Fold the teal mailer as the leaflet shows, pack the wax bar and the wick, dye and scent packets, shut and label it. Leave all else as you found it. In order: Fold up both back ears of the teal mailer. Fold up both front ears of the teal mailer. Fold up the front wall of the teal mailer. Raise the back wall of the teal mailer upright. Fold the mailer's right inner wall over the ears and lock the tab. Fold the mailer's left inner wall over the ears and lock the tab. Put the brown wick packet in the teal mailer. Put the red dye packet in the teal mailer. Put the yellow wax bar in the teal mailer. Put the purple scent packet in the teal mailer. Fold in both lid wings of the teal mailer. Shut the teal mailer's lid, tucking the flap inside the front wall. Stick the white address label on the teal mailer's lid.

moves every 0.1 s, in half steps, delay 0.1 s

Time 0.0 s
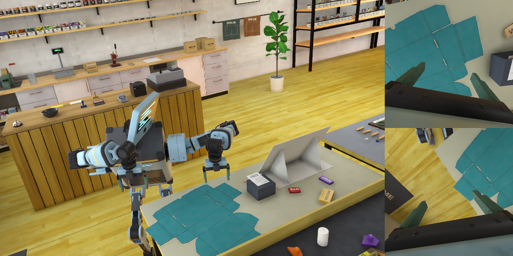C524 R402710548500600500600500504110e332675573 L504734583499600500600501505110e531692654

hold
R500496500 L500496500
R500488500e502500497 L500490500e499488502
R501478503e503498495 L499480502e499476502
R499470502e502488497 L500470500e498466503
R500462500e504480500 L500462500e498458503
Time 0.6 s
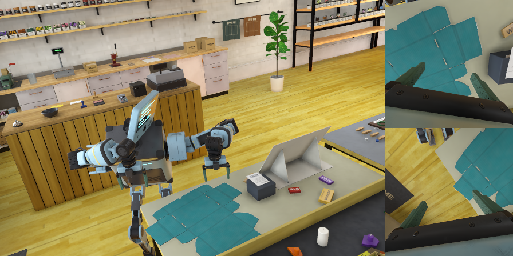C524 R402705548500600500600500504110e333673572 L504730583499600500600501505110e531687655

R500454500e506472501 L500452500e495450504
R500450500e507468504 L500448500498500499500e495446504
R500452500498500499500e507466504 L500452500e495450504
R500460500e504468505 L500460500e496456502
R500466500e505472503 L500466500e499462502
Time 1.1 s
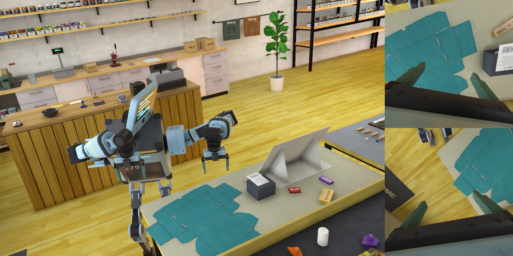C524 R402692548501600500600499504110e335665574 L504717583500600499600500505110e530673656

R500462500e505470503 L500462500e499458502
R500458500e506464506 L500458500e496454502
R500464500e504466505 L500464500e496458502
R500466500e504468505 L500466500e499460502
R500458500e506464506 L500460500e498456503
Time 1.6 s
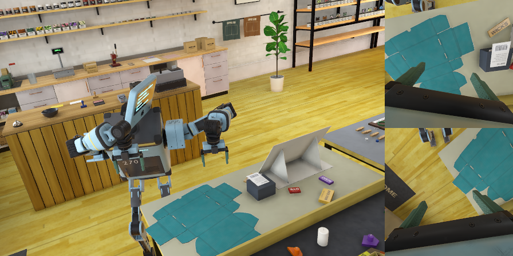C524 R402682548501600500600499504110e336656575 L504706583500600499600501505110e529662656

R500458500e506464506 L498458499e498454503
R499462502e504464505 L500462500e498454503
R502460501e503460506 L500460500e497452505
R502456501e505458507 L500456500499500502500e497450505
R500452500499500502500e506456510 L500452500e497446505
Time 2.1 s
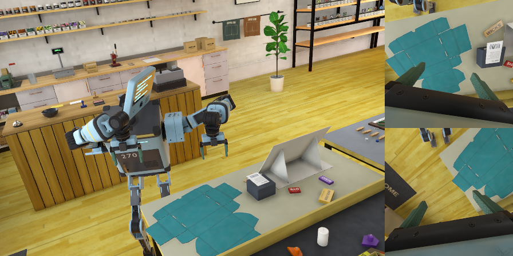C524 R402670548501600500600499504110e337645577 L504695583499600499600501505110e528648657

R499456502e503456511 L500456500e495444504
R499456502e503456511 L500456500e495444504
R500454500498500499500e504456514 L500454500498500499500e495442504
R500454500e504454516 L498454499e493438505
R500462500500500500500e506458517 L497460501e494442503
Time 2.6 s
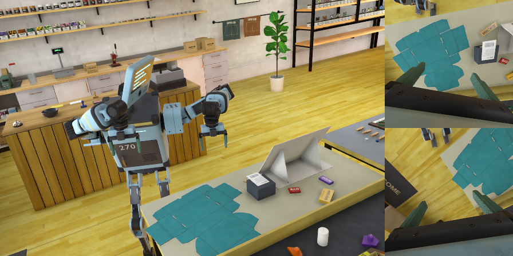C524 R402657549501600498600499504110e338633580 L504682583499600498600501505110e526632658

R501466498e510460519 L500464500e492442502
R501470498e510464519 L501470498502500501500e493444500
R499480497503500499500e508472518 L501480498e492448498
R500492496e509484512 L499490497e493466496
R500504496502500501500 L499500497503500499500e497488494
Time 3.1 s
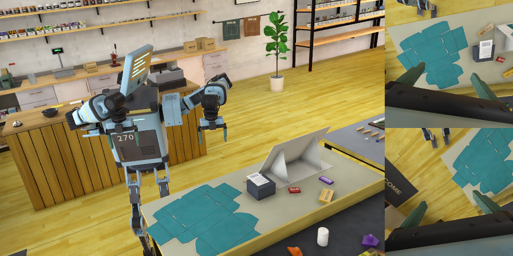C524 R402651548501600500600499504110e341624585 L504675583499600499600501505110e524618658

R501506498 L500504500
hold
R501492503
hold
hold
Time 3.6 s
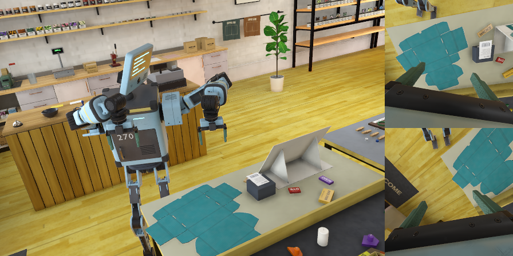C524 R402652548500600500600500504110e341625585 L504676583499600501600501505110e524618657

L503500499
L508502502500498500500
L514506508499496502500
L521512512499494502500
L526520515500492500500
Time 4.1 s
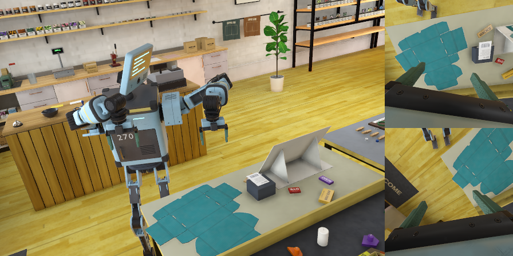C524 R402652548500600500600500504110e341625585 L507678585498600500600502508110e526621659

L530526517499492502500
L531534518499490502500e518540524
L532542516500488504500e518544522
L529550514500488507500e519554520
L522560510500488507500e519566515
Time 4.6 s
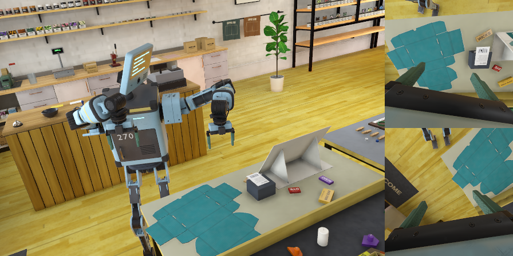C524 R402652548500600500600500504110e341625585 L515688589495600500598505518110e531634665

L512566502500486509500e517572507
L503572495500486509500e514580496
L492578486499486511500e512584486
L477582475500488512500e504588477
L463580465500492512500e498586464
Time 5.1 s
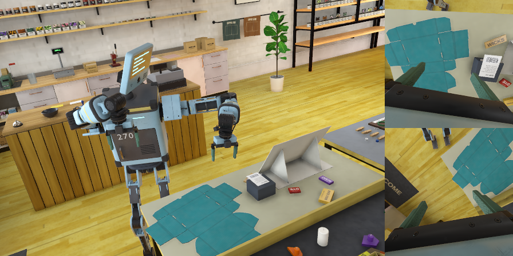C524 R402651548500600500600500504110e341624585 L514708586485599498594515530110e534656664

L446584458501494510500e493584452
L435566444499498506500e485574441
L420570447501502505500e480570431
L414554441499504502500e474554428
L407544440498506499500e469544422
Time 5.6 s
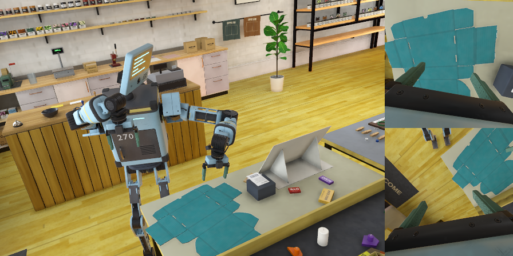C524 R402652548500600500600500504110e341625585 L494728573479598499593520530110e530676647

L406534439495510497500e463532419
L404526443494512494500e461522420
L408516447493512492500e458512421
L413510450493512489500e457504422
L420504454491512488500e457496430
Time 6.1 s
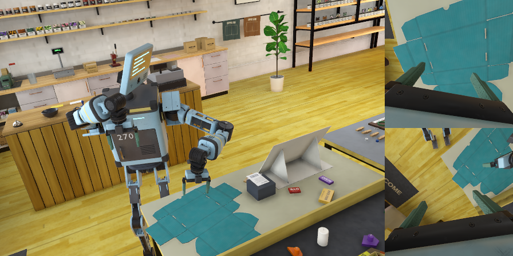C524 R402652548500600500600500504110e341625585 L469734557486599496597515519110e519681625

L427498458491512488500e458490437
L437494464489512487500e461486443
L446494469491510488500e465484452
L455492474493508489500e467484461
L465490477492508491500e474484469
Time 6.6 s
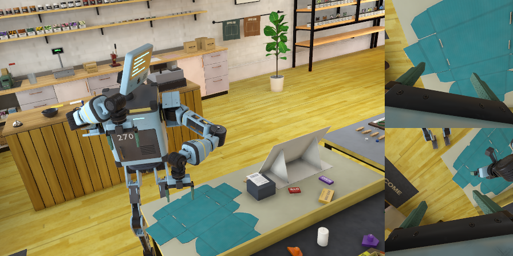C524 R402651548500600500600500504110e341625585 L452733548497599489600504508110e508678610

L473496487493506492500e481488477
L483496490496504495500e488492484
L492494493497502498500
L497500498
hold
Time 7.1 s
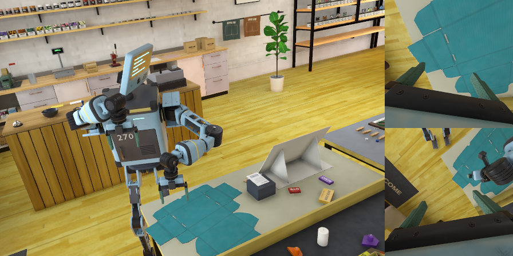C524 R402652548500600500600500504110e341625585 L448732545501599485600500505110e505676606

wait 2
B500500501
B502501508
B505502520
B508503533
L503502499 B510504545
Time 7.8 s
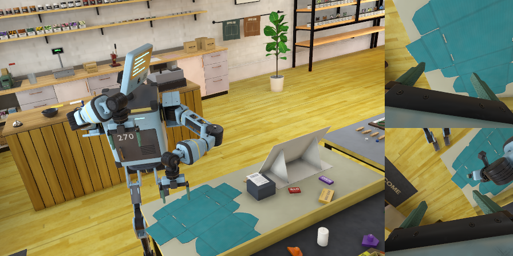C524 R410651547500600500600500510110e347625580 L456732547502599485599500510110e510676611

B512506555
B514507564
B516507570
B517508574
B517508574
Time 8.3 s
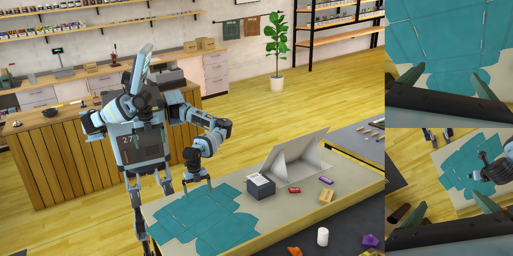C524 R440652548500600500595500531110e375625566 L485732558505599486595500532110e525676635

B516508573
B515507570
B514506563
B512505555
B510505544
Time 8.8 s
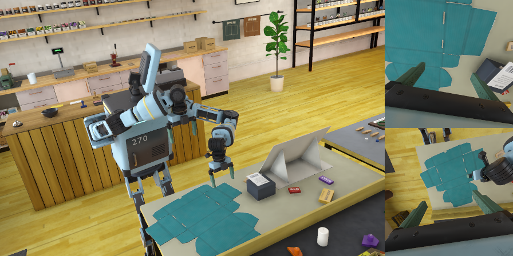C524 R475652558500600500584500555110e406625558 L516732579508599487583500555110e534676663

B508504533
B505502520
hold
hold
hold
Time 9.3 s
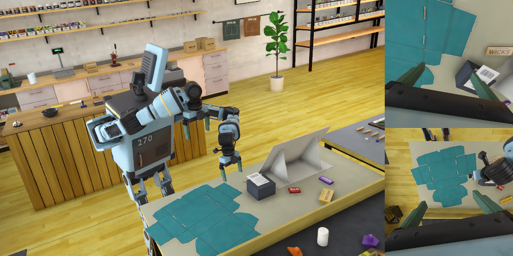C524 R486652563500600500579500562110e414625558 L525732588509599488578500562110e536676670

hold
hold
R506504506506504497460e493498496
R508508509512508491460e486498488 L500500500500500500492
R508508509517512487460e481506477
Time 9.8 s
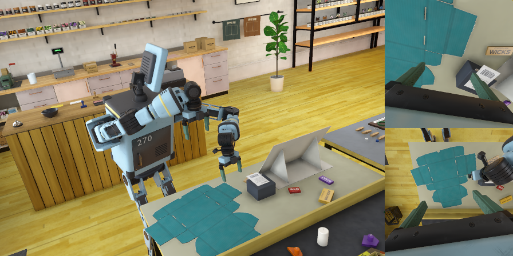C524 R486652564502600504580496560098e413625556 L524732588509599488578500562110e536676670

R508508509522514485460 L500500500500500500487
R508508509528516484460
R506504510531520483460 L500500500500500500481
R500498507535524483460
R497494505539528483467 L498498499500500500494
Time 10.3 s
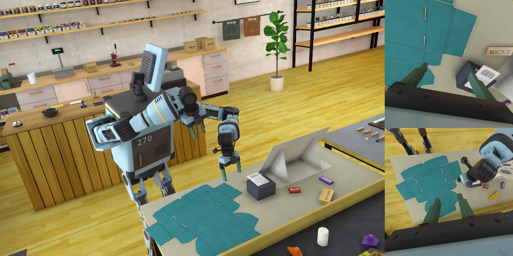C524 R488654567519595525586472543026e406631546 L524732588509599488578500562091e535676670

R497488501547532483500
R498480496553538484500 L500500500500500500494
R495472488556540486500
R497464482560542488500 L500500500500500500495
R497458473563542490500
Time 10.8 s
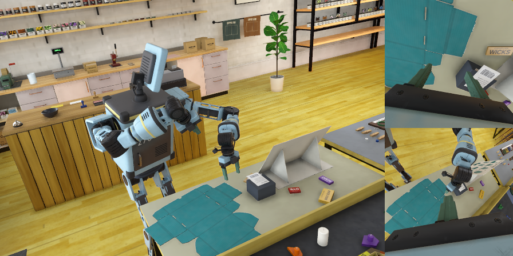C524 R487649565545571554586450493000e392644535 L524732588509599488578500562075e536676670

R498454467564542493500 L500500500500500500494
R502452457565542496500e448536477
R502450448566542497500 L500500500500502500495
R502450441568542498500
R502450436568540498500 L501498498500500500494
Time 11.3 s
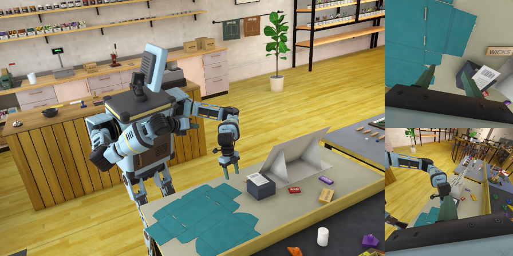C524 R487636554573531561569470434000e379655529 L524732588509599488579500561064e536676670

R501456429570536499500 L500500500
R502462425574534499500 L500500500500500500495
R503468421574534499500
R502474420573532501500 L500500500500500500494
R502484420573528501500
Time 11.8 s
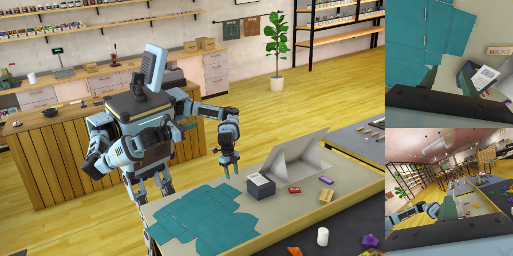C524 R488625534591494541541526412000e370662527 L524732588509599488579500561047e536676670

R502492420576526500500 L500500500500500500495
R503502423576524500500
R502512428576524500500 L500500500500500500494
R503522430575522502500
R501532434577520503500 L500500500500500500495
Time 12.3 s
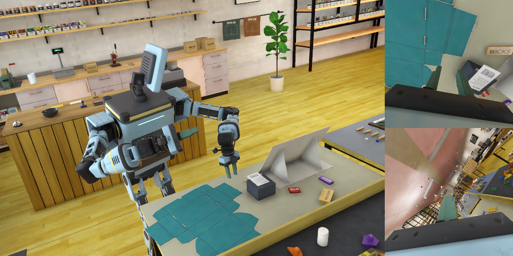C524 R488625513597477507523580445000e364662526 L524732588509599488579500561036e536676670

R503544439577520503500
R504554445575522502500 L500500500500500500494
R503564451574522503500
R501574459576520504500 L502500501500500500495
R497584466576520504500
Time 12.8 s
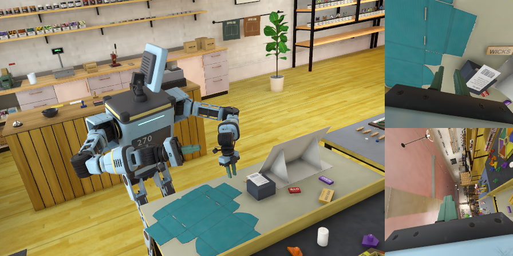C524 R489640497595487473516598509000e361653526 L524732588509599488579500561020e536676670

R497592473572522507500e506488501 L500500500500500500494
R494598483571524508500e508492502
R489604491571524508500e508492502 L500500500500500500495
R482608499570526510500
R475614507569528512500
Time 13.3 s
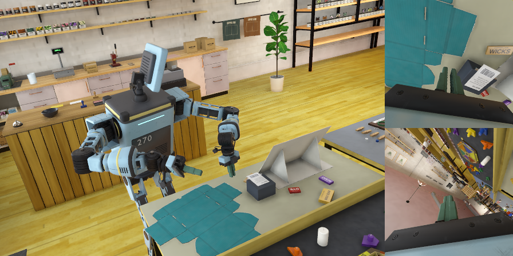C524 R486666492587518454520573566000e363651526 L524731588509599488579500561008e535676670

R469612514567530515500
R462612522564532516500 L500500500500502500492
R453610530561534519500e503506499
R445610535560534520500e501504498
R437602542558536524500
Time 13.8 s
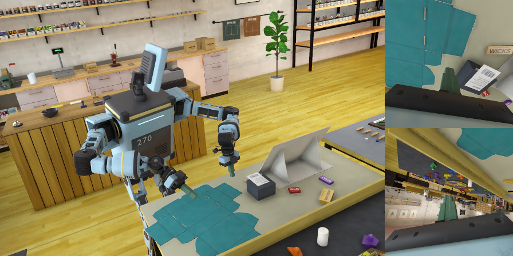C524 R476697498566559454537527589000e363653526 L524732588509599488579500561000e536676670

R428596546554536526500
R427582548547534527500
R426574545541532526500e493508500
R426562545536530525500
R428550542532528525500
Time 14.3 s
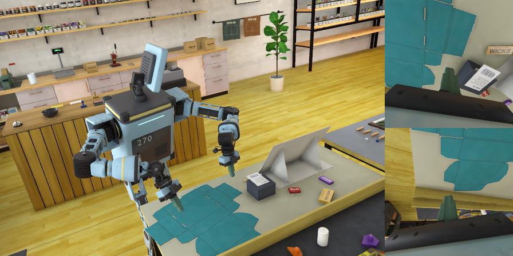C524 R456720510536589471562500578000e361656526 L524731588509599488579500561000e536676671

R434542538527524525500
R442532533522522522500
R449524529517518519500
R459518523513514517500
R476510514e500494500
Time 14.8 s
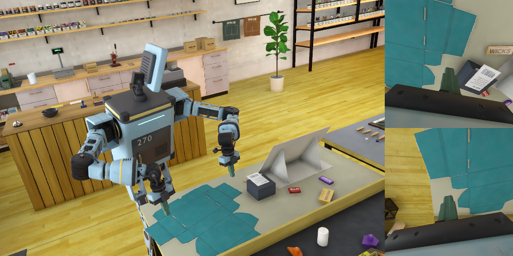C524 R440730520512598486577499563000e358659526 L524732588509599488579500561000e536676671

R493504505502502504500
R500498500
hold
hold
hold
R509518492 L506516490
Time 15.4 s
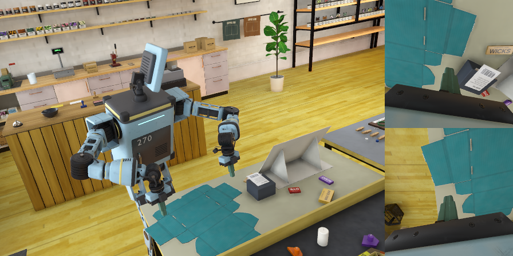C524 R437730521509599488579500562000e358658526 L524732588509599488579500561000e536676671

R520538481 L513538477
R529564473 L520564465
R535578467 L524576458
R529582470 L523580465
R521572475 L519570471
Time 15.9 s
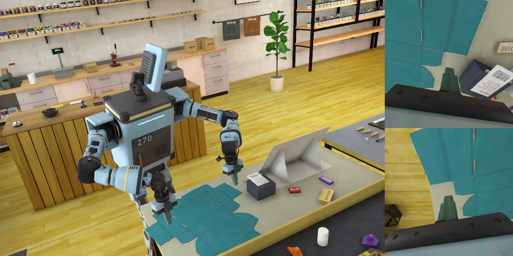C524 R444745515508599489579500562000e368667527 L529746580509599488579500561000e531683663

R512548486e522522506 L512548484
R506524494e511506501 L506524494
Re503500502 L501508498
hold
hold
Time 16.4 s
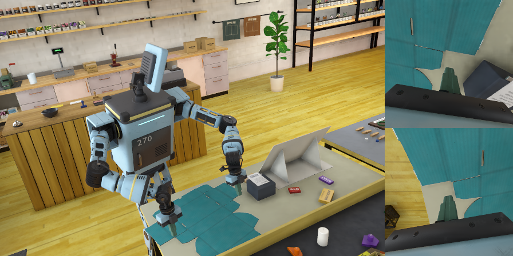C524 R446754512509599488579500562000e371670528 L531755577509599488579500561000e529686660

hold
hold
hold
hold
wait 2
R498524496 L502524501
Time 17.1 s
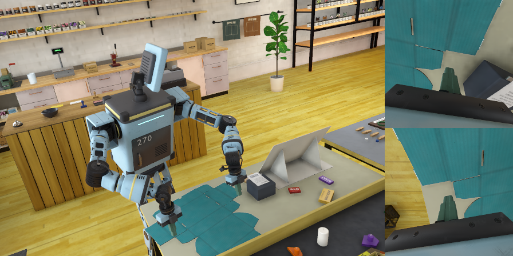C524 R446754512509599488579500562000e371670528 L531755577509599488579500561000e529686660

R497548494 L502546501
R499554495 L499550502e491516492
R502538497 L501534498e495508493
R500522500 L501522498500498500500
R499514502 L499516502
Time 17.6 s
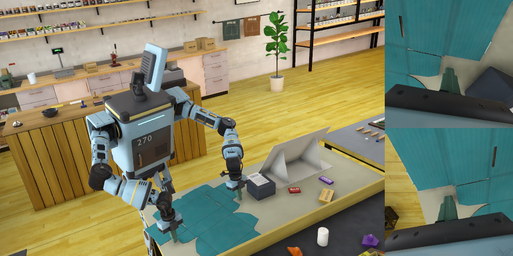C524 R446764511509599488579500562000e373677530 L531765577509599488579500561000e527690658

R501506498
hold
hold
R509504505 L492504493
R516502509 L485502489
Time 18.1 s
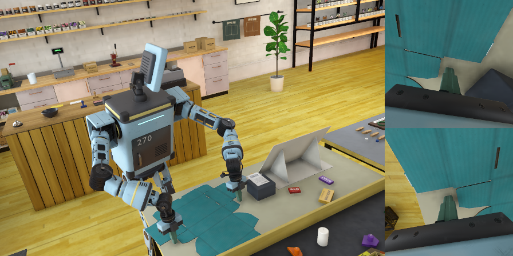C524 R446765511508599488579501561000e374677530 L531765577509599489579500562000e527690658

R517500510 L482502487
R514500508 L487502490
L492502493
R503500502 L494500494
R502494501 L495494497
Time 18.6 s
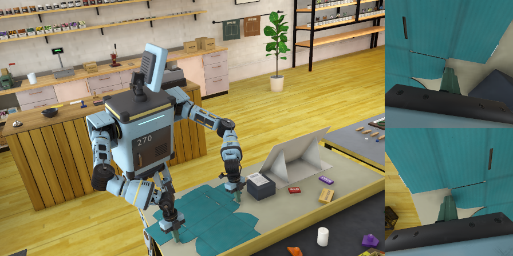C524 R448765513508599488579501562000e376677530 L529765575509599489579500561000e526690657

R502488501 L497488498
R503476502 L499476497
R504472505 L496470495
R508470507 L492468493
R509470508e502478497 L488470493
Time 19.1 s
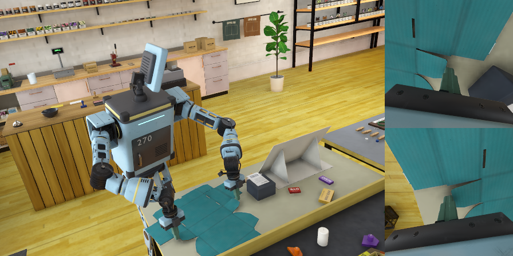C524 R449759513509599488579501562000e375674529 L528759575509599489579500562000e527688657

R513470510 L487472490
R513474510 L487476490
R509486508 L491486492
R503496502 L497496498
R489506491 L511506509
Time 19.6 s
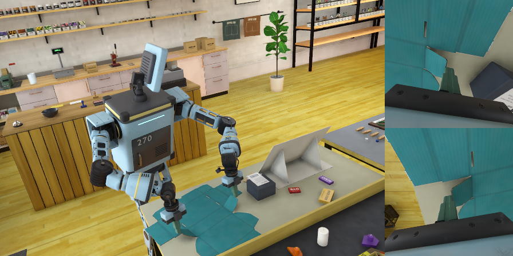C524 R451753515509599488579501562000e376671529 L525754573509599489579500561000e527686656

R478516483 L522514517
R478532483 L522532517
R485546489 L515546511
R493542496 L506542506
R499528497 L503528502
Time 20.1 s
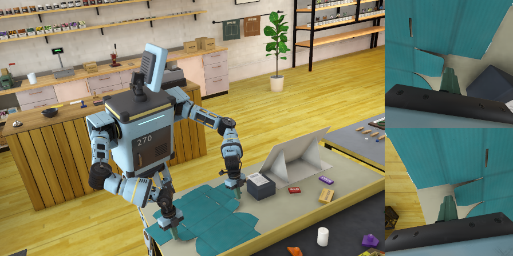C524 R447762512509599488579500562000e374675530 L530763576509599489579500561000e527690658

R501512498 L502512501
hold
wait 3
L500502500
R500502500 L498502499
L498502499
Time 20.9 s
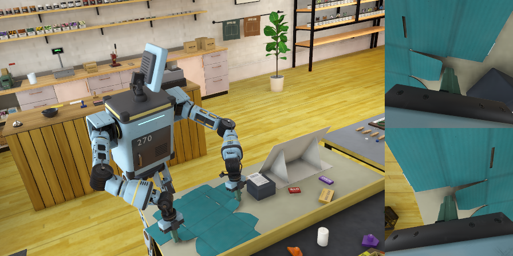C524 R447764512509599488579500562000e374676530 L530764576509599488579500561000e527690658

hold
hold
R506502506 L495502497e500494496
R510504510 L490504494
L491504495
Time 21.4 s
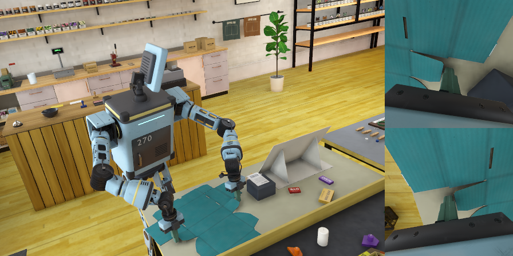C524 R448764513509599488579500562000e375677530 L529765575509599488579500561000e526690657

R503500502 L497502498
R503490502 L497490498
R506480506 L493480496
R509472508e503480495 L489472491
R515468511501498498500e506478497 L484468488
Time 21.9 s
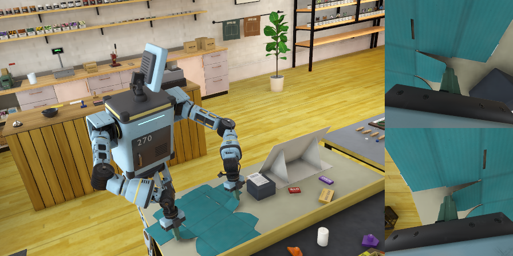C524 R450760514509599488579501561000e376675530 L527761575509599488579500562000e527689656

R522466517503498495500 L476464482498502503500
R532464525507498492500 L468464475493502508500
R538474534511498488500 L460476470489504515500
R549482539515496481500 L452484463484506521500
R549490539520494477500 L451490461482504524500
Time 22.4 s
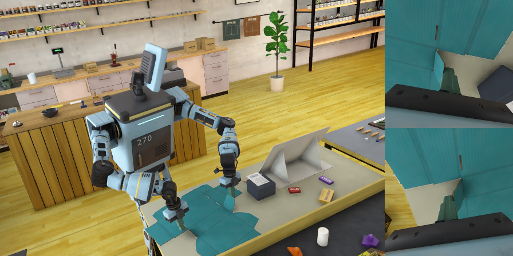C524 R459752521518598496577488563000e377673530 L518753568499598481580512559000e526688655

R549494539522494473500 L449492460480504528500
R547506538521494471500e497528505 L450504462480506528500
R546516536520494472500 L454516464478506527500
R542528531519496474500 L461530468479504525500
R533540526516498479500 L467540474484504521500
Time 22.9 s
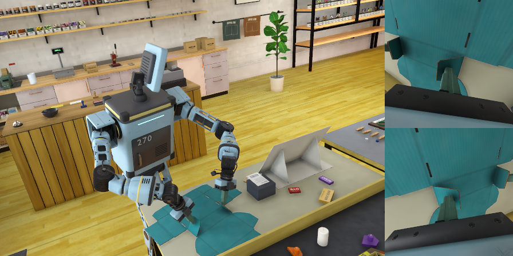C524 R471755531542590516567458561000e376682532 L506756558474589463575542551000e522695655

R522538517510498487500 L476538482490504513500e483522493
R515528511504498493500 L485530489
R506516506 L494516494497500501500
R502506504
R500502500
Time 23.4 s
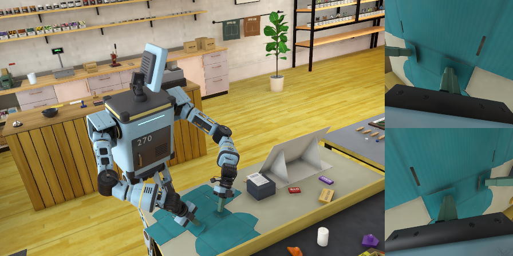C524 R475761534547586520563451560000e378688534 L502762555469586459573549547000e520699653

hold
hold
hold
R495488497496502507500 L506490506506498494500
R489472491491502511500 L513474510510496490500
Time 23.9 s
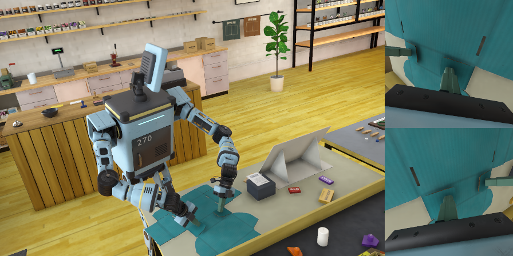C524 R474761533545587519565453560000e378687534 L502761555470587460574547548000e520698653

R480452482487502515500 L522452515512496484500
R468442475486504520500e493438480 L528438523515498481500
R460430473488504516500 L535430532513498485500
R451434472491502511500 L537432540509498489500
R434456471491502511500 L543454557508498491500
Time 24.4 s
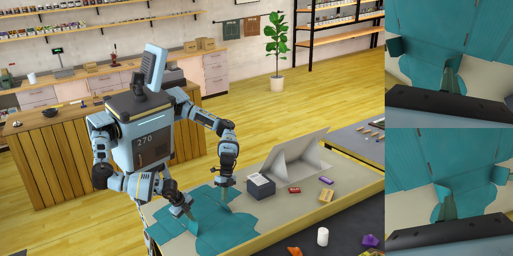C524 R465745527534594508572469562000e373673529 L510745563484594470578531555000e527688657

R418476469490502513500 L547476571509498489500
R405500476490502513500e434478490 L545500586511498488500e529480565
R400514482489502515500e432482494 L540514595512498486500
R394524488488502516500e432490498 L538524598513496485500
R395528491489502515500e432494502 L536528599511496485500
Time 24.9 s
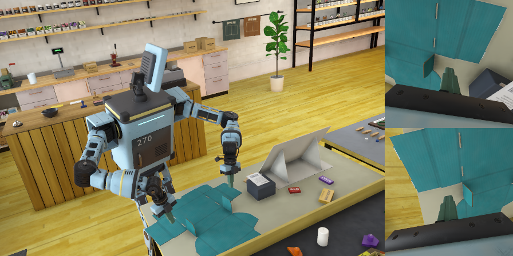C524 R440745521521598498576485563000e355667526 L522745586497598479579515559000e534683674

R398532493489504515500 L534532598511498485500
R403538493489504515500 L531538594512498486500
R417550496491502511500 L523550580510498490500
R435558497495502509500 L517558563507498492500
R460558498497500505500 L512558539503500495500
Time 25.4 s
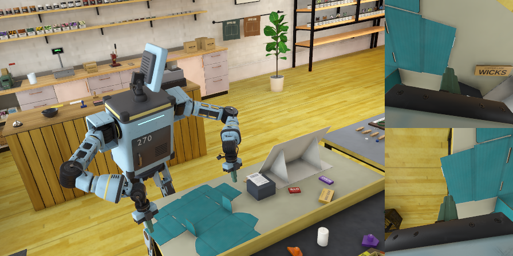C524 R415757520510599489578499562000e341669529 L529757609508599487579502561000e535684691

R480550498 L507550520502500497500
R493536500 L503536506
R499522502e510504499 L500522500
R502510501 L500510500
R501504498 L500506500
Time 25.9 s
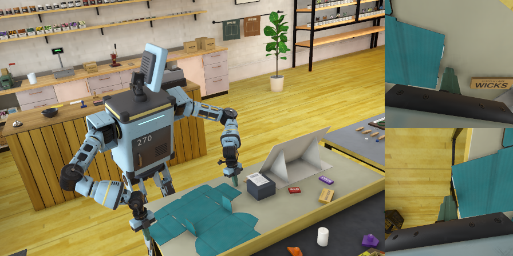C524 R413765520510599488578500562000e341672529 L530765612509599488579500561000e534687692

hold
hold
R502500501
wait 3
R505500507 L491504495
R509502517 L484504491
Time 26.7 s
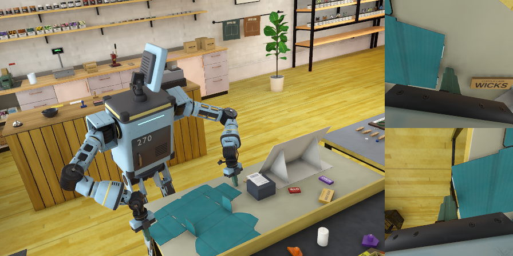C524 R413765520510599488578500562000e342673529 L530765612510599488579500561000e534687692

R510502515 L479502488
R506500506 L481502489
R503500502
L493502496
R502494501 L495496497
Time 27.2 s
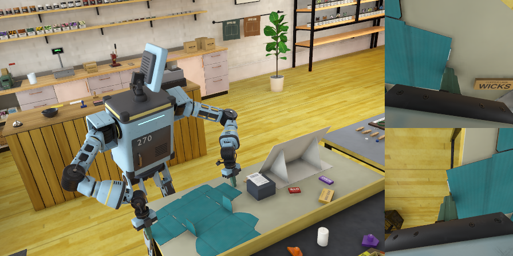C524 R415766522509599488578500562000e343673529 L528765610510599488579499561000e534688690

R502486501 L495490497
R503478502500500500500 L496478495
R504474505 L494472494e506484497
R508470507 L491470492
R511470509 L487468490
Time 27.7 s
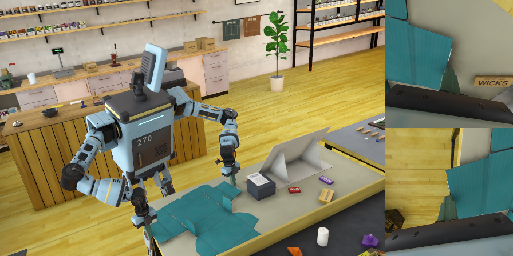C524 R415761523509599488578501562000e342671528 L527761610510599489579499561000e535685690

R516468512 L482468487
R519470515 L481470485
R519476515 L479476484
R517484514 L481482485
R512492511 L485488489
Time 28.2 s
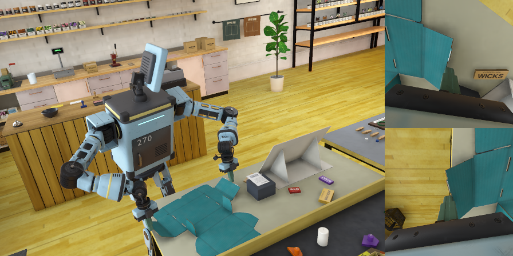C524 R418753525508599488579501562000e343669528 L524753608510599489579499561000e535684688

R508498507
hold
hold
R494500499 L502500504
R482498495 L508500514
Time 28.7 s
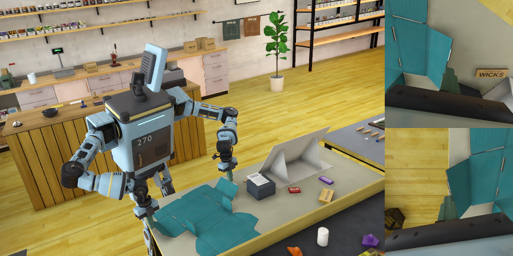C524 R419752526509599488579501562000e343668528 L523752607510599489579499561000e535683688

R471496502503500499500e475488504 L503498532501500503500
R463496520503500502500 L487496543502500504500
R464498551504500505500 L459498548504500505500
R473502579506500506500 L429504544506500506500
R493512593509500505500 L411514530509500505500
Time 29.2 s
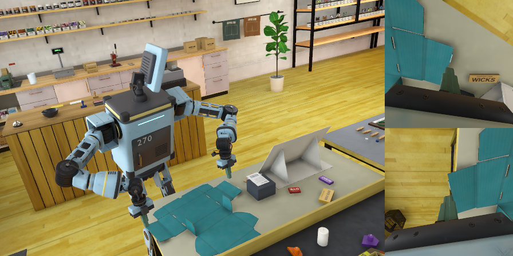C524 R410752533507599491578500562000e336668529 L518752617507599491579500561000e535683696

R508524595509500505500 L408522516509500505500e494522474
R515538578506500506500 L424538505
R517546556 L446548497502500504500
R510546531502500501500e532526500 L467548497
R505538512 L488536498502500501500
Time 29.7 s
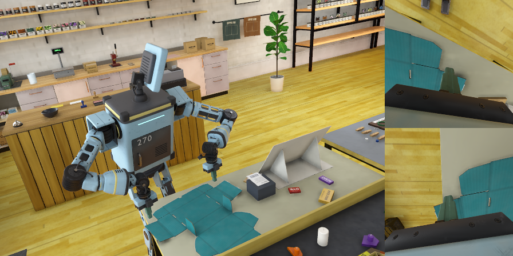C524 R413760553503600495578501562000e347675529 L498761620503600496579500561000e533691689

R502526501 L497526498
R500516500 L500516500
L500508500
R499506502
hold
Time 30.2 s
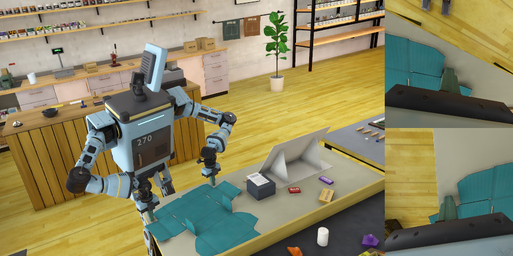C524 R413765553503600495578500562000e348677529 L497765619503600496579500561000e532692688

hold
R501492503
R500480504
R500482507
R500496509
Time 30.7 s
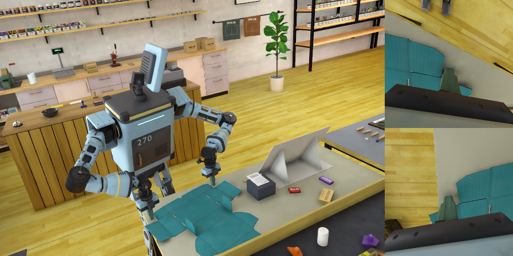C524 R413762554503600496578500562000e347676529 L497765619503600496579500561000e532692688

R500510507
R501518503
R500514500
hold
hold
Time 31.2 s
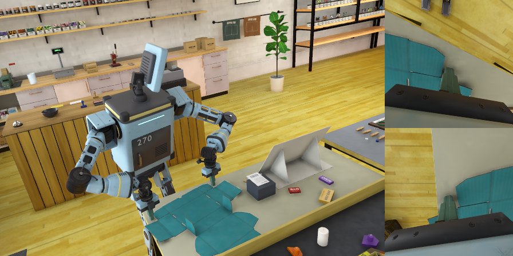C524 R413765555503600496578500562000e348678529 L497765619503600496579500561000e532692688

R501504498
R501506498
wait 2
R509504505 L494504499
R515502511 L488504498
R515502513 L486504497
R511502509
hold
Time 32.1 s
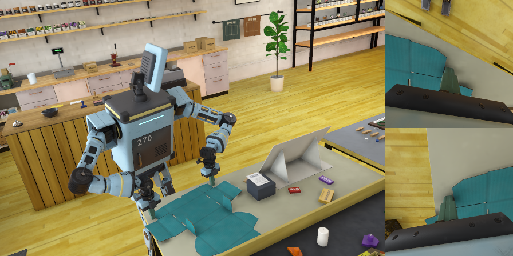C524 R415765557502600495578501562000e350679529 L496765619504600496579499561000e531693687

L494502499
R503496502 L496496500
R503488502 L497490498
R505478503e502484497 L496478495
R507472504e503480495 L493470496
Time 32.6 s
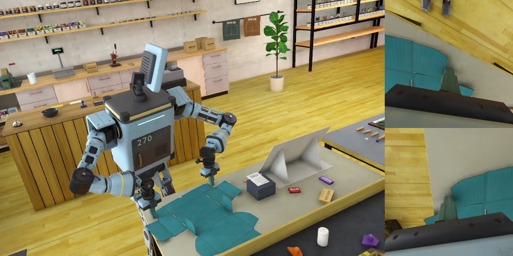C524 R415763557503600495578501562000e351677529 L495764619503600497579499561000e532692687

R509468508 L491468492
R511468509 L489468491
R513470510 L486470488
R512474511 L485474489
R509484508 L489484491
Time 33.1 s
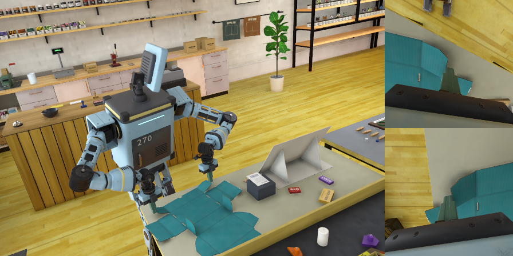C524 R417755559503600495579501562000e352674528 L493756617504600497579499561000e532690684

R502496504 L495496497
R491506492 L509504508
R478514483 L521514516
R479530484 L522530515e503496523
R487546490 L515544511
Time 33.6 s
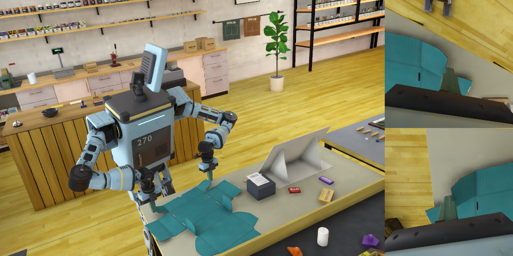C524 R415756557503600496578500562000e349675528 L495757619503600496579500561000e533690688

R493542496 L507540504
R498528499 L503528502
R500512500 L500514500
R500504500
hold
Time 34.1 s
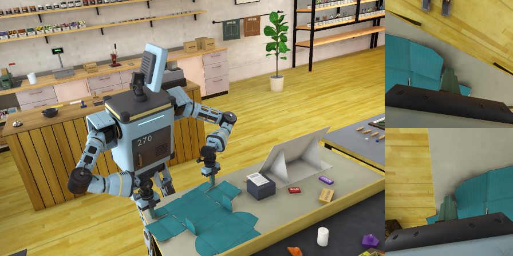C524 R414764557503600496578500562000e349678529 L497764620503600496579500561000e532692688

hold
R505500503e510494499 L495500497
R512496507 L489500496500502500500
R512488507 L488492493
R509482508502502501500 L490482494
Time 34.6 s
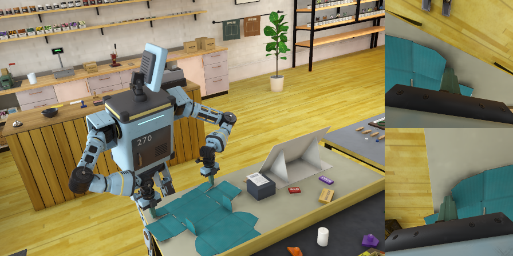C524 R416763557503600496578501562000e351677529 L495764619503600496580500561000e532692687

R513472510 L487470490
R517468514501500498500 L482466487499500502500
R527466522504498493500 L472466480495500504500
R536468530509498489500 L465468473492502509500
R545476537514498483500 L454476464487502518500
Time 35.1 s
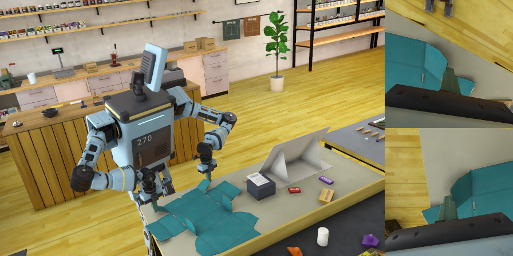C524 R422753563508600500579494561000e353674528 L489754614499600493580505560000e532691683

R551488543519496479500 L448486459482502524500
R552492539521498475500e499510502 L451490461481502526500
R550496538521498471500e494514503 L450496462478502527500
R548506537521498471500 L451508465477502528500e494516510
R545518535520498472500 L455520465479502529500
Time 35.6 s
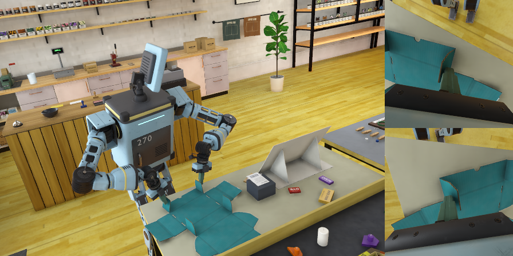C524 R434753572529594517573467559000e353679529 L476753605477594476576533556000e531695684

R540532530518498476500 L461532468482502524500
R530542524515498481500 L467540474485502519500
R519534515509500489500 L479536484490500513500
R508524509503500495500 L489526491
R504512505 L495514497
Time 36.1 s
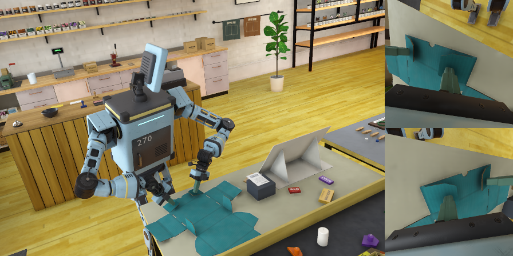C524 R441761577542587527567450556000e353687531 L469761599463586466570550551000e527701685

hold
hold
R496488495496502507500 L504490505504500493500
R489472491491502511500 L511474509510500487500
R479452484487500515500e508458486 L522454515513498485500
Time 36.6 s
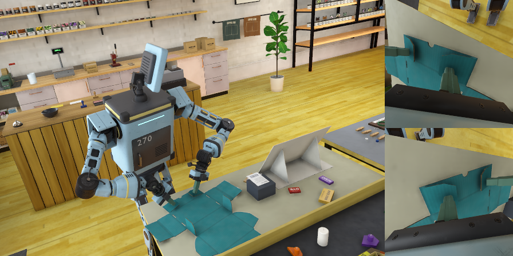C524 R441759577539589524569455557000e354686531 L470759600467589469572545552000e528700683

R469440478485500519500 L529438521514498483500
R468434479488498516500 L531430522511502485500
R473436487492494509510 L528434516506508490510
R482454503494484503508 L521452500503516490507
R490474522495474501509 L513472485502526492510
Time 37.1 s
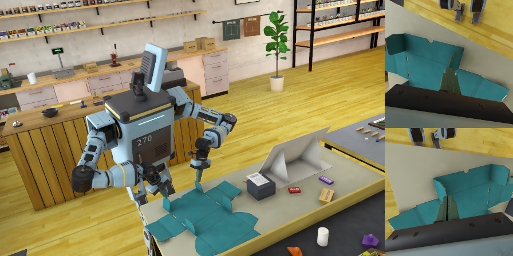C524 R433743573528595517569468565008e353674528 L477743604477595477580531551004e532691681

R496490532494468503500 L509488475502532492500e503482463
R498496536492464502505 L508494470500536491503e501484459
R498500540491462500500 L506496469500536491500e497488457
R498502540493464500506 L505498471500536491505
R500502539493464500500 L508500470500536493500
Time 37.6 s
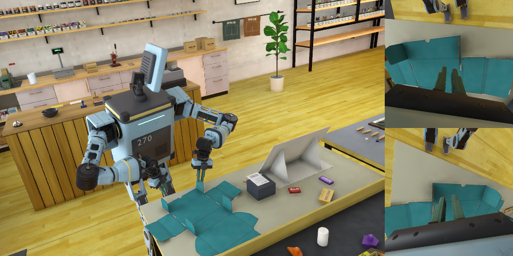C524 R432742583521596518544474586022e362673528 L479741596479597485595524522018e532687670

R500502539493464500505e547494502 L509504473500536493504
R503504539491464500500e551492504 L512510475500536491500
R507508536493464500505 L513514477500536491505
R512512532493464500500 L513514477500536491500
R517518531493464500505 L513518477500536491504
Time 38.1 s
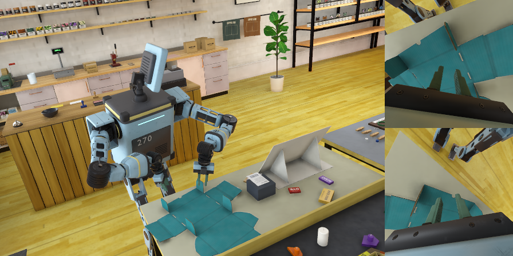C524 R434743593515597517512481597032e375672529 L482744589483598493598516488027e530686661

R521518528491464500500 L516518477500536491500
R521520528490464501506 L515516478500536491505
R521520528492464502500 L515516478500536491500
R520518530493462500505 L515516478500536491504
R518518529493464500500 L515516478499536490500
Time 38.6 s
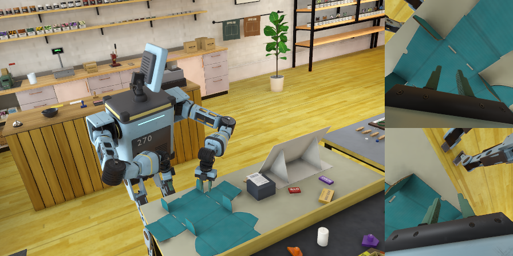C524 R440749601508599514478489597048e391674535 L486749583489599498589509455040e527686654

R518520529493464500505 L515516478499536490505e490490473
R521520528493464500500 L513518477500536491500
R523518529493464500505 L513516477500536493505
R522522531493466500500e552500534 L516520477500534493500
R522526533494472499500 L517524475500530493500
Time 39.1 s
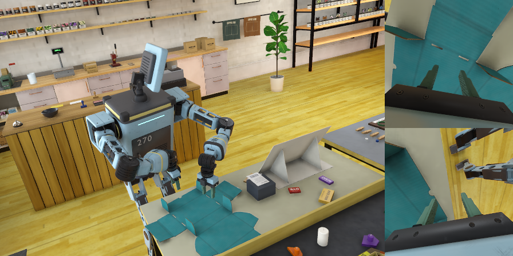C524 R445754609504600509446494584058e405675543 L490754577497600500569502428050e524684647

R522534531496482500500 L517532475501522494500
R517542526498490499500 L513542477500512496500
R512538516 L508542486
R506530506500498500500 L505536496498502499500
R501520503 L503528499
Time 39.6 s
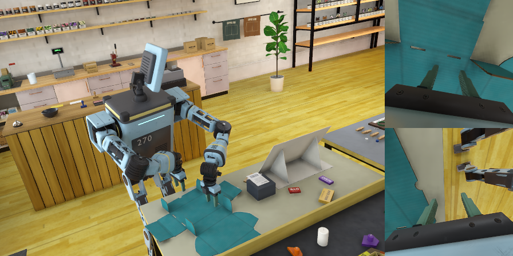C524 R449764615503600507438496579058e411681550 L493764572500600500561500420050e519688643

R500512500 L501522498
L498516499
L498518499
L498520499
hold
hold
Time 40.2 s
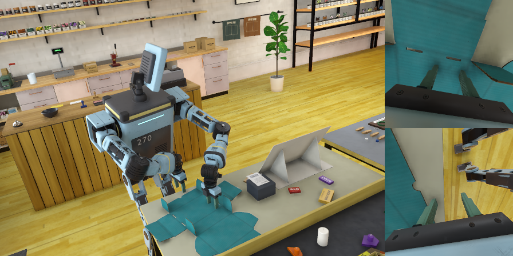C524 R449765615504600506438497579058e411681550 L494765572500600500560500420051e518689643

R505504491
R510502483502502501500
R515502478
R515502478
R513502482
R508502486
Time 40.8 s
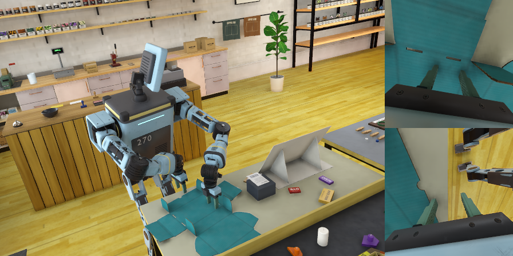C524 R451765612503600507439497579057e410681549 L494765572500600500560500420051e518689643

R506498490
R505492491
R503486495
R504482493
R505480491
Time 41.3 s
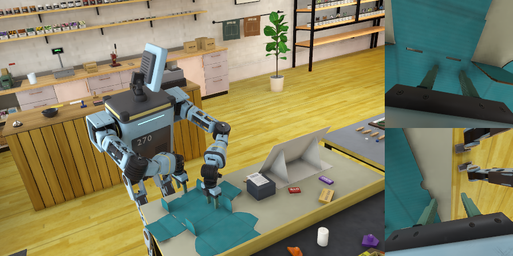C524 R452763611503600507439496579057e410679548 L494765572500600500560500420051e519689643

R508476491e503476495
R509472489
R512470486
R511472485
R508476486 L499520502500500500500
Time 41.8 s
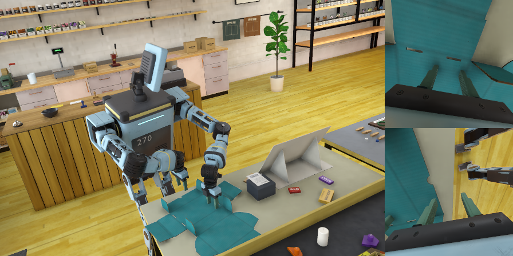C524 R454756609503600507439497579058e410674547 L494765572500600500561500420050e518689642

R505486491
R504494498
R498492503
R492486509
R489484512
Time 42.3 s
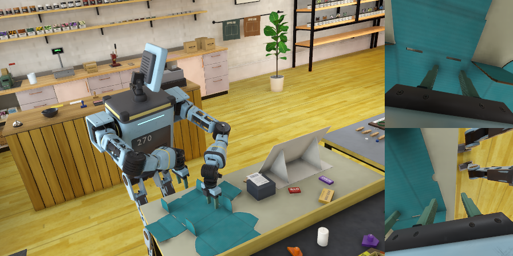C524 R454752609503600507439497579058e410672546 L494765572500600500561500420050e518689643

R492486509498500499500
R509494489495500493500
R526506467489498487500
R535518455485500482500
R536526454484500479500
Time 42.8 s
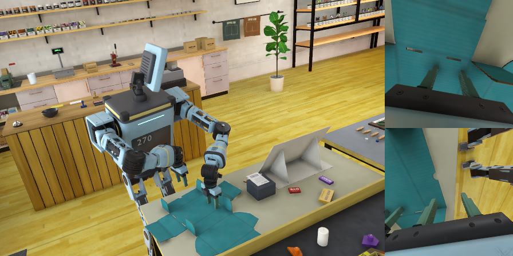C524 R456751606510599501438506579058e409670546 L494765572500600500561500420050e518689643

R526540467489500482500e496514500
R513550482495498485500
R507540492497498489500
R503526495497500494500
R502512497499500497500
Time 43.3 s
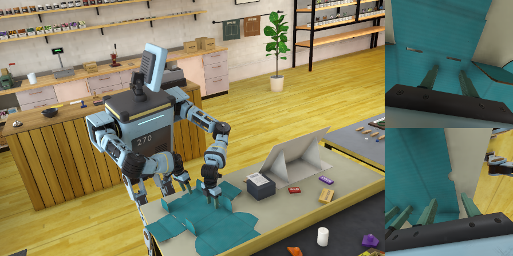C524 R461761600524597493440520577058e408676546 L494765572500600500561500420050e518689643

hold
hold
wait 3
R502502497
R503502495
hold
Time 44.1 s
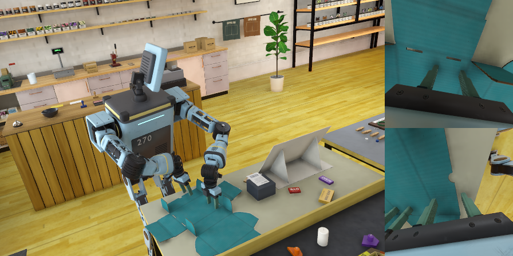C524 R461762600525597493440521577058e408676546 L494765572500600500561500420050e518689643

hold
hold
R504500493500500496500
R507498488499500490500
R510490483501498487500
R513480482504496484500
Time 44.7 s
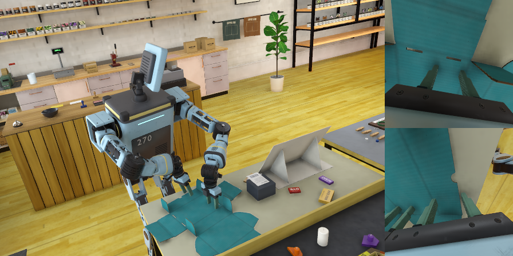C524 R462762598529595493441524577058e405676544 L494765572500600500561500420050e518689643

R515476478510494483500
R516476477518494480494
R519482474525494484500
R519490474529494489479e456486472
R517498478533494494500
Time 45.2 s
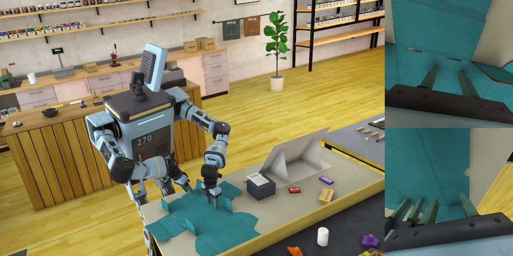C524 R466756592544589509440521578045e393674536 L494765572500600500561500420050e519689643

R514502480535496499480
R512504484529498502500
R510504487521500503500
R503504499512500502500
R496502507
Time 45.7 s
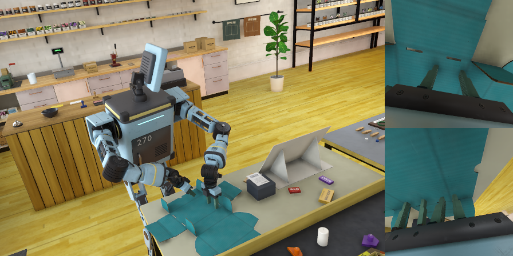C524 R469756588544584532439501579018e391670534 L494765572500600500561500420050e519689643

hold
hold
hold
R501502498500500500482
hold
hold
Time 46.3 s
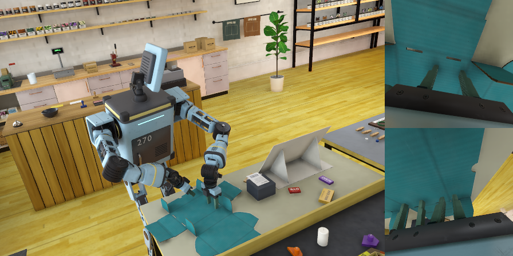C524 R468756590543584533439501579010e391670534 L494765572500600500561500420050e519689643

hold
hold
R501504498
R499508497
hold
R501504498
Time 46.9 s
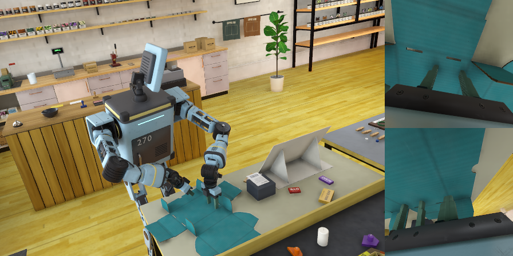C524 R468757589543584533439500579000e390671534 L494765572500600500561500420050e519689643

hold
hold
R470502492496500507510
R436502484492500514519e474476485
R412500477489500519500
R402502478485500522513
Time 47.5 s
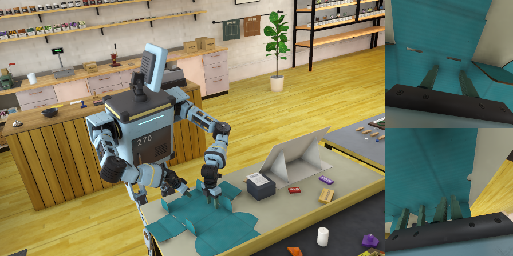C524 R459757587538588529439500579019e385667531 L494765572500600500561500420050e519689643

R404504498485498522500
R414506525487498523512
R433508554485500522500e531506511
R454510573485500522510
R497512577487500523500
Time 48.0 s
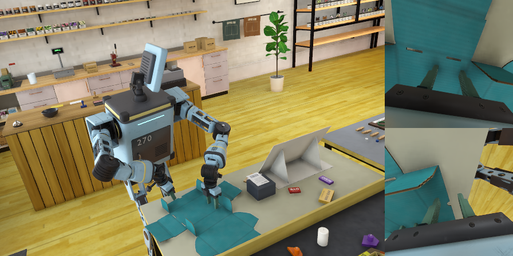C524 R436758594519597517439499579049e388667532 L494765572500600500561500420050e519689643

R543512570487500523505
R568512567490500517500
R570514563493500512500
R548518541e558516552
R522522517
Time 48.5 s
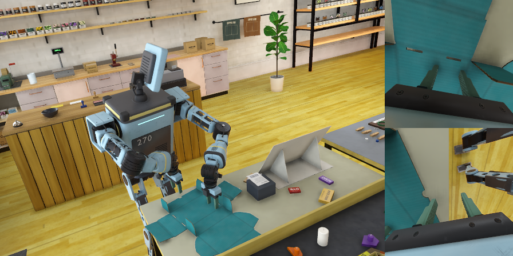C524 R448762613503600507439496579058e413673549 L494765572500600500561500420050e518689642

R506520501
R502512497
R501506498
hold
hold
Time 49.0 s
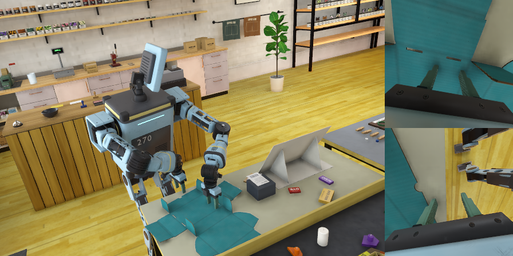C524 R449765614504600506439497579058e414674551 L494765572500600500561500420050e518689643

R508504491
R513504482
R517504478
R516504479500500500500
R512504484
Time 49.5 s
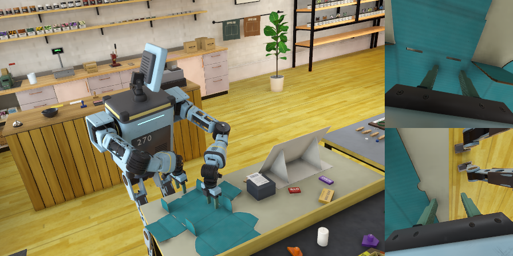C524 R451765611504600507439497579057e414674550 L494765572500600500561500420050e518689643

R507504488
R506504490
hold
hold
R506498490
R507492488
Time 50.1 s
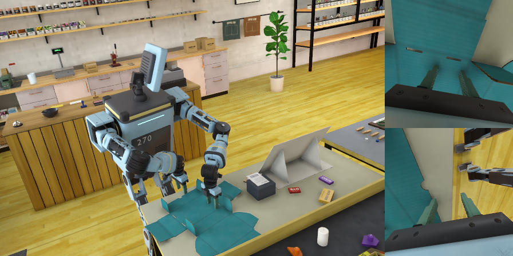C524 R452764611503600507439496579057e413673550 L494765572500600500561500420050e518689642

R507488488
R509484489
R509480489
R510476487
R512474484
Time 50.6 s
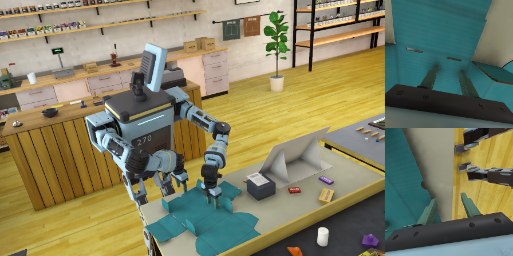C524 R452760610502600508439495579057e413671548 L494765572500600500561500421050e518689642

R514472480
R517470478
R517474478
R514484483
hold
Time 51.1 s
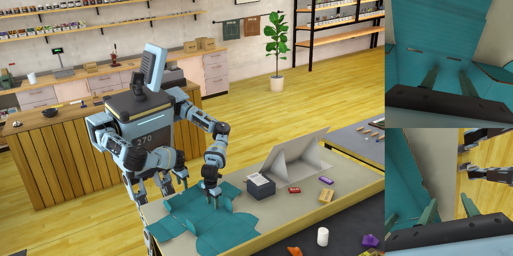C524 R454754607502600508439495579057e412667547 L494765572500600500561500421050e518689642

hold
hold
R503492495e503486499
R498484499
R494482503498498499500
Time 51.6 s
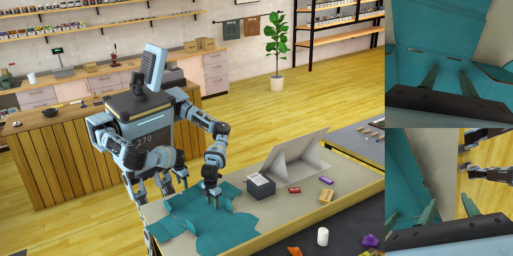C524 R454752607503600507439496579058e412664547 L494765572500600500561500421050e519689642

R493484505498498499500
R509494489493498492500
R526506467487500486500
R535518455485500482500
R536526454486500480500
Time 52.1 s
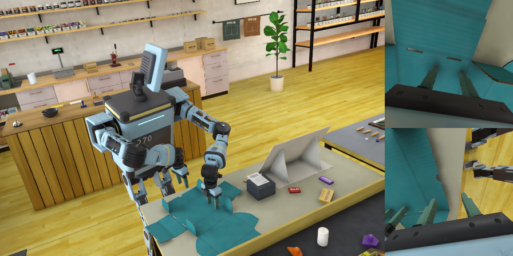C524 R458752602512599499439508578058e412663546 L494765572500600500561500421050e519689642

R525540468490498481500
R514548483493498484500e497530501
R507540492497500489500e500524504
R502526497500500493500
R502512497
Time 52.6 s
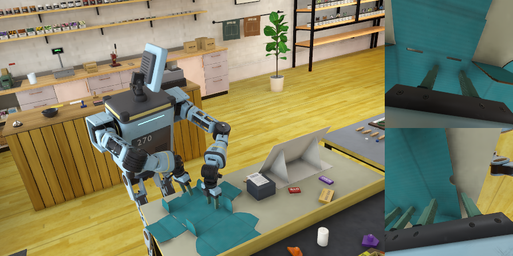C524 R461762597525597494440521577058e411669546 L494765572500600500561500421050e518689642

hold
hold
R500500500
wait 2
R504504493499500497500
R509502489498498492500
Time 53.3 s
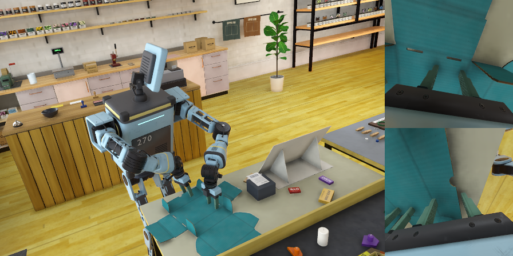C524 R462762597526596493440521577058e410669546 L494765572500600500561500421050e518689642

R511492485501496487500
R512480484502496485500
R516474479508496482500
R520472472514494480496
R524480466521494484500
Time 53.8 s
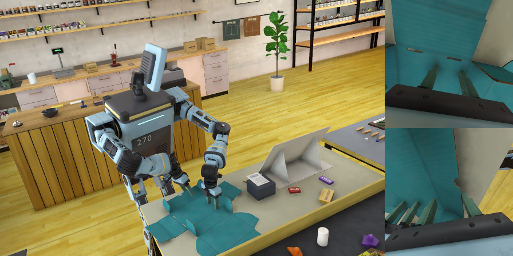C524 R464757594539592502440524576057e402668540 L494765571500600500561500421049e518689642

R528488463526496487477
R524496466531496490500
R520502470532496496476
R517506475530498501500e494478494
R515504481525500505500e503486499
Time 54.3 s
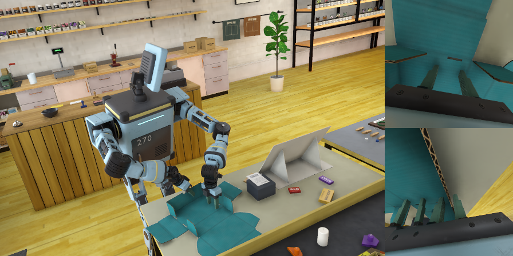C524 R469756588544585528438506578019e394665535 L494765571500600500561500420049e518689642

R507502492514502503500e500498500
R499502502
R496502502
hold
hold
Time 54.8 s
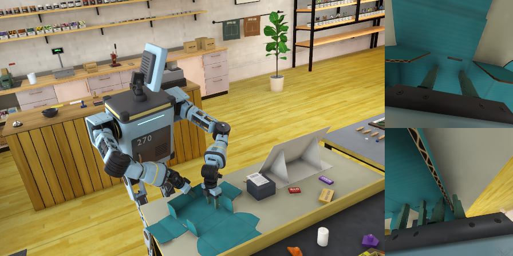C524 R469756588543584533439500579019e394665535 L494765571500600500561500420049e518689642

R501502498500500500481
hold
hold
hold
hold
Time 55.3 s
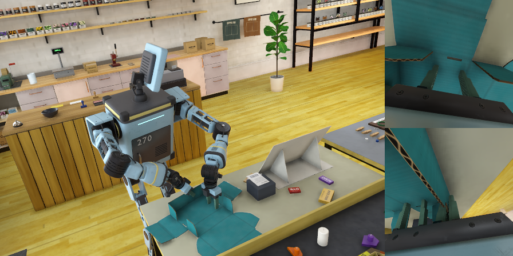C524 R469756587544584532438502579003e394665535 L494765571500600500561500420050e518689642

R499506502
R499508502
hold
R499510502
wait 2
L499510502500498500500
L499500497500498500508
L505486487500496500500
L514472476500496500527
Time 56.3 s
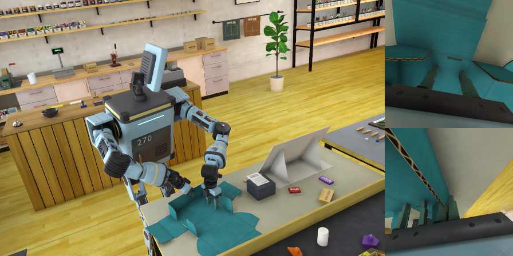C524 R469756587544584533438502579003e394665535 L494764570500600500562500421058e518688642

L525468464
L535476455500500500525
L540486454
L544494459500500500508e479486467
L544500479
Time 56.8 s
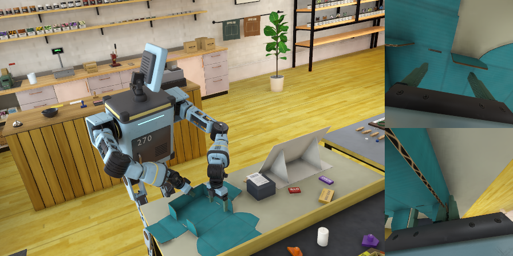C524 R469756587544584533438502579003e394665535 L503758559500600500562500422100e514684634

L545504502
L540504518
L533504523
L521502516
L509502508
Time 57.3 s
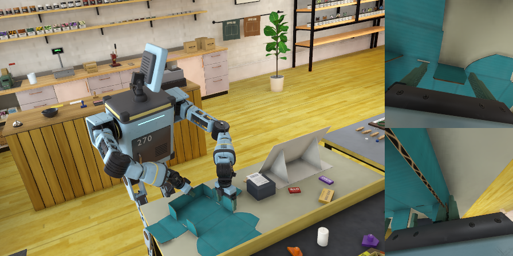C524 R469756587544584533438502579003e394665535 L513758563500600500562500422100e517684638

hold
hold
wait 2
L499500502500500500491
L498498508500500500487
L495490513
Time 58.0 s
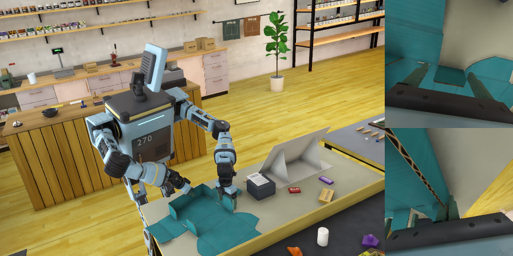C524 R469756587544584533438502579003e394665535 L513758564500600500562500422087e518684639

L492480514
L486474517
L484472521
R500510500 L480472523
L477476528
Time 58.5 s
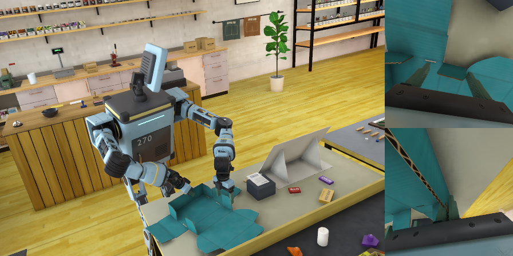C524 R469756588543584534437501578003e394665535 L510750567501600499562498422088e523681643

L473480531e517486519
L472486532
L471490534
L470496536
L471500539
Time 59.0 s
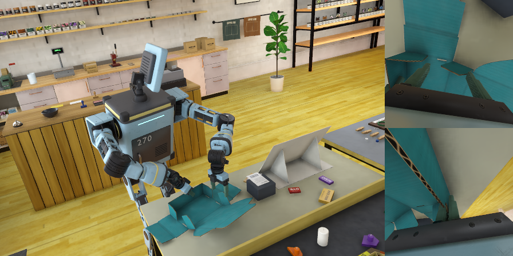C524 R469756588543584534437501578003e394665535 L504745575501600498562498422088e527678649

L471506539
L470512536
L471516534
L476518530
L484518523
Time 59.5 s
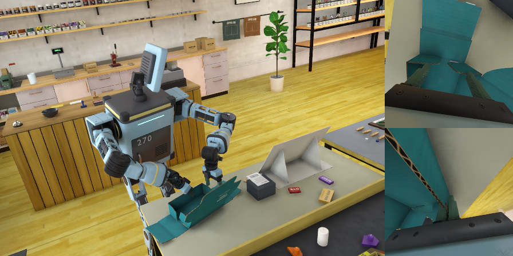C524 R469756588543584534437501578003e394665535 L497745583501600498562498422087e529679654

L492516514
hold
hold
hold
L495514509
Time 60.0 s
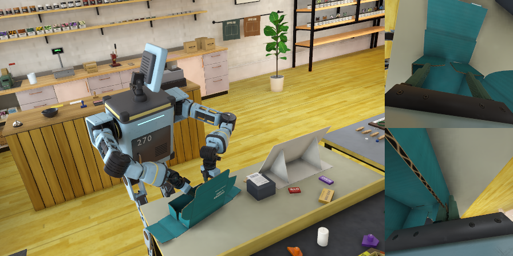C524 R469756588543584534437501578003e394665535 L496745584501600498562498422087e529680655

L491516516
L489518515
L494520510
L497520505
L499520502503500502486
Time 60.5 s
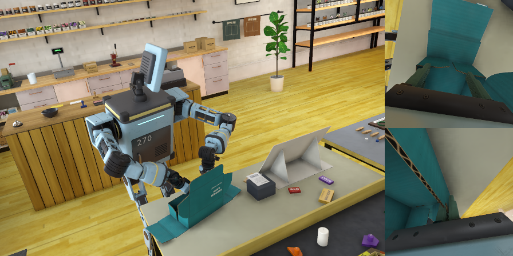C524 R469756588543584534437501578003e394665535 L493747587501600498562498422086e529681656

hold
hold
hold
hold
hold
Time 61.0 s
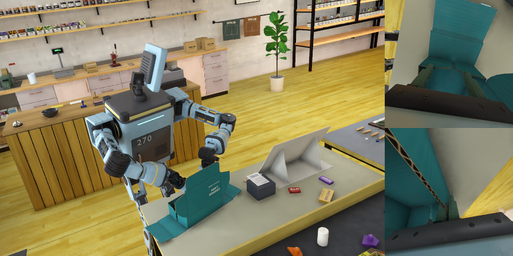C524 R469756588543584534438500578003e394665535 L493747587500600500562500422072e529681655

R501502498500500500500
hold
hold
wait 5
R501500498500500500517
hold
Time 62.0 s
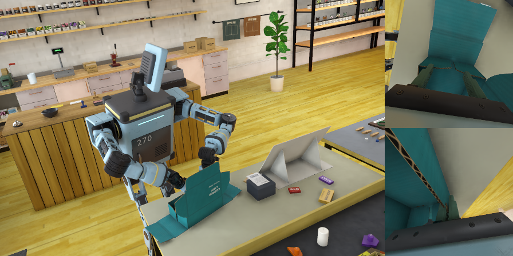C524 R469756588543584534438500578003e394665535 L493747587500600499562500422072e529681655

hold
hold
R501500498500500500510
R497494494500502500500
R490484490
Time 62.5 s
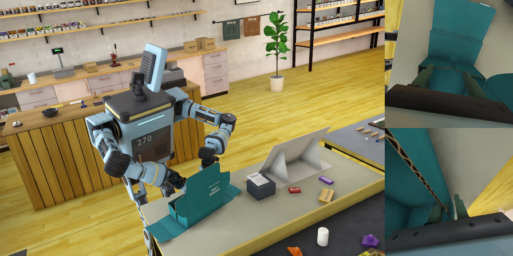C524 R468756588543584534438500578030e393664534 L493747587500600499562499422072e529681655

R481464485
R473448478499502502500
R468442472501504503500
R465448468501510503495
R463462460500518507500e451462486
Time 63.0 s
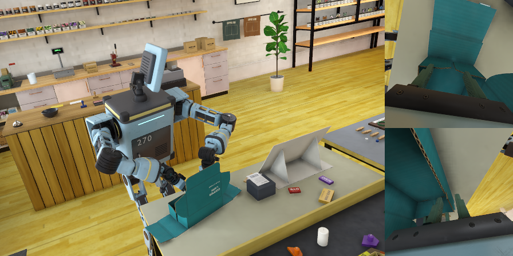C524 R461744582543584532440500580029e382654530 L493747587500600499562499422072e529681655

R461474455501526510500e450470487
R459482451501532510500e444480489
R458484448501536510495
R458486448502536513500 L503516502
R460488449502536513497 L501516503502498501504
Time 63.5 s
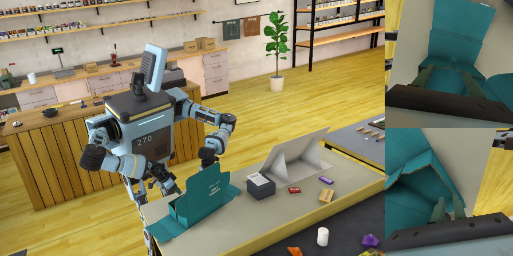C524 R450737570544588521465495594020e367648527 L493747587500600499562499422072e529681655

R460490449502536513500e440508496
R461494448500536512500e442514497 L501516503
R463500444501536510500e456506500 L501516503
R466506443501534510494
R467506442502534513500
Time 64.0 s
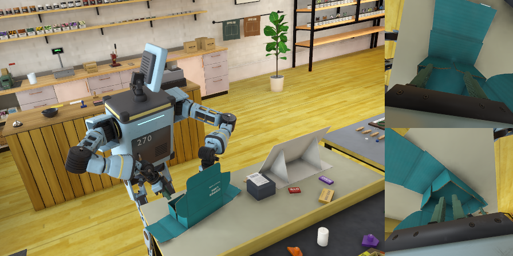C524 R439735556539592508500492600011e353650526 L493747587500600499562499422075e529681655

R467508442502536513500 L501516503503500499500
R466510443500536512500
R466510443500536512497
R466510443501536510500e470514504
R466514443501536510500e473518503
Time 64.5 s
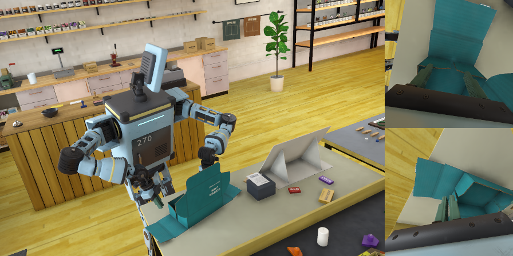C524 R429737540530595497534492594005e345651527 L493747587500600500562499422076e529681655

R466522446500536512500
R469528450500536512495
R470532453503536511500
R467538453503534511500
R469542454501532510500
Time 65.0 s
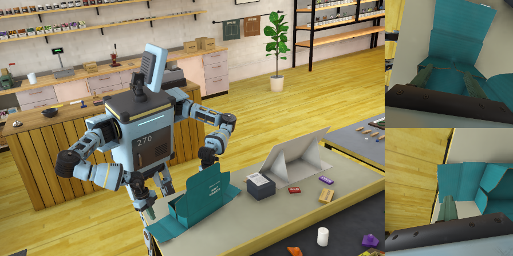C524 R420744526518598491564496577000e343655527 L493747587500600500562500422076e529681655

R472550461500528509500
R480560470500520507500
R489568480500510504500
R494560490e509540500
R498548496
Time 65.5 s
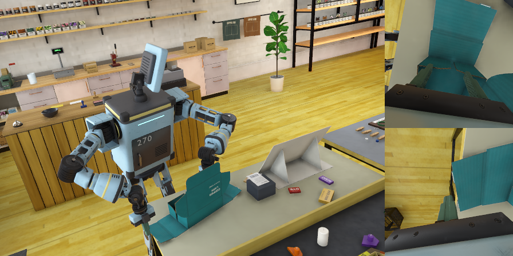C524 R414759518509599489577500563000e345664527 L493747587500600500562500422076e529681655

R501530498
R503516499
R503508499
hold
R500502500
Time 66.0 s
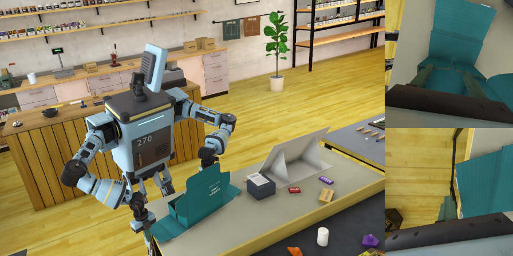C524 R414765518509599488577500564000e346667527 L493747587500600500562500422076e529681655

hold
hold
R503498499
R502488501
R501478503
R500488509500502500500
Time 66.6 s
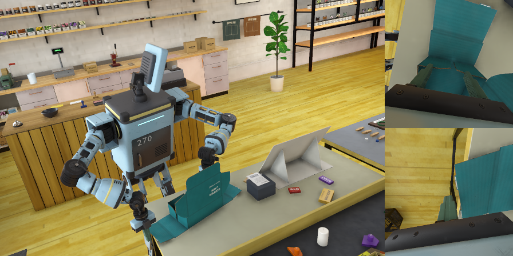C524 R414763518509599488577500564000e345665527 L493747587500600500562500422076e529681655

R499508513
R500520509
R501522503
hold
R500506500
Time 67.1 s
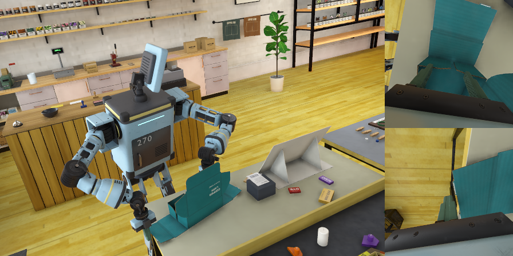C524 R413766521509599488578500563000e346667527 L493747587500600500562500422076e529681655

hold
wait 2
R508496502
R512492502
R513494505
R509498505503500499500
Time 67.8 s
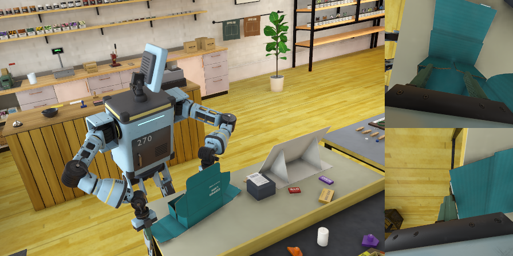C524 R415765521509599488578500563000e347667527 L493747587500600500562500422076e529681655

R507494504506500494500
R505488503509500489500
R507480504515500481500
R508474507521500475500e458490508
R511470509521500475500
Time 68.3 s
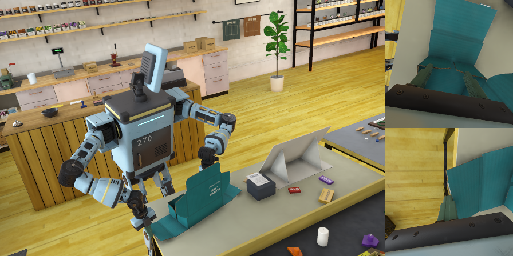C524 R417761523522597499577483562000e340666528 L493747587500600500562500422076e529681655

R515466511521500475510
R518464513521500475509
R522460515518498476522
R526460519513498482500
R531460522509500489540
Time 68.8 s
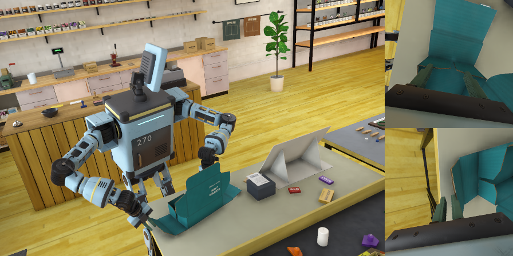C524 R421750526543589515570457557027e332665530 L493747587500600500562500422075e529681655

R537460528503500499500
R540460530494500506519e533474487
R543464534491500511500
R546470536491500511500
R547476538491500511500
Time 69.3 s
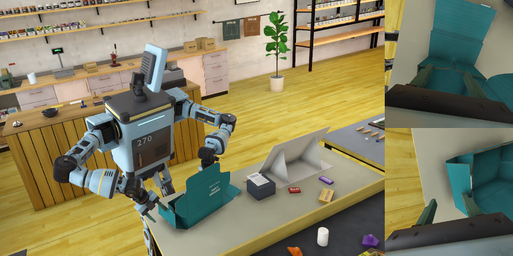C524 R432740535539591512572462558061e340660528 L493747587500600500562500422076e529681655

R549484539492500509500
R552494541495500509500
R552504541495500509500e575492494
R546518536493500508500e574498499
R539532529493500508500e566508501
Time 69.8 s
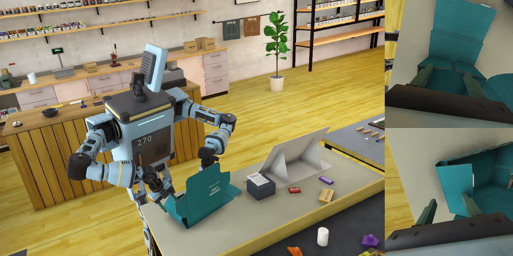C524 R445739546532595506574471560061e359658526 L493747587500600500562500422076e529681655

R525542521
R519544515
R519532515499498502500
R522518517
R520510514
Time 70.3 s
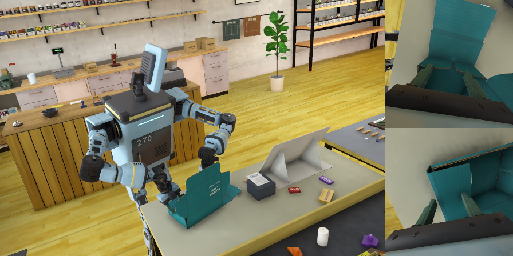C524 R451747551529596504575474561061e369663527 L493747587500600500562500422075e529681655

R513510510499500502500
R509518505497500505500
R505526503494500506500
R503534502492500509500
R503538499491500511496e534508508
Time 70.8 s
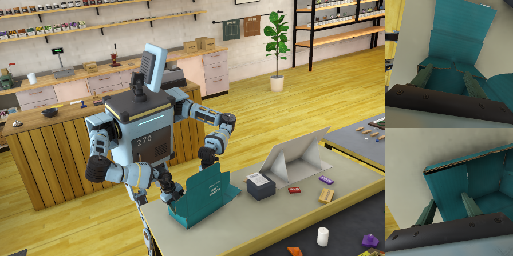C524 R453752552524597500576482562061e375665528 L493747587500600500562500422076e529681655

R501536498491500511500e536506509
R501538498491500511494
R498542496490500513500
R498542496490500513500
R496530495492500509500
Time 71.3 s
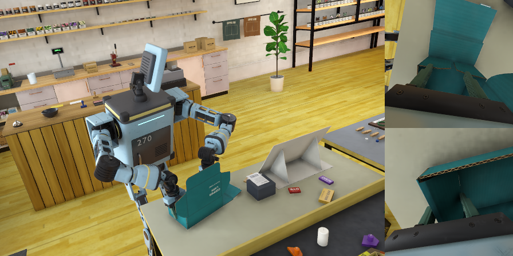C524 R452761551512599491578497563052e385668531 L493747587500600500562500422075e529681655

R496514495495500504489
R495506493
R495504493500500500490
R490504490500500500490
R491502492500498500490
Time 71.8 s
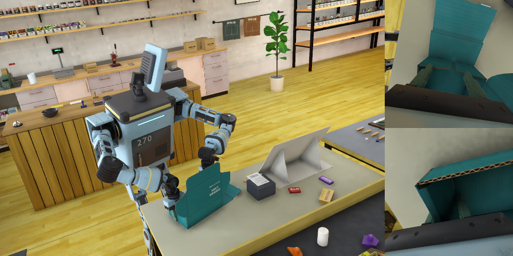C524 R450763550510599488578500563033e385668531 L493747587500600500562500422075e529681655

R488500489499500502490
R488498489498500503490
R490498490497500505490
R493500492497500505500
R496500495497500505500
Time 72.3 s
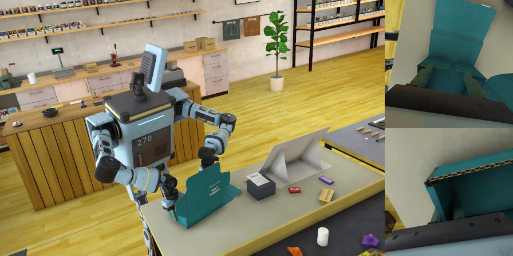C524 R448763548509599488578500563017e383668530 L493747587500600500562500422076e529681655

hold
hold
R496502495498500503492
R496502495498500503492
R501500498499500502497
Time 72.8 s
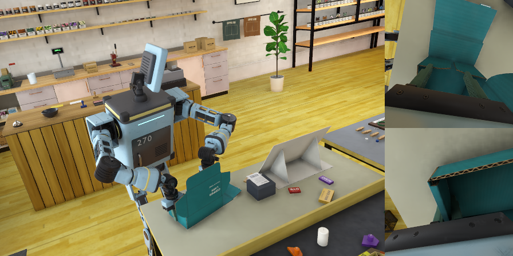C524 R448763548508599488578502563010e383668531 L493747587500600500562500422075e529681655

R501500498
R501500498499500502497
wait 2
R501502498490500494500
R502502497479500488500e502496501
R502502497472500484504
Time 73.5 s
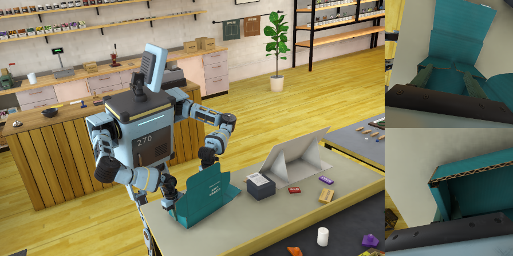C524 R448763547512598482578502562010e383667530 L493747587500600500562500422076e529681655

R502500497470500483509
R504502498472500484500
R505502496477500484500
R506506497480500486500
R505510499484500491500
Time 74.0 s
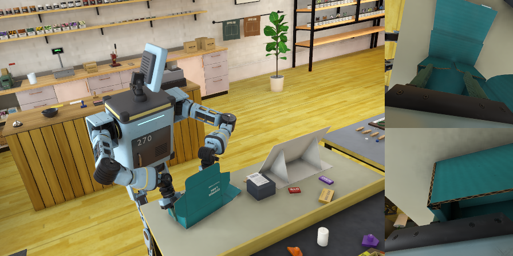C524 R449762546526589462579503561010e382670531 L493747587500600500562500421076e529681655

R503518499e513516505
R501526503494500499500e513516505
R501526503
R501528503494500499500
hold
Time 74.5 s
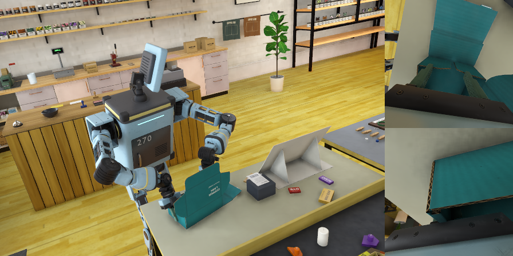C524 R449762546527588461579503561010e382670531 L493747587500600500562500422075e529681655

hold
hold
R501522503 L502506504
R501518503 L502494504500498500500
R502512501 L506480506500494500500
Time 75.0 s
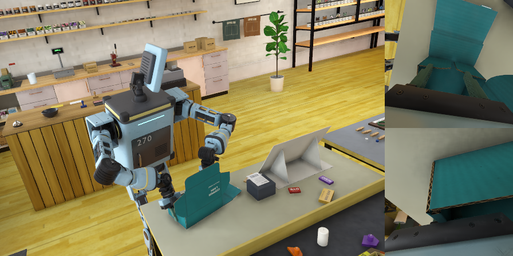C524 R449762546527588461579503561010e382671531 L493747588500600500562500422076e529681655

R502506501 L513466505497488501491
R502502501 L520468509497478501500
L527478513497470501485
R502504501 L532486516497466501500
L534488517497464501493
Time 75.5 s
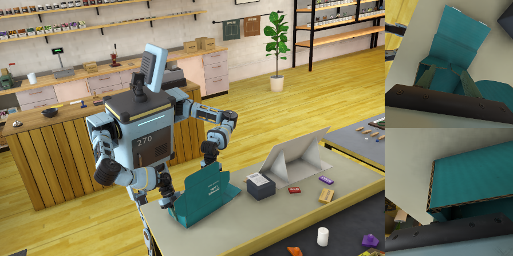C524 R449761546528587460579503561010e382671531 L499740590500600498578498438060e533678662

L535494520497464501500
L534498522496462500493
L531506522496462500500
L531512522497464501494
L530514524496464502500e507498536
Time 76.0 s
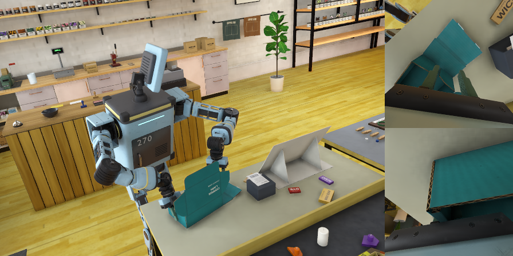C524 R449761546528587460579503562010e382671531 L508739596501600494595497469040e535678672

L530514524495464501493
L532516525496462500500
L532518525497462501493
L530514524497464501500
L529514526496464500493
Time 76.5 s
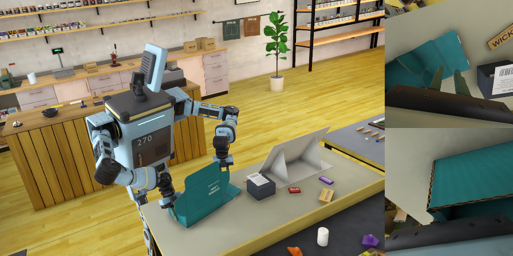C524 R449761546528587460579503562010e382671531 L516743603503600491600497504026e537679682

L532514525496462500500
L530516524497462501493
L530516524497464501500
L530516524496464500496
L527518522496464500500
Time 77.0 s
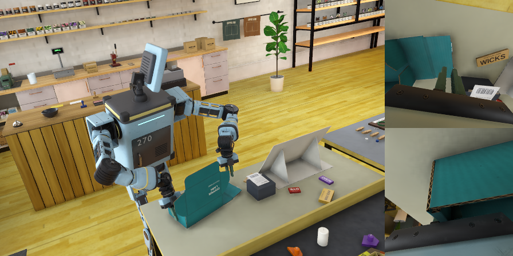C524 R449761546528587460579503562010e382671531 L525747610507599489591498542007e536680691

L522524517496464500494
L515538513497468501500
L513550510497472501500
L509558505497482501500e496516500
L505558503498492499500
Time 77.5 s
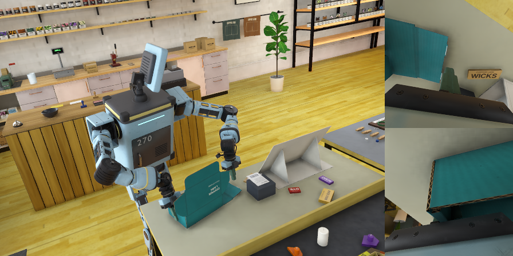C524 R449761546528587460579503562010e382671531 L529758613509599488578500562000e535683694

L503546502
L501532503
L500518500
L500508500
L500504500
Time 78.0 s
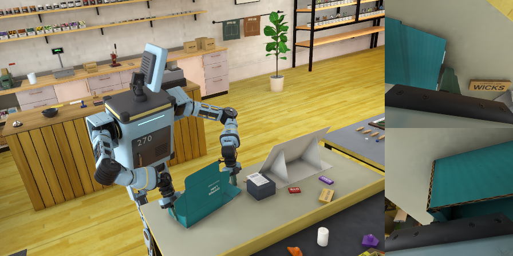C524 R449761546528587460579503562010e382671531 L529765613510599488578500563000e534686693

hold
hold
L500504500
L500506500
L500508500
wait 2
L495504497
L491502492
L487500490
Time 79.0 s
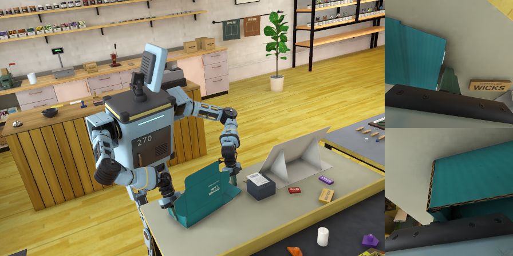C524 R449761546528587460579503562010e382671531 L529765613510599489578500563000e534687692

L489500491499502502500
L494494494496502507500
L496488495490502513500
L496480495485500519500
L491474492481500526500
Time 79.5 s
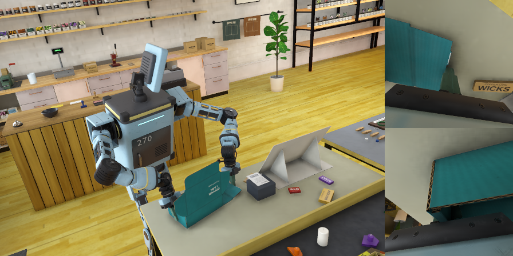C524 R449761546528587460579503562010e382671531 L526763611503599484578508562000e534686695

L487470490478500527500
L485466489479500525510
L482462487481500526509
L479460484482502524529
L473460478485502519500
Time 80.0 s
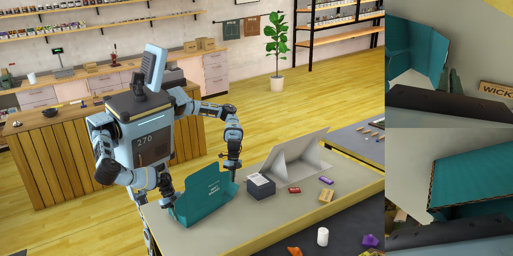C524 R449761546528587460579503561010e382671531 L523754609480592466573537558010e534682703

L468460475491500511536
L465462473499500502500
L461460468506500494518e508490466
L457464466509500489500
L456470464509500489500
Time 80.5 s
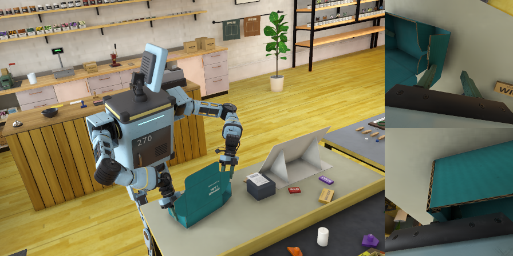C524 R449761546528587460579503561010e382671531 L514743602477590463572542556060e536681697

L453478462508500491500
L451484461508500491500
L449492460508500491500
L451502461507500492500
L455518465505500491500
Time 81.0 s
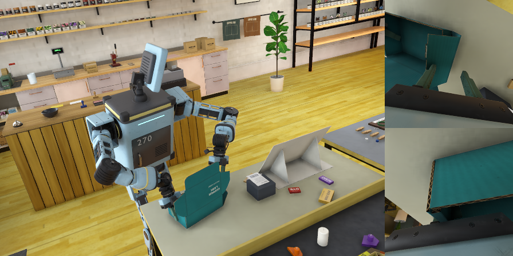C524 R449761546528587460579503561010e382671531 L501738591485594470575531559060e535684679

L464532470504498493500
L472542480505500496500e488518461
L483542486e490516473
L483532486e490516478
L478518483e488512477
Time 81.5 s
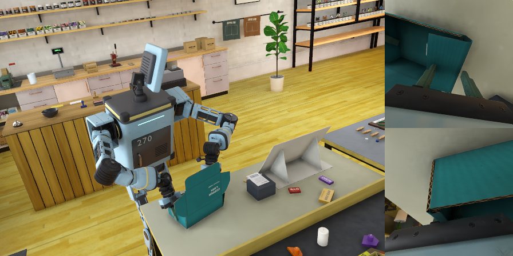C524 R449761546528587460579503561010e382671531 L493747585489596473576526560061e532689669

L481512485501500498500
L488510489
L494516494503500495500
L498524499507500492500
L498530499508500491500
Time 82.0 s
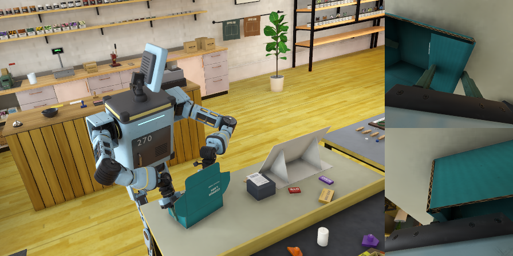C524 R449761546528587460579503561010e382671531 L489750582492596474577523560061e529690664

L500534500509500489496
L503536502510500487500
L507536504511500488492
L507538504511500488500
L506538506510500487500
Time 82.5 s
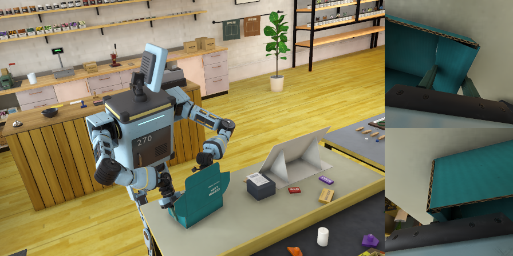C524 R449761546528587459579503561010e382671531 L490758582502599484579508561052e525693658

L506526506507500488500
L505512503504498493488
L507506504
R498506499 L509502505500500500490
L514502508500500500490
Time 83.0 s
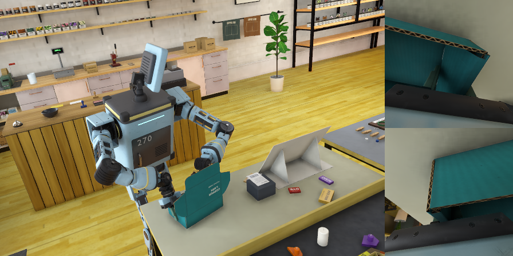C524 R449761546528587459579503561010e382671531 L492764584509599488578500562036e524694657

L513502510500500500490
L515500511504500498490
L515498511505498496490
L512498507506498494500
L510498503506498494496
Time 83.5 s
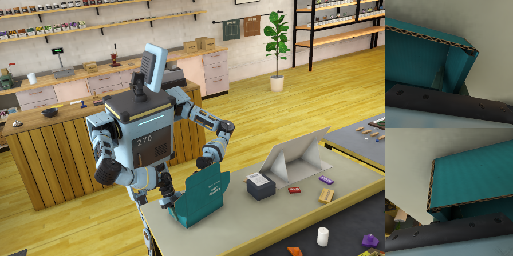C524 R450761546528587460579503561010e383671531 L493763586509599488579501562019e526694659

hold
L507500504
L507500504502500497491
L505500503502500497491
L503502499502498497497
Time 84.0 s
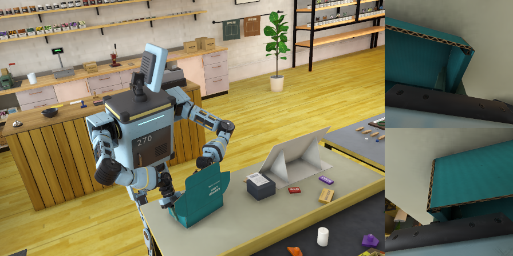C524 R450761546528587460579503561010e382671531 L494763586510599489579499562010e526693659

R497506498
hold
L502500501
Le500492493
hold
hold
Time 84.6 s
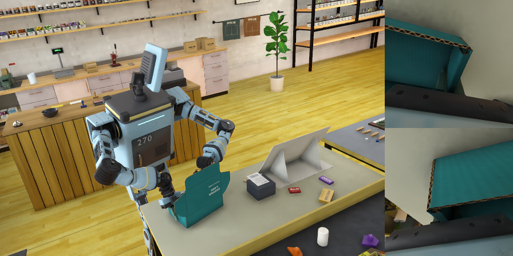C524 R449761546528587460579503561010e382671531 L494763586510599489579499562009e526692659

L503502499494498490500
L504502500483498481500
L505502499479498476500
L506502497478498474500
L508502493479496472500
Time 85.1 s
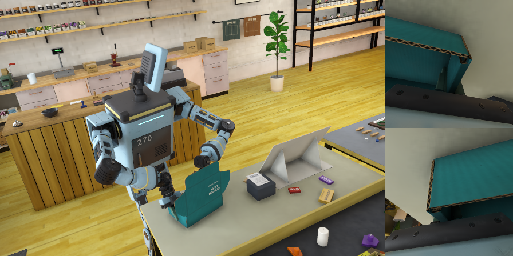C524 R450761546529586459578503562010e382671531 L495763586520595474579500562010e526694663

L508502493481496473500
L508506493485496478508
L507512495489496480500
L505520496
L502526501
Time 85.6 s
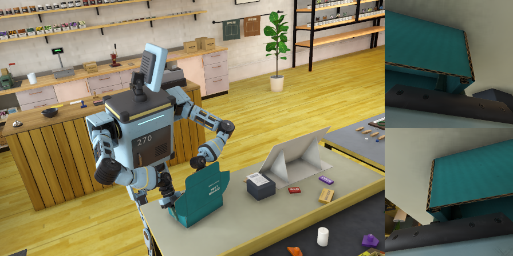C524 R450761546529587460579503562010e382670531 L496762584531588464578498562011e526696664

L502526501
L502528501
hold
hold
L502520501e495508493
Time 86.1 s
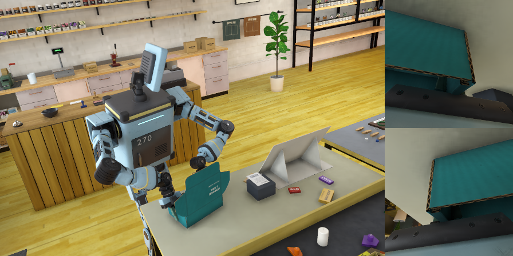C524 R450761546529587460579503562010e382671531 L496762584531588464578498562011e526696664

L502514501e497506494
L502508501e496506495
R495506497497502501512 L502504501498498492511e496504495
L502502501
R498506499
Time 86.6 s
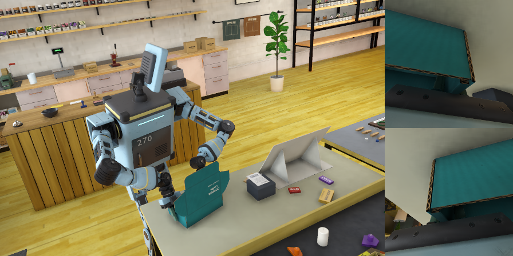C524 R449761546528587459579503561022e382671531 L496762584532588464578497563022e526695663

hold
R498506499498500499512 L497506501498498496512
R497502505 L494502503
R492494514502500501500 L489494507502500501500
R486472520509498505500 L485470514507502508500
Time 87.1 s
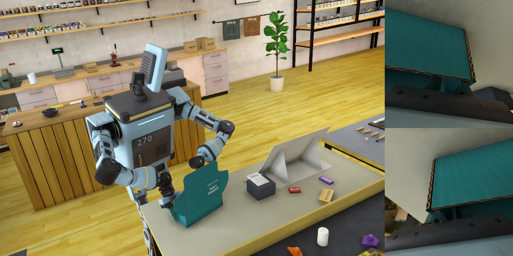C524 R448761547528587460579503561034e382671531 L495761585533588465577496563034e526696663

R483444522518498508500e481448489 L484444521510502515500
R480426519524500514500e476430489 L485426522516502521500
R480424514525500517500e475432491 L489422519520502521500
R487440506520500514500e481450494 L495438513518500517500
R492464502513500510500e486470497 L500464509512500511537
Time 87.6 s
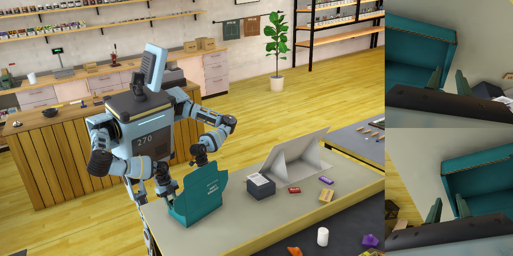C524 R444743552518596477578500562034e376655528 L493743590518596477578500562034e531686664

R482474492508500507500e475480495 L512480511507504504500
R464474482505500503505e453478494 L525488521504510500500
R440470472506500506500e429474492 L536490534504518500500
R424458464506500506509e408468496 L544484539504526500500
R417456460508500507500 L547488543504534500500
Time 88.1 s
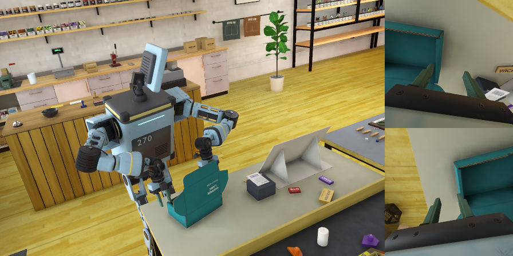C524 R432734546513598483578500562045e361648526 L500739597513597480586499551071e535680673

R416452457508500507500 L550486542504536500500
R422458463508500507500 L550490542506536501500
R436464468504500505500 L552492539506536501500
R459478479502500504500 L555498536507538500500
R478490490 L557502533507538500500
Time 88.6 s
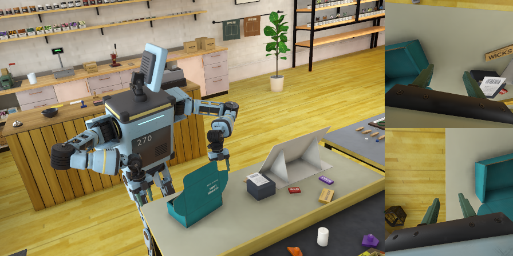C524 R414723537510599489578500563045e337645529 L514736608507598481598497519071e538674691

L558504531507538500500
L559504529506538501500e501480535
R501500498 L559506529506538501500
Re504492500 L559506529505536499500
L558506531505536499500
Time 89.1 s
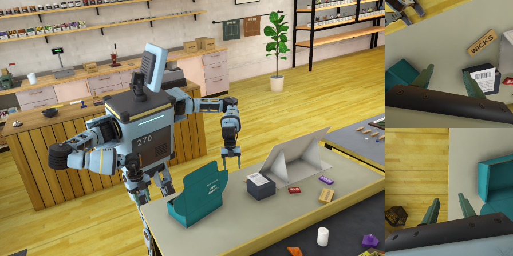C524 R413723536509599489578500562045e336644530 L530737616501599486599497483071e538669700

L558504531506538501500
L558504528506538501500
L559504529505538499500
L558508528505536499500
L551516527505532499500
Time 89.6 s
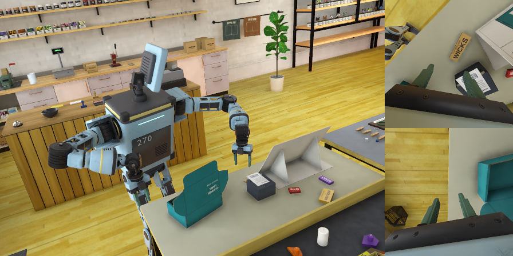C524 R413723536509599489578500562045e336644530 L547739624497600491587499450071e537668704

L539536520504526500500
L527556513504518500500
L512574507e500518484
L506578501
L502560501
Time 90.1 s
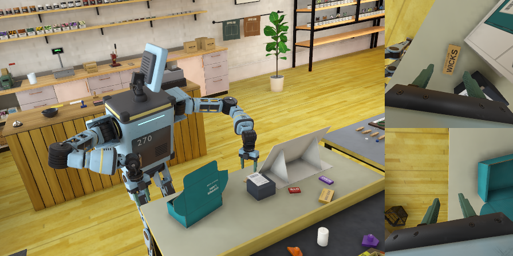C524 R413723536509599489578500562045e336644530 L553754627495600495579501439071e537673701

L500536500
L500514500
hold
hold
L500500500500502500500
hold
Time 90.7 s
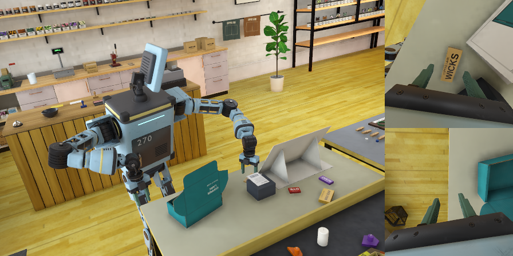C524 R413723536509599489578500562045e336644530 L553759628495600495579500439071e537674700

R499500502
hold
hold
hold
L502508501500500500497
L503516499
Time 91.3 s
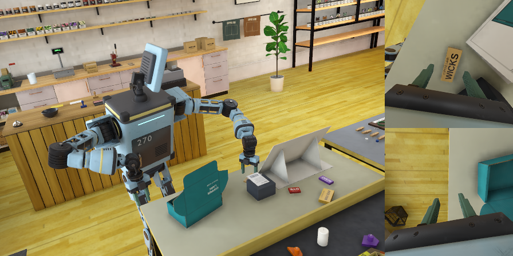C524 R413723537509599489578500562045e336644530 L553759627495600495579500438071e537675700

L504524500500500500497
L503526502
L503520502500500500497
L502510501
L500504500500500500497
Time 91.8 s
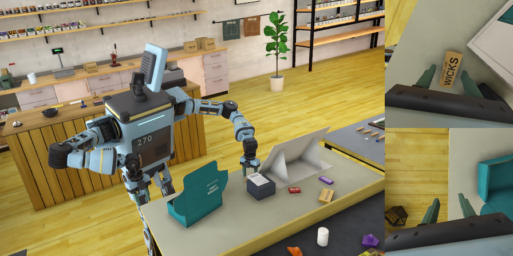C524 R413723537509599489578500562045e336644530 L554765628495600495579500438062e536677698

hold
L500500500500500500497
L500500500
L500500500500500500497
hold
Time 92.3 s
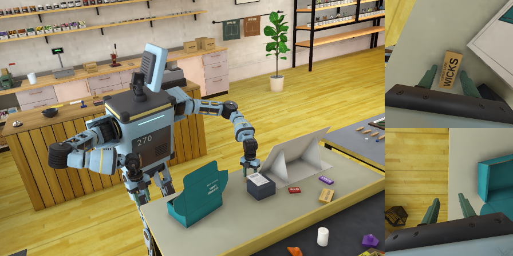C524 R413723537509599489578500562045e336644530 L554765628495600495579500438053e536677698

L500500500500500500497
hold
L500500500500500500497
hold
L500500500500500500497
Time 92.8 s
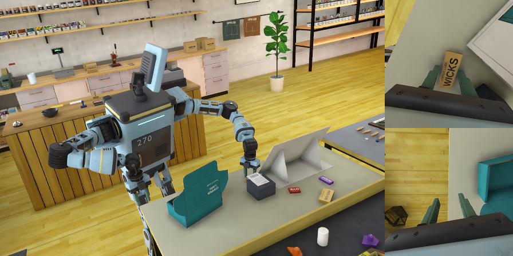C524 R413723537509599489578500562045e336644530 L554765628495600495579500438047e536677698

hold
L500500500500500500497
hold
L500500500500500500497
hold
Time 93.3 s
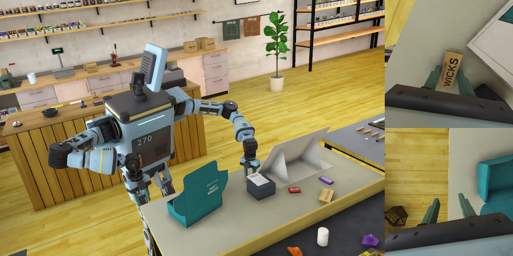C524 R413723537509599489578500562045e336644530 L554765628495600495579500438038e536677698

L500500500500500500497
hold
L500500500500500500497
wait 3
L500486500
L500468500
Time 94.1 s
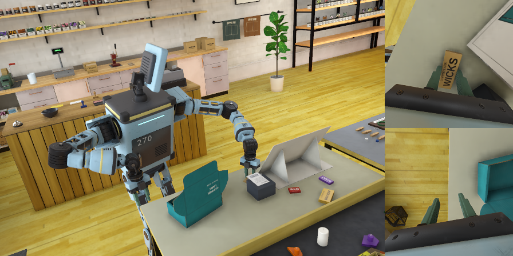C524 R413723537509599489578500562045e336644530 L554765628495600495579501438034e537677699

L500444500
L497426501
L495412497500498500500
L487412495500494500500e503464515
L466430483500488500500
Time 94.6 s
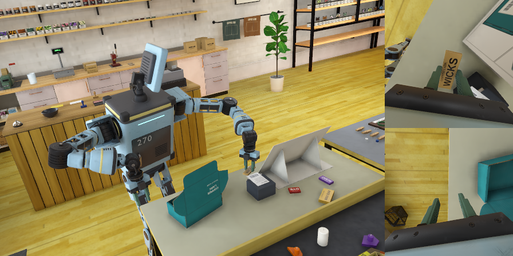C524 R413723537509599489578500562045e336644530 L553746627496600494579500439034e537669704

L442454472500478500500
R500502500 L421478462502470501500
L409490453500466500500
L404496450500464500500
L403496452500462500500e505508447
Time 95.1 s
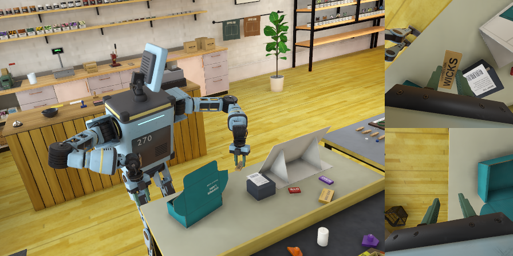C524 R413723537509599489578500562045e336644530 L534737618498600494592500461034e538669697

L403496452500462500500e503508439
L405496448499464502500e499514430
L408498443499464502500e495518421
L414502437500462500500e489520411
L418502430500462500500e479518403
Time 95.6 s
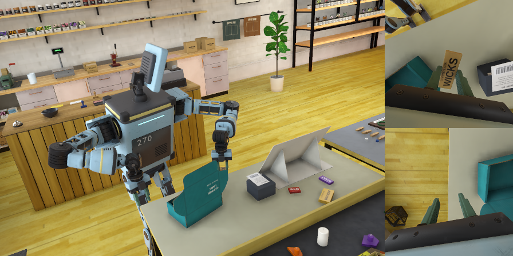C524 R413723537509599489578500562045e336644530 L508736603500600493600500494034e537673676

L420502427499462502500e473518402
L420502427499462502500
L422504428500462500500
L421500425498464499500
L420504427500464500500
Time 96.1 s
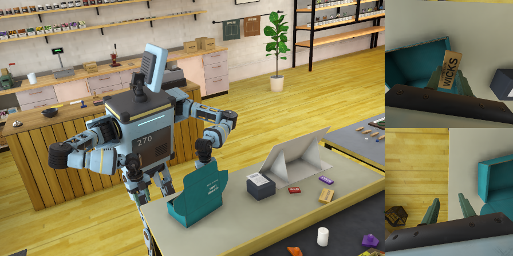C524 R413723537509599489578500562045e336644530 L486737583502600494595500530034e527679649

L420504427500464500500
L423504426499464502500e430506416
L422502428497468501500e427500422
L427502431498476499500
L439504445500486500500
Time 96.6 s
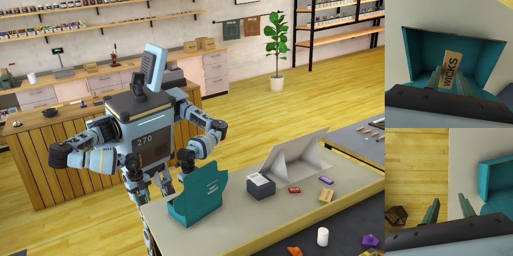C524 R413723537509599489578500562045e336644530 L464737563504600495581500558034e507681626

L455502458
L476500477
L492500491497500501500
hold
hold
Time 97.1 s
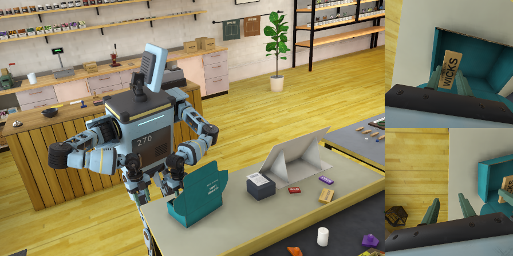C524 R413723537509599489578500562045e336644530 L456738555504600494578500562034e500681621

hold
L500516500
L500534500501498498500
L500554500
L500568500
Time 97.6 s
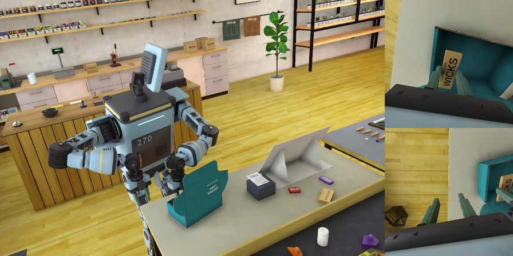C524 R413723537509599489578500562045e336644530 L456743555505600495578500563034e499684621

L500572500e488530505
L500570500e486526504
L500558500
L500546500
L500532500
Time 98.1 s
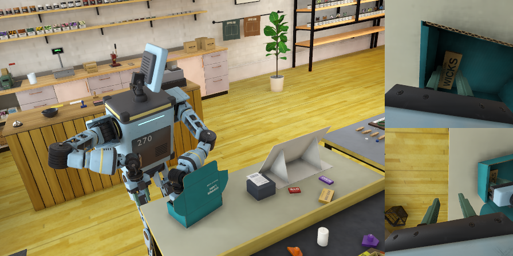C524 R413723537509599489578500562045e336644530 L456760555505600495578500563034e495692623

L500522500
L500512500
L500508500500500500510
hold
hold
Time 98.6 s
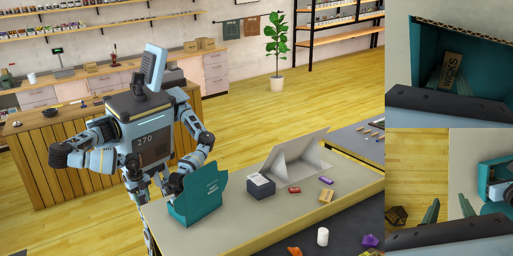C524 R413723537509599489578500562045e336644530 L456764555505600495578500563044e494693623

hold
hold
hold
L501484498
L500460500
L500430500
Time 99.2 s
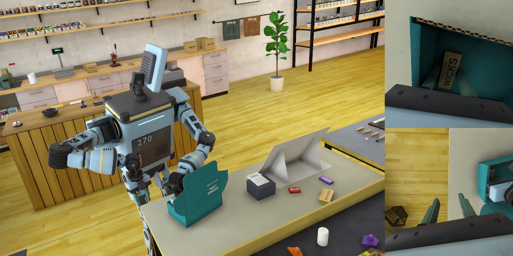C524 R413723537509599489578500562045e336644530 L456760555504600494578500563045e496692623

L499414502500498500540e522458494
L494406506500498500540e522452494
L491408516500498500540e523458497
L492418530502496501536e527466506
L502432545502494501500
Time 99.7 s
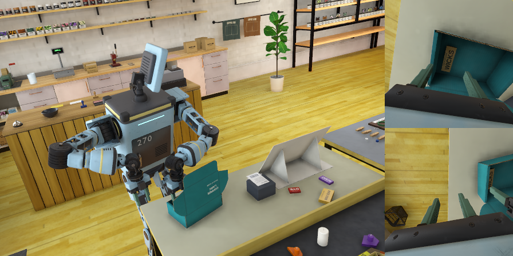C524 R413723537509599489578500562045e336644530 L455737559504600494577500564089e502681622

L530452556500492500500
L557476565500490500500
L576488569502490501500
L582492570502492501500
L584494571500492500500e567492580
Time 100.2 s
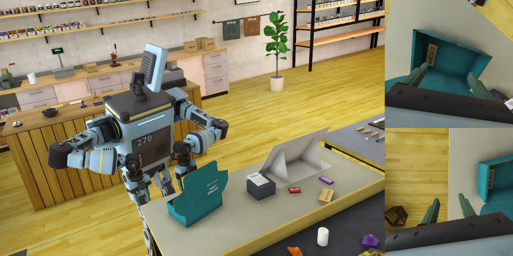C524 R413723537509599489578500562045e336644530 L472729578504600495571501571096e519679638

L584494571501492498500e562486584
L583492568503492499500
L583492568502490501500
L585494569500490500500
L585494569500492500500
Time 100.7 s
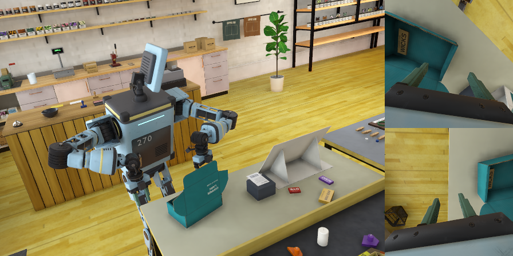C524 R413723537509599489578500562045e336644530 L493727595505600495565500576096e533677663

L583492568500492500500
L583492568501492498500e522476598
L585492569503492499500e516474597
L583492568502492501500e507476596
L578492565500492500500
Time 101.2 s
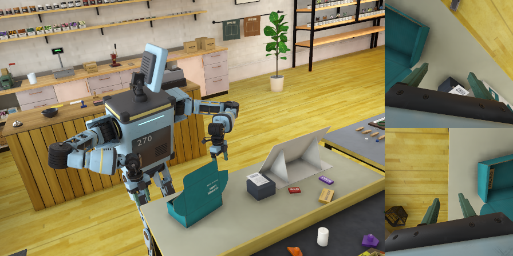C524 R413723537509599489578500562045e336644530 L516725614505600496559500581096e538671690

L573492558500492500500
L553498544500494500500
L532498528500496500500
L514498512
R500500500
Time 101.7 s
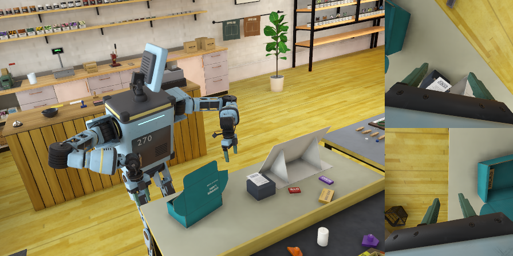C524 R413723537509599489578500562045e336644530 L529724625505600496555501583096e537668704

L501500498
hold
hold
Le503484499
Le504472498
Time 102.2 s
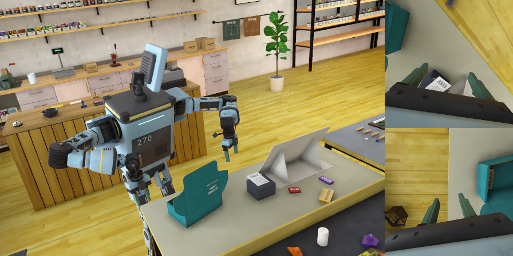C524 R413723537509599489578500562045e336644530 L529724624506600496555500583096e538667704

Le504468498
Le502468497
Le502470497
L498500499e501468494
Le501470494
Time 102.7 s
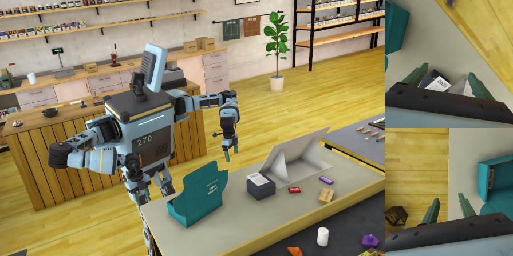C524 R413723537509599489578500562045e336644530 L529724625506600496555500583096e538658703

Le500468496
Le500468493
Le499466490
L499500497e499464490
Le498466487
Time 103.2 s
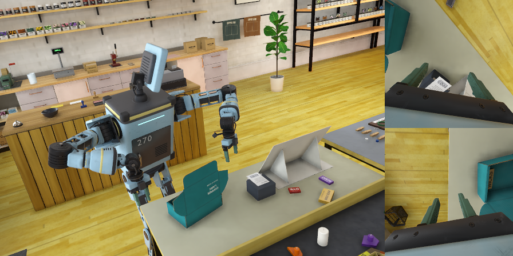C524 R413723537509599489578500562045e336644530 L529724624506600496555500583096e538649701

Le497464489
Le496462491
Le495460485
L498500499e494460490
Le496476491
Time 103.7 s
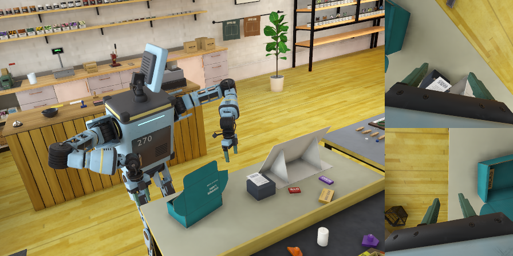C524 R413723537509599489578500562045e336644530 L529724625506600496555500583096e537639697

hold
hold
hold
hold
B500502498
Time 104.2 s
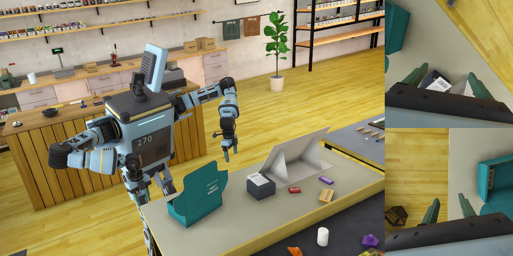C524 R413723537509599489578500562045e336644530 L529724624506600496555500583096e537638697

B499504495
L502500501 B498508491
B498511488
B497514485
B497516482
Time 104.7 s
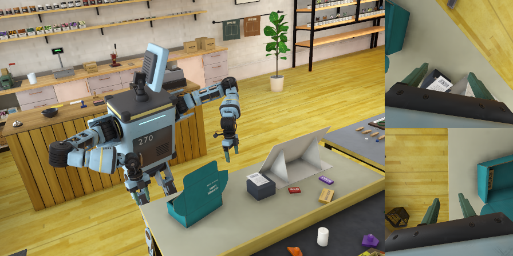C524 R412723540509599489580500559045e335644536 L531724623506600496558500581096e541638695

B497519479
B496521476
B496524473
B496527470
B495529468
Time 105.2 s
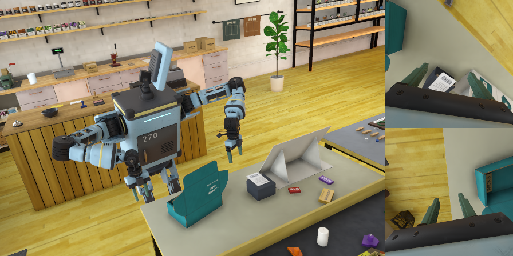C524 R409723548508599488586500552045e332644552 L536724620506600496566499575096e553638691

B495530465
B495532463
B495534462
B495535460
B495537458
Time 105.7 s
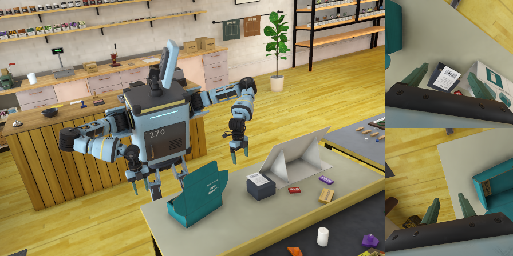C524 R407723561506599487592500539045e331644575 L542724614505600495576500565096e570638682

B494538457
B494538457
B494539456
B494539456
R501500498502500501500 B494539456
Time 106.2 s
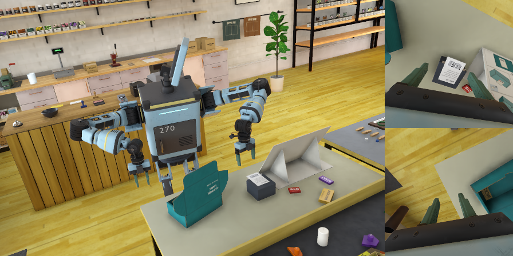C524 R406723577503599486597500523045e334644604 L549724607504600494585500552096e587638669

B495539455
R500500500 B495540455
B494539456
B494538458
B494537459
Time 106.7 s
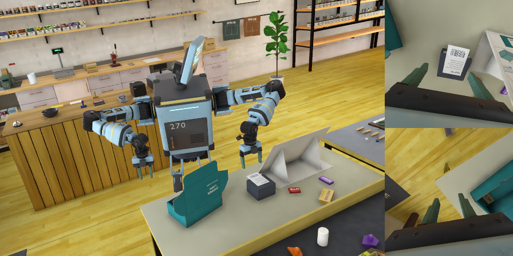C524 R409723593501599486600500506045e342644630 L555724598503600494593500537096e602638653

B495535460
B495534460
B495533463
B495531465
B496529467
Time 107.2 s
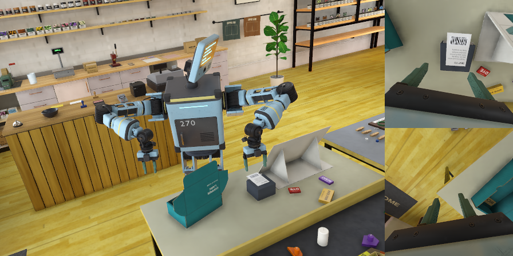C524 R413723605499599486600500492045e353644653 L558724589502600493597500523096e613638637

B496527469
B496524473
B496522475
B497519478
B497517481
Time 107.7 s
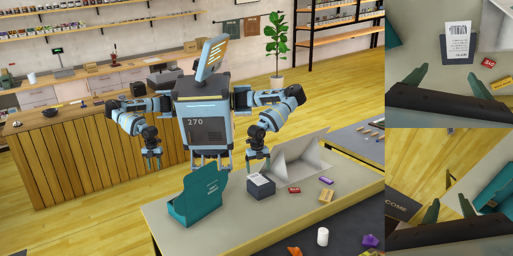C524 R417723614497599487598500481045e362644667 L560724583501600493599500513096e619638624

B497514484
B498511487
B499508491
B499506494
hold
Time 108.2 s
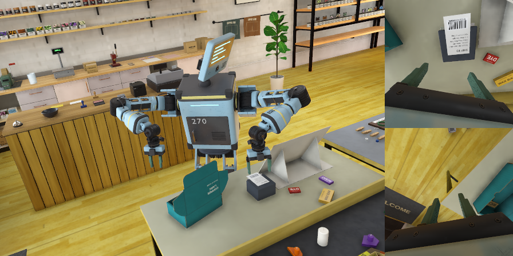C524 R419723618497599487597500477045e367644673 L560724580501600493600500508096e622638619

hold
hold
hold
hold
hold
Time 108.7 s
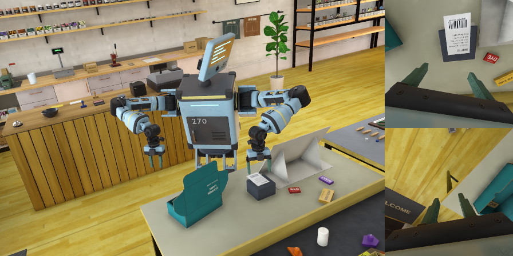C524 R419723618497599487597500477045e367644673 L560724580501600493600500508096e622638619

L516508488502500501500e509514505
L533518475504502500500e520532509
L554528462507502500500e521552507
L570536457512504500500e524560511
L580532470513504501500e528554520
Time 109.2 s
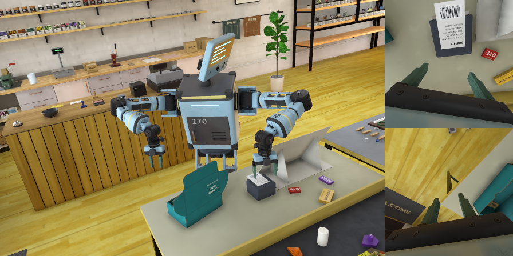C524 R419723618497599487597500477045e367644673 L571729573501600499600499506096e626648621

L585528493513504501500
L588530523513504501500
L589520542513506501500
L591522554516506500500
L590524556514504499500
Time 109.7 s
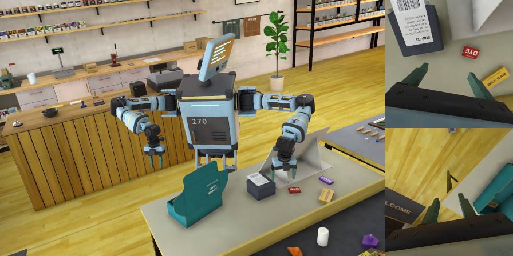C524 R419723618497599487597500477045e367644673 L595736579500599513600500502096e636655633

L580530550512504500500
L566540542511504501500
L542560527507502500500
L522576510
L506574501
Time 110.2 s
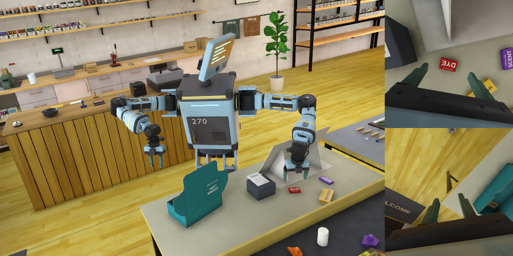C524 R419723618497599487597500477045e367644673 L610750589500598520600500499096e640660639

L503558499e489518480
L500534500500500500500
L500516500
hold
hold
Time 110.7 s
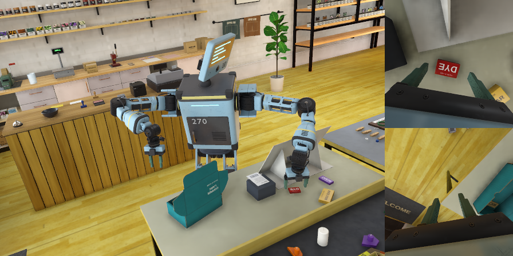C524 R419723618497599487597500477045e367644673 L610759589500598521600500499096e638662636

hold
L498506499500500500497
L498516499500502500500
L498524499500502500497
L497526501500502500500
L497520501500502500497
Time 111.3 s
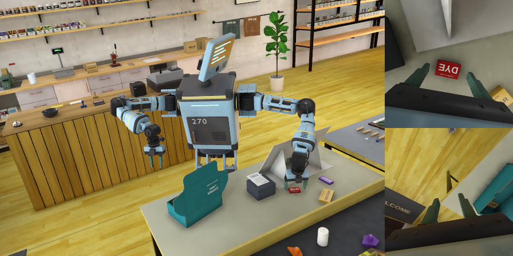C524 R419723618497599487597500477045e367644673 L610763589500598521600500498090e636663634

L498512499
L500506500500500500497
hold
L500500500500500500497
hold
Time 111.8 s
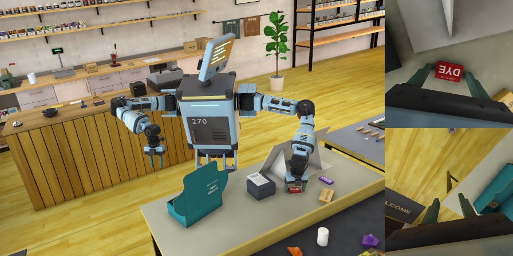C524 R419723618497599487597500477045e367644673 L609765589501598521600500497081e636664633

L500500500500500500497
hold
L500500500500500500497
hold
L500500500500500500497
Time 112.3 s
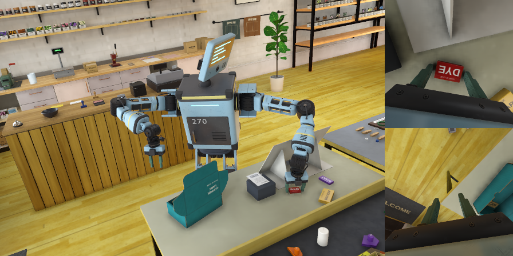C524 R419723618497599487597500477045e367644673 L609765589501598521600500497075e636664633

hold
L500500500500500500497
hold
L500500500500500500497
hold
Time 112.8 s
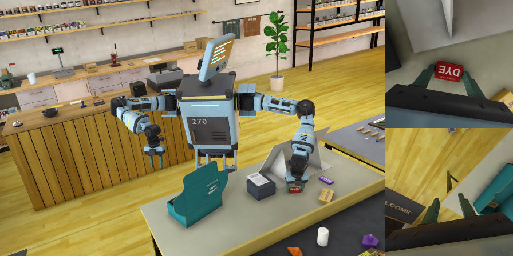C524 R419723618497599487597500477045e367644673 L609765589501598521600500497066e636664633

L500500500500500500497
hold
L500500500500500500497
hold
L500500500500500500497
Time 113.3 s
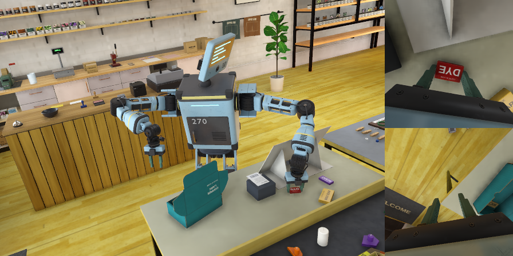C524 R419723618497599487597500477045e367644673 L609765589501598521600500497059e636664633

hold
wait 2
L500486500
L500468500
L500444500
L499426502
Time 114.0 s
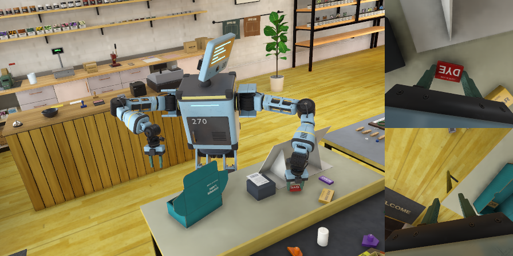C524 R419723618497599487597500477045e367644673 L609758589501598521600500497059e638662636

L495412497
L488410493
L467428481
L444450466
L424466452498498499500e466482439
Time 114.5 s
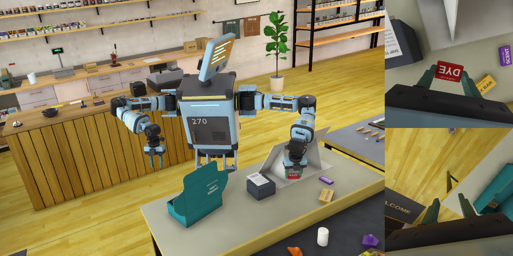C524 R419723618497599487597500477045e367644673 L602738584501598520600500497059e638659637

L413478446496492500500
L409482446492486498500
L409486453490482497500
L414488476489480496500
L418492502489480496500
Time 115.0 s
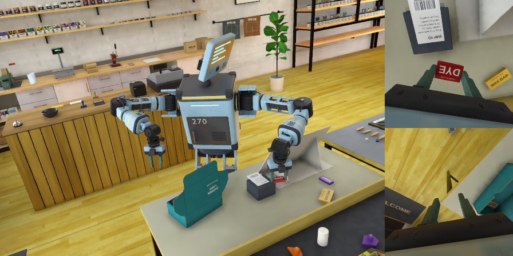C524 R419723618497599487597500477045e367644673 L578733572501599513599497511059e627655621

L422496536488480498500e486490488
L428498562488478498500e497490498
L428498574488478498500e494494494
L428502578489478496500e484500484
L429500577489478496500e473498475
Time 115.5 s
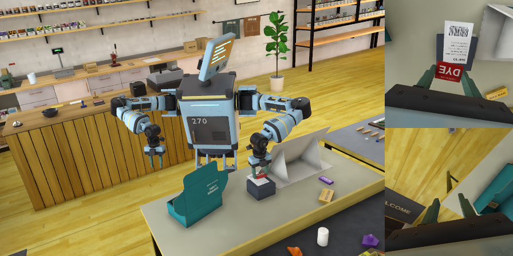C524 R419723618497599487597500477045e367644673 L558732588503600502595496530059e624654617

L429500577489478496500
L426502573489478496500
L423502562488478498500
L415504539488478498500e407502440
L407506514489478496500e388502438
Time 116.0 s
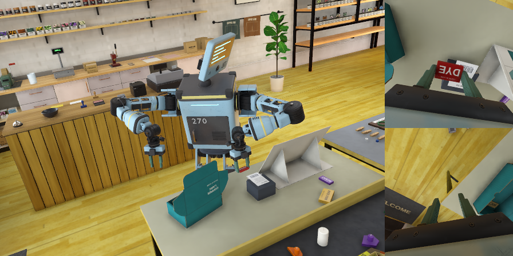C524 R419723618497599487597500477045e367644673 L536733606507599491587498549059e606654604

L402506495489478496500e378506447
L398506481489480496500e380510459
L400508470492484498500e388510470
L403508461494488499500e400508482
L411508447
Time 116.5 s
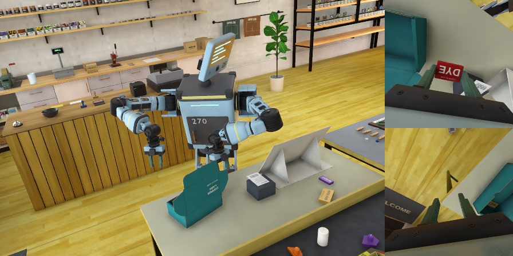C524 R419723618497599487597500477045e367644673 L509735600514598485578499563059e575657594

L419502433
L425508425
L426508421499500502500
L426506421e427510507
L426506421e422510511
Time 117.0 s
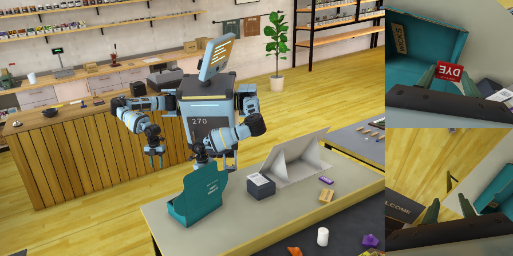C524 R419723618497599487597500477045e367644673 L488737580513598484577500564059e555660594

L429504423e419516516
L437506429e422520520
L455504446
L472504468
L488500481
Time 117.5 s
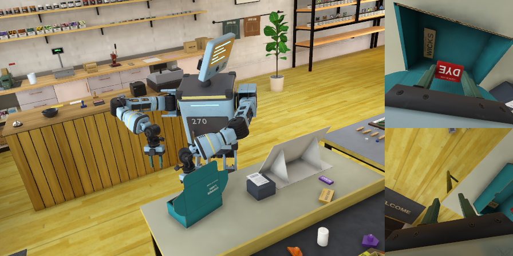C524 R419723618497599487597500477045e367644673 L473738565513598484577500564059e536664599

hold
hold
hold
hold
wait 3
L500510500
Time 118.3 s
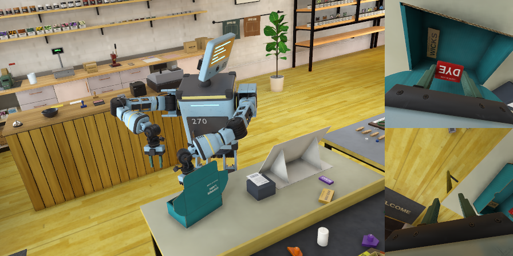C524 R419723618497599487597500477045e367644673 L472738564513598484577500564059e536665599

L500524500500502500500
L504544493
L511556485500502500500
L512566484
L510568487
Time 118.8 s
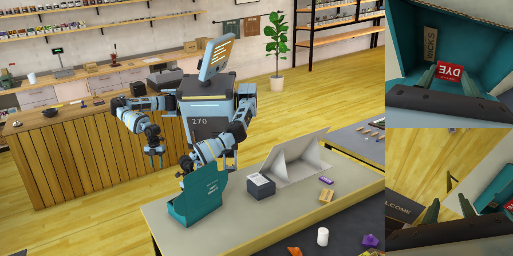C524 R419723618497599487597500477045e367644673 L474750561513598484578500563059e534673600

L506562494
L502552497e482526515
L501540498
L500528500
L500516500
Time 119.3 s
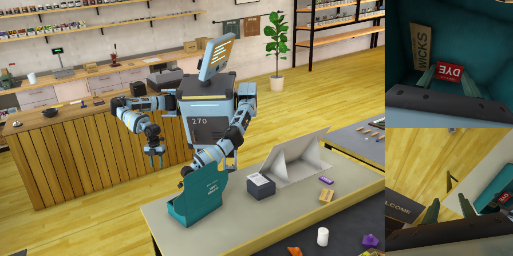C524 R419723618497599487597500477045e367644673 L475763560513598483578500562060e531680604

L499510502
hold
L498506503500500500510
hold
hold
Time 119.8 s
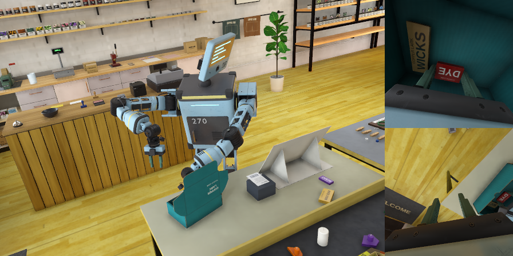C524 R419723618497599487597500477045e367644673 L475764560513598483578500563059e530681604

hold
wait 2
L500500500
hold
hold
L498480503
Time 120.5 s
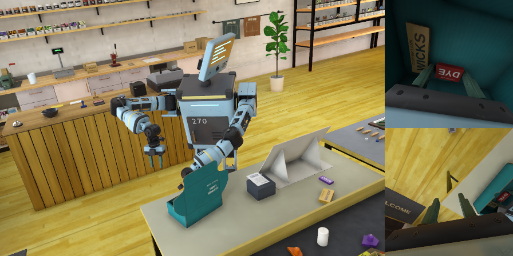C524 R419723618497599487597500477045e367644673 L475764561513598483578500562069e530681604

L492458509
L488434514
L489420519502500501522
L497418526e524442479
L510428535e533444478
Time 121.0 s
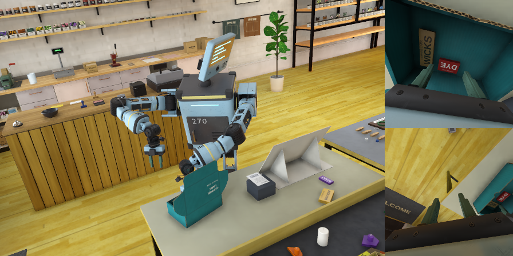C524 R419723618497599487597500477045e367644673 L472749564512598484578501562085e536669600

L533448551
L556470564
L569482569
L576488573501500498500e578476485
L578490577e573476489
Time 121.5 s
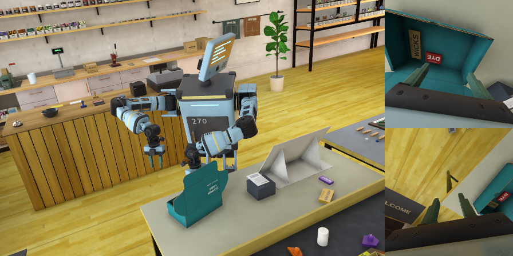C524 R419723618497599487597500477045e367644673 L485738580512598483578501562092e555660594

L578490577
L579490575
L582490570
L589492558e575486506
L594494545500502500500e584484511
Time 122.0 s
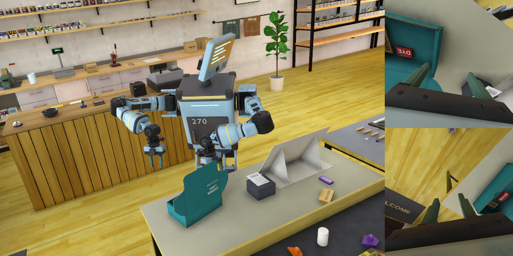C524 R419723618497599487597500477045e367644673 L507735600512598484578500562092e575656594

L598494533500510500500
L603494525501518498500
L602492510504524498500
L597494496503528499500e614486551
L588498467503530499500e601486558
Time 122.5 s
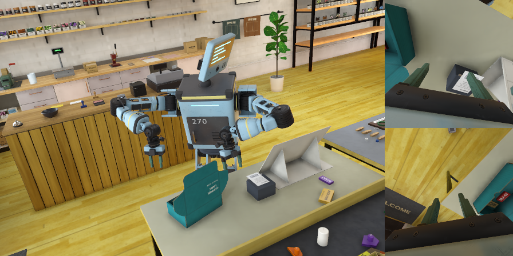C524 R419723618497599487597500477045e367644673 L534733606510598483587500550092e604653603

L578498441503530499500e588490560
L572500426503530499500e576496557
L569500420503530499500e562498552
L568500417501530498500e549500544
L568498417500530500500e538500538
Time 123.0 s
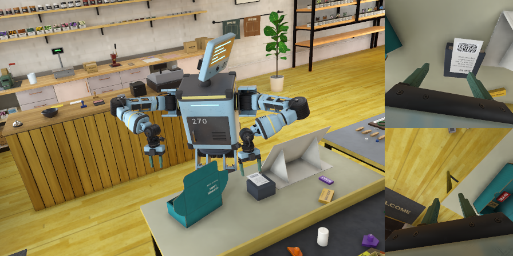C524 R419723618497599487597500477045e367644673 L555732589505598483597499523092e624652618

L570500418503530499500
L568498417503530499500
L571498421500530500500
L573500429500532500500
L583502448500532500500
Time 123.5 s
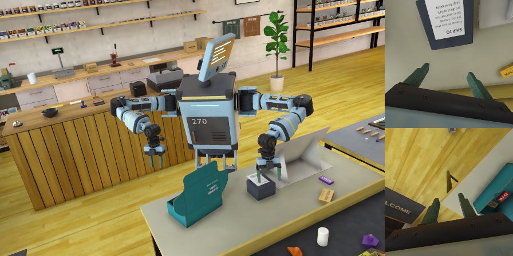C524 R419723618497599487597500477045e367644673 L575732566500599483600499496092e630653625

L593502470501530498500e525504533
L600500486501530498500e529504542
L604498495500530500500e530508545
L607502502502530501500
L606504503503532499500
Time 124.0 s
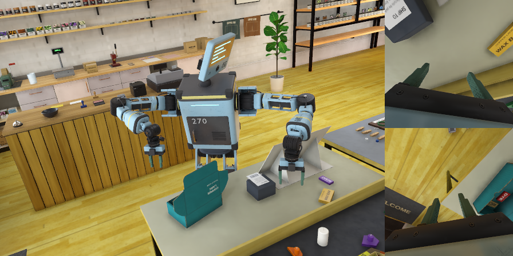C524 R419723618497599487597500477045e367644673 L601732560495599485595500468092e638655636

L605504505501530498500
L604510511500528500500
L602518524500524500500
L599526529501518498500
L589536530501510498500
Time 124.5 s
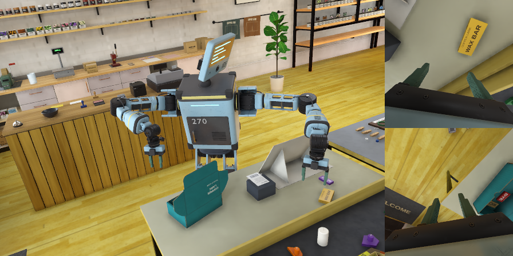C524 R419723618497599487597500477045e367644673 L630735564492599488584501445092e642659645

L576544525
L551560515
L526574508
L510570503
L504556500
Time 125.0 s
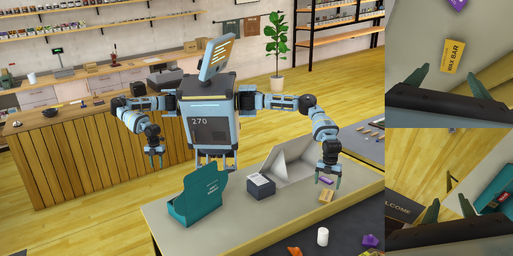C524 R419723618497599487597500477045e367644673 L644751569492599489582501443092e641661643

L500532500
L500514500
hold
hold
hold
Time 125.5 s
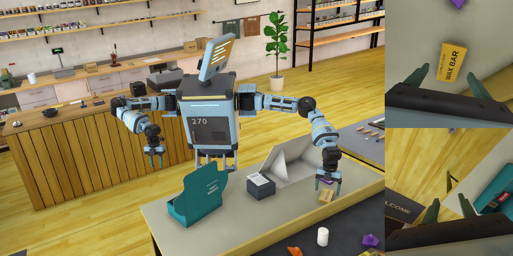C524 R419723618497599487597500477045e367644673 L645757569492599489582500443092e640662641

hold
L499500502
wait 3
L500508500500500500497
L502516501
L503524499500500500497
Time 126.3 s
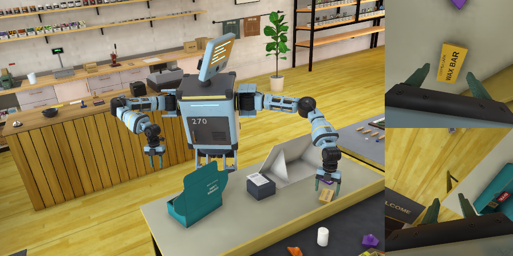C524 R419723618497599487597500477045e367644673 L645759569492599489582500443089e640663640

L503528499
L500526500500500500497
L501520498
L500512500500500500497
L500506500
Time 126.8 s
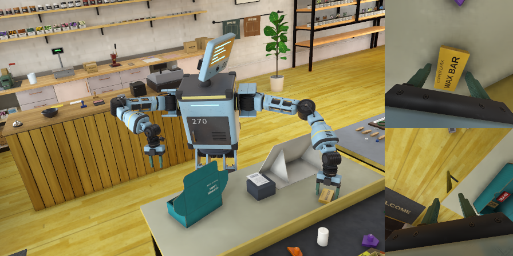C524 R419723618497599487597500477045e367644673 L645765569492599489582501443079e638665637

hold
hold
L500500500500500500497
hold
L500500500500500500497
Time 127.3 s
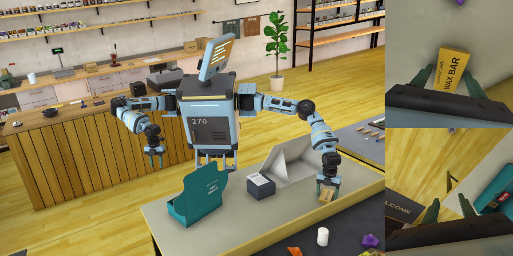C524 R419723618497599487597500477045e367644673 L645765569492599489582500443073e638665637

hold
L500500500500500500497
hold
L500500500500500500497
hold
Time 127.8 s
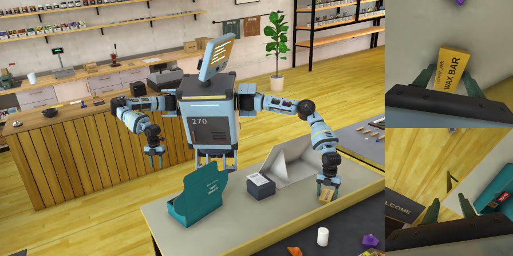C524 R419723618497599487597500477045e367644673 L645765569492599489582500443067e638665637

L500500500500500500497
hold
L500500500500500500497
hold
L500500500500500500497
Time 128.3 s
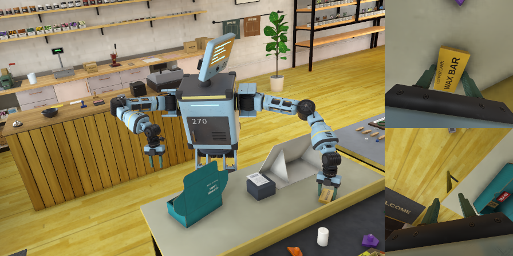C524 R419723618497599487597500477045e367644673 L645765569492599489582500443061e638665637

hold
L500500500500500500497
hold
L500500500500500500497
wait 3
L500486500
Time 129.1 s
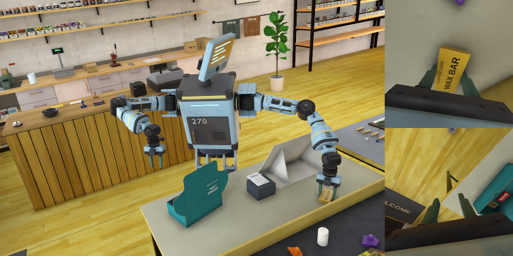C524 R419723618497599487597500477045e367644673 L645765569492599489582500443055e638665637

L500468500
L500444500
L499426502
L496412500
L486408497
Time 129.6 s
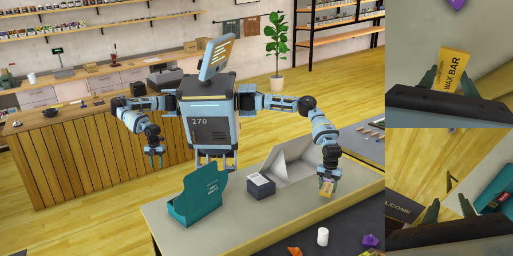C524 R419723618497599487597500477045e367644673 L645749569492599489582500443055e642661645

L463424488
L440442480500498500500
L419460472500496500500
L405472469500492500500
L399482472500482500500
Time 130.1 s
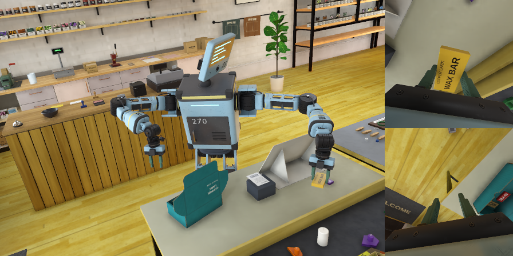C524 R419723618497599487597500477045e367644673 L627734563493599488584500446055e642659644

L396488480500474500500e482488462
L395494491502468501500e481486461
L393494494501466503500
L393500498500464500500
L393498501500464500500
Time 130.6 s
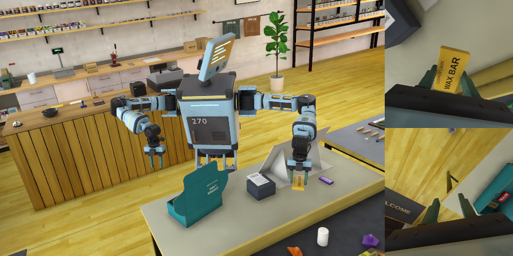C524 R419723618497599487597500477045e367644673 L598732560496599487596500472055e636656633

L394500508500464500500
L401500517500464500500e468488456
L411498539499464502500
L421498558499464502500
L428500574502464501500
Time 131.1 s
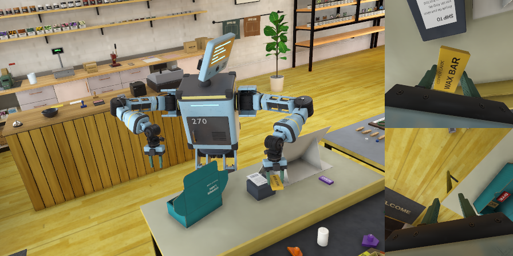C524 R419723618497599487597500477045e367644673 L572732568501599486600500505055e629655624

L428500581502464501500
L430500582500464500500e479496476
L432500583500466500500e471494470
L432500583499464502500e459498463
L431502585502464501500
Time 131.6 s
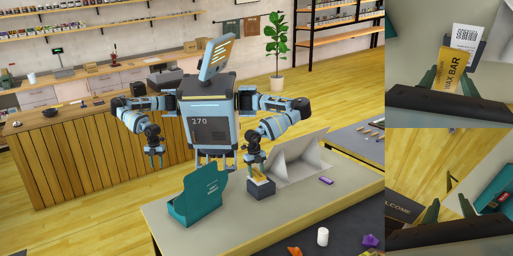C524 R419723618497599487597500477045e367644673 L553732591505599487593500538055e622654616

L429500579502464501500
L427502571500466500500
L418502547500474500500e411506442
L408504524502482501500e398504444
L401506501501488503500e393506453
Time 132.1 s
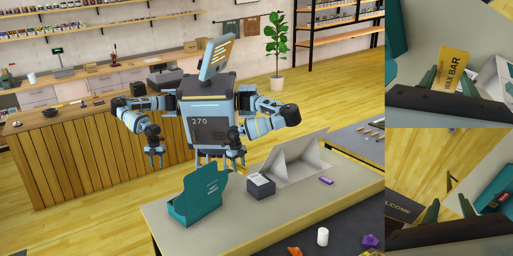C524 R419723618497599487597500477045e367644673 L532733607509599489580500561055e601656601

L398508485
L399508472
L401508464500500500500
L409508450
L418508434e423506493
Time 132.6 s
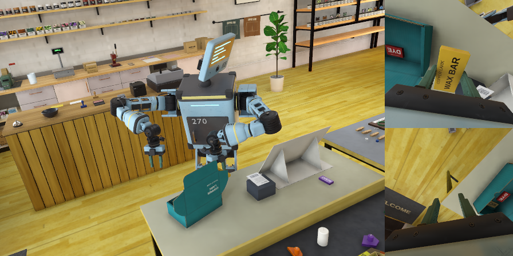C524 R419723618497599487597500477045e367644673 L504735598509599489578500563055e574660594

L424510427e428506498
L427508426e431510500
L438508435e439512502
L452506447
L471500465
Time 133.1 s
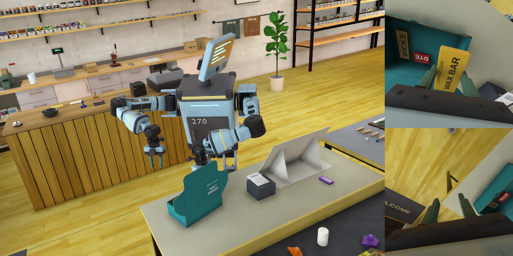C524 R419723618497599487597500477045e367644673 L486738581509599489578500563055e556662594

L488502484
hold
L501500498
hold
hold
L500514500
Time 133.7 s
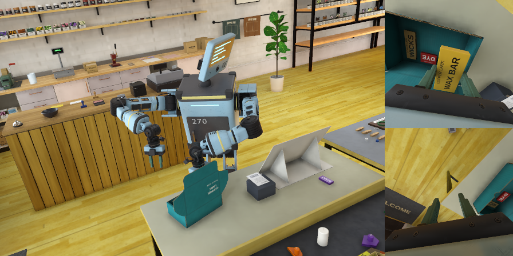C524 R419723618497599487597500477045e367644673 L484738579508599489578500563055e554663594

L500534500
L500556500
L500566500
L502570501e486536508
L501568498e486532508
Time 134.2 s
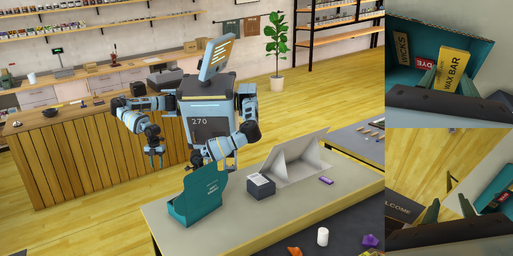C524 R419723618497599487597500477045e367644673 L485753579509599489578500563055e552671595

L500556500
L501546503
L501528498
L500520500
L500510500
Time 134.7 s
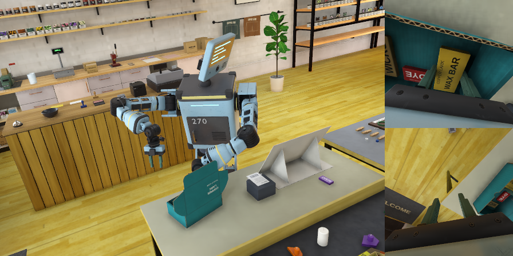C524 R419723618497599487597500477045e367644673 L485764579508599489578501563055e550677597

L500504500500500500509
L500500500
hold
hold
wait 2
L500480500
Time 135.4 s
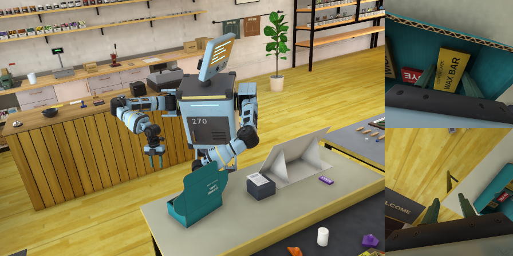C524 R419723618497599487597500477045e367644673 L484764579508599489578501563064e550678597

L500458500
L500432500
L502418504501500498507e514448487
L510416510e522444490
L521424524500500500500e535452490
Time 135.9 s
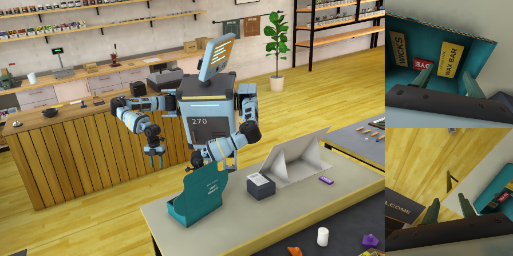C524 R419723618497599487597500477045e367644673 L485747580509599489578500562071e554667594

L542444543e552462493
L562468561e563474495
L570476570e570478499
L576484573e571484501
L582484566e573486505
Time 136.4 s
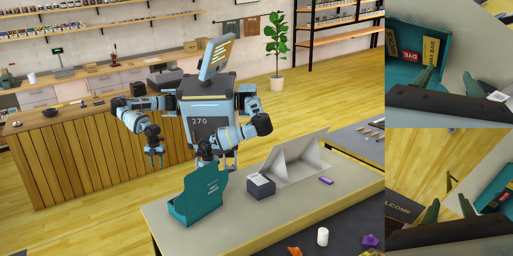C524 R419723618497599487597500477045e367644673 L501736596508599488578501562071e571659594

L589488558e580488509
L595490543e590488517
L601492528e600490527
L605494518e606492536
L603494508503500499500e609492546
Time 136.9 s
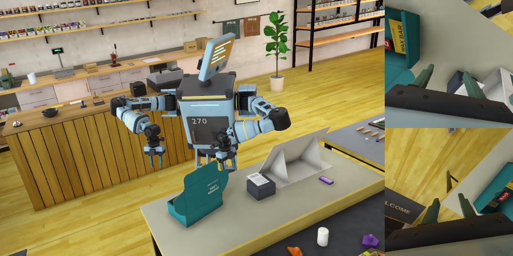C524 R419723618497599487597500477045e367644673 L528733606508599489578501563071e597656600

L595496487504502500500e605494553
L586496462505504503500e597492560
L579500442509504505500e582496558
L571498428509502505500
L570500422509502505500
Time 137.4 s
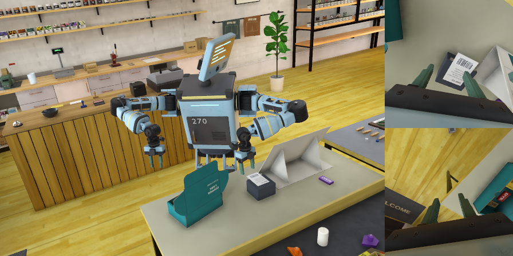C524 R419723618497599487597500477045e367644673 L551732595504600495580500561071e621655615

L571498421509504505500
L571500421509506505500
L572500422508504507500
L575500430508504507500e513498514
L578500443509504505500e511496513
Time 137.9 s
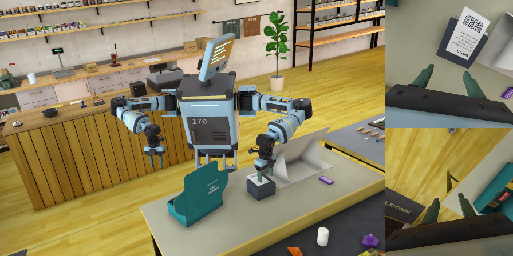C524 R419723618497599487597500477045e367644673 L571732574498600503582500558071e628656622

L589498466509504505500e519500523
L599500488509504505500
L605502502509506505500
L606500508508506507500
L606502512508504507500
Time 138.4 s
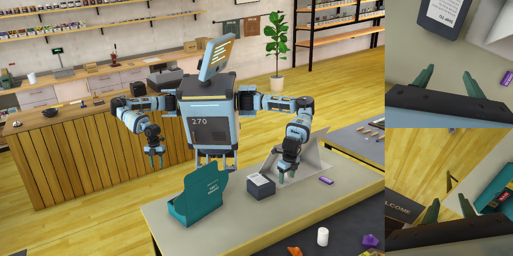C524 R419723618497599487597500477045e367644673 L598732570493599511584500554071e635657631

L604502516509504505500
L600504527509504505500
L596508541509504505500
L589512553509504505500
L585514560509504505500
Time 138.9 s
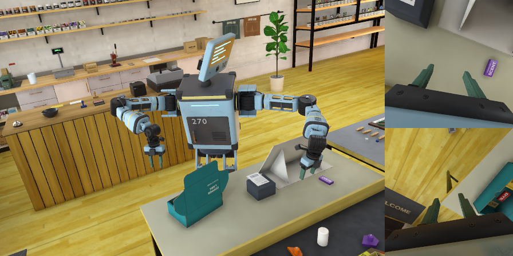C524 R419723618497599487597500477045e367644673 L625734579488597520586500551071e641659643

L585514565509504505500
L587514566507504504500
L585514565507502504500
L583516564505502503500
L576526557
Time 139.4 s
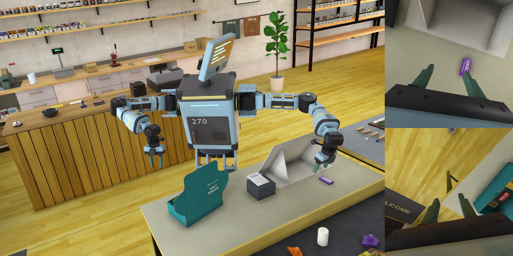C524 R419723618497599487597500477045e367644673 L648738597485595527588501548071e646660655

L564538548
L540558530
L520574514
L508570502
L503556499
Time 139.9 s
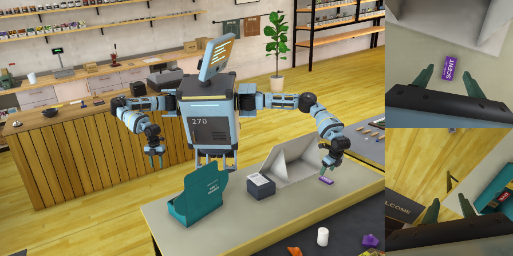C524 R419723618497599487597500477045e367644673 L658754604485595527588500548071e645662653

L501534498
L500514500
hold
L498500499
hold
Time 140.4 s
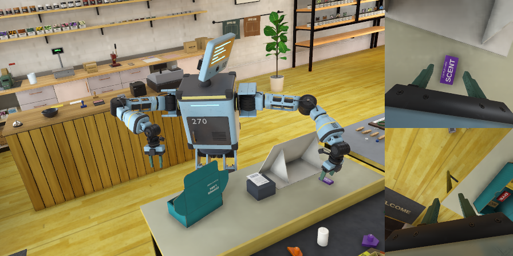C524 R419723618497599487597500477045e367644673 L658758604485595527588500548071e644663650

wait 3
L502508501500500500497
L502516501
L503524499
L504526500500502500497
L503520499
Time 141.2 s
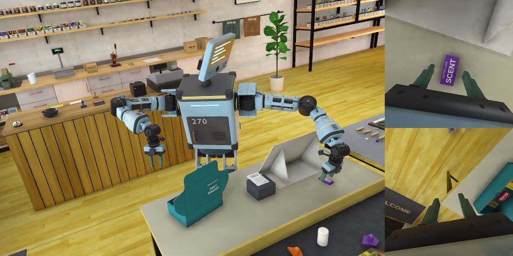C524 R419723618497599487597500477045e367644673 L659762604485595527588500548065e643664647

L502514501500500500497
hold
L500502500500500500497
hold
L500500500500500500497
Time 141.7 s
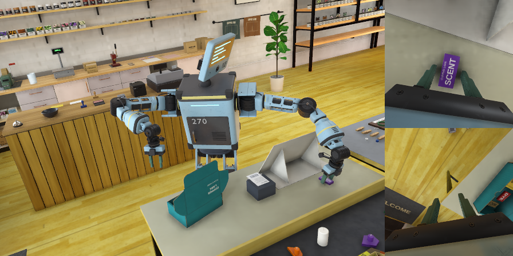C524 R419723618497599487597500477045e367644673 L659765605485595527588501548059e642665646

hold
L500500500500500500497
hold
L500500500500500500497
hold
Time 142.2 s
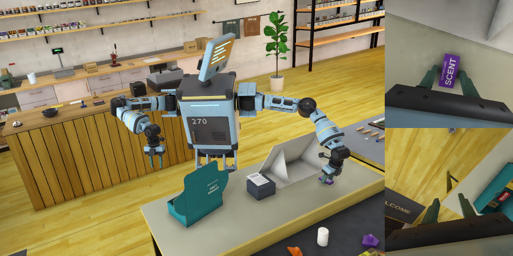C524 R419723618497599487597500477045e367644673 L659765605485595527588500548050e642665646

L500500500500500500497
hold
L500500500500500500497
hold
L500500500500500500497
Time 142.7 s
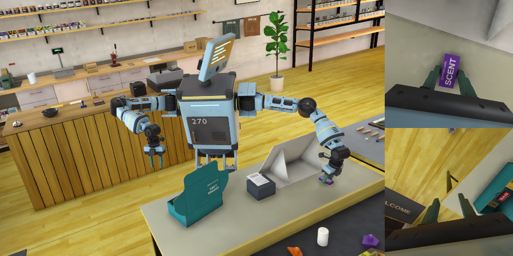C524 R419723618497599487597500477045e367644673 L659765605485595527588500548044e642665646

hold
L500500500500500500497
hold
L500500500500500500497
hold
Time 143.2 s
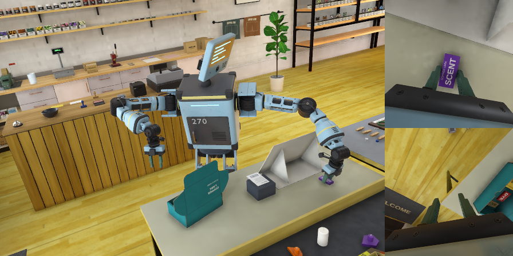C524 R419723618497599487597500477045e367644673 L659765605485595527588500548035e642665646

L500500500500500500497
hold
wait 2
L500486500
L499468502
L499444502
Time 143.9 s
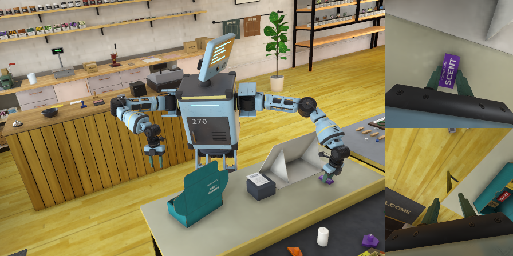C524 R419723618497599487597500477045e367644673 L659761605485595527588500548034e643664648

L499426502
L495414497
L488412493
L467428477
L447452460
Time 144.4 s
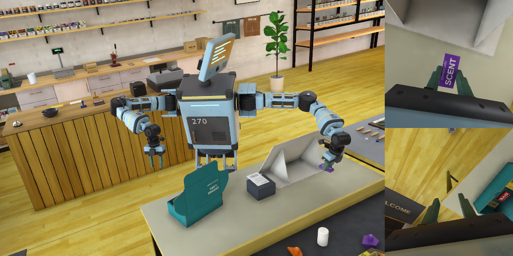C524 R419723618497599487597500477045e367644673 L656740602485595526588501548034e646660658

L428472445
L417484439
L412488436498498499500
L413488434497498498500
L413488434495498497500e479496444
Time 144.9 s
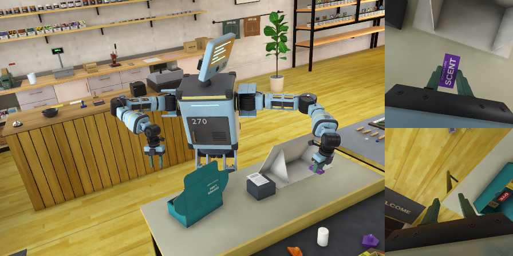C524 R419723618497599487597500477045e367644673 L634735586486596525587500549034e643660646

L412490436495496497500e475492447
L411488442495494497500
L408494452495496497500
L403496465493496496500
L397496478493496496500
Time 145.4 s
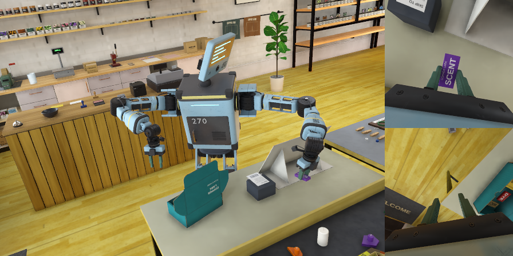C524 R419723618497599487597500477045e367644673 L609732571489597520585500552034e636659633

L394498488495496497500
L393500490495496497500e473492462
L393500494493496496500
L397498503493496496500
L405498524495496497500
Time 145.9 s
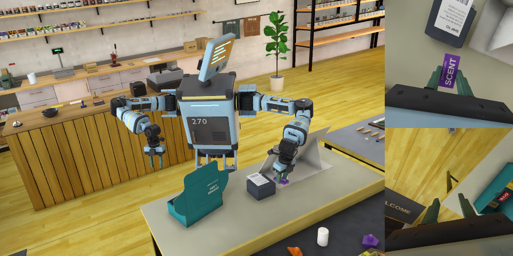C524 R419723618497599487597500477045e367644673 L580732570492599514583499555034e629658623

L416500546495496497500
L425500563495496497500
L425500575495496497500e494494494
L428502578495494497500e490494490
L429500579495494497500e484498484
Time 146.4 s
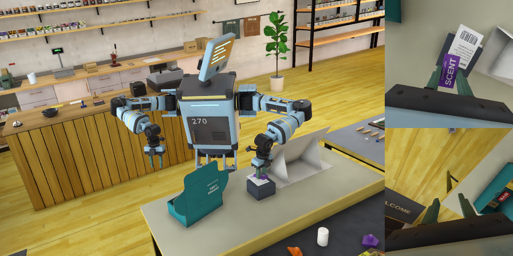C524 R419723618497599487597500477045e367644673 L558732587495600508581500558034e626658620

L429502579495496497500e475502474
L429500577495496497500e463500465
L426502566496496495500
L418502550495496497500
L408506524497496498500
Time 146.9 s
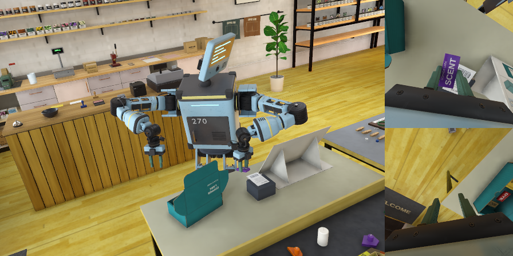C524 R419723618497599487597500477045e367644673 L537732606498600503579500561034e614658609

L402506499497496498500
L396506484e392504447
L395508479e393504457
L399508467e401506468
L401508460
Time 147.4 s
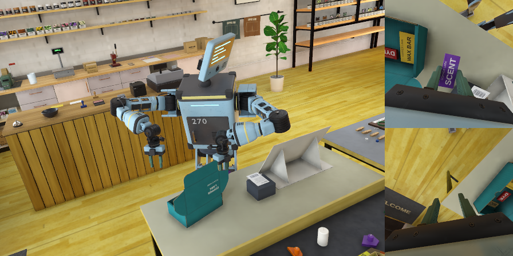C524 R419723618497599487597500477045e367644673 L509735602499600501578500563034e585660596

L406506451
L408506443
L410504439
L411506438
L411506438e405508508
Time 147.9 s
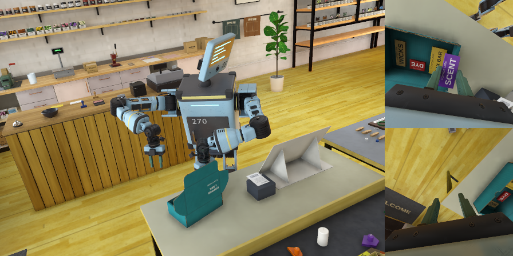C524 R419723618497599487597500477045e367644673 L484736587499600501578500563034e560664594

L412506440e402508515
L422504446e408512519
L438506455e423512523
L462504469e449508517
L481500485e474504508
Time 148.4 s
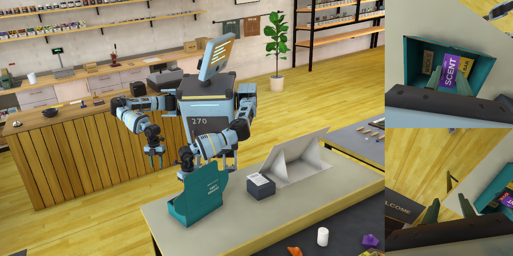C524 R419723618497599487597500477045e367644673 L465738575499600501578500563034e538667599

L495502493500500500500e493502500
hold
hold
hold
L502516501
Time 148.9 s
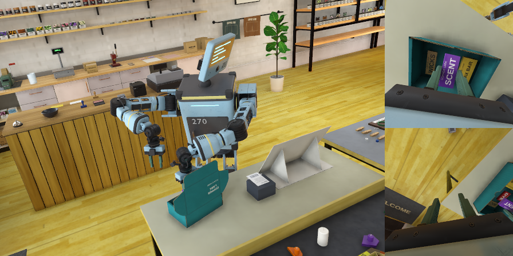C524 R419723618497599487597500477045e367644673 L464738574499600501578500563034e537667599

L502536501
L502556501
L502566501
L503572502500502500500
L503568499
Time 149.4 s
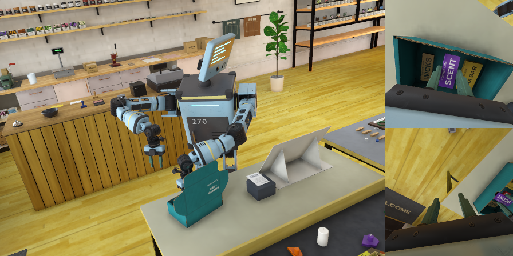C524 R419723618497599487597500477045e367644673 L465753574499600502578500562034e535676601

L501556498
L500544500e485520514
L500532500
L500522500
L499514502
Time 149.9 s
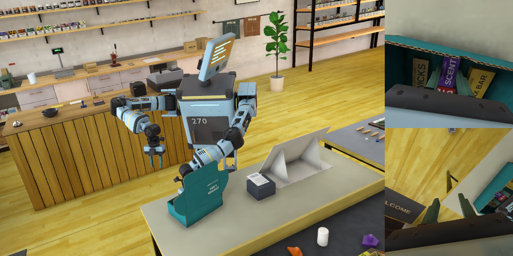C524 R419723618497599487597500477045e367644673 L465764574499600501579500562035e531682604

L500506500500500500509
hold
hold
hold
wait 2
R502480508 L500480500
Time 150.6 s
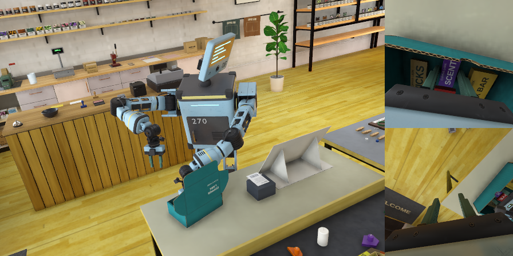C524 R419723618497599487597500477045e367644673 L465765574499600501579500562044e531682605

R505458515 L500458500
R518438517 L500430500
R532428513 L501414503
R540434502 L501404505500504500500e523440476
R543450493e524462470 L505402512498510499500e525436480
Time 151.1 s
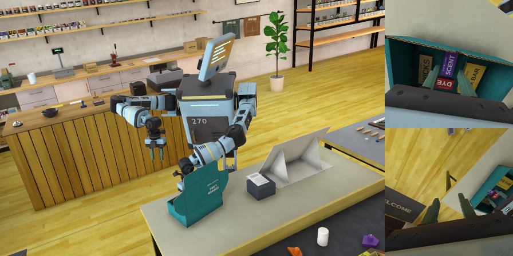C524 R424708621497599486597500477045e368638674 L465748574499600501579500562044e537671599

R533470491 L514406520497518498500e534440480
R517484494 L528412528496524500500e548444481
L554434531497528498500e569456480
R503498499 L576446525497530498500e586460482
L593462523497532498500e597468487
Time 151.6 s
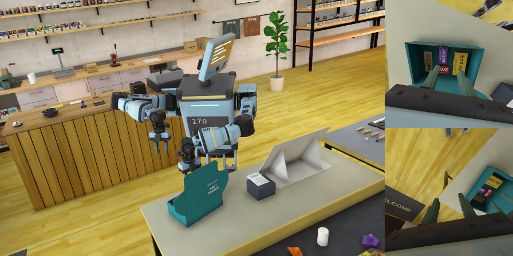C524 R430703619497599487597500477045e371634670 L474726580500600497590502544044e553657594

L599464520496532500500e605468493
L603468522497532498500
L603466522495532497500
L601466521495532497500
L602468519495532497500
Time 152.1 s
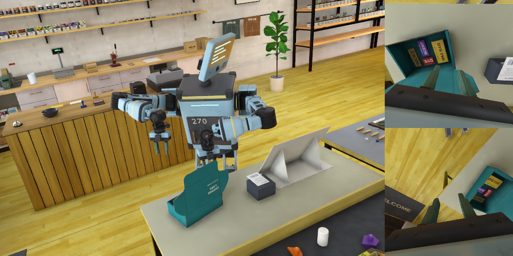C524 R430703619497599487597500477045e371634670 L501716586499600492599502516044e582650595

L602468519497532498500e606478533
L601466521497530498500
L598468522497530498500
L593472519497528498500
L573476514497522498500
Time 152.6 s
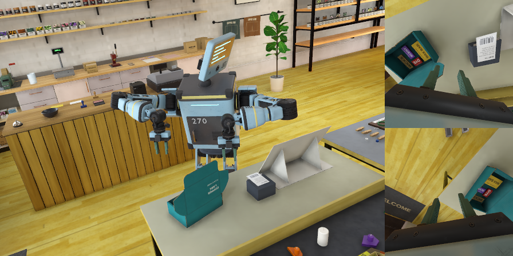C524 R430703619497599487597500477045e371633670 L528707592497599488599501486044e610647607

L550484510497516498500
L523494504
L506498501
hold
hold
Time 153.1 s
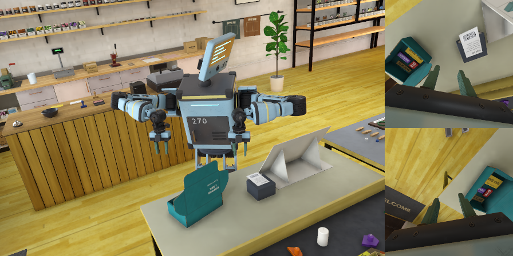C524 R430703619497599487597500477045e371633670 L537703594497599486597500477044e616647612

hold
B500499501
B501496503
B501493506
L498500499 B501491509
B502489511
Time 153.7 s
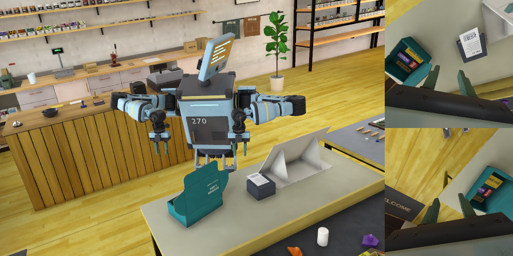C524 R429703618497599487598500479045e369633668 L536703594497599486598500479044e615647614

B502486513
B503484515
B503482518
B503480520
B504477522
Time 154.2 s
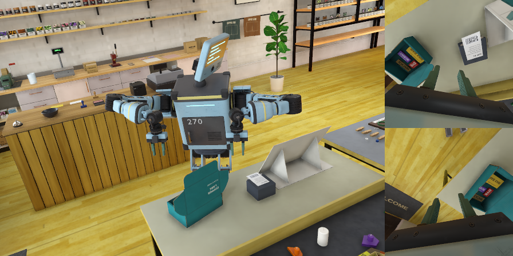C524 R425703615498599487599500484045e362633660 L534703597498599486599500484044e611647621

B504475524
B505473526
B505471527
B505470529
B506469531
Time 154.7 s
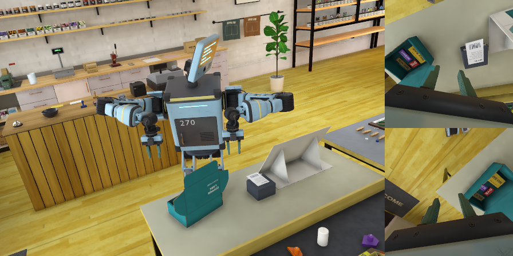C524 R419703608499599486600500494045e351633647 L529703600499599486600500494044e603647633

B506467532
B506465533
B506464535
R497500501 B507463536
B507462536
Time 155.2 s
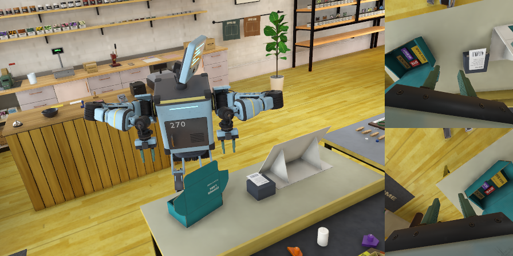C524 R412703598501599486600500506045e339633628 L522703605501599486600500506044e591647646

B507462537
B507461537
B508461538
B508461538
B507460538
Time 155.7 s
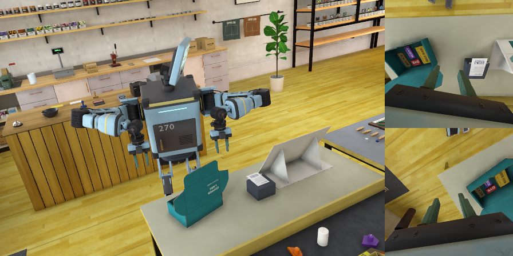C524 R406703586503599487598500521045e329633605 L513703608503599486598500521044e576647659

B507460538
B507461538
B507461538
B507462537
B507463536
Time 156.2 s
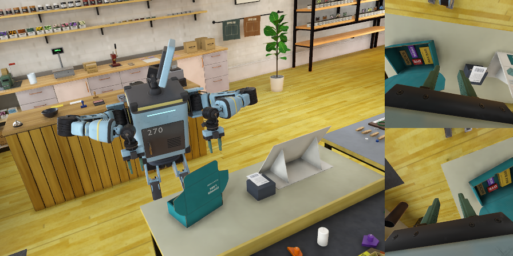C524 R401703573505599487594500535045e323633581 L504703611505599487594500535044e559647670

B507464535
B507464534
B506466533
B506467532
B505468531
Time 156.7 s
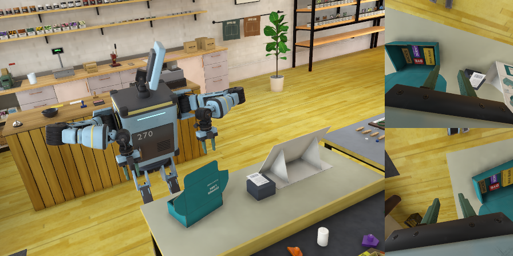C524 R398703561506599488589500547045e320633558 L496703612507599487588500547044e542647678

B505470529
B505472527
B505474525
B504476524
B504478522
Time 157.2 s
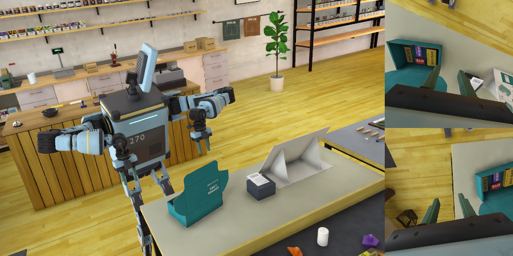C524 R398703551508599489583500556045e320633541 L489703612508599488583500556044e529647682

B503480519
B503482517
B502484515
B502487513
B502490510
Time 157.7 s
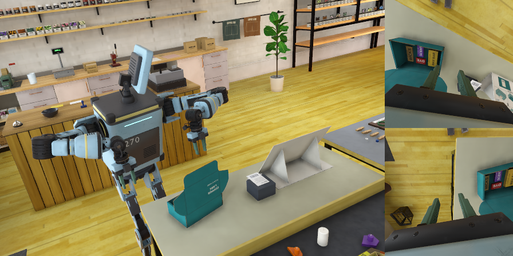C524 R398703545508599489579500561045e321633530 L485703611509599489579500561044e520647684

B502492507
B501494505
B500497503
hold
hold
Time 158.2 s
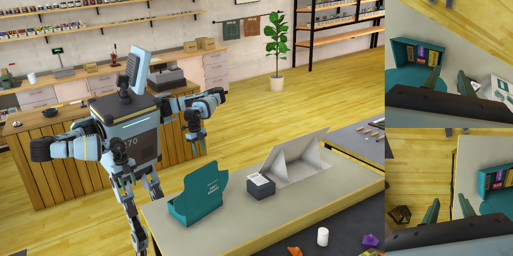C524 R398703542509599489578500563045e321633527 L484703611509599489578500563044e518647685

hold
hold
hold
hold
hold
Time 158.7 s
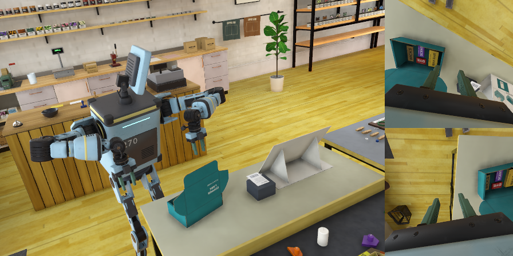C524 R398703543509599489578500563045e321633527 L484703611509599489578500563044e518647685

R510500499500492500500 L506500494500508500500
R519502495500484500500 L511500488500516500500
R530502492500476500500 L517502482500524500500
R538502490500468500500 L523502476500532500500
R544502488500464500500 L525502473498536499500
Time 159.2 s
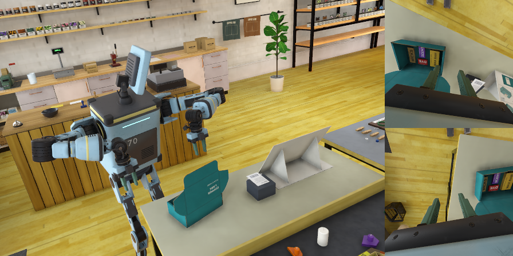C524 R403703541510599491568500573045e326634526 L487704608507599488586500551044e518648684

R546502487499464497500 L525502473497538501500
R545502489499462497500 L525502473499538502500
R544502488500462500500e536500498 L527502474500536500500
R544502488500462500500e533498498 L527502474498536499500
R546502487499462497500 L527502474498538499500
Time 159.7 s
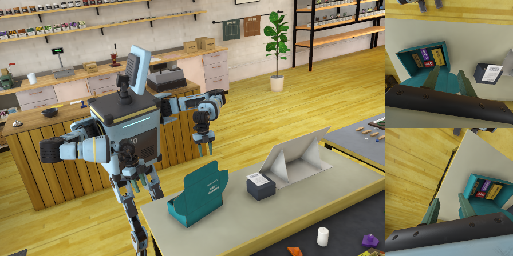C524 R415704538513599495538499592045e335635525 L494704601502599485598501518044e518649682

R545502489499464497500 L525502473498538499500
R544502488498464499500 L525502473500538500500e498498483
R545502486498462499500 L526500471500538500500
R546502487501462498500 L526500471498538499500
R545504489501462498500 L525504473497538501500
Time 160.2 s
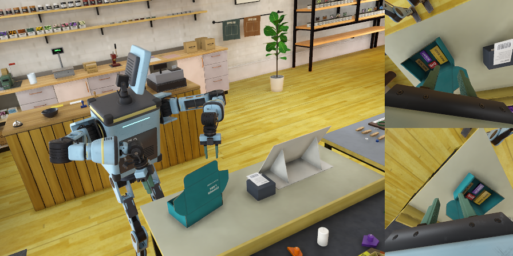C524 R427704535516599500504499600045e345638525 L501705593496599485598501482044e518650677

R544502488498462499500 L527502474497536501500
R544502488498464499500 L525502473498536499500
R544502488500464500500 L525502473498538499500
R546502487501462498500 L525502473500538500500
R546502487499462497500e546510508 L527502474500538500500
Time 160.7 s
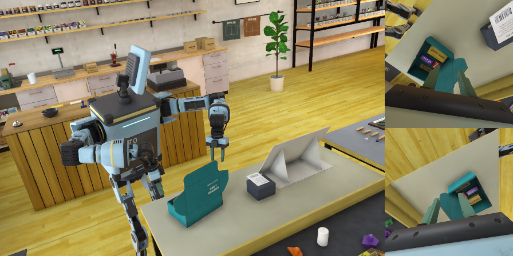C524 R440705532515599506469499595045e357642526 L508705586491599486586501449044e517652671

R544502488498464499500e545508510 L527502474498538499500e495498469
R541502489498466499500e544510511 L524502474498536499500
R533500491499472497500 L520498477498530499500
R524502495500480500500 L514502483500524500500
R513502498500488500500 L510502490500514500500
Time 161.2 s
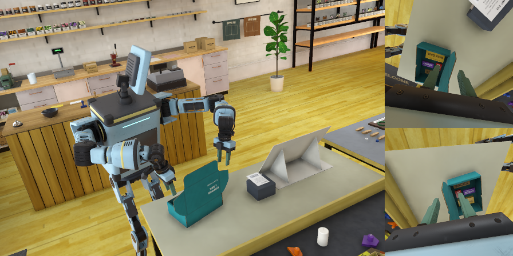C524 R450705529514598510441500581045e367645529 L514706579487598489566501425044e516652662

R505500499
hold
hold
hold
hold
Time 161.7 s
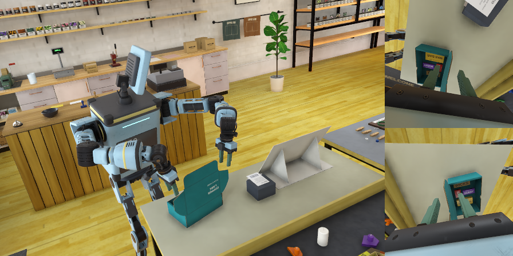C524 R451705528514598511438500579045e368645529 L515706578486598489563500422044e515652662

R502514497 L501516498
R504532493502500501491 L501534498502500501492
R503552495 L500552500
R502560497502500501487 L500560500500500500488
R500558500 L500560500500500500500
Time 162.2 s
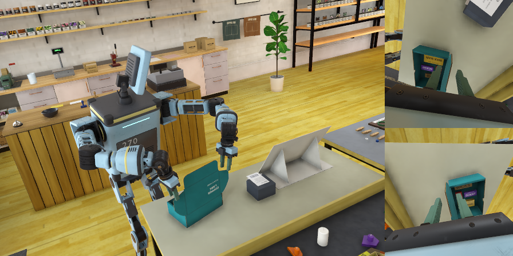C524 R452715527513598512438498579030e369651529 L515716578486598490563501422030e515657661

R500548500e504518500 L500548500
R498526499 L500528500
R498508499
L500502500
hold
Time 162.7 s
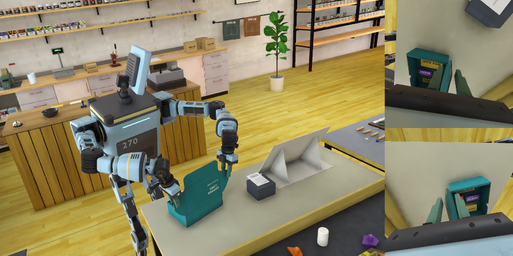C524 R452722527513598512438499579030e370653529 L515723578486598490563501422030e515661661

hold
R500500500500500500470 L500498500500500500470
hold
hold
hold
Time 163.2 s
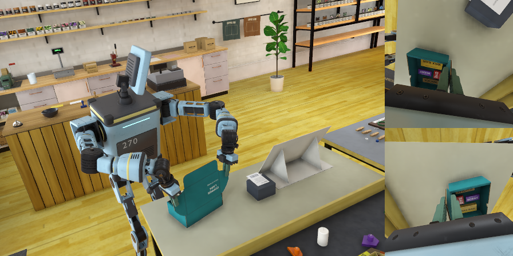C524 R452722527513598512438499579003e370653529 L515723578486598490563501422003e515661661

hold
hold
R498500503500510500500 L496500502500490500500e501492505
R496500507500520500500 L493500508500478500500
R493500512500530500500 L490500510500470500500
R494500515500536500500 L488500509500466500500
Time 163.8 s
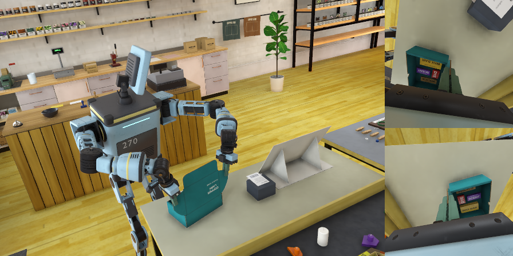C524 R451722528514598510447499585002e368652528 L514723579487598488571501429002e516660663

R494500515500536500500 L486500508502462501500
R496500516500536500500 L486500508502462501500
R497500517500538500500 L484500507502462501500
R497500517500538500500e501482503 L484500507500462500500
R499500518500538500500 L483500506502462501500
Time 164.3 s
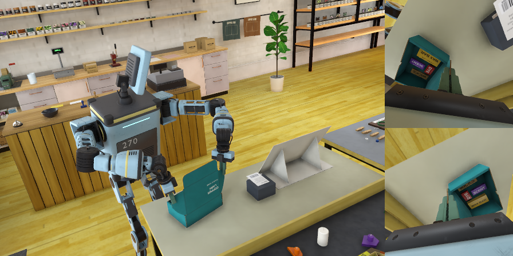C524 R449722532517598504479499598002e366649528 L511723582492598485591501458002e517659668

R500500516501538503500 L484500504502462501500
R502500517501538503500 L485502503502462501500e502492501
R502500517500538500500 L483502502500464500500e501490498
R502500517500538500500 L483502502500462500500
R504500516499536502500 L484500500502462501500
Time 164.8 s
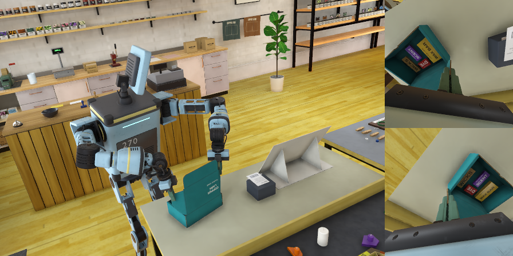C524 R449722537517599498515499599002e367646528 L506723583498598483600501492002e517657669

R505500515501536503500e517486510 L485500498502464501500
R507500516502538501500 L483500497502462501500
R507500516500538500500 L483502497500462500500
R507500516500538500500 L484502496500464500500
R508500514502538501500 L484502496502462501500
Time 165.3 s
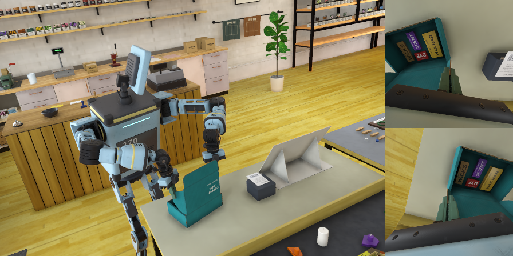C524 R451722541515599492549500587002e372644531 L502723582504599484596501528002e517657666

R511500513502538501500 L485500494502462501500
R511500513500538500500e524490514 L485502494500462500500
R510500510500536500500e526490515 L486502492500464500500
R510500510500536500500 L486502492500464500500
R507502511497532498500 L487504495497468498500e496494484
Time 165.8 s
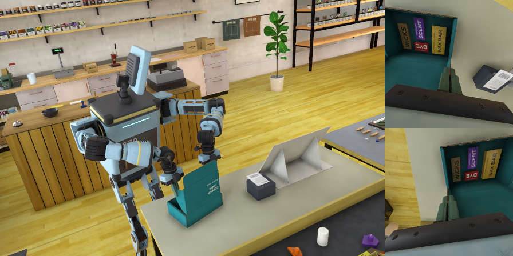C524 R454722544511599487576500565002e378642535 L498723580510599486580500559002e515657661

R498508515489520491500 L486510504489480491500
R489514519481510485500 L485516514479490484500
R483518522474502481500 L483522522475498479500
R482522524472500480500 L484524523474500476500
R483524522473500478500e515494511 L487528523473500475500
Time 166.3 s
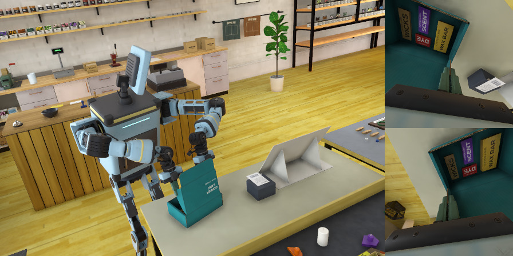C524 R452725549522593469583499555002e379639536 L493726583524593472573502569002e517659666

R483526522471500479500 L487530523473500475500
R484526521472498480500 L488532521473502475500
R486528517472498480500 L489532519474502476500
R488530514471498479500 L493534517474502473500
R490532513471498479500e524570507 L494538515474502473500e492550502
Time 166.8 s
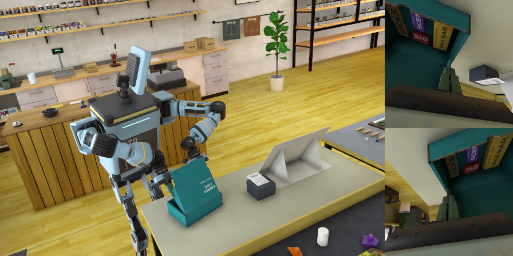C524 R447733554540574446582497557002e387646539 L489733588542574448575504566002e517670671

R490530513471498479500e514588503 L497538514475502474500e489550499
R491530511474498481500e510586506 L496536511477500475500e486550497
R495522509480498486500e505564507 L498528508483500481500
R497512505489498491500e501540503 L500518504491500488500
Re498518499 L501512503
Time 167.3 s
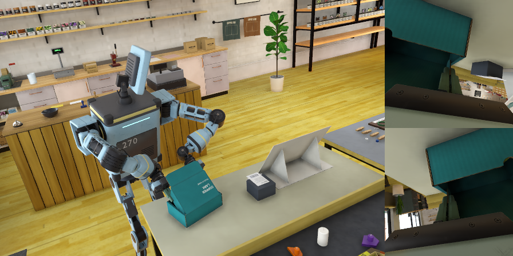C524 R445740557552551432581497559002e389665541 L487741591553551432577504564002e514681672

R499502502498498499500
hold
hold
L503504502503498499522
hold
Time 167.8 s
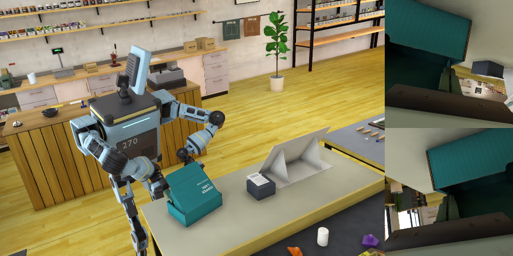C524 R445741557553550431580498560002e389665541 L487741591554550432577504564006e514681672

L503504499
hold
L496500507503500499500
L487498518504500500500
L477498533508502502500
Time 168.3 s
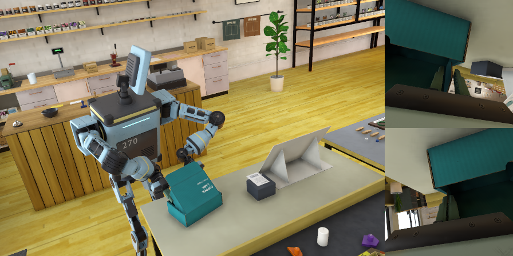C524 R445741557553550432580498560002e389665541 L486741593554551433577502564024e514682672

L465498545510502506500e501496510
L471496550514502508500
L491492548517502510500
L520490546522502515500
L548484546524500518500
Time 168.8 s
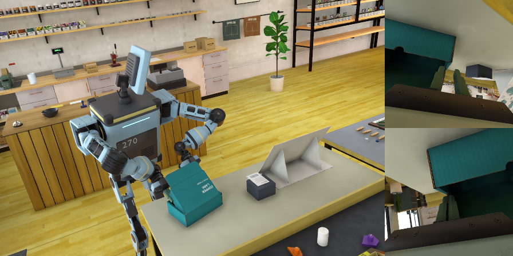C524 R445741557553550432580498560002e389665541 L483740606548565441578500562024e516677681

L561482542526502519476e513426590
L564482532526506519500
L561484510524514514500
L557484482521522507500
L551486463519528504500
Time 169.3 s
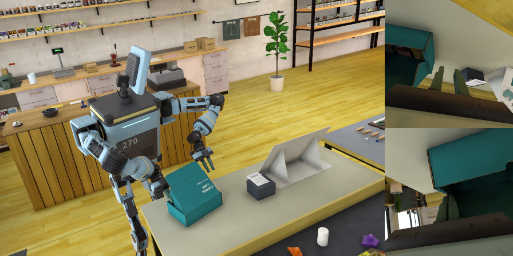C524 R445740557553550431580498560002e389665541 L500735611533582454584497554024e517661699

L550486453516532500500e504464477
L549488450517534498500
L549488450517534498500
L548488449515534497500
L545488450515534497500
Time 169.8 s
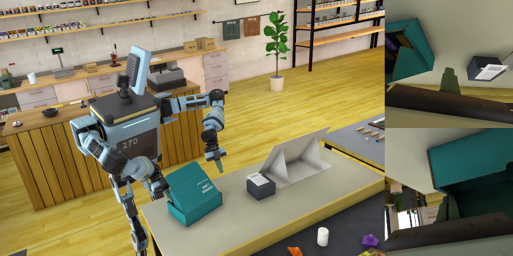C524 R445741557553550432580498560002e389665541 L514732597520589459596490525000e518652690

L537490447516536500500
L523496444516536500500e496480431
L504502440515534497500
L490508437515534497500
L481514436515534497500
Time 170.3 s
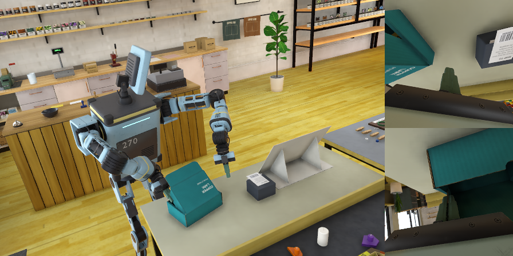C524 R445740557553550432580498560002e389665541 L518732581509594468599487491000e517649671

L478512434515534497500
L472514436515534497500
L469514438515536497500
L463514444514534499500e467514421
L454516451514534499500e462512425
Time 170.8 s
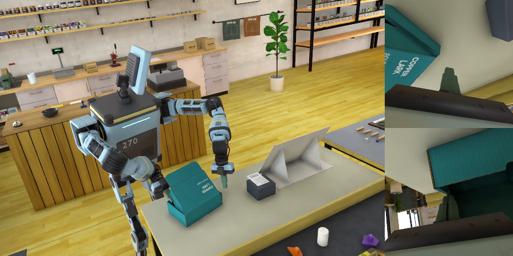C524 R445741557553550432580498560002e389665541 L510735564502598480590490458000e510653648

L447516456515534497500
L445518459515534497500
L444518461515534497500
L444518461515532497500
L447526463513528498500
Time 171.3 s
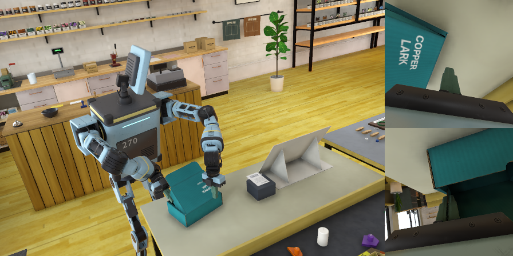C524 R445741557553550432580498560002e389665541 L495740553500600495572496430000e498659629

L452540470510522499500
L464548482507514500500
L480548491e472528477
L494538499500502500500
L499520502
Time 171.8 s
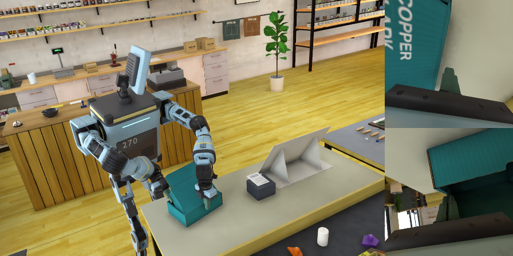C524 R445741557553550432580498560002e389665541 L487752548500600500563501422000e488668620

L500506500
hold
hold
hold
L497512505
L492524509
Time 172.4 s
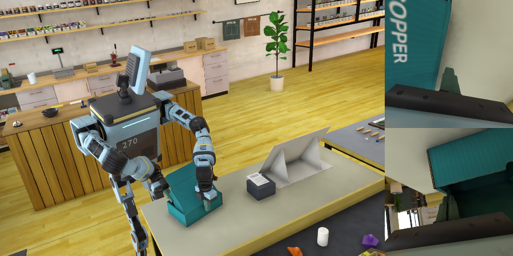C524 R445741557553550432580498560002e389665541 L487752548500600500563500422000e488668621

L491532511500502500500
L493532508
L496530507
L498524503
L499518502
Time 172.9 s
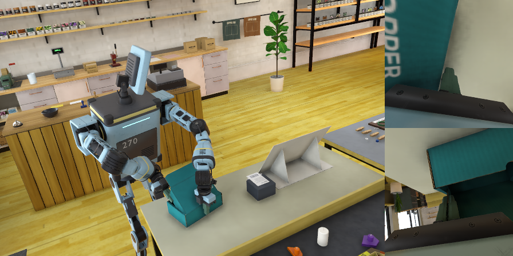C524 R445741557553551432580498560002e389665541 L485760550499600500562500422000e487673621

hold
L499516502
hold
L499514502498500496500
hold
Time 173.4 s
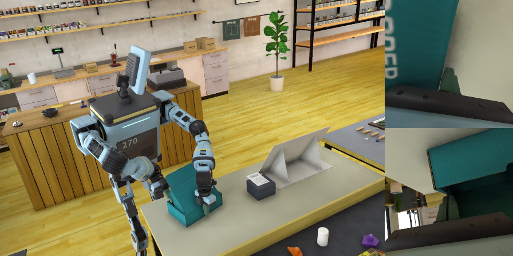C524 R445741557553550432580498560002e389665541 L485761551498600502562502422000e487673621

L500512500
R501496498501500498522
hold
hold
hold
R499502502
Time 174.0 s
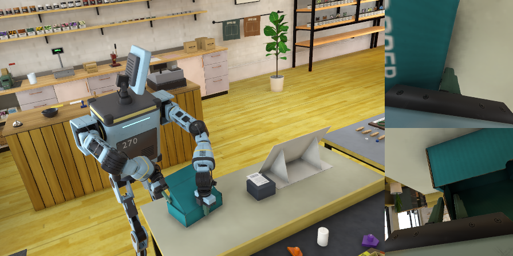C524 R445740557553550432580497560024e389665541 L485761551499600501562502421000e487674621

R491502511501500503500e493514496
R481500526504498505500e486524492
R469496538507498508500e490520494
R466496547508498509505e499510502
R478492550510498510500
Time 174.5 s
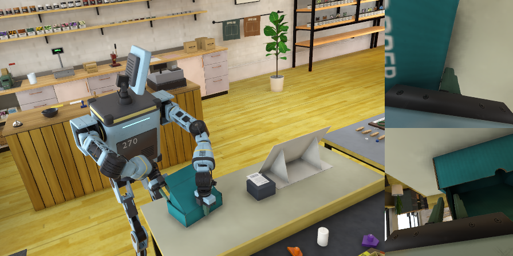C524 R439740565551556435579499561025e387669540 L485761551499600501562501421000e487674621

R499486546511498513521
R528480544516498516500 L500506500
R551472540521500516520e523476513 L500504500
R562468540522500517500e525472517
R562468540522500517510e524478518 L500502500
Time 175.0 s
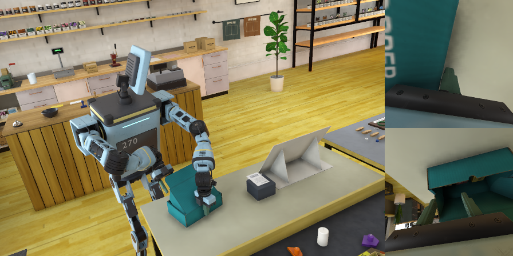C524 R447734577542573446579500562063e392665543 L485761551499600501562501421000e487673621

R551474532518500513500
R534482522513500510500 L500502500
R519490511
R509496500
R510502490
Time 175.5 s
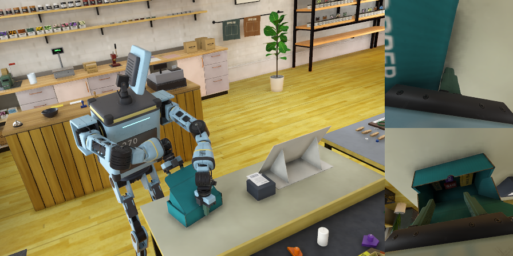C524 R456729582536581453579500562070e396663546 L485761551499600501562501421000e487673621

R514506480
R513514482
R508522491497498498500
R500528500494500494500
R495532509491500492500e511518513
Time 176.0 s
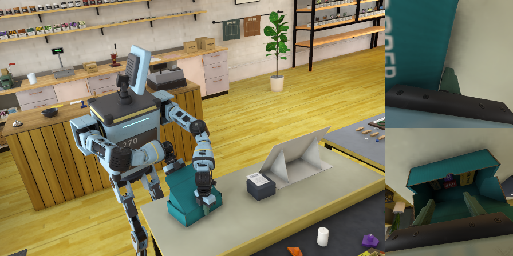C524 R458734579538579452579500562070e395666546 L485761551499600501562501421000e487673621

R497536505489500491500e513518517
R501536498488500489500
R507536492488500489500
R510534487487500490500
R515528481487500490500
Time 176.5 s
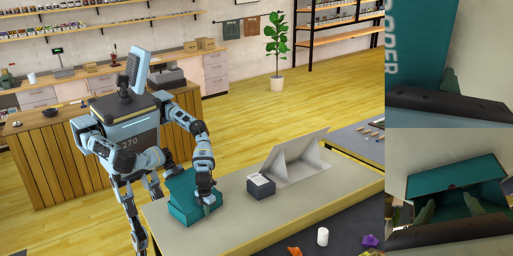C524 R458742580545568443579500562070e399672551 L486761550500600500562500422000e487673621

R520528472489500491500
R524526466489500491500
R527524460487502490500e505510507
R526522462489502491500e505508507
R524514466489502491500
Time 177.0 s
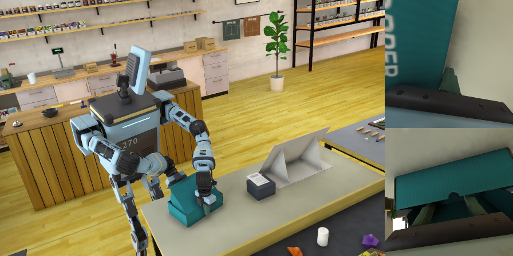C524 R463748573551556435578500562070e400676554 L486761550499600501562501422000e487673621

R521508471491500492500
R517506475494500494500e492516498
R512504484498502496500e490520494
R506502490e490516494
Re493508496
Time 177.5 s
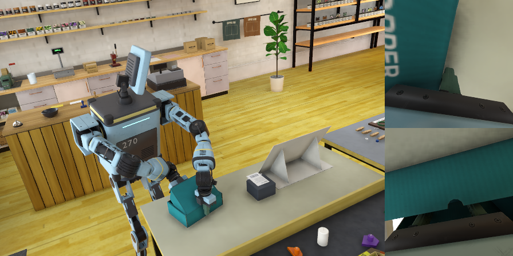C524 R466750569554550432578500562070e399680554 L485760551499600501562502422000e487673621

R503498495
hold
hold
R489494512509500505500
R476490530518500513500
R468486539524500518500
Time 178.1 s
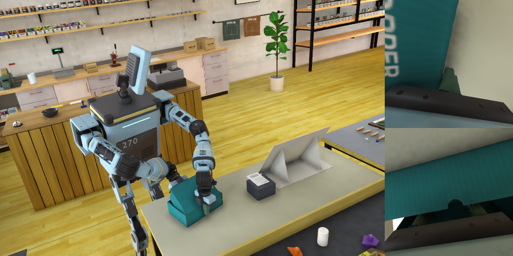C524 R465749571553554434578500562070e398680553 L485760551499600501562502422000e487673621

R466480543528500523500e490478481
R467476541530500524500e489476480
R469474538530500524500e487478479
R473470535531500522500e487480479
R474462533530500524500e486478480
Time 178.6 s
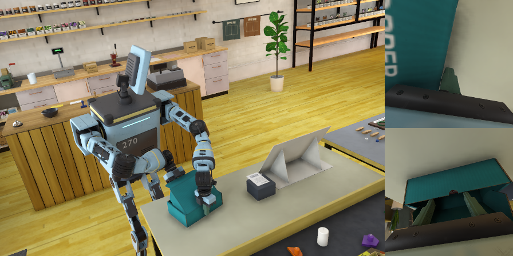C524 R456743582538579452578500563070e395674547 L485761551499600501562501421000e487673621

R472446532530500524500e488474481
R471430534530500524500e489468482
R476422530530500524500e490468485
R485418519528502523500
R500428500527502522500
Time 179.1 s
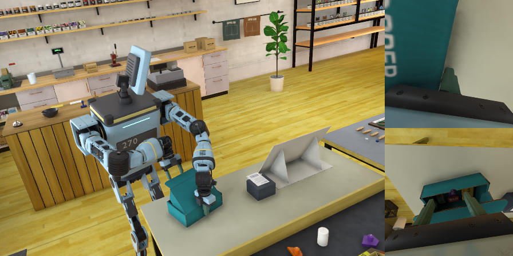C524 R449726591519595477578500563070e392666543 L485761551499600501562501421000e487673621

R513446482524500518500
R517470478515500513500
R515488481508500507500
R508498491503500502500
hold
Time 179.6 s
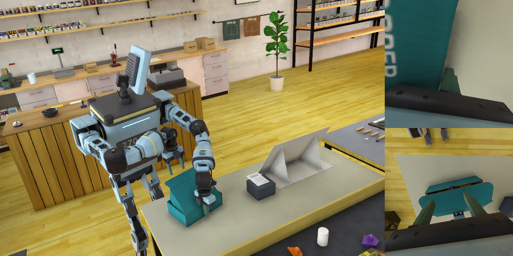C524 R452715587507599492578500562070e390664542 L485761551499600501562501421000e487673621

R501502498
hold
R501504498
R500520500498500499500
R501538498497500498500
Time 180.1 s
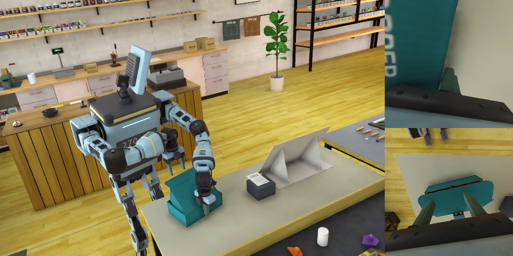C524 R452717587507599492578500562070e390665542 L485761551499600501562501421000e487673621

R503546499495500497500
R504544498492500493500
R505538496491500492500
R505536491491500492500e501506503
R509534489489500491500
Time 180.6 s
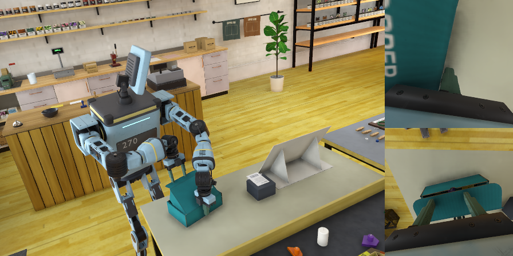C524 R453730585513598483578500562070e390669543 L485761551499600501562501421000e487673621

R512530484487500490500
R515528481487500490500
R517522478489500491500
R516516479492500493500
R512510484494500494500
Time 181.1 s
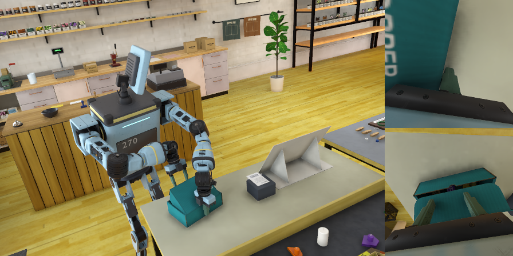C524 R457735581520595475578500562070e391671543 L485761551500600500562501422000e487673621

hold
R504502493
hold
hold
R502506497 L500504500498500499500
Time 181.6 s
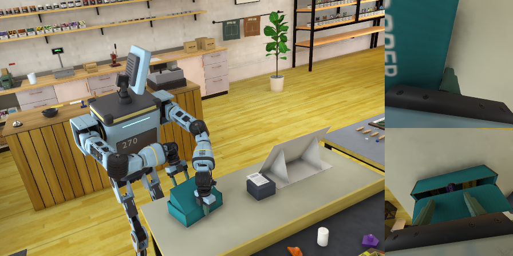C524 R457735581521594473578500562070e391671543 L485761551500600500562500422000e487673621

R500510496 L503508499497500498500
R500512496 L504512498496500495500
R502514497 L505514499494500494500
R501516498 L505514496492500493500
R500516500 L506514497492500493500
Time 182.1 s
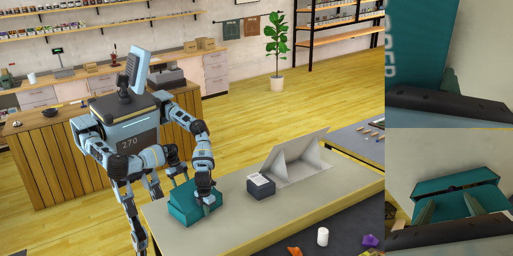C524 R457739581521594473578500563070e391673544 L486762550502600497563496422000e488673622

R500518500 L505514496491500492500
R500518500 L506514494491500492500e508492502
R498518499 L506512494489502491500e506490501
R498516499 L507512495489500491500
R501510498 L506510497491500492500
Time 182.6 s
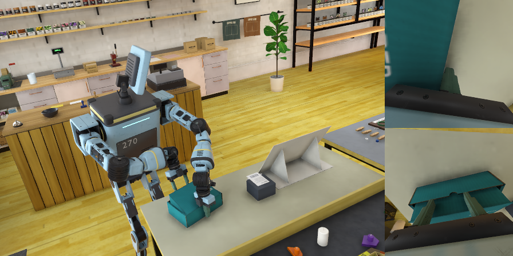C524 R456743582521594473578500563070e390676544 L487763549508599490562487423000e489671622

R501510498 L504512498492500493500
hold
L503510499
hold
hold
R495492504
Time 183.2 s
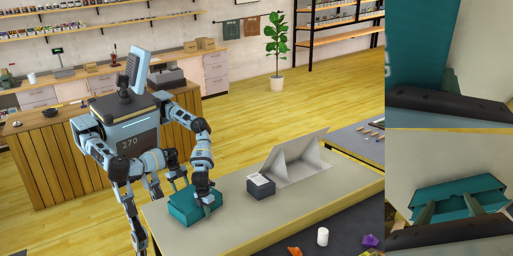C524 R456745582521594473578500563070e391677545 L487763548510599488562484423000e490671623

R487482511
R482466508502500501500e497478489
R483454497503500502500e493468484
R491450483502502504500
R501456473502502504500
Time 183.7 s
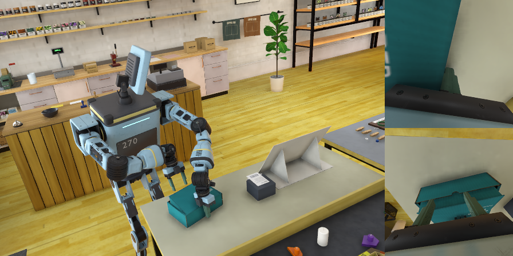C524 R452736583520594474578500562070e389671542 L487763548510599488562484423000e490670623

R515480465503500502500
R525504464
R521526475
R509538489
R502540497
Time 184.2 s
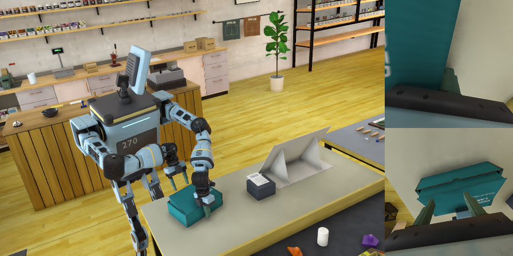C524 R456736576519595476578500562070e387672541 L487763548509599488562484423000e490670623

R501536498
R500532500e502512504
R500530500e502510504
R502524501
R500520500
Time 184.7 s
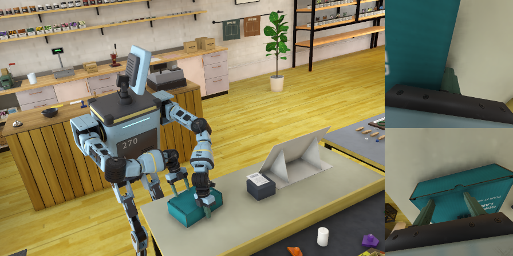C524 R456745575519595476579500562070e388676542 L487764548510599487562483423000e490671623

R500516500
R500512500
R500512500
hold
hold
R499500502 L502492497
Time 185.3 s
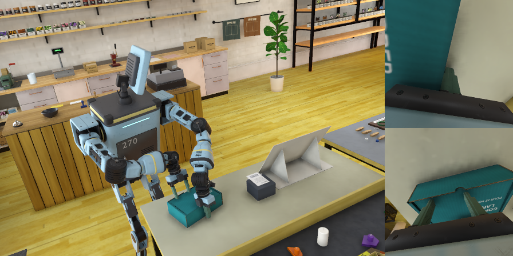C524 R456746575519595475578500562070e388677542 L487764548510599486562483423000e490671623

R497486501 L506478494
R491464495 L511460493
R485446487502500501491 L512446495
R472446464504500505500e465462468 L513436505
R462452441506500506491e448462459 L516428512500498500500
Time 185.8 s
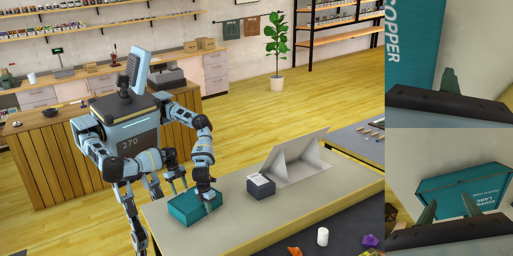C524 R453736572518596477578500562061e383671537 L490752548511598486562483423000e493664625

R453466425508500507500e429470455 L519432520499492502500
R445478415508500507491e419480456 L519446527501486503510
R443484410508500507500e414484460 L524460530498476503508
R442490412509500508487e418488467 L525476533497468505500
R444490413508500507500e421488473 L527480534497464505500e523476529
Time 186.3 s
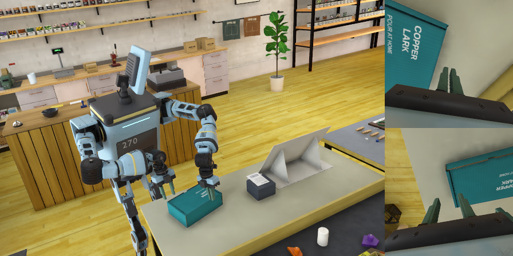C524 R438730549512598485578500562030e362665526 L496739555511598486575483436006e501653633

R447492419506500506500e430490481 L527482534497464505506e520476530
R458494437506500506500 L527484534497464505500
R474496457 L529486535499464506500
R487498479 L529484535499464506500
R497500494 L527484534497462505505
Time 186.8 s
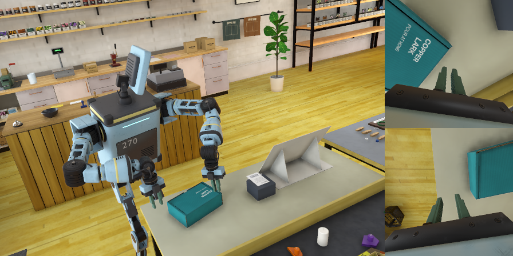C524 R429728534509599489578500562030e349664523 L503734564510599488593486465012e507648642

L526486535497462505500
R500502500 L525488537497464505500e515484534
R500500500502500501500 L521490540497464505500
R500500500 L518492540497464505506
L517498542497464505500
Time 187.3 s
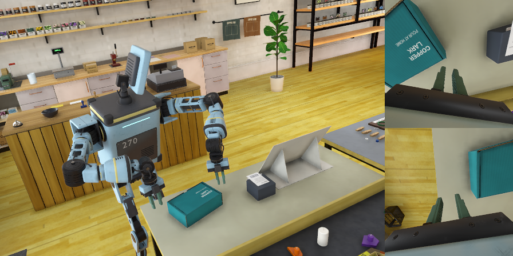C524 R428728534509599490578500562030e350664523 L510731575510599488600490500023e511645652

L516498544497464505500
L516496544497462505500
L516496544497462505505e510488538
L516496544497464505500e511494541
L516496544499464506500e515512550
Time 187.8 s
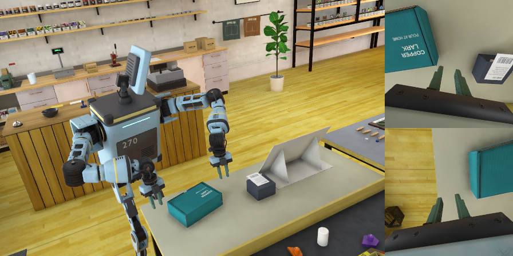C524 R428728534509599489578500562030e350664523 L514730587510599488594495535028e515643664

L516498544497464505500e513516549
L516498544497464505500
L518498540492468507500
L520502537488472509500
L525504533480476511500
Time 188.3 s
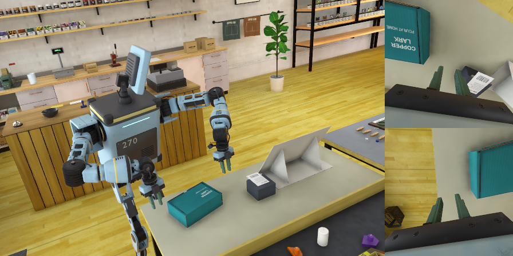C524 R428728534509599490578500562030e350664523 L519729598507599485578504563028e518646679

L530506529472480512500
R500500500 L531508527470482513500
L530506524470482513500
L529506526470484513500
L531508527470484513500
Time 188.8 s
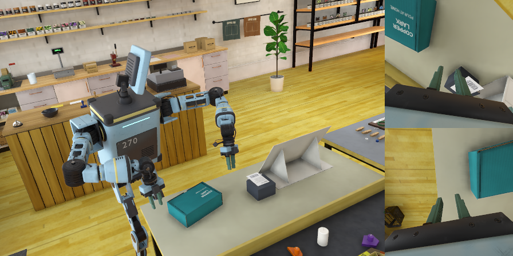C524 R428728534509599489578500562030e350664523 L527731605501591459564531571028e517653700

L531508527469482514500
L530508524469482514500
L529506526470484513500
L529506526470484513500
L529506526470484513500
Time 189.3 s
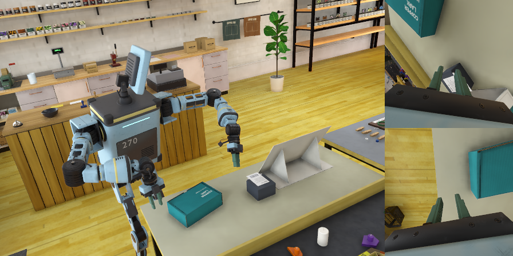C524 R428728534509599489578500562030e350664523 L535733612498576435546559567028e513659716

L530506524470484513500
L528506523471484511500
L527506522473484510500
L521502516479488509500
L513500510485494505500
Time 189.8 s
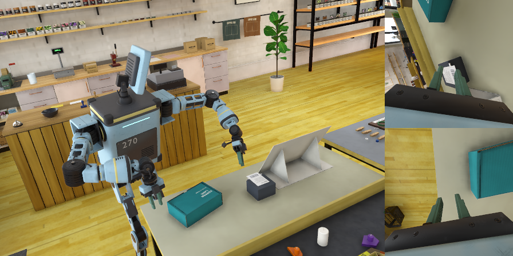C524 R428728534509599489578500562030e350664523 L543734619502557418530578555028e509664723

L507500504492496502500
L505500503494496503500e496510507
L504500505494496503500
L506502506494498503500
L508496502492498502500
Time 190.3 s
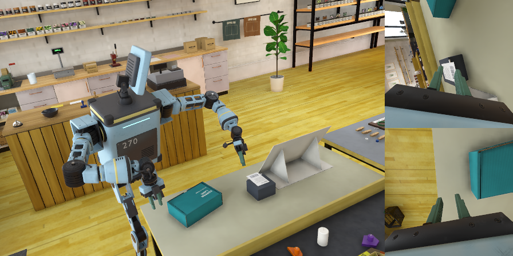C524 R428728534509599489578500562030e350664523 L545734620504551414526582550028e508666725

L503504502494498503500
L504502505494496503500
L507500504492496502500
L509502505489494503500
L511502509489494503500
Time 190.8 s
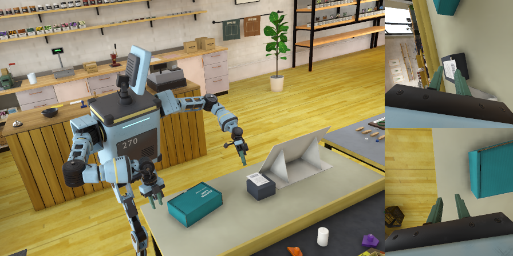C524 R428728534509599489578500562030e350664523 L546735621506545411521587545028e505673727

L513502510488494505500
L512502507488494505500
L512504507487492506500
L516508504482488508500
L515516502473486510500e456594500
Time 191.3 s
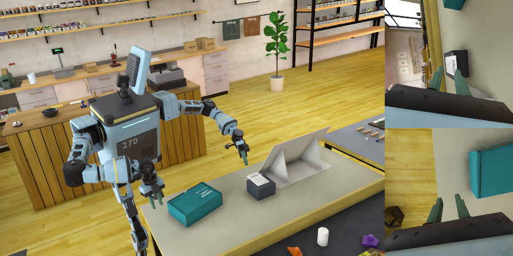C524 R428728534509599489578500562030e350664523 L550736624511534406513593535028e500684730

L514522492470484513500e445614487
L512528484470482513500e443614470
L510532474472484512500e450602455
L508532470479488509500e460582449
L505528475488492505500e472556456
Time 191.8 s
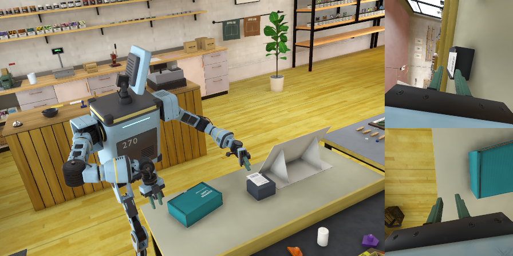C524 R428728534509599489578500562030e350664523 L553744619522511403499599511028e487712721

L503518483494496503500
L502508492
hold
hold
L504504493
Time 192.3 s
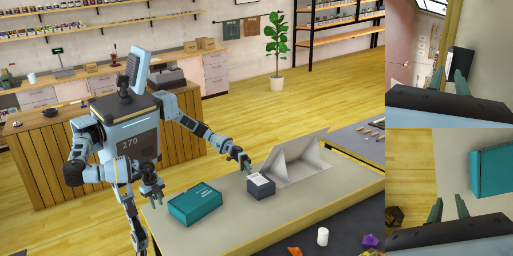C524 R428728534509599489578500562030e350664523 L553746617523508403498600508028e485716717

L509506484500500500496e501512478
L509504475e499516469
L510504471500500500496e499516465
L510500471e503512467
L505502475e501510473
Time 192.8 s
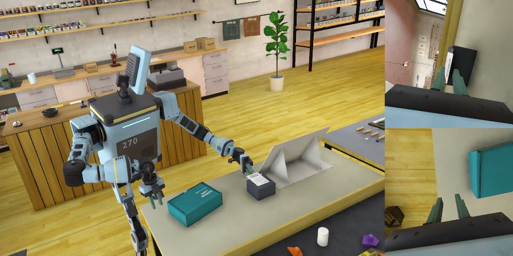C524 R428728534509599489578500562030e350664523 L556748610523508403498600508020e485720709

L502502485e498506483
L503500495e498504492
Le497504498
hold
hold
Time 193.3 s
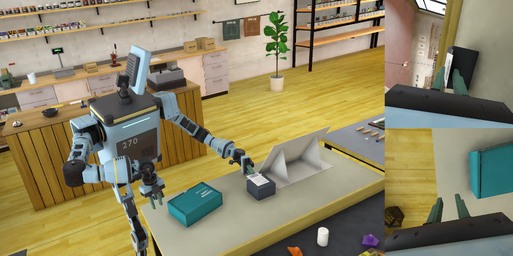C524 R428728534509599489578500562030e350664523 L556748608523508403498600508020e485721706

L500500500500500500480
hold
hold
hold
hold
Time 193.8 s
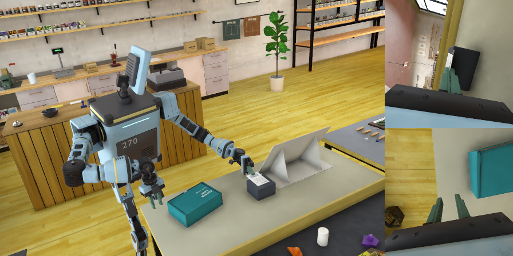C524 R428728534509599489578500562030e350664523 L556747608523508403498600507000e485721706

hold
hold
L501496503
L499486506
L496468516503498499500
L492454523
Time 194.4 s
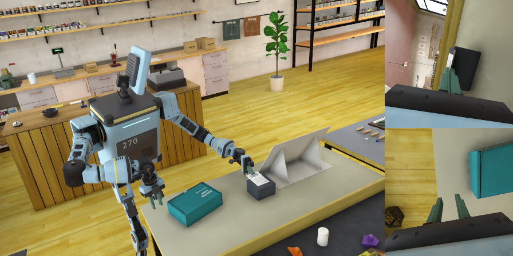C524 R429728534509599490578500562030e350664523 L556745609524508403498600508000e485719710

L484444528501498498500
L473444526500496500500
L453456510500494500500
L434474490500494500500
L421488473498494499500
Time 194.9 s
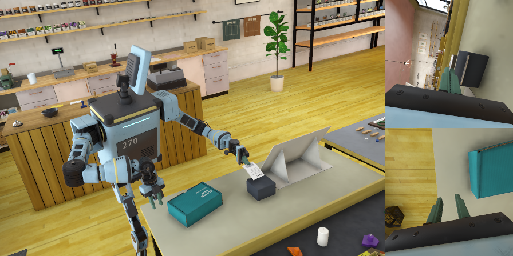C524 R428728534509599489578500562030e350664523 L548732614528509404497600509000e483713725

L412494464498494499500
L408498459500494500500
L410498460500494500500
L410498460500494500500e499502497
L412498461500494500500e500508488
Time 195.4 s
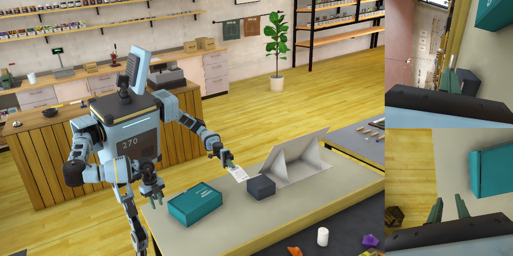C524 R428728534509599489578500562030e350664523 L524730604534509406497600508000e480713727

L409498462500496500500
L409498462500496500500
L410498460500494500500
L412498461500492500500
L410500460500494500500e459552456
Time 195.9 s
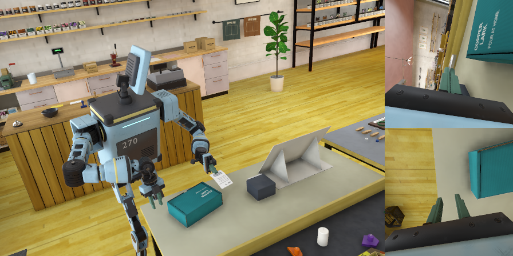C524 R428728534509599489578500562030e350664523 L499729593539509408497600508000e478720719

L410502460500494500500
L411504458500494500500
L414508458500494500500
L414514458500494500500
L417518460500494500500
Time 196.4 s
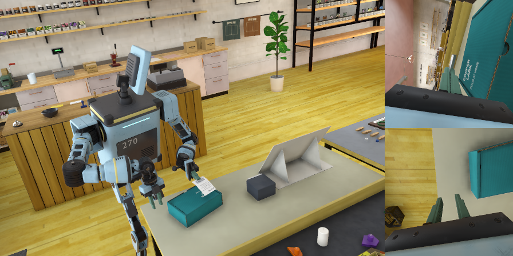C524 R428728534509599489578500562030e350664523 L475730582545509411496600508000e461734705

L429522464500496500500
L444526473
L467532486499498502500
L487536495
L497530501
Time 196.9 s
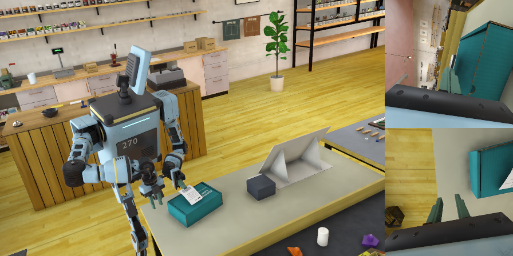C524 R428728534509599489578500562030e350664523 L460737574548508413496600507000e447739698

L500518500
L500508500
hold
hold
R520502509 L505502499
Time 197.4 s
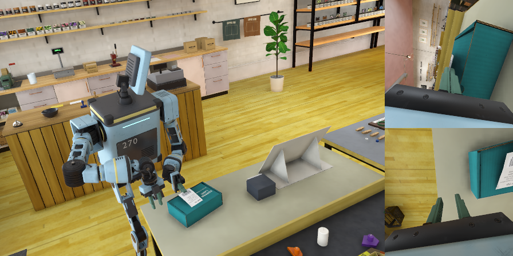C524 R428728534509599489578500562030e350664523 L460740574548508413496600507000e447739699

R542506519 L508506498500502500500
R567512532 L509508496
R585514541e589506526 L509506496
R593514546
R596514546 L502502501
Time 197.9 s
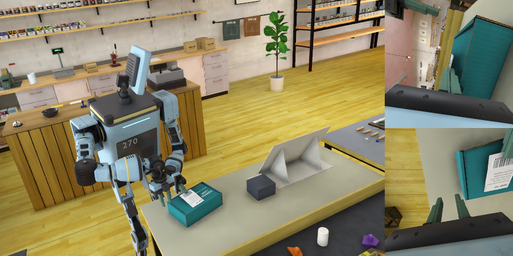C524 R444731542508599489578500562030e369666529 L462742574547508412496600507000e448739698

R595518547
R595520547
R584526546e579514559
R567530543e565514556
R545524530e543512541
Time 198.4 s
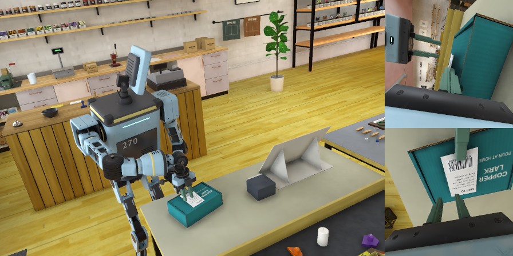C524 R469737554508599489578500562030e392671544 L462742574547508412496600507000e448739698

R523518516
R509508505
hold
hold
R498512503
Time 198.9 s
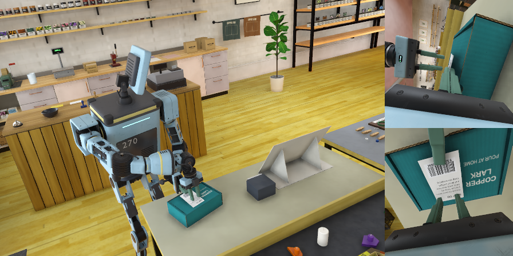C524 R474740558509599489578500562030e395672548 L462742574547508412496600507000e448739698

R497526505
R497532505
R498528503
R498522503
R499516502
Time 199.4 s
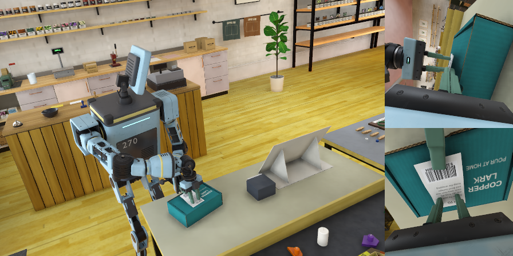C524 R473746559509599489578500562030e395676548 L462742574547508412496600507000e448739698

hold
R499516502
hold
hold
L500498500501500498513
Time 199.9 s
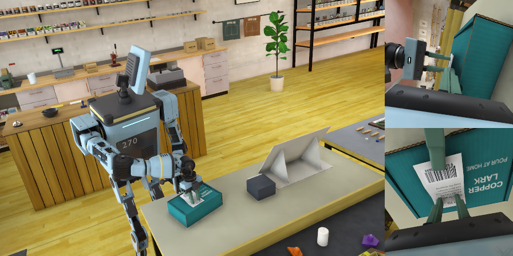C524 R473746559509599489578500562030e395676549 L462742574547508412495600507000e448739698

hold
hold
hold
hold
L495504504
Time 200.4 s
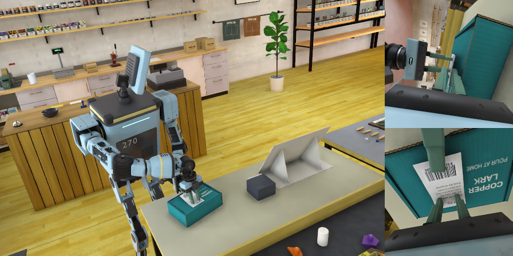C524 R473746559509599489578500562030e395676549 L462741574547508412496600507012e448739698

L491502511
L484504521
L481504533
L495502545
L516494553
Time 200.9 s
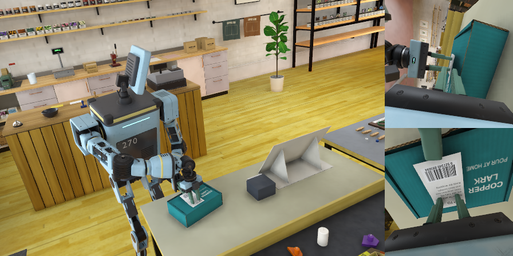C524 R473746559509599489578500562030e395676549 L458742579547509412496600508013e447737705

L529488558
L532488560
L533490556
L527492545
L516496528500500500500
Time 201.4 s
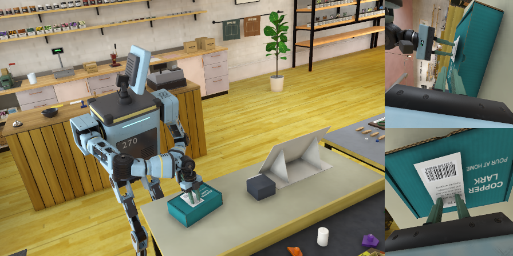C524 R473746559509599489578500562030e395676549 L466739595547509412496600508013e453730720

L507498511
hold
hold
hold
hold
hold
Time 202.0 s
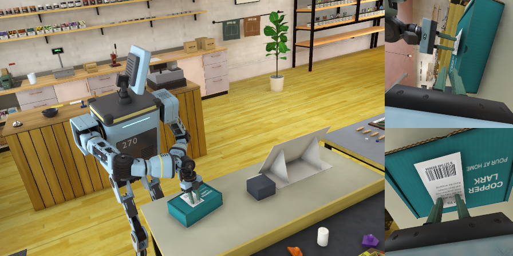C524 R473746559509599489578500562030e395676549 L467738598547509412496600508013e454729722

L504502498
hold
hold
hold
R498500503 L525492517500500500506
R493488508 L554482535500500500516
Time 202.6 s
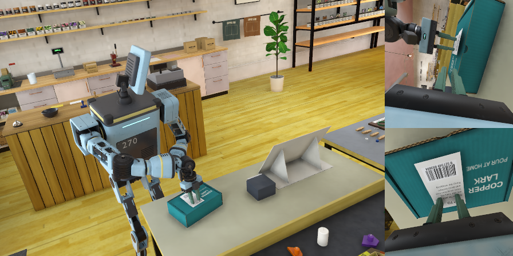C524 R473746559508599489578500562030e395676548 L469738599547509412496600508019e456728723

R482480524 L573474549
R469482538e485486482 L583472557500500500509
R471500534 L586474559
R482516524 L586472559500500500512
R491524511 L587472557
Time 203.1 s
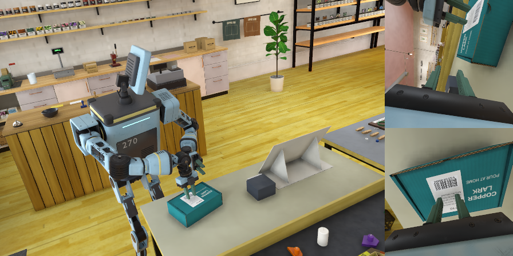C524 R467744566509599489578500562030e392674545 L491731614547509412496600508051e472710738

R498522503 L580474553
R500514500 L557482537
R499508502 L530490520
L512498507
L503502502
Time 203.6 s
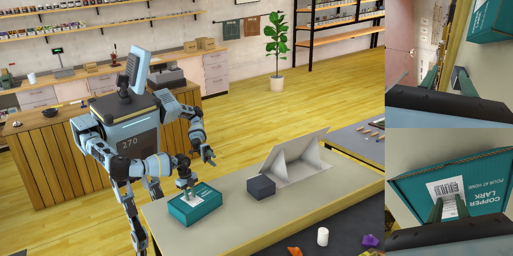C524 R467746566509599489578500562030e392676546 L504726623547509412496600508050e479696744

hold
hold
R498494503 L500500500
R493482508
R483478522
R469488538
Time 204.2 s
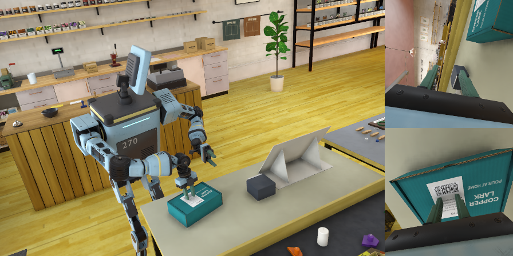C524 R466743568509599489578500562030e391674544 L505726623547508412496600507050e479697744

R471506534
R482520520e498506499
R492524509
R500520504
hold
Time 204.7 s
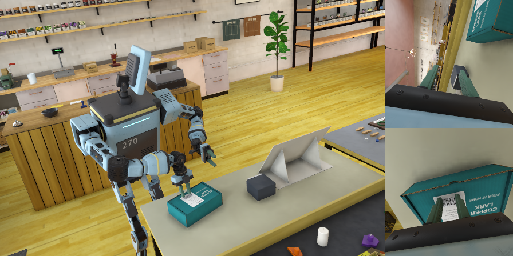C524 R461746574509599489578500562030e390676544 L505726623547508412496600507050e479697744

R500510500
hold
hold
R500496500
R497480498
R491458492
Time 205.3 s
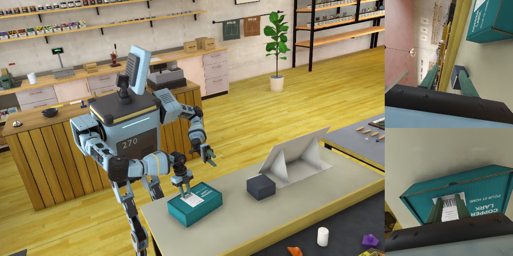C524 R461746574508599489578500562030e390675543 L505726623547509412496600508050e479697744

R477446484500500500507
R455450470e457466462
R434458455500500500506e436468452
R421464445e420474447
R415466442500500500505e410476451
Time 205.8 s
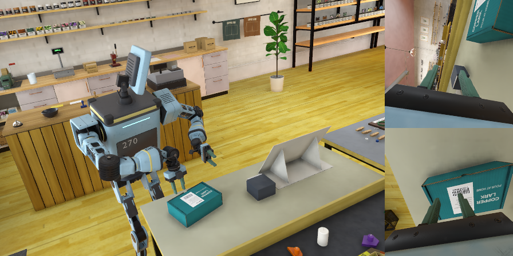C524 R449733566509599489578500562043e376667532 L505726623547508412496600507050e479697744

R414468441e405476457
R414466441500500500506e401476464
R413470443e401478471
R415468442501500503506
R419468444
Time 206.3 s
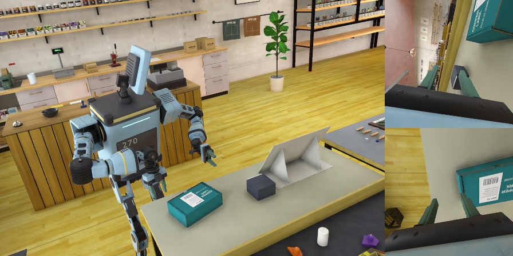C524 R425724550509599489578500562060e349661523 L504726623547509412496600508050e479697744

R428470449
R448480466
R468488479
R487496490
hold
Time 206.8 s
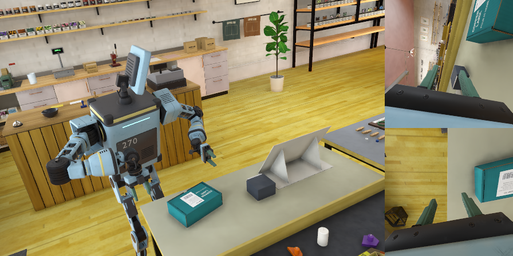C524 R411718541509599489578500563060e333659522 L504726623547508412496600508050e479697744

hold
hold
R500500500
hold
hold
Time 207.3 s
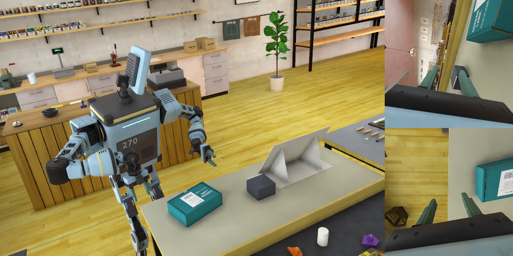C524 R411718540508599489578500562060e334659522 L504726623547508412496600508050e479697744

hold
hold
hold
hold
hold
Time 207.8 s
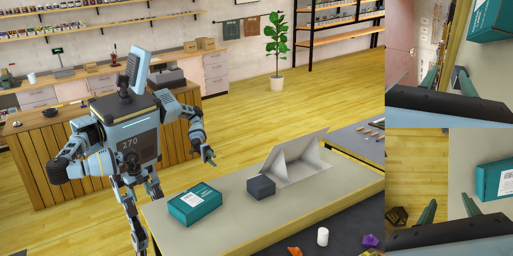C524 R411718540508599489578500562060e334659522 L504726623547509412496600508050e479697744

done
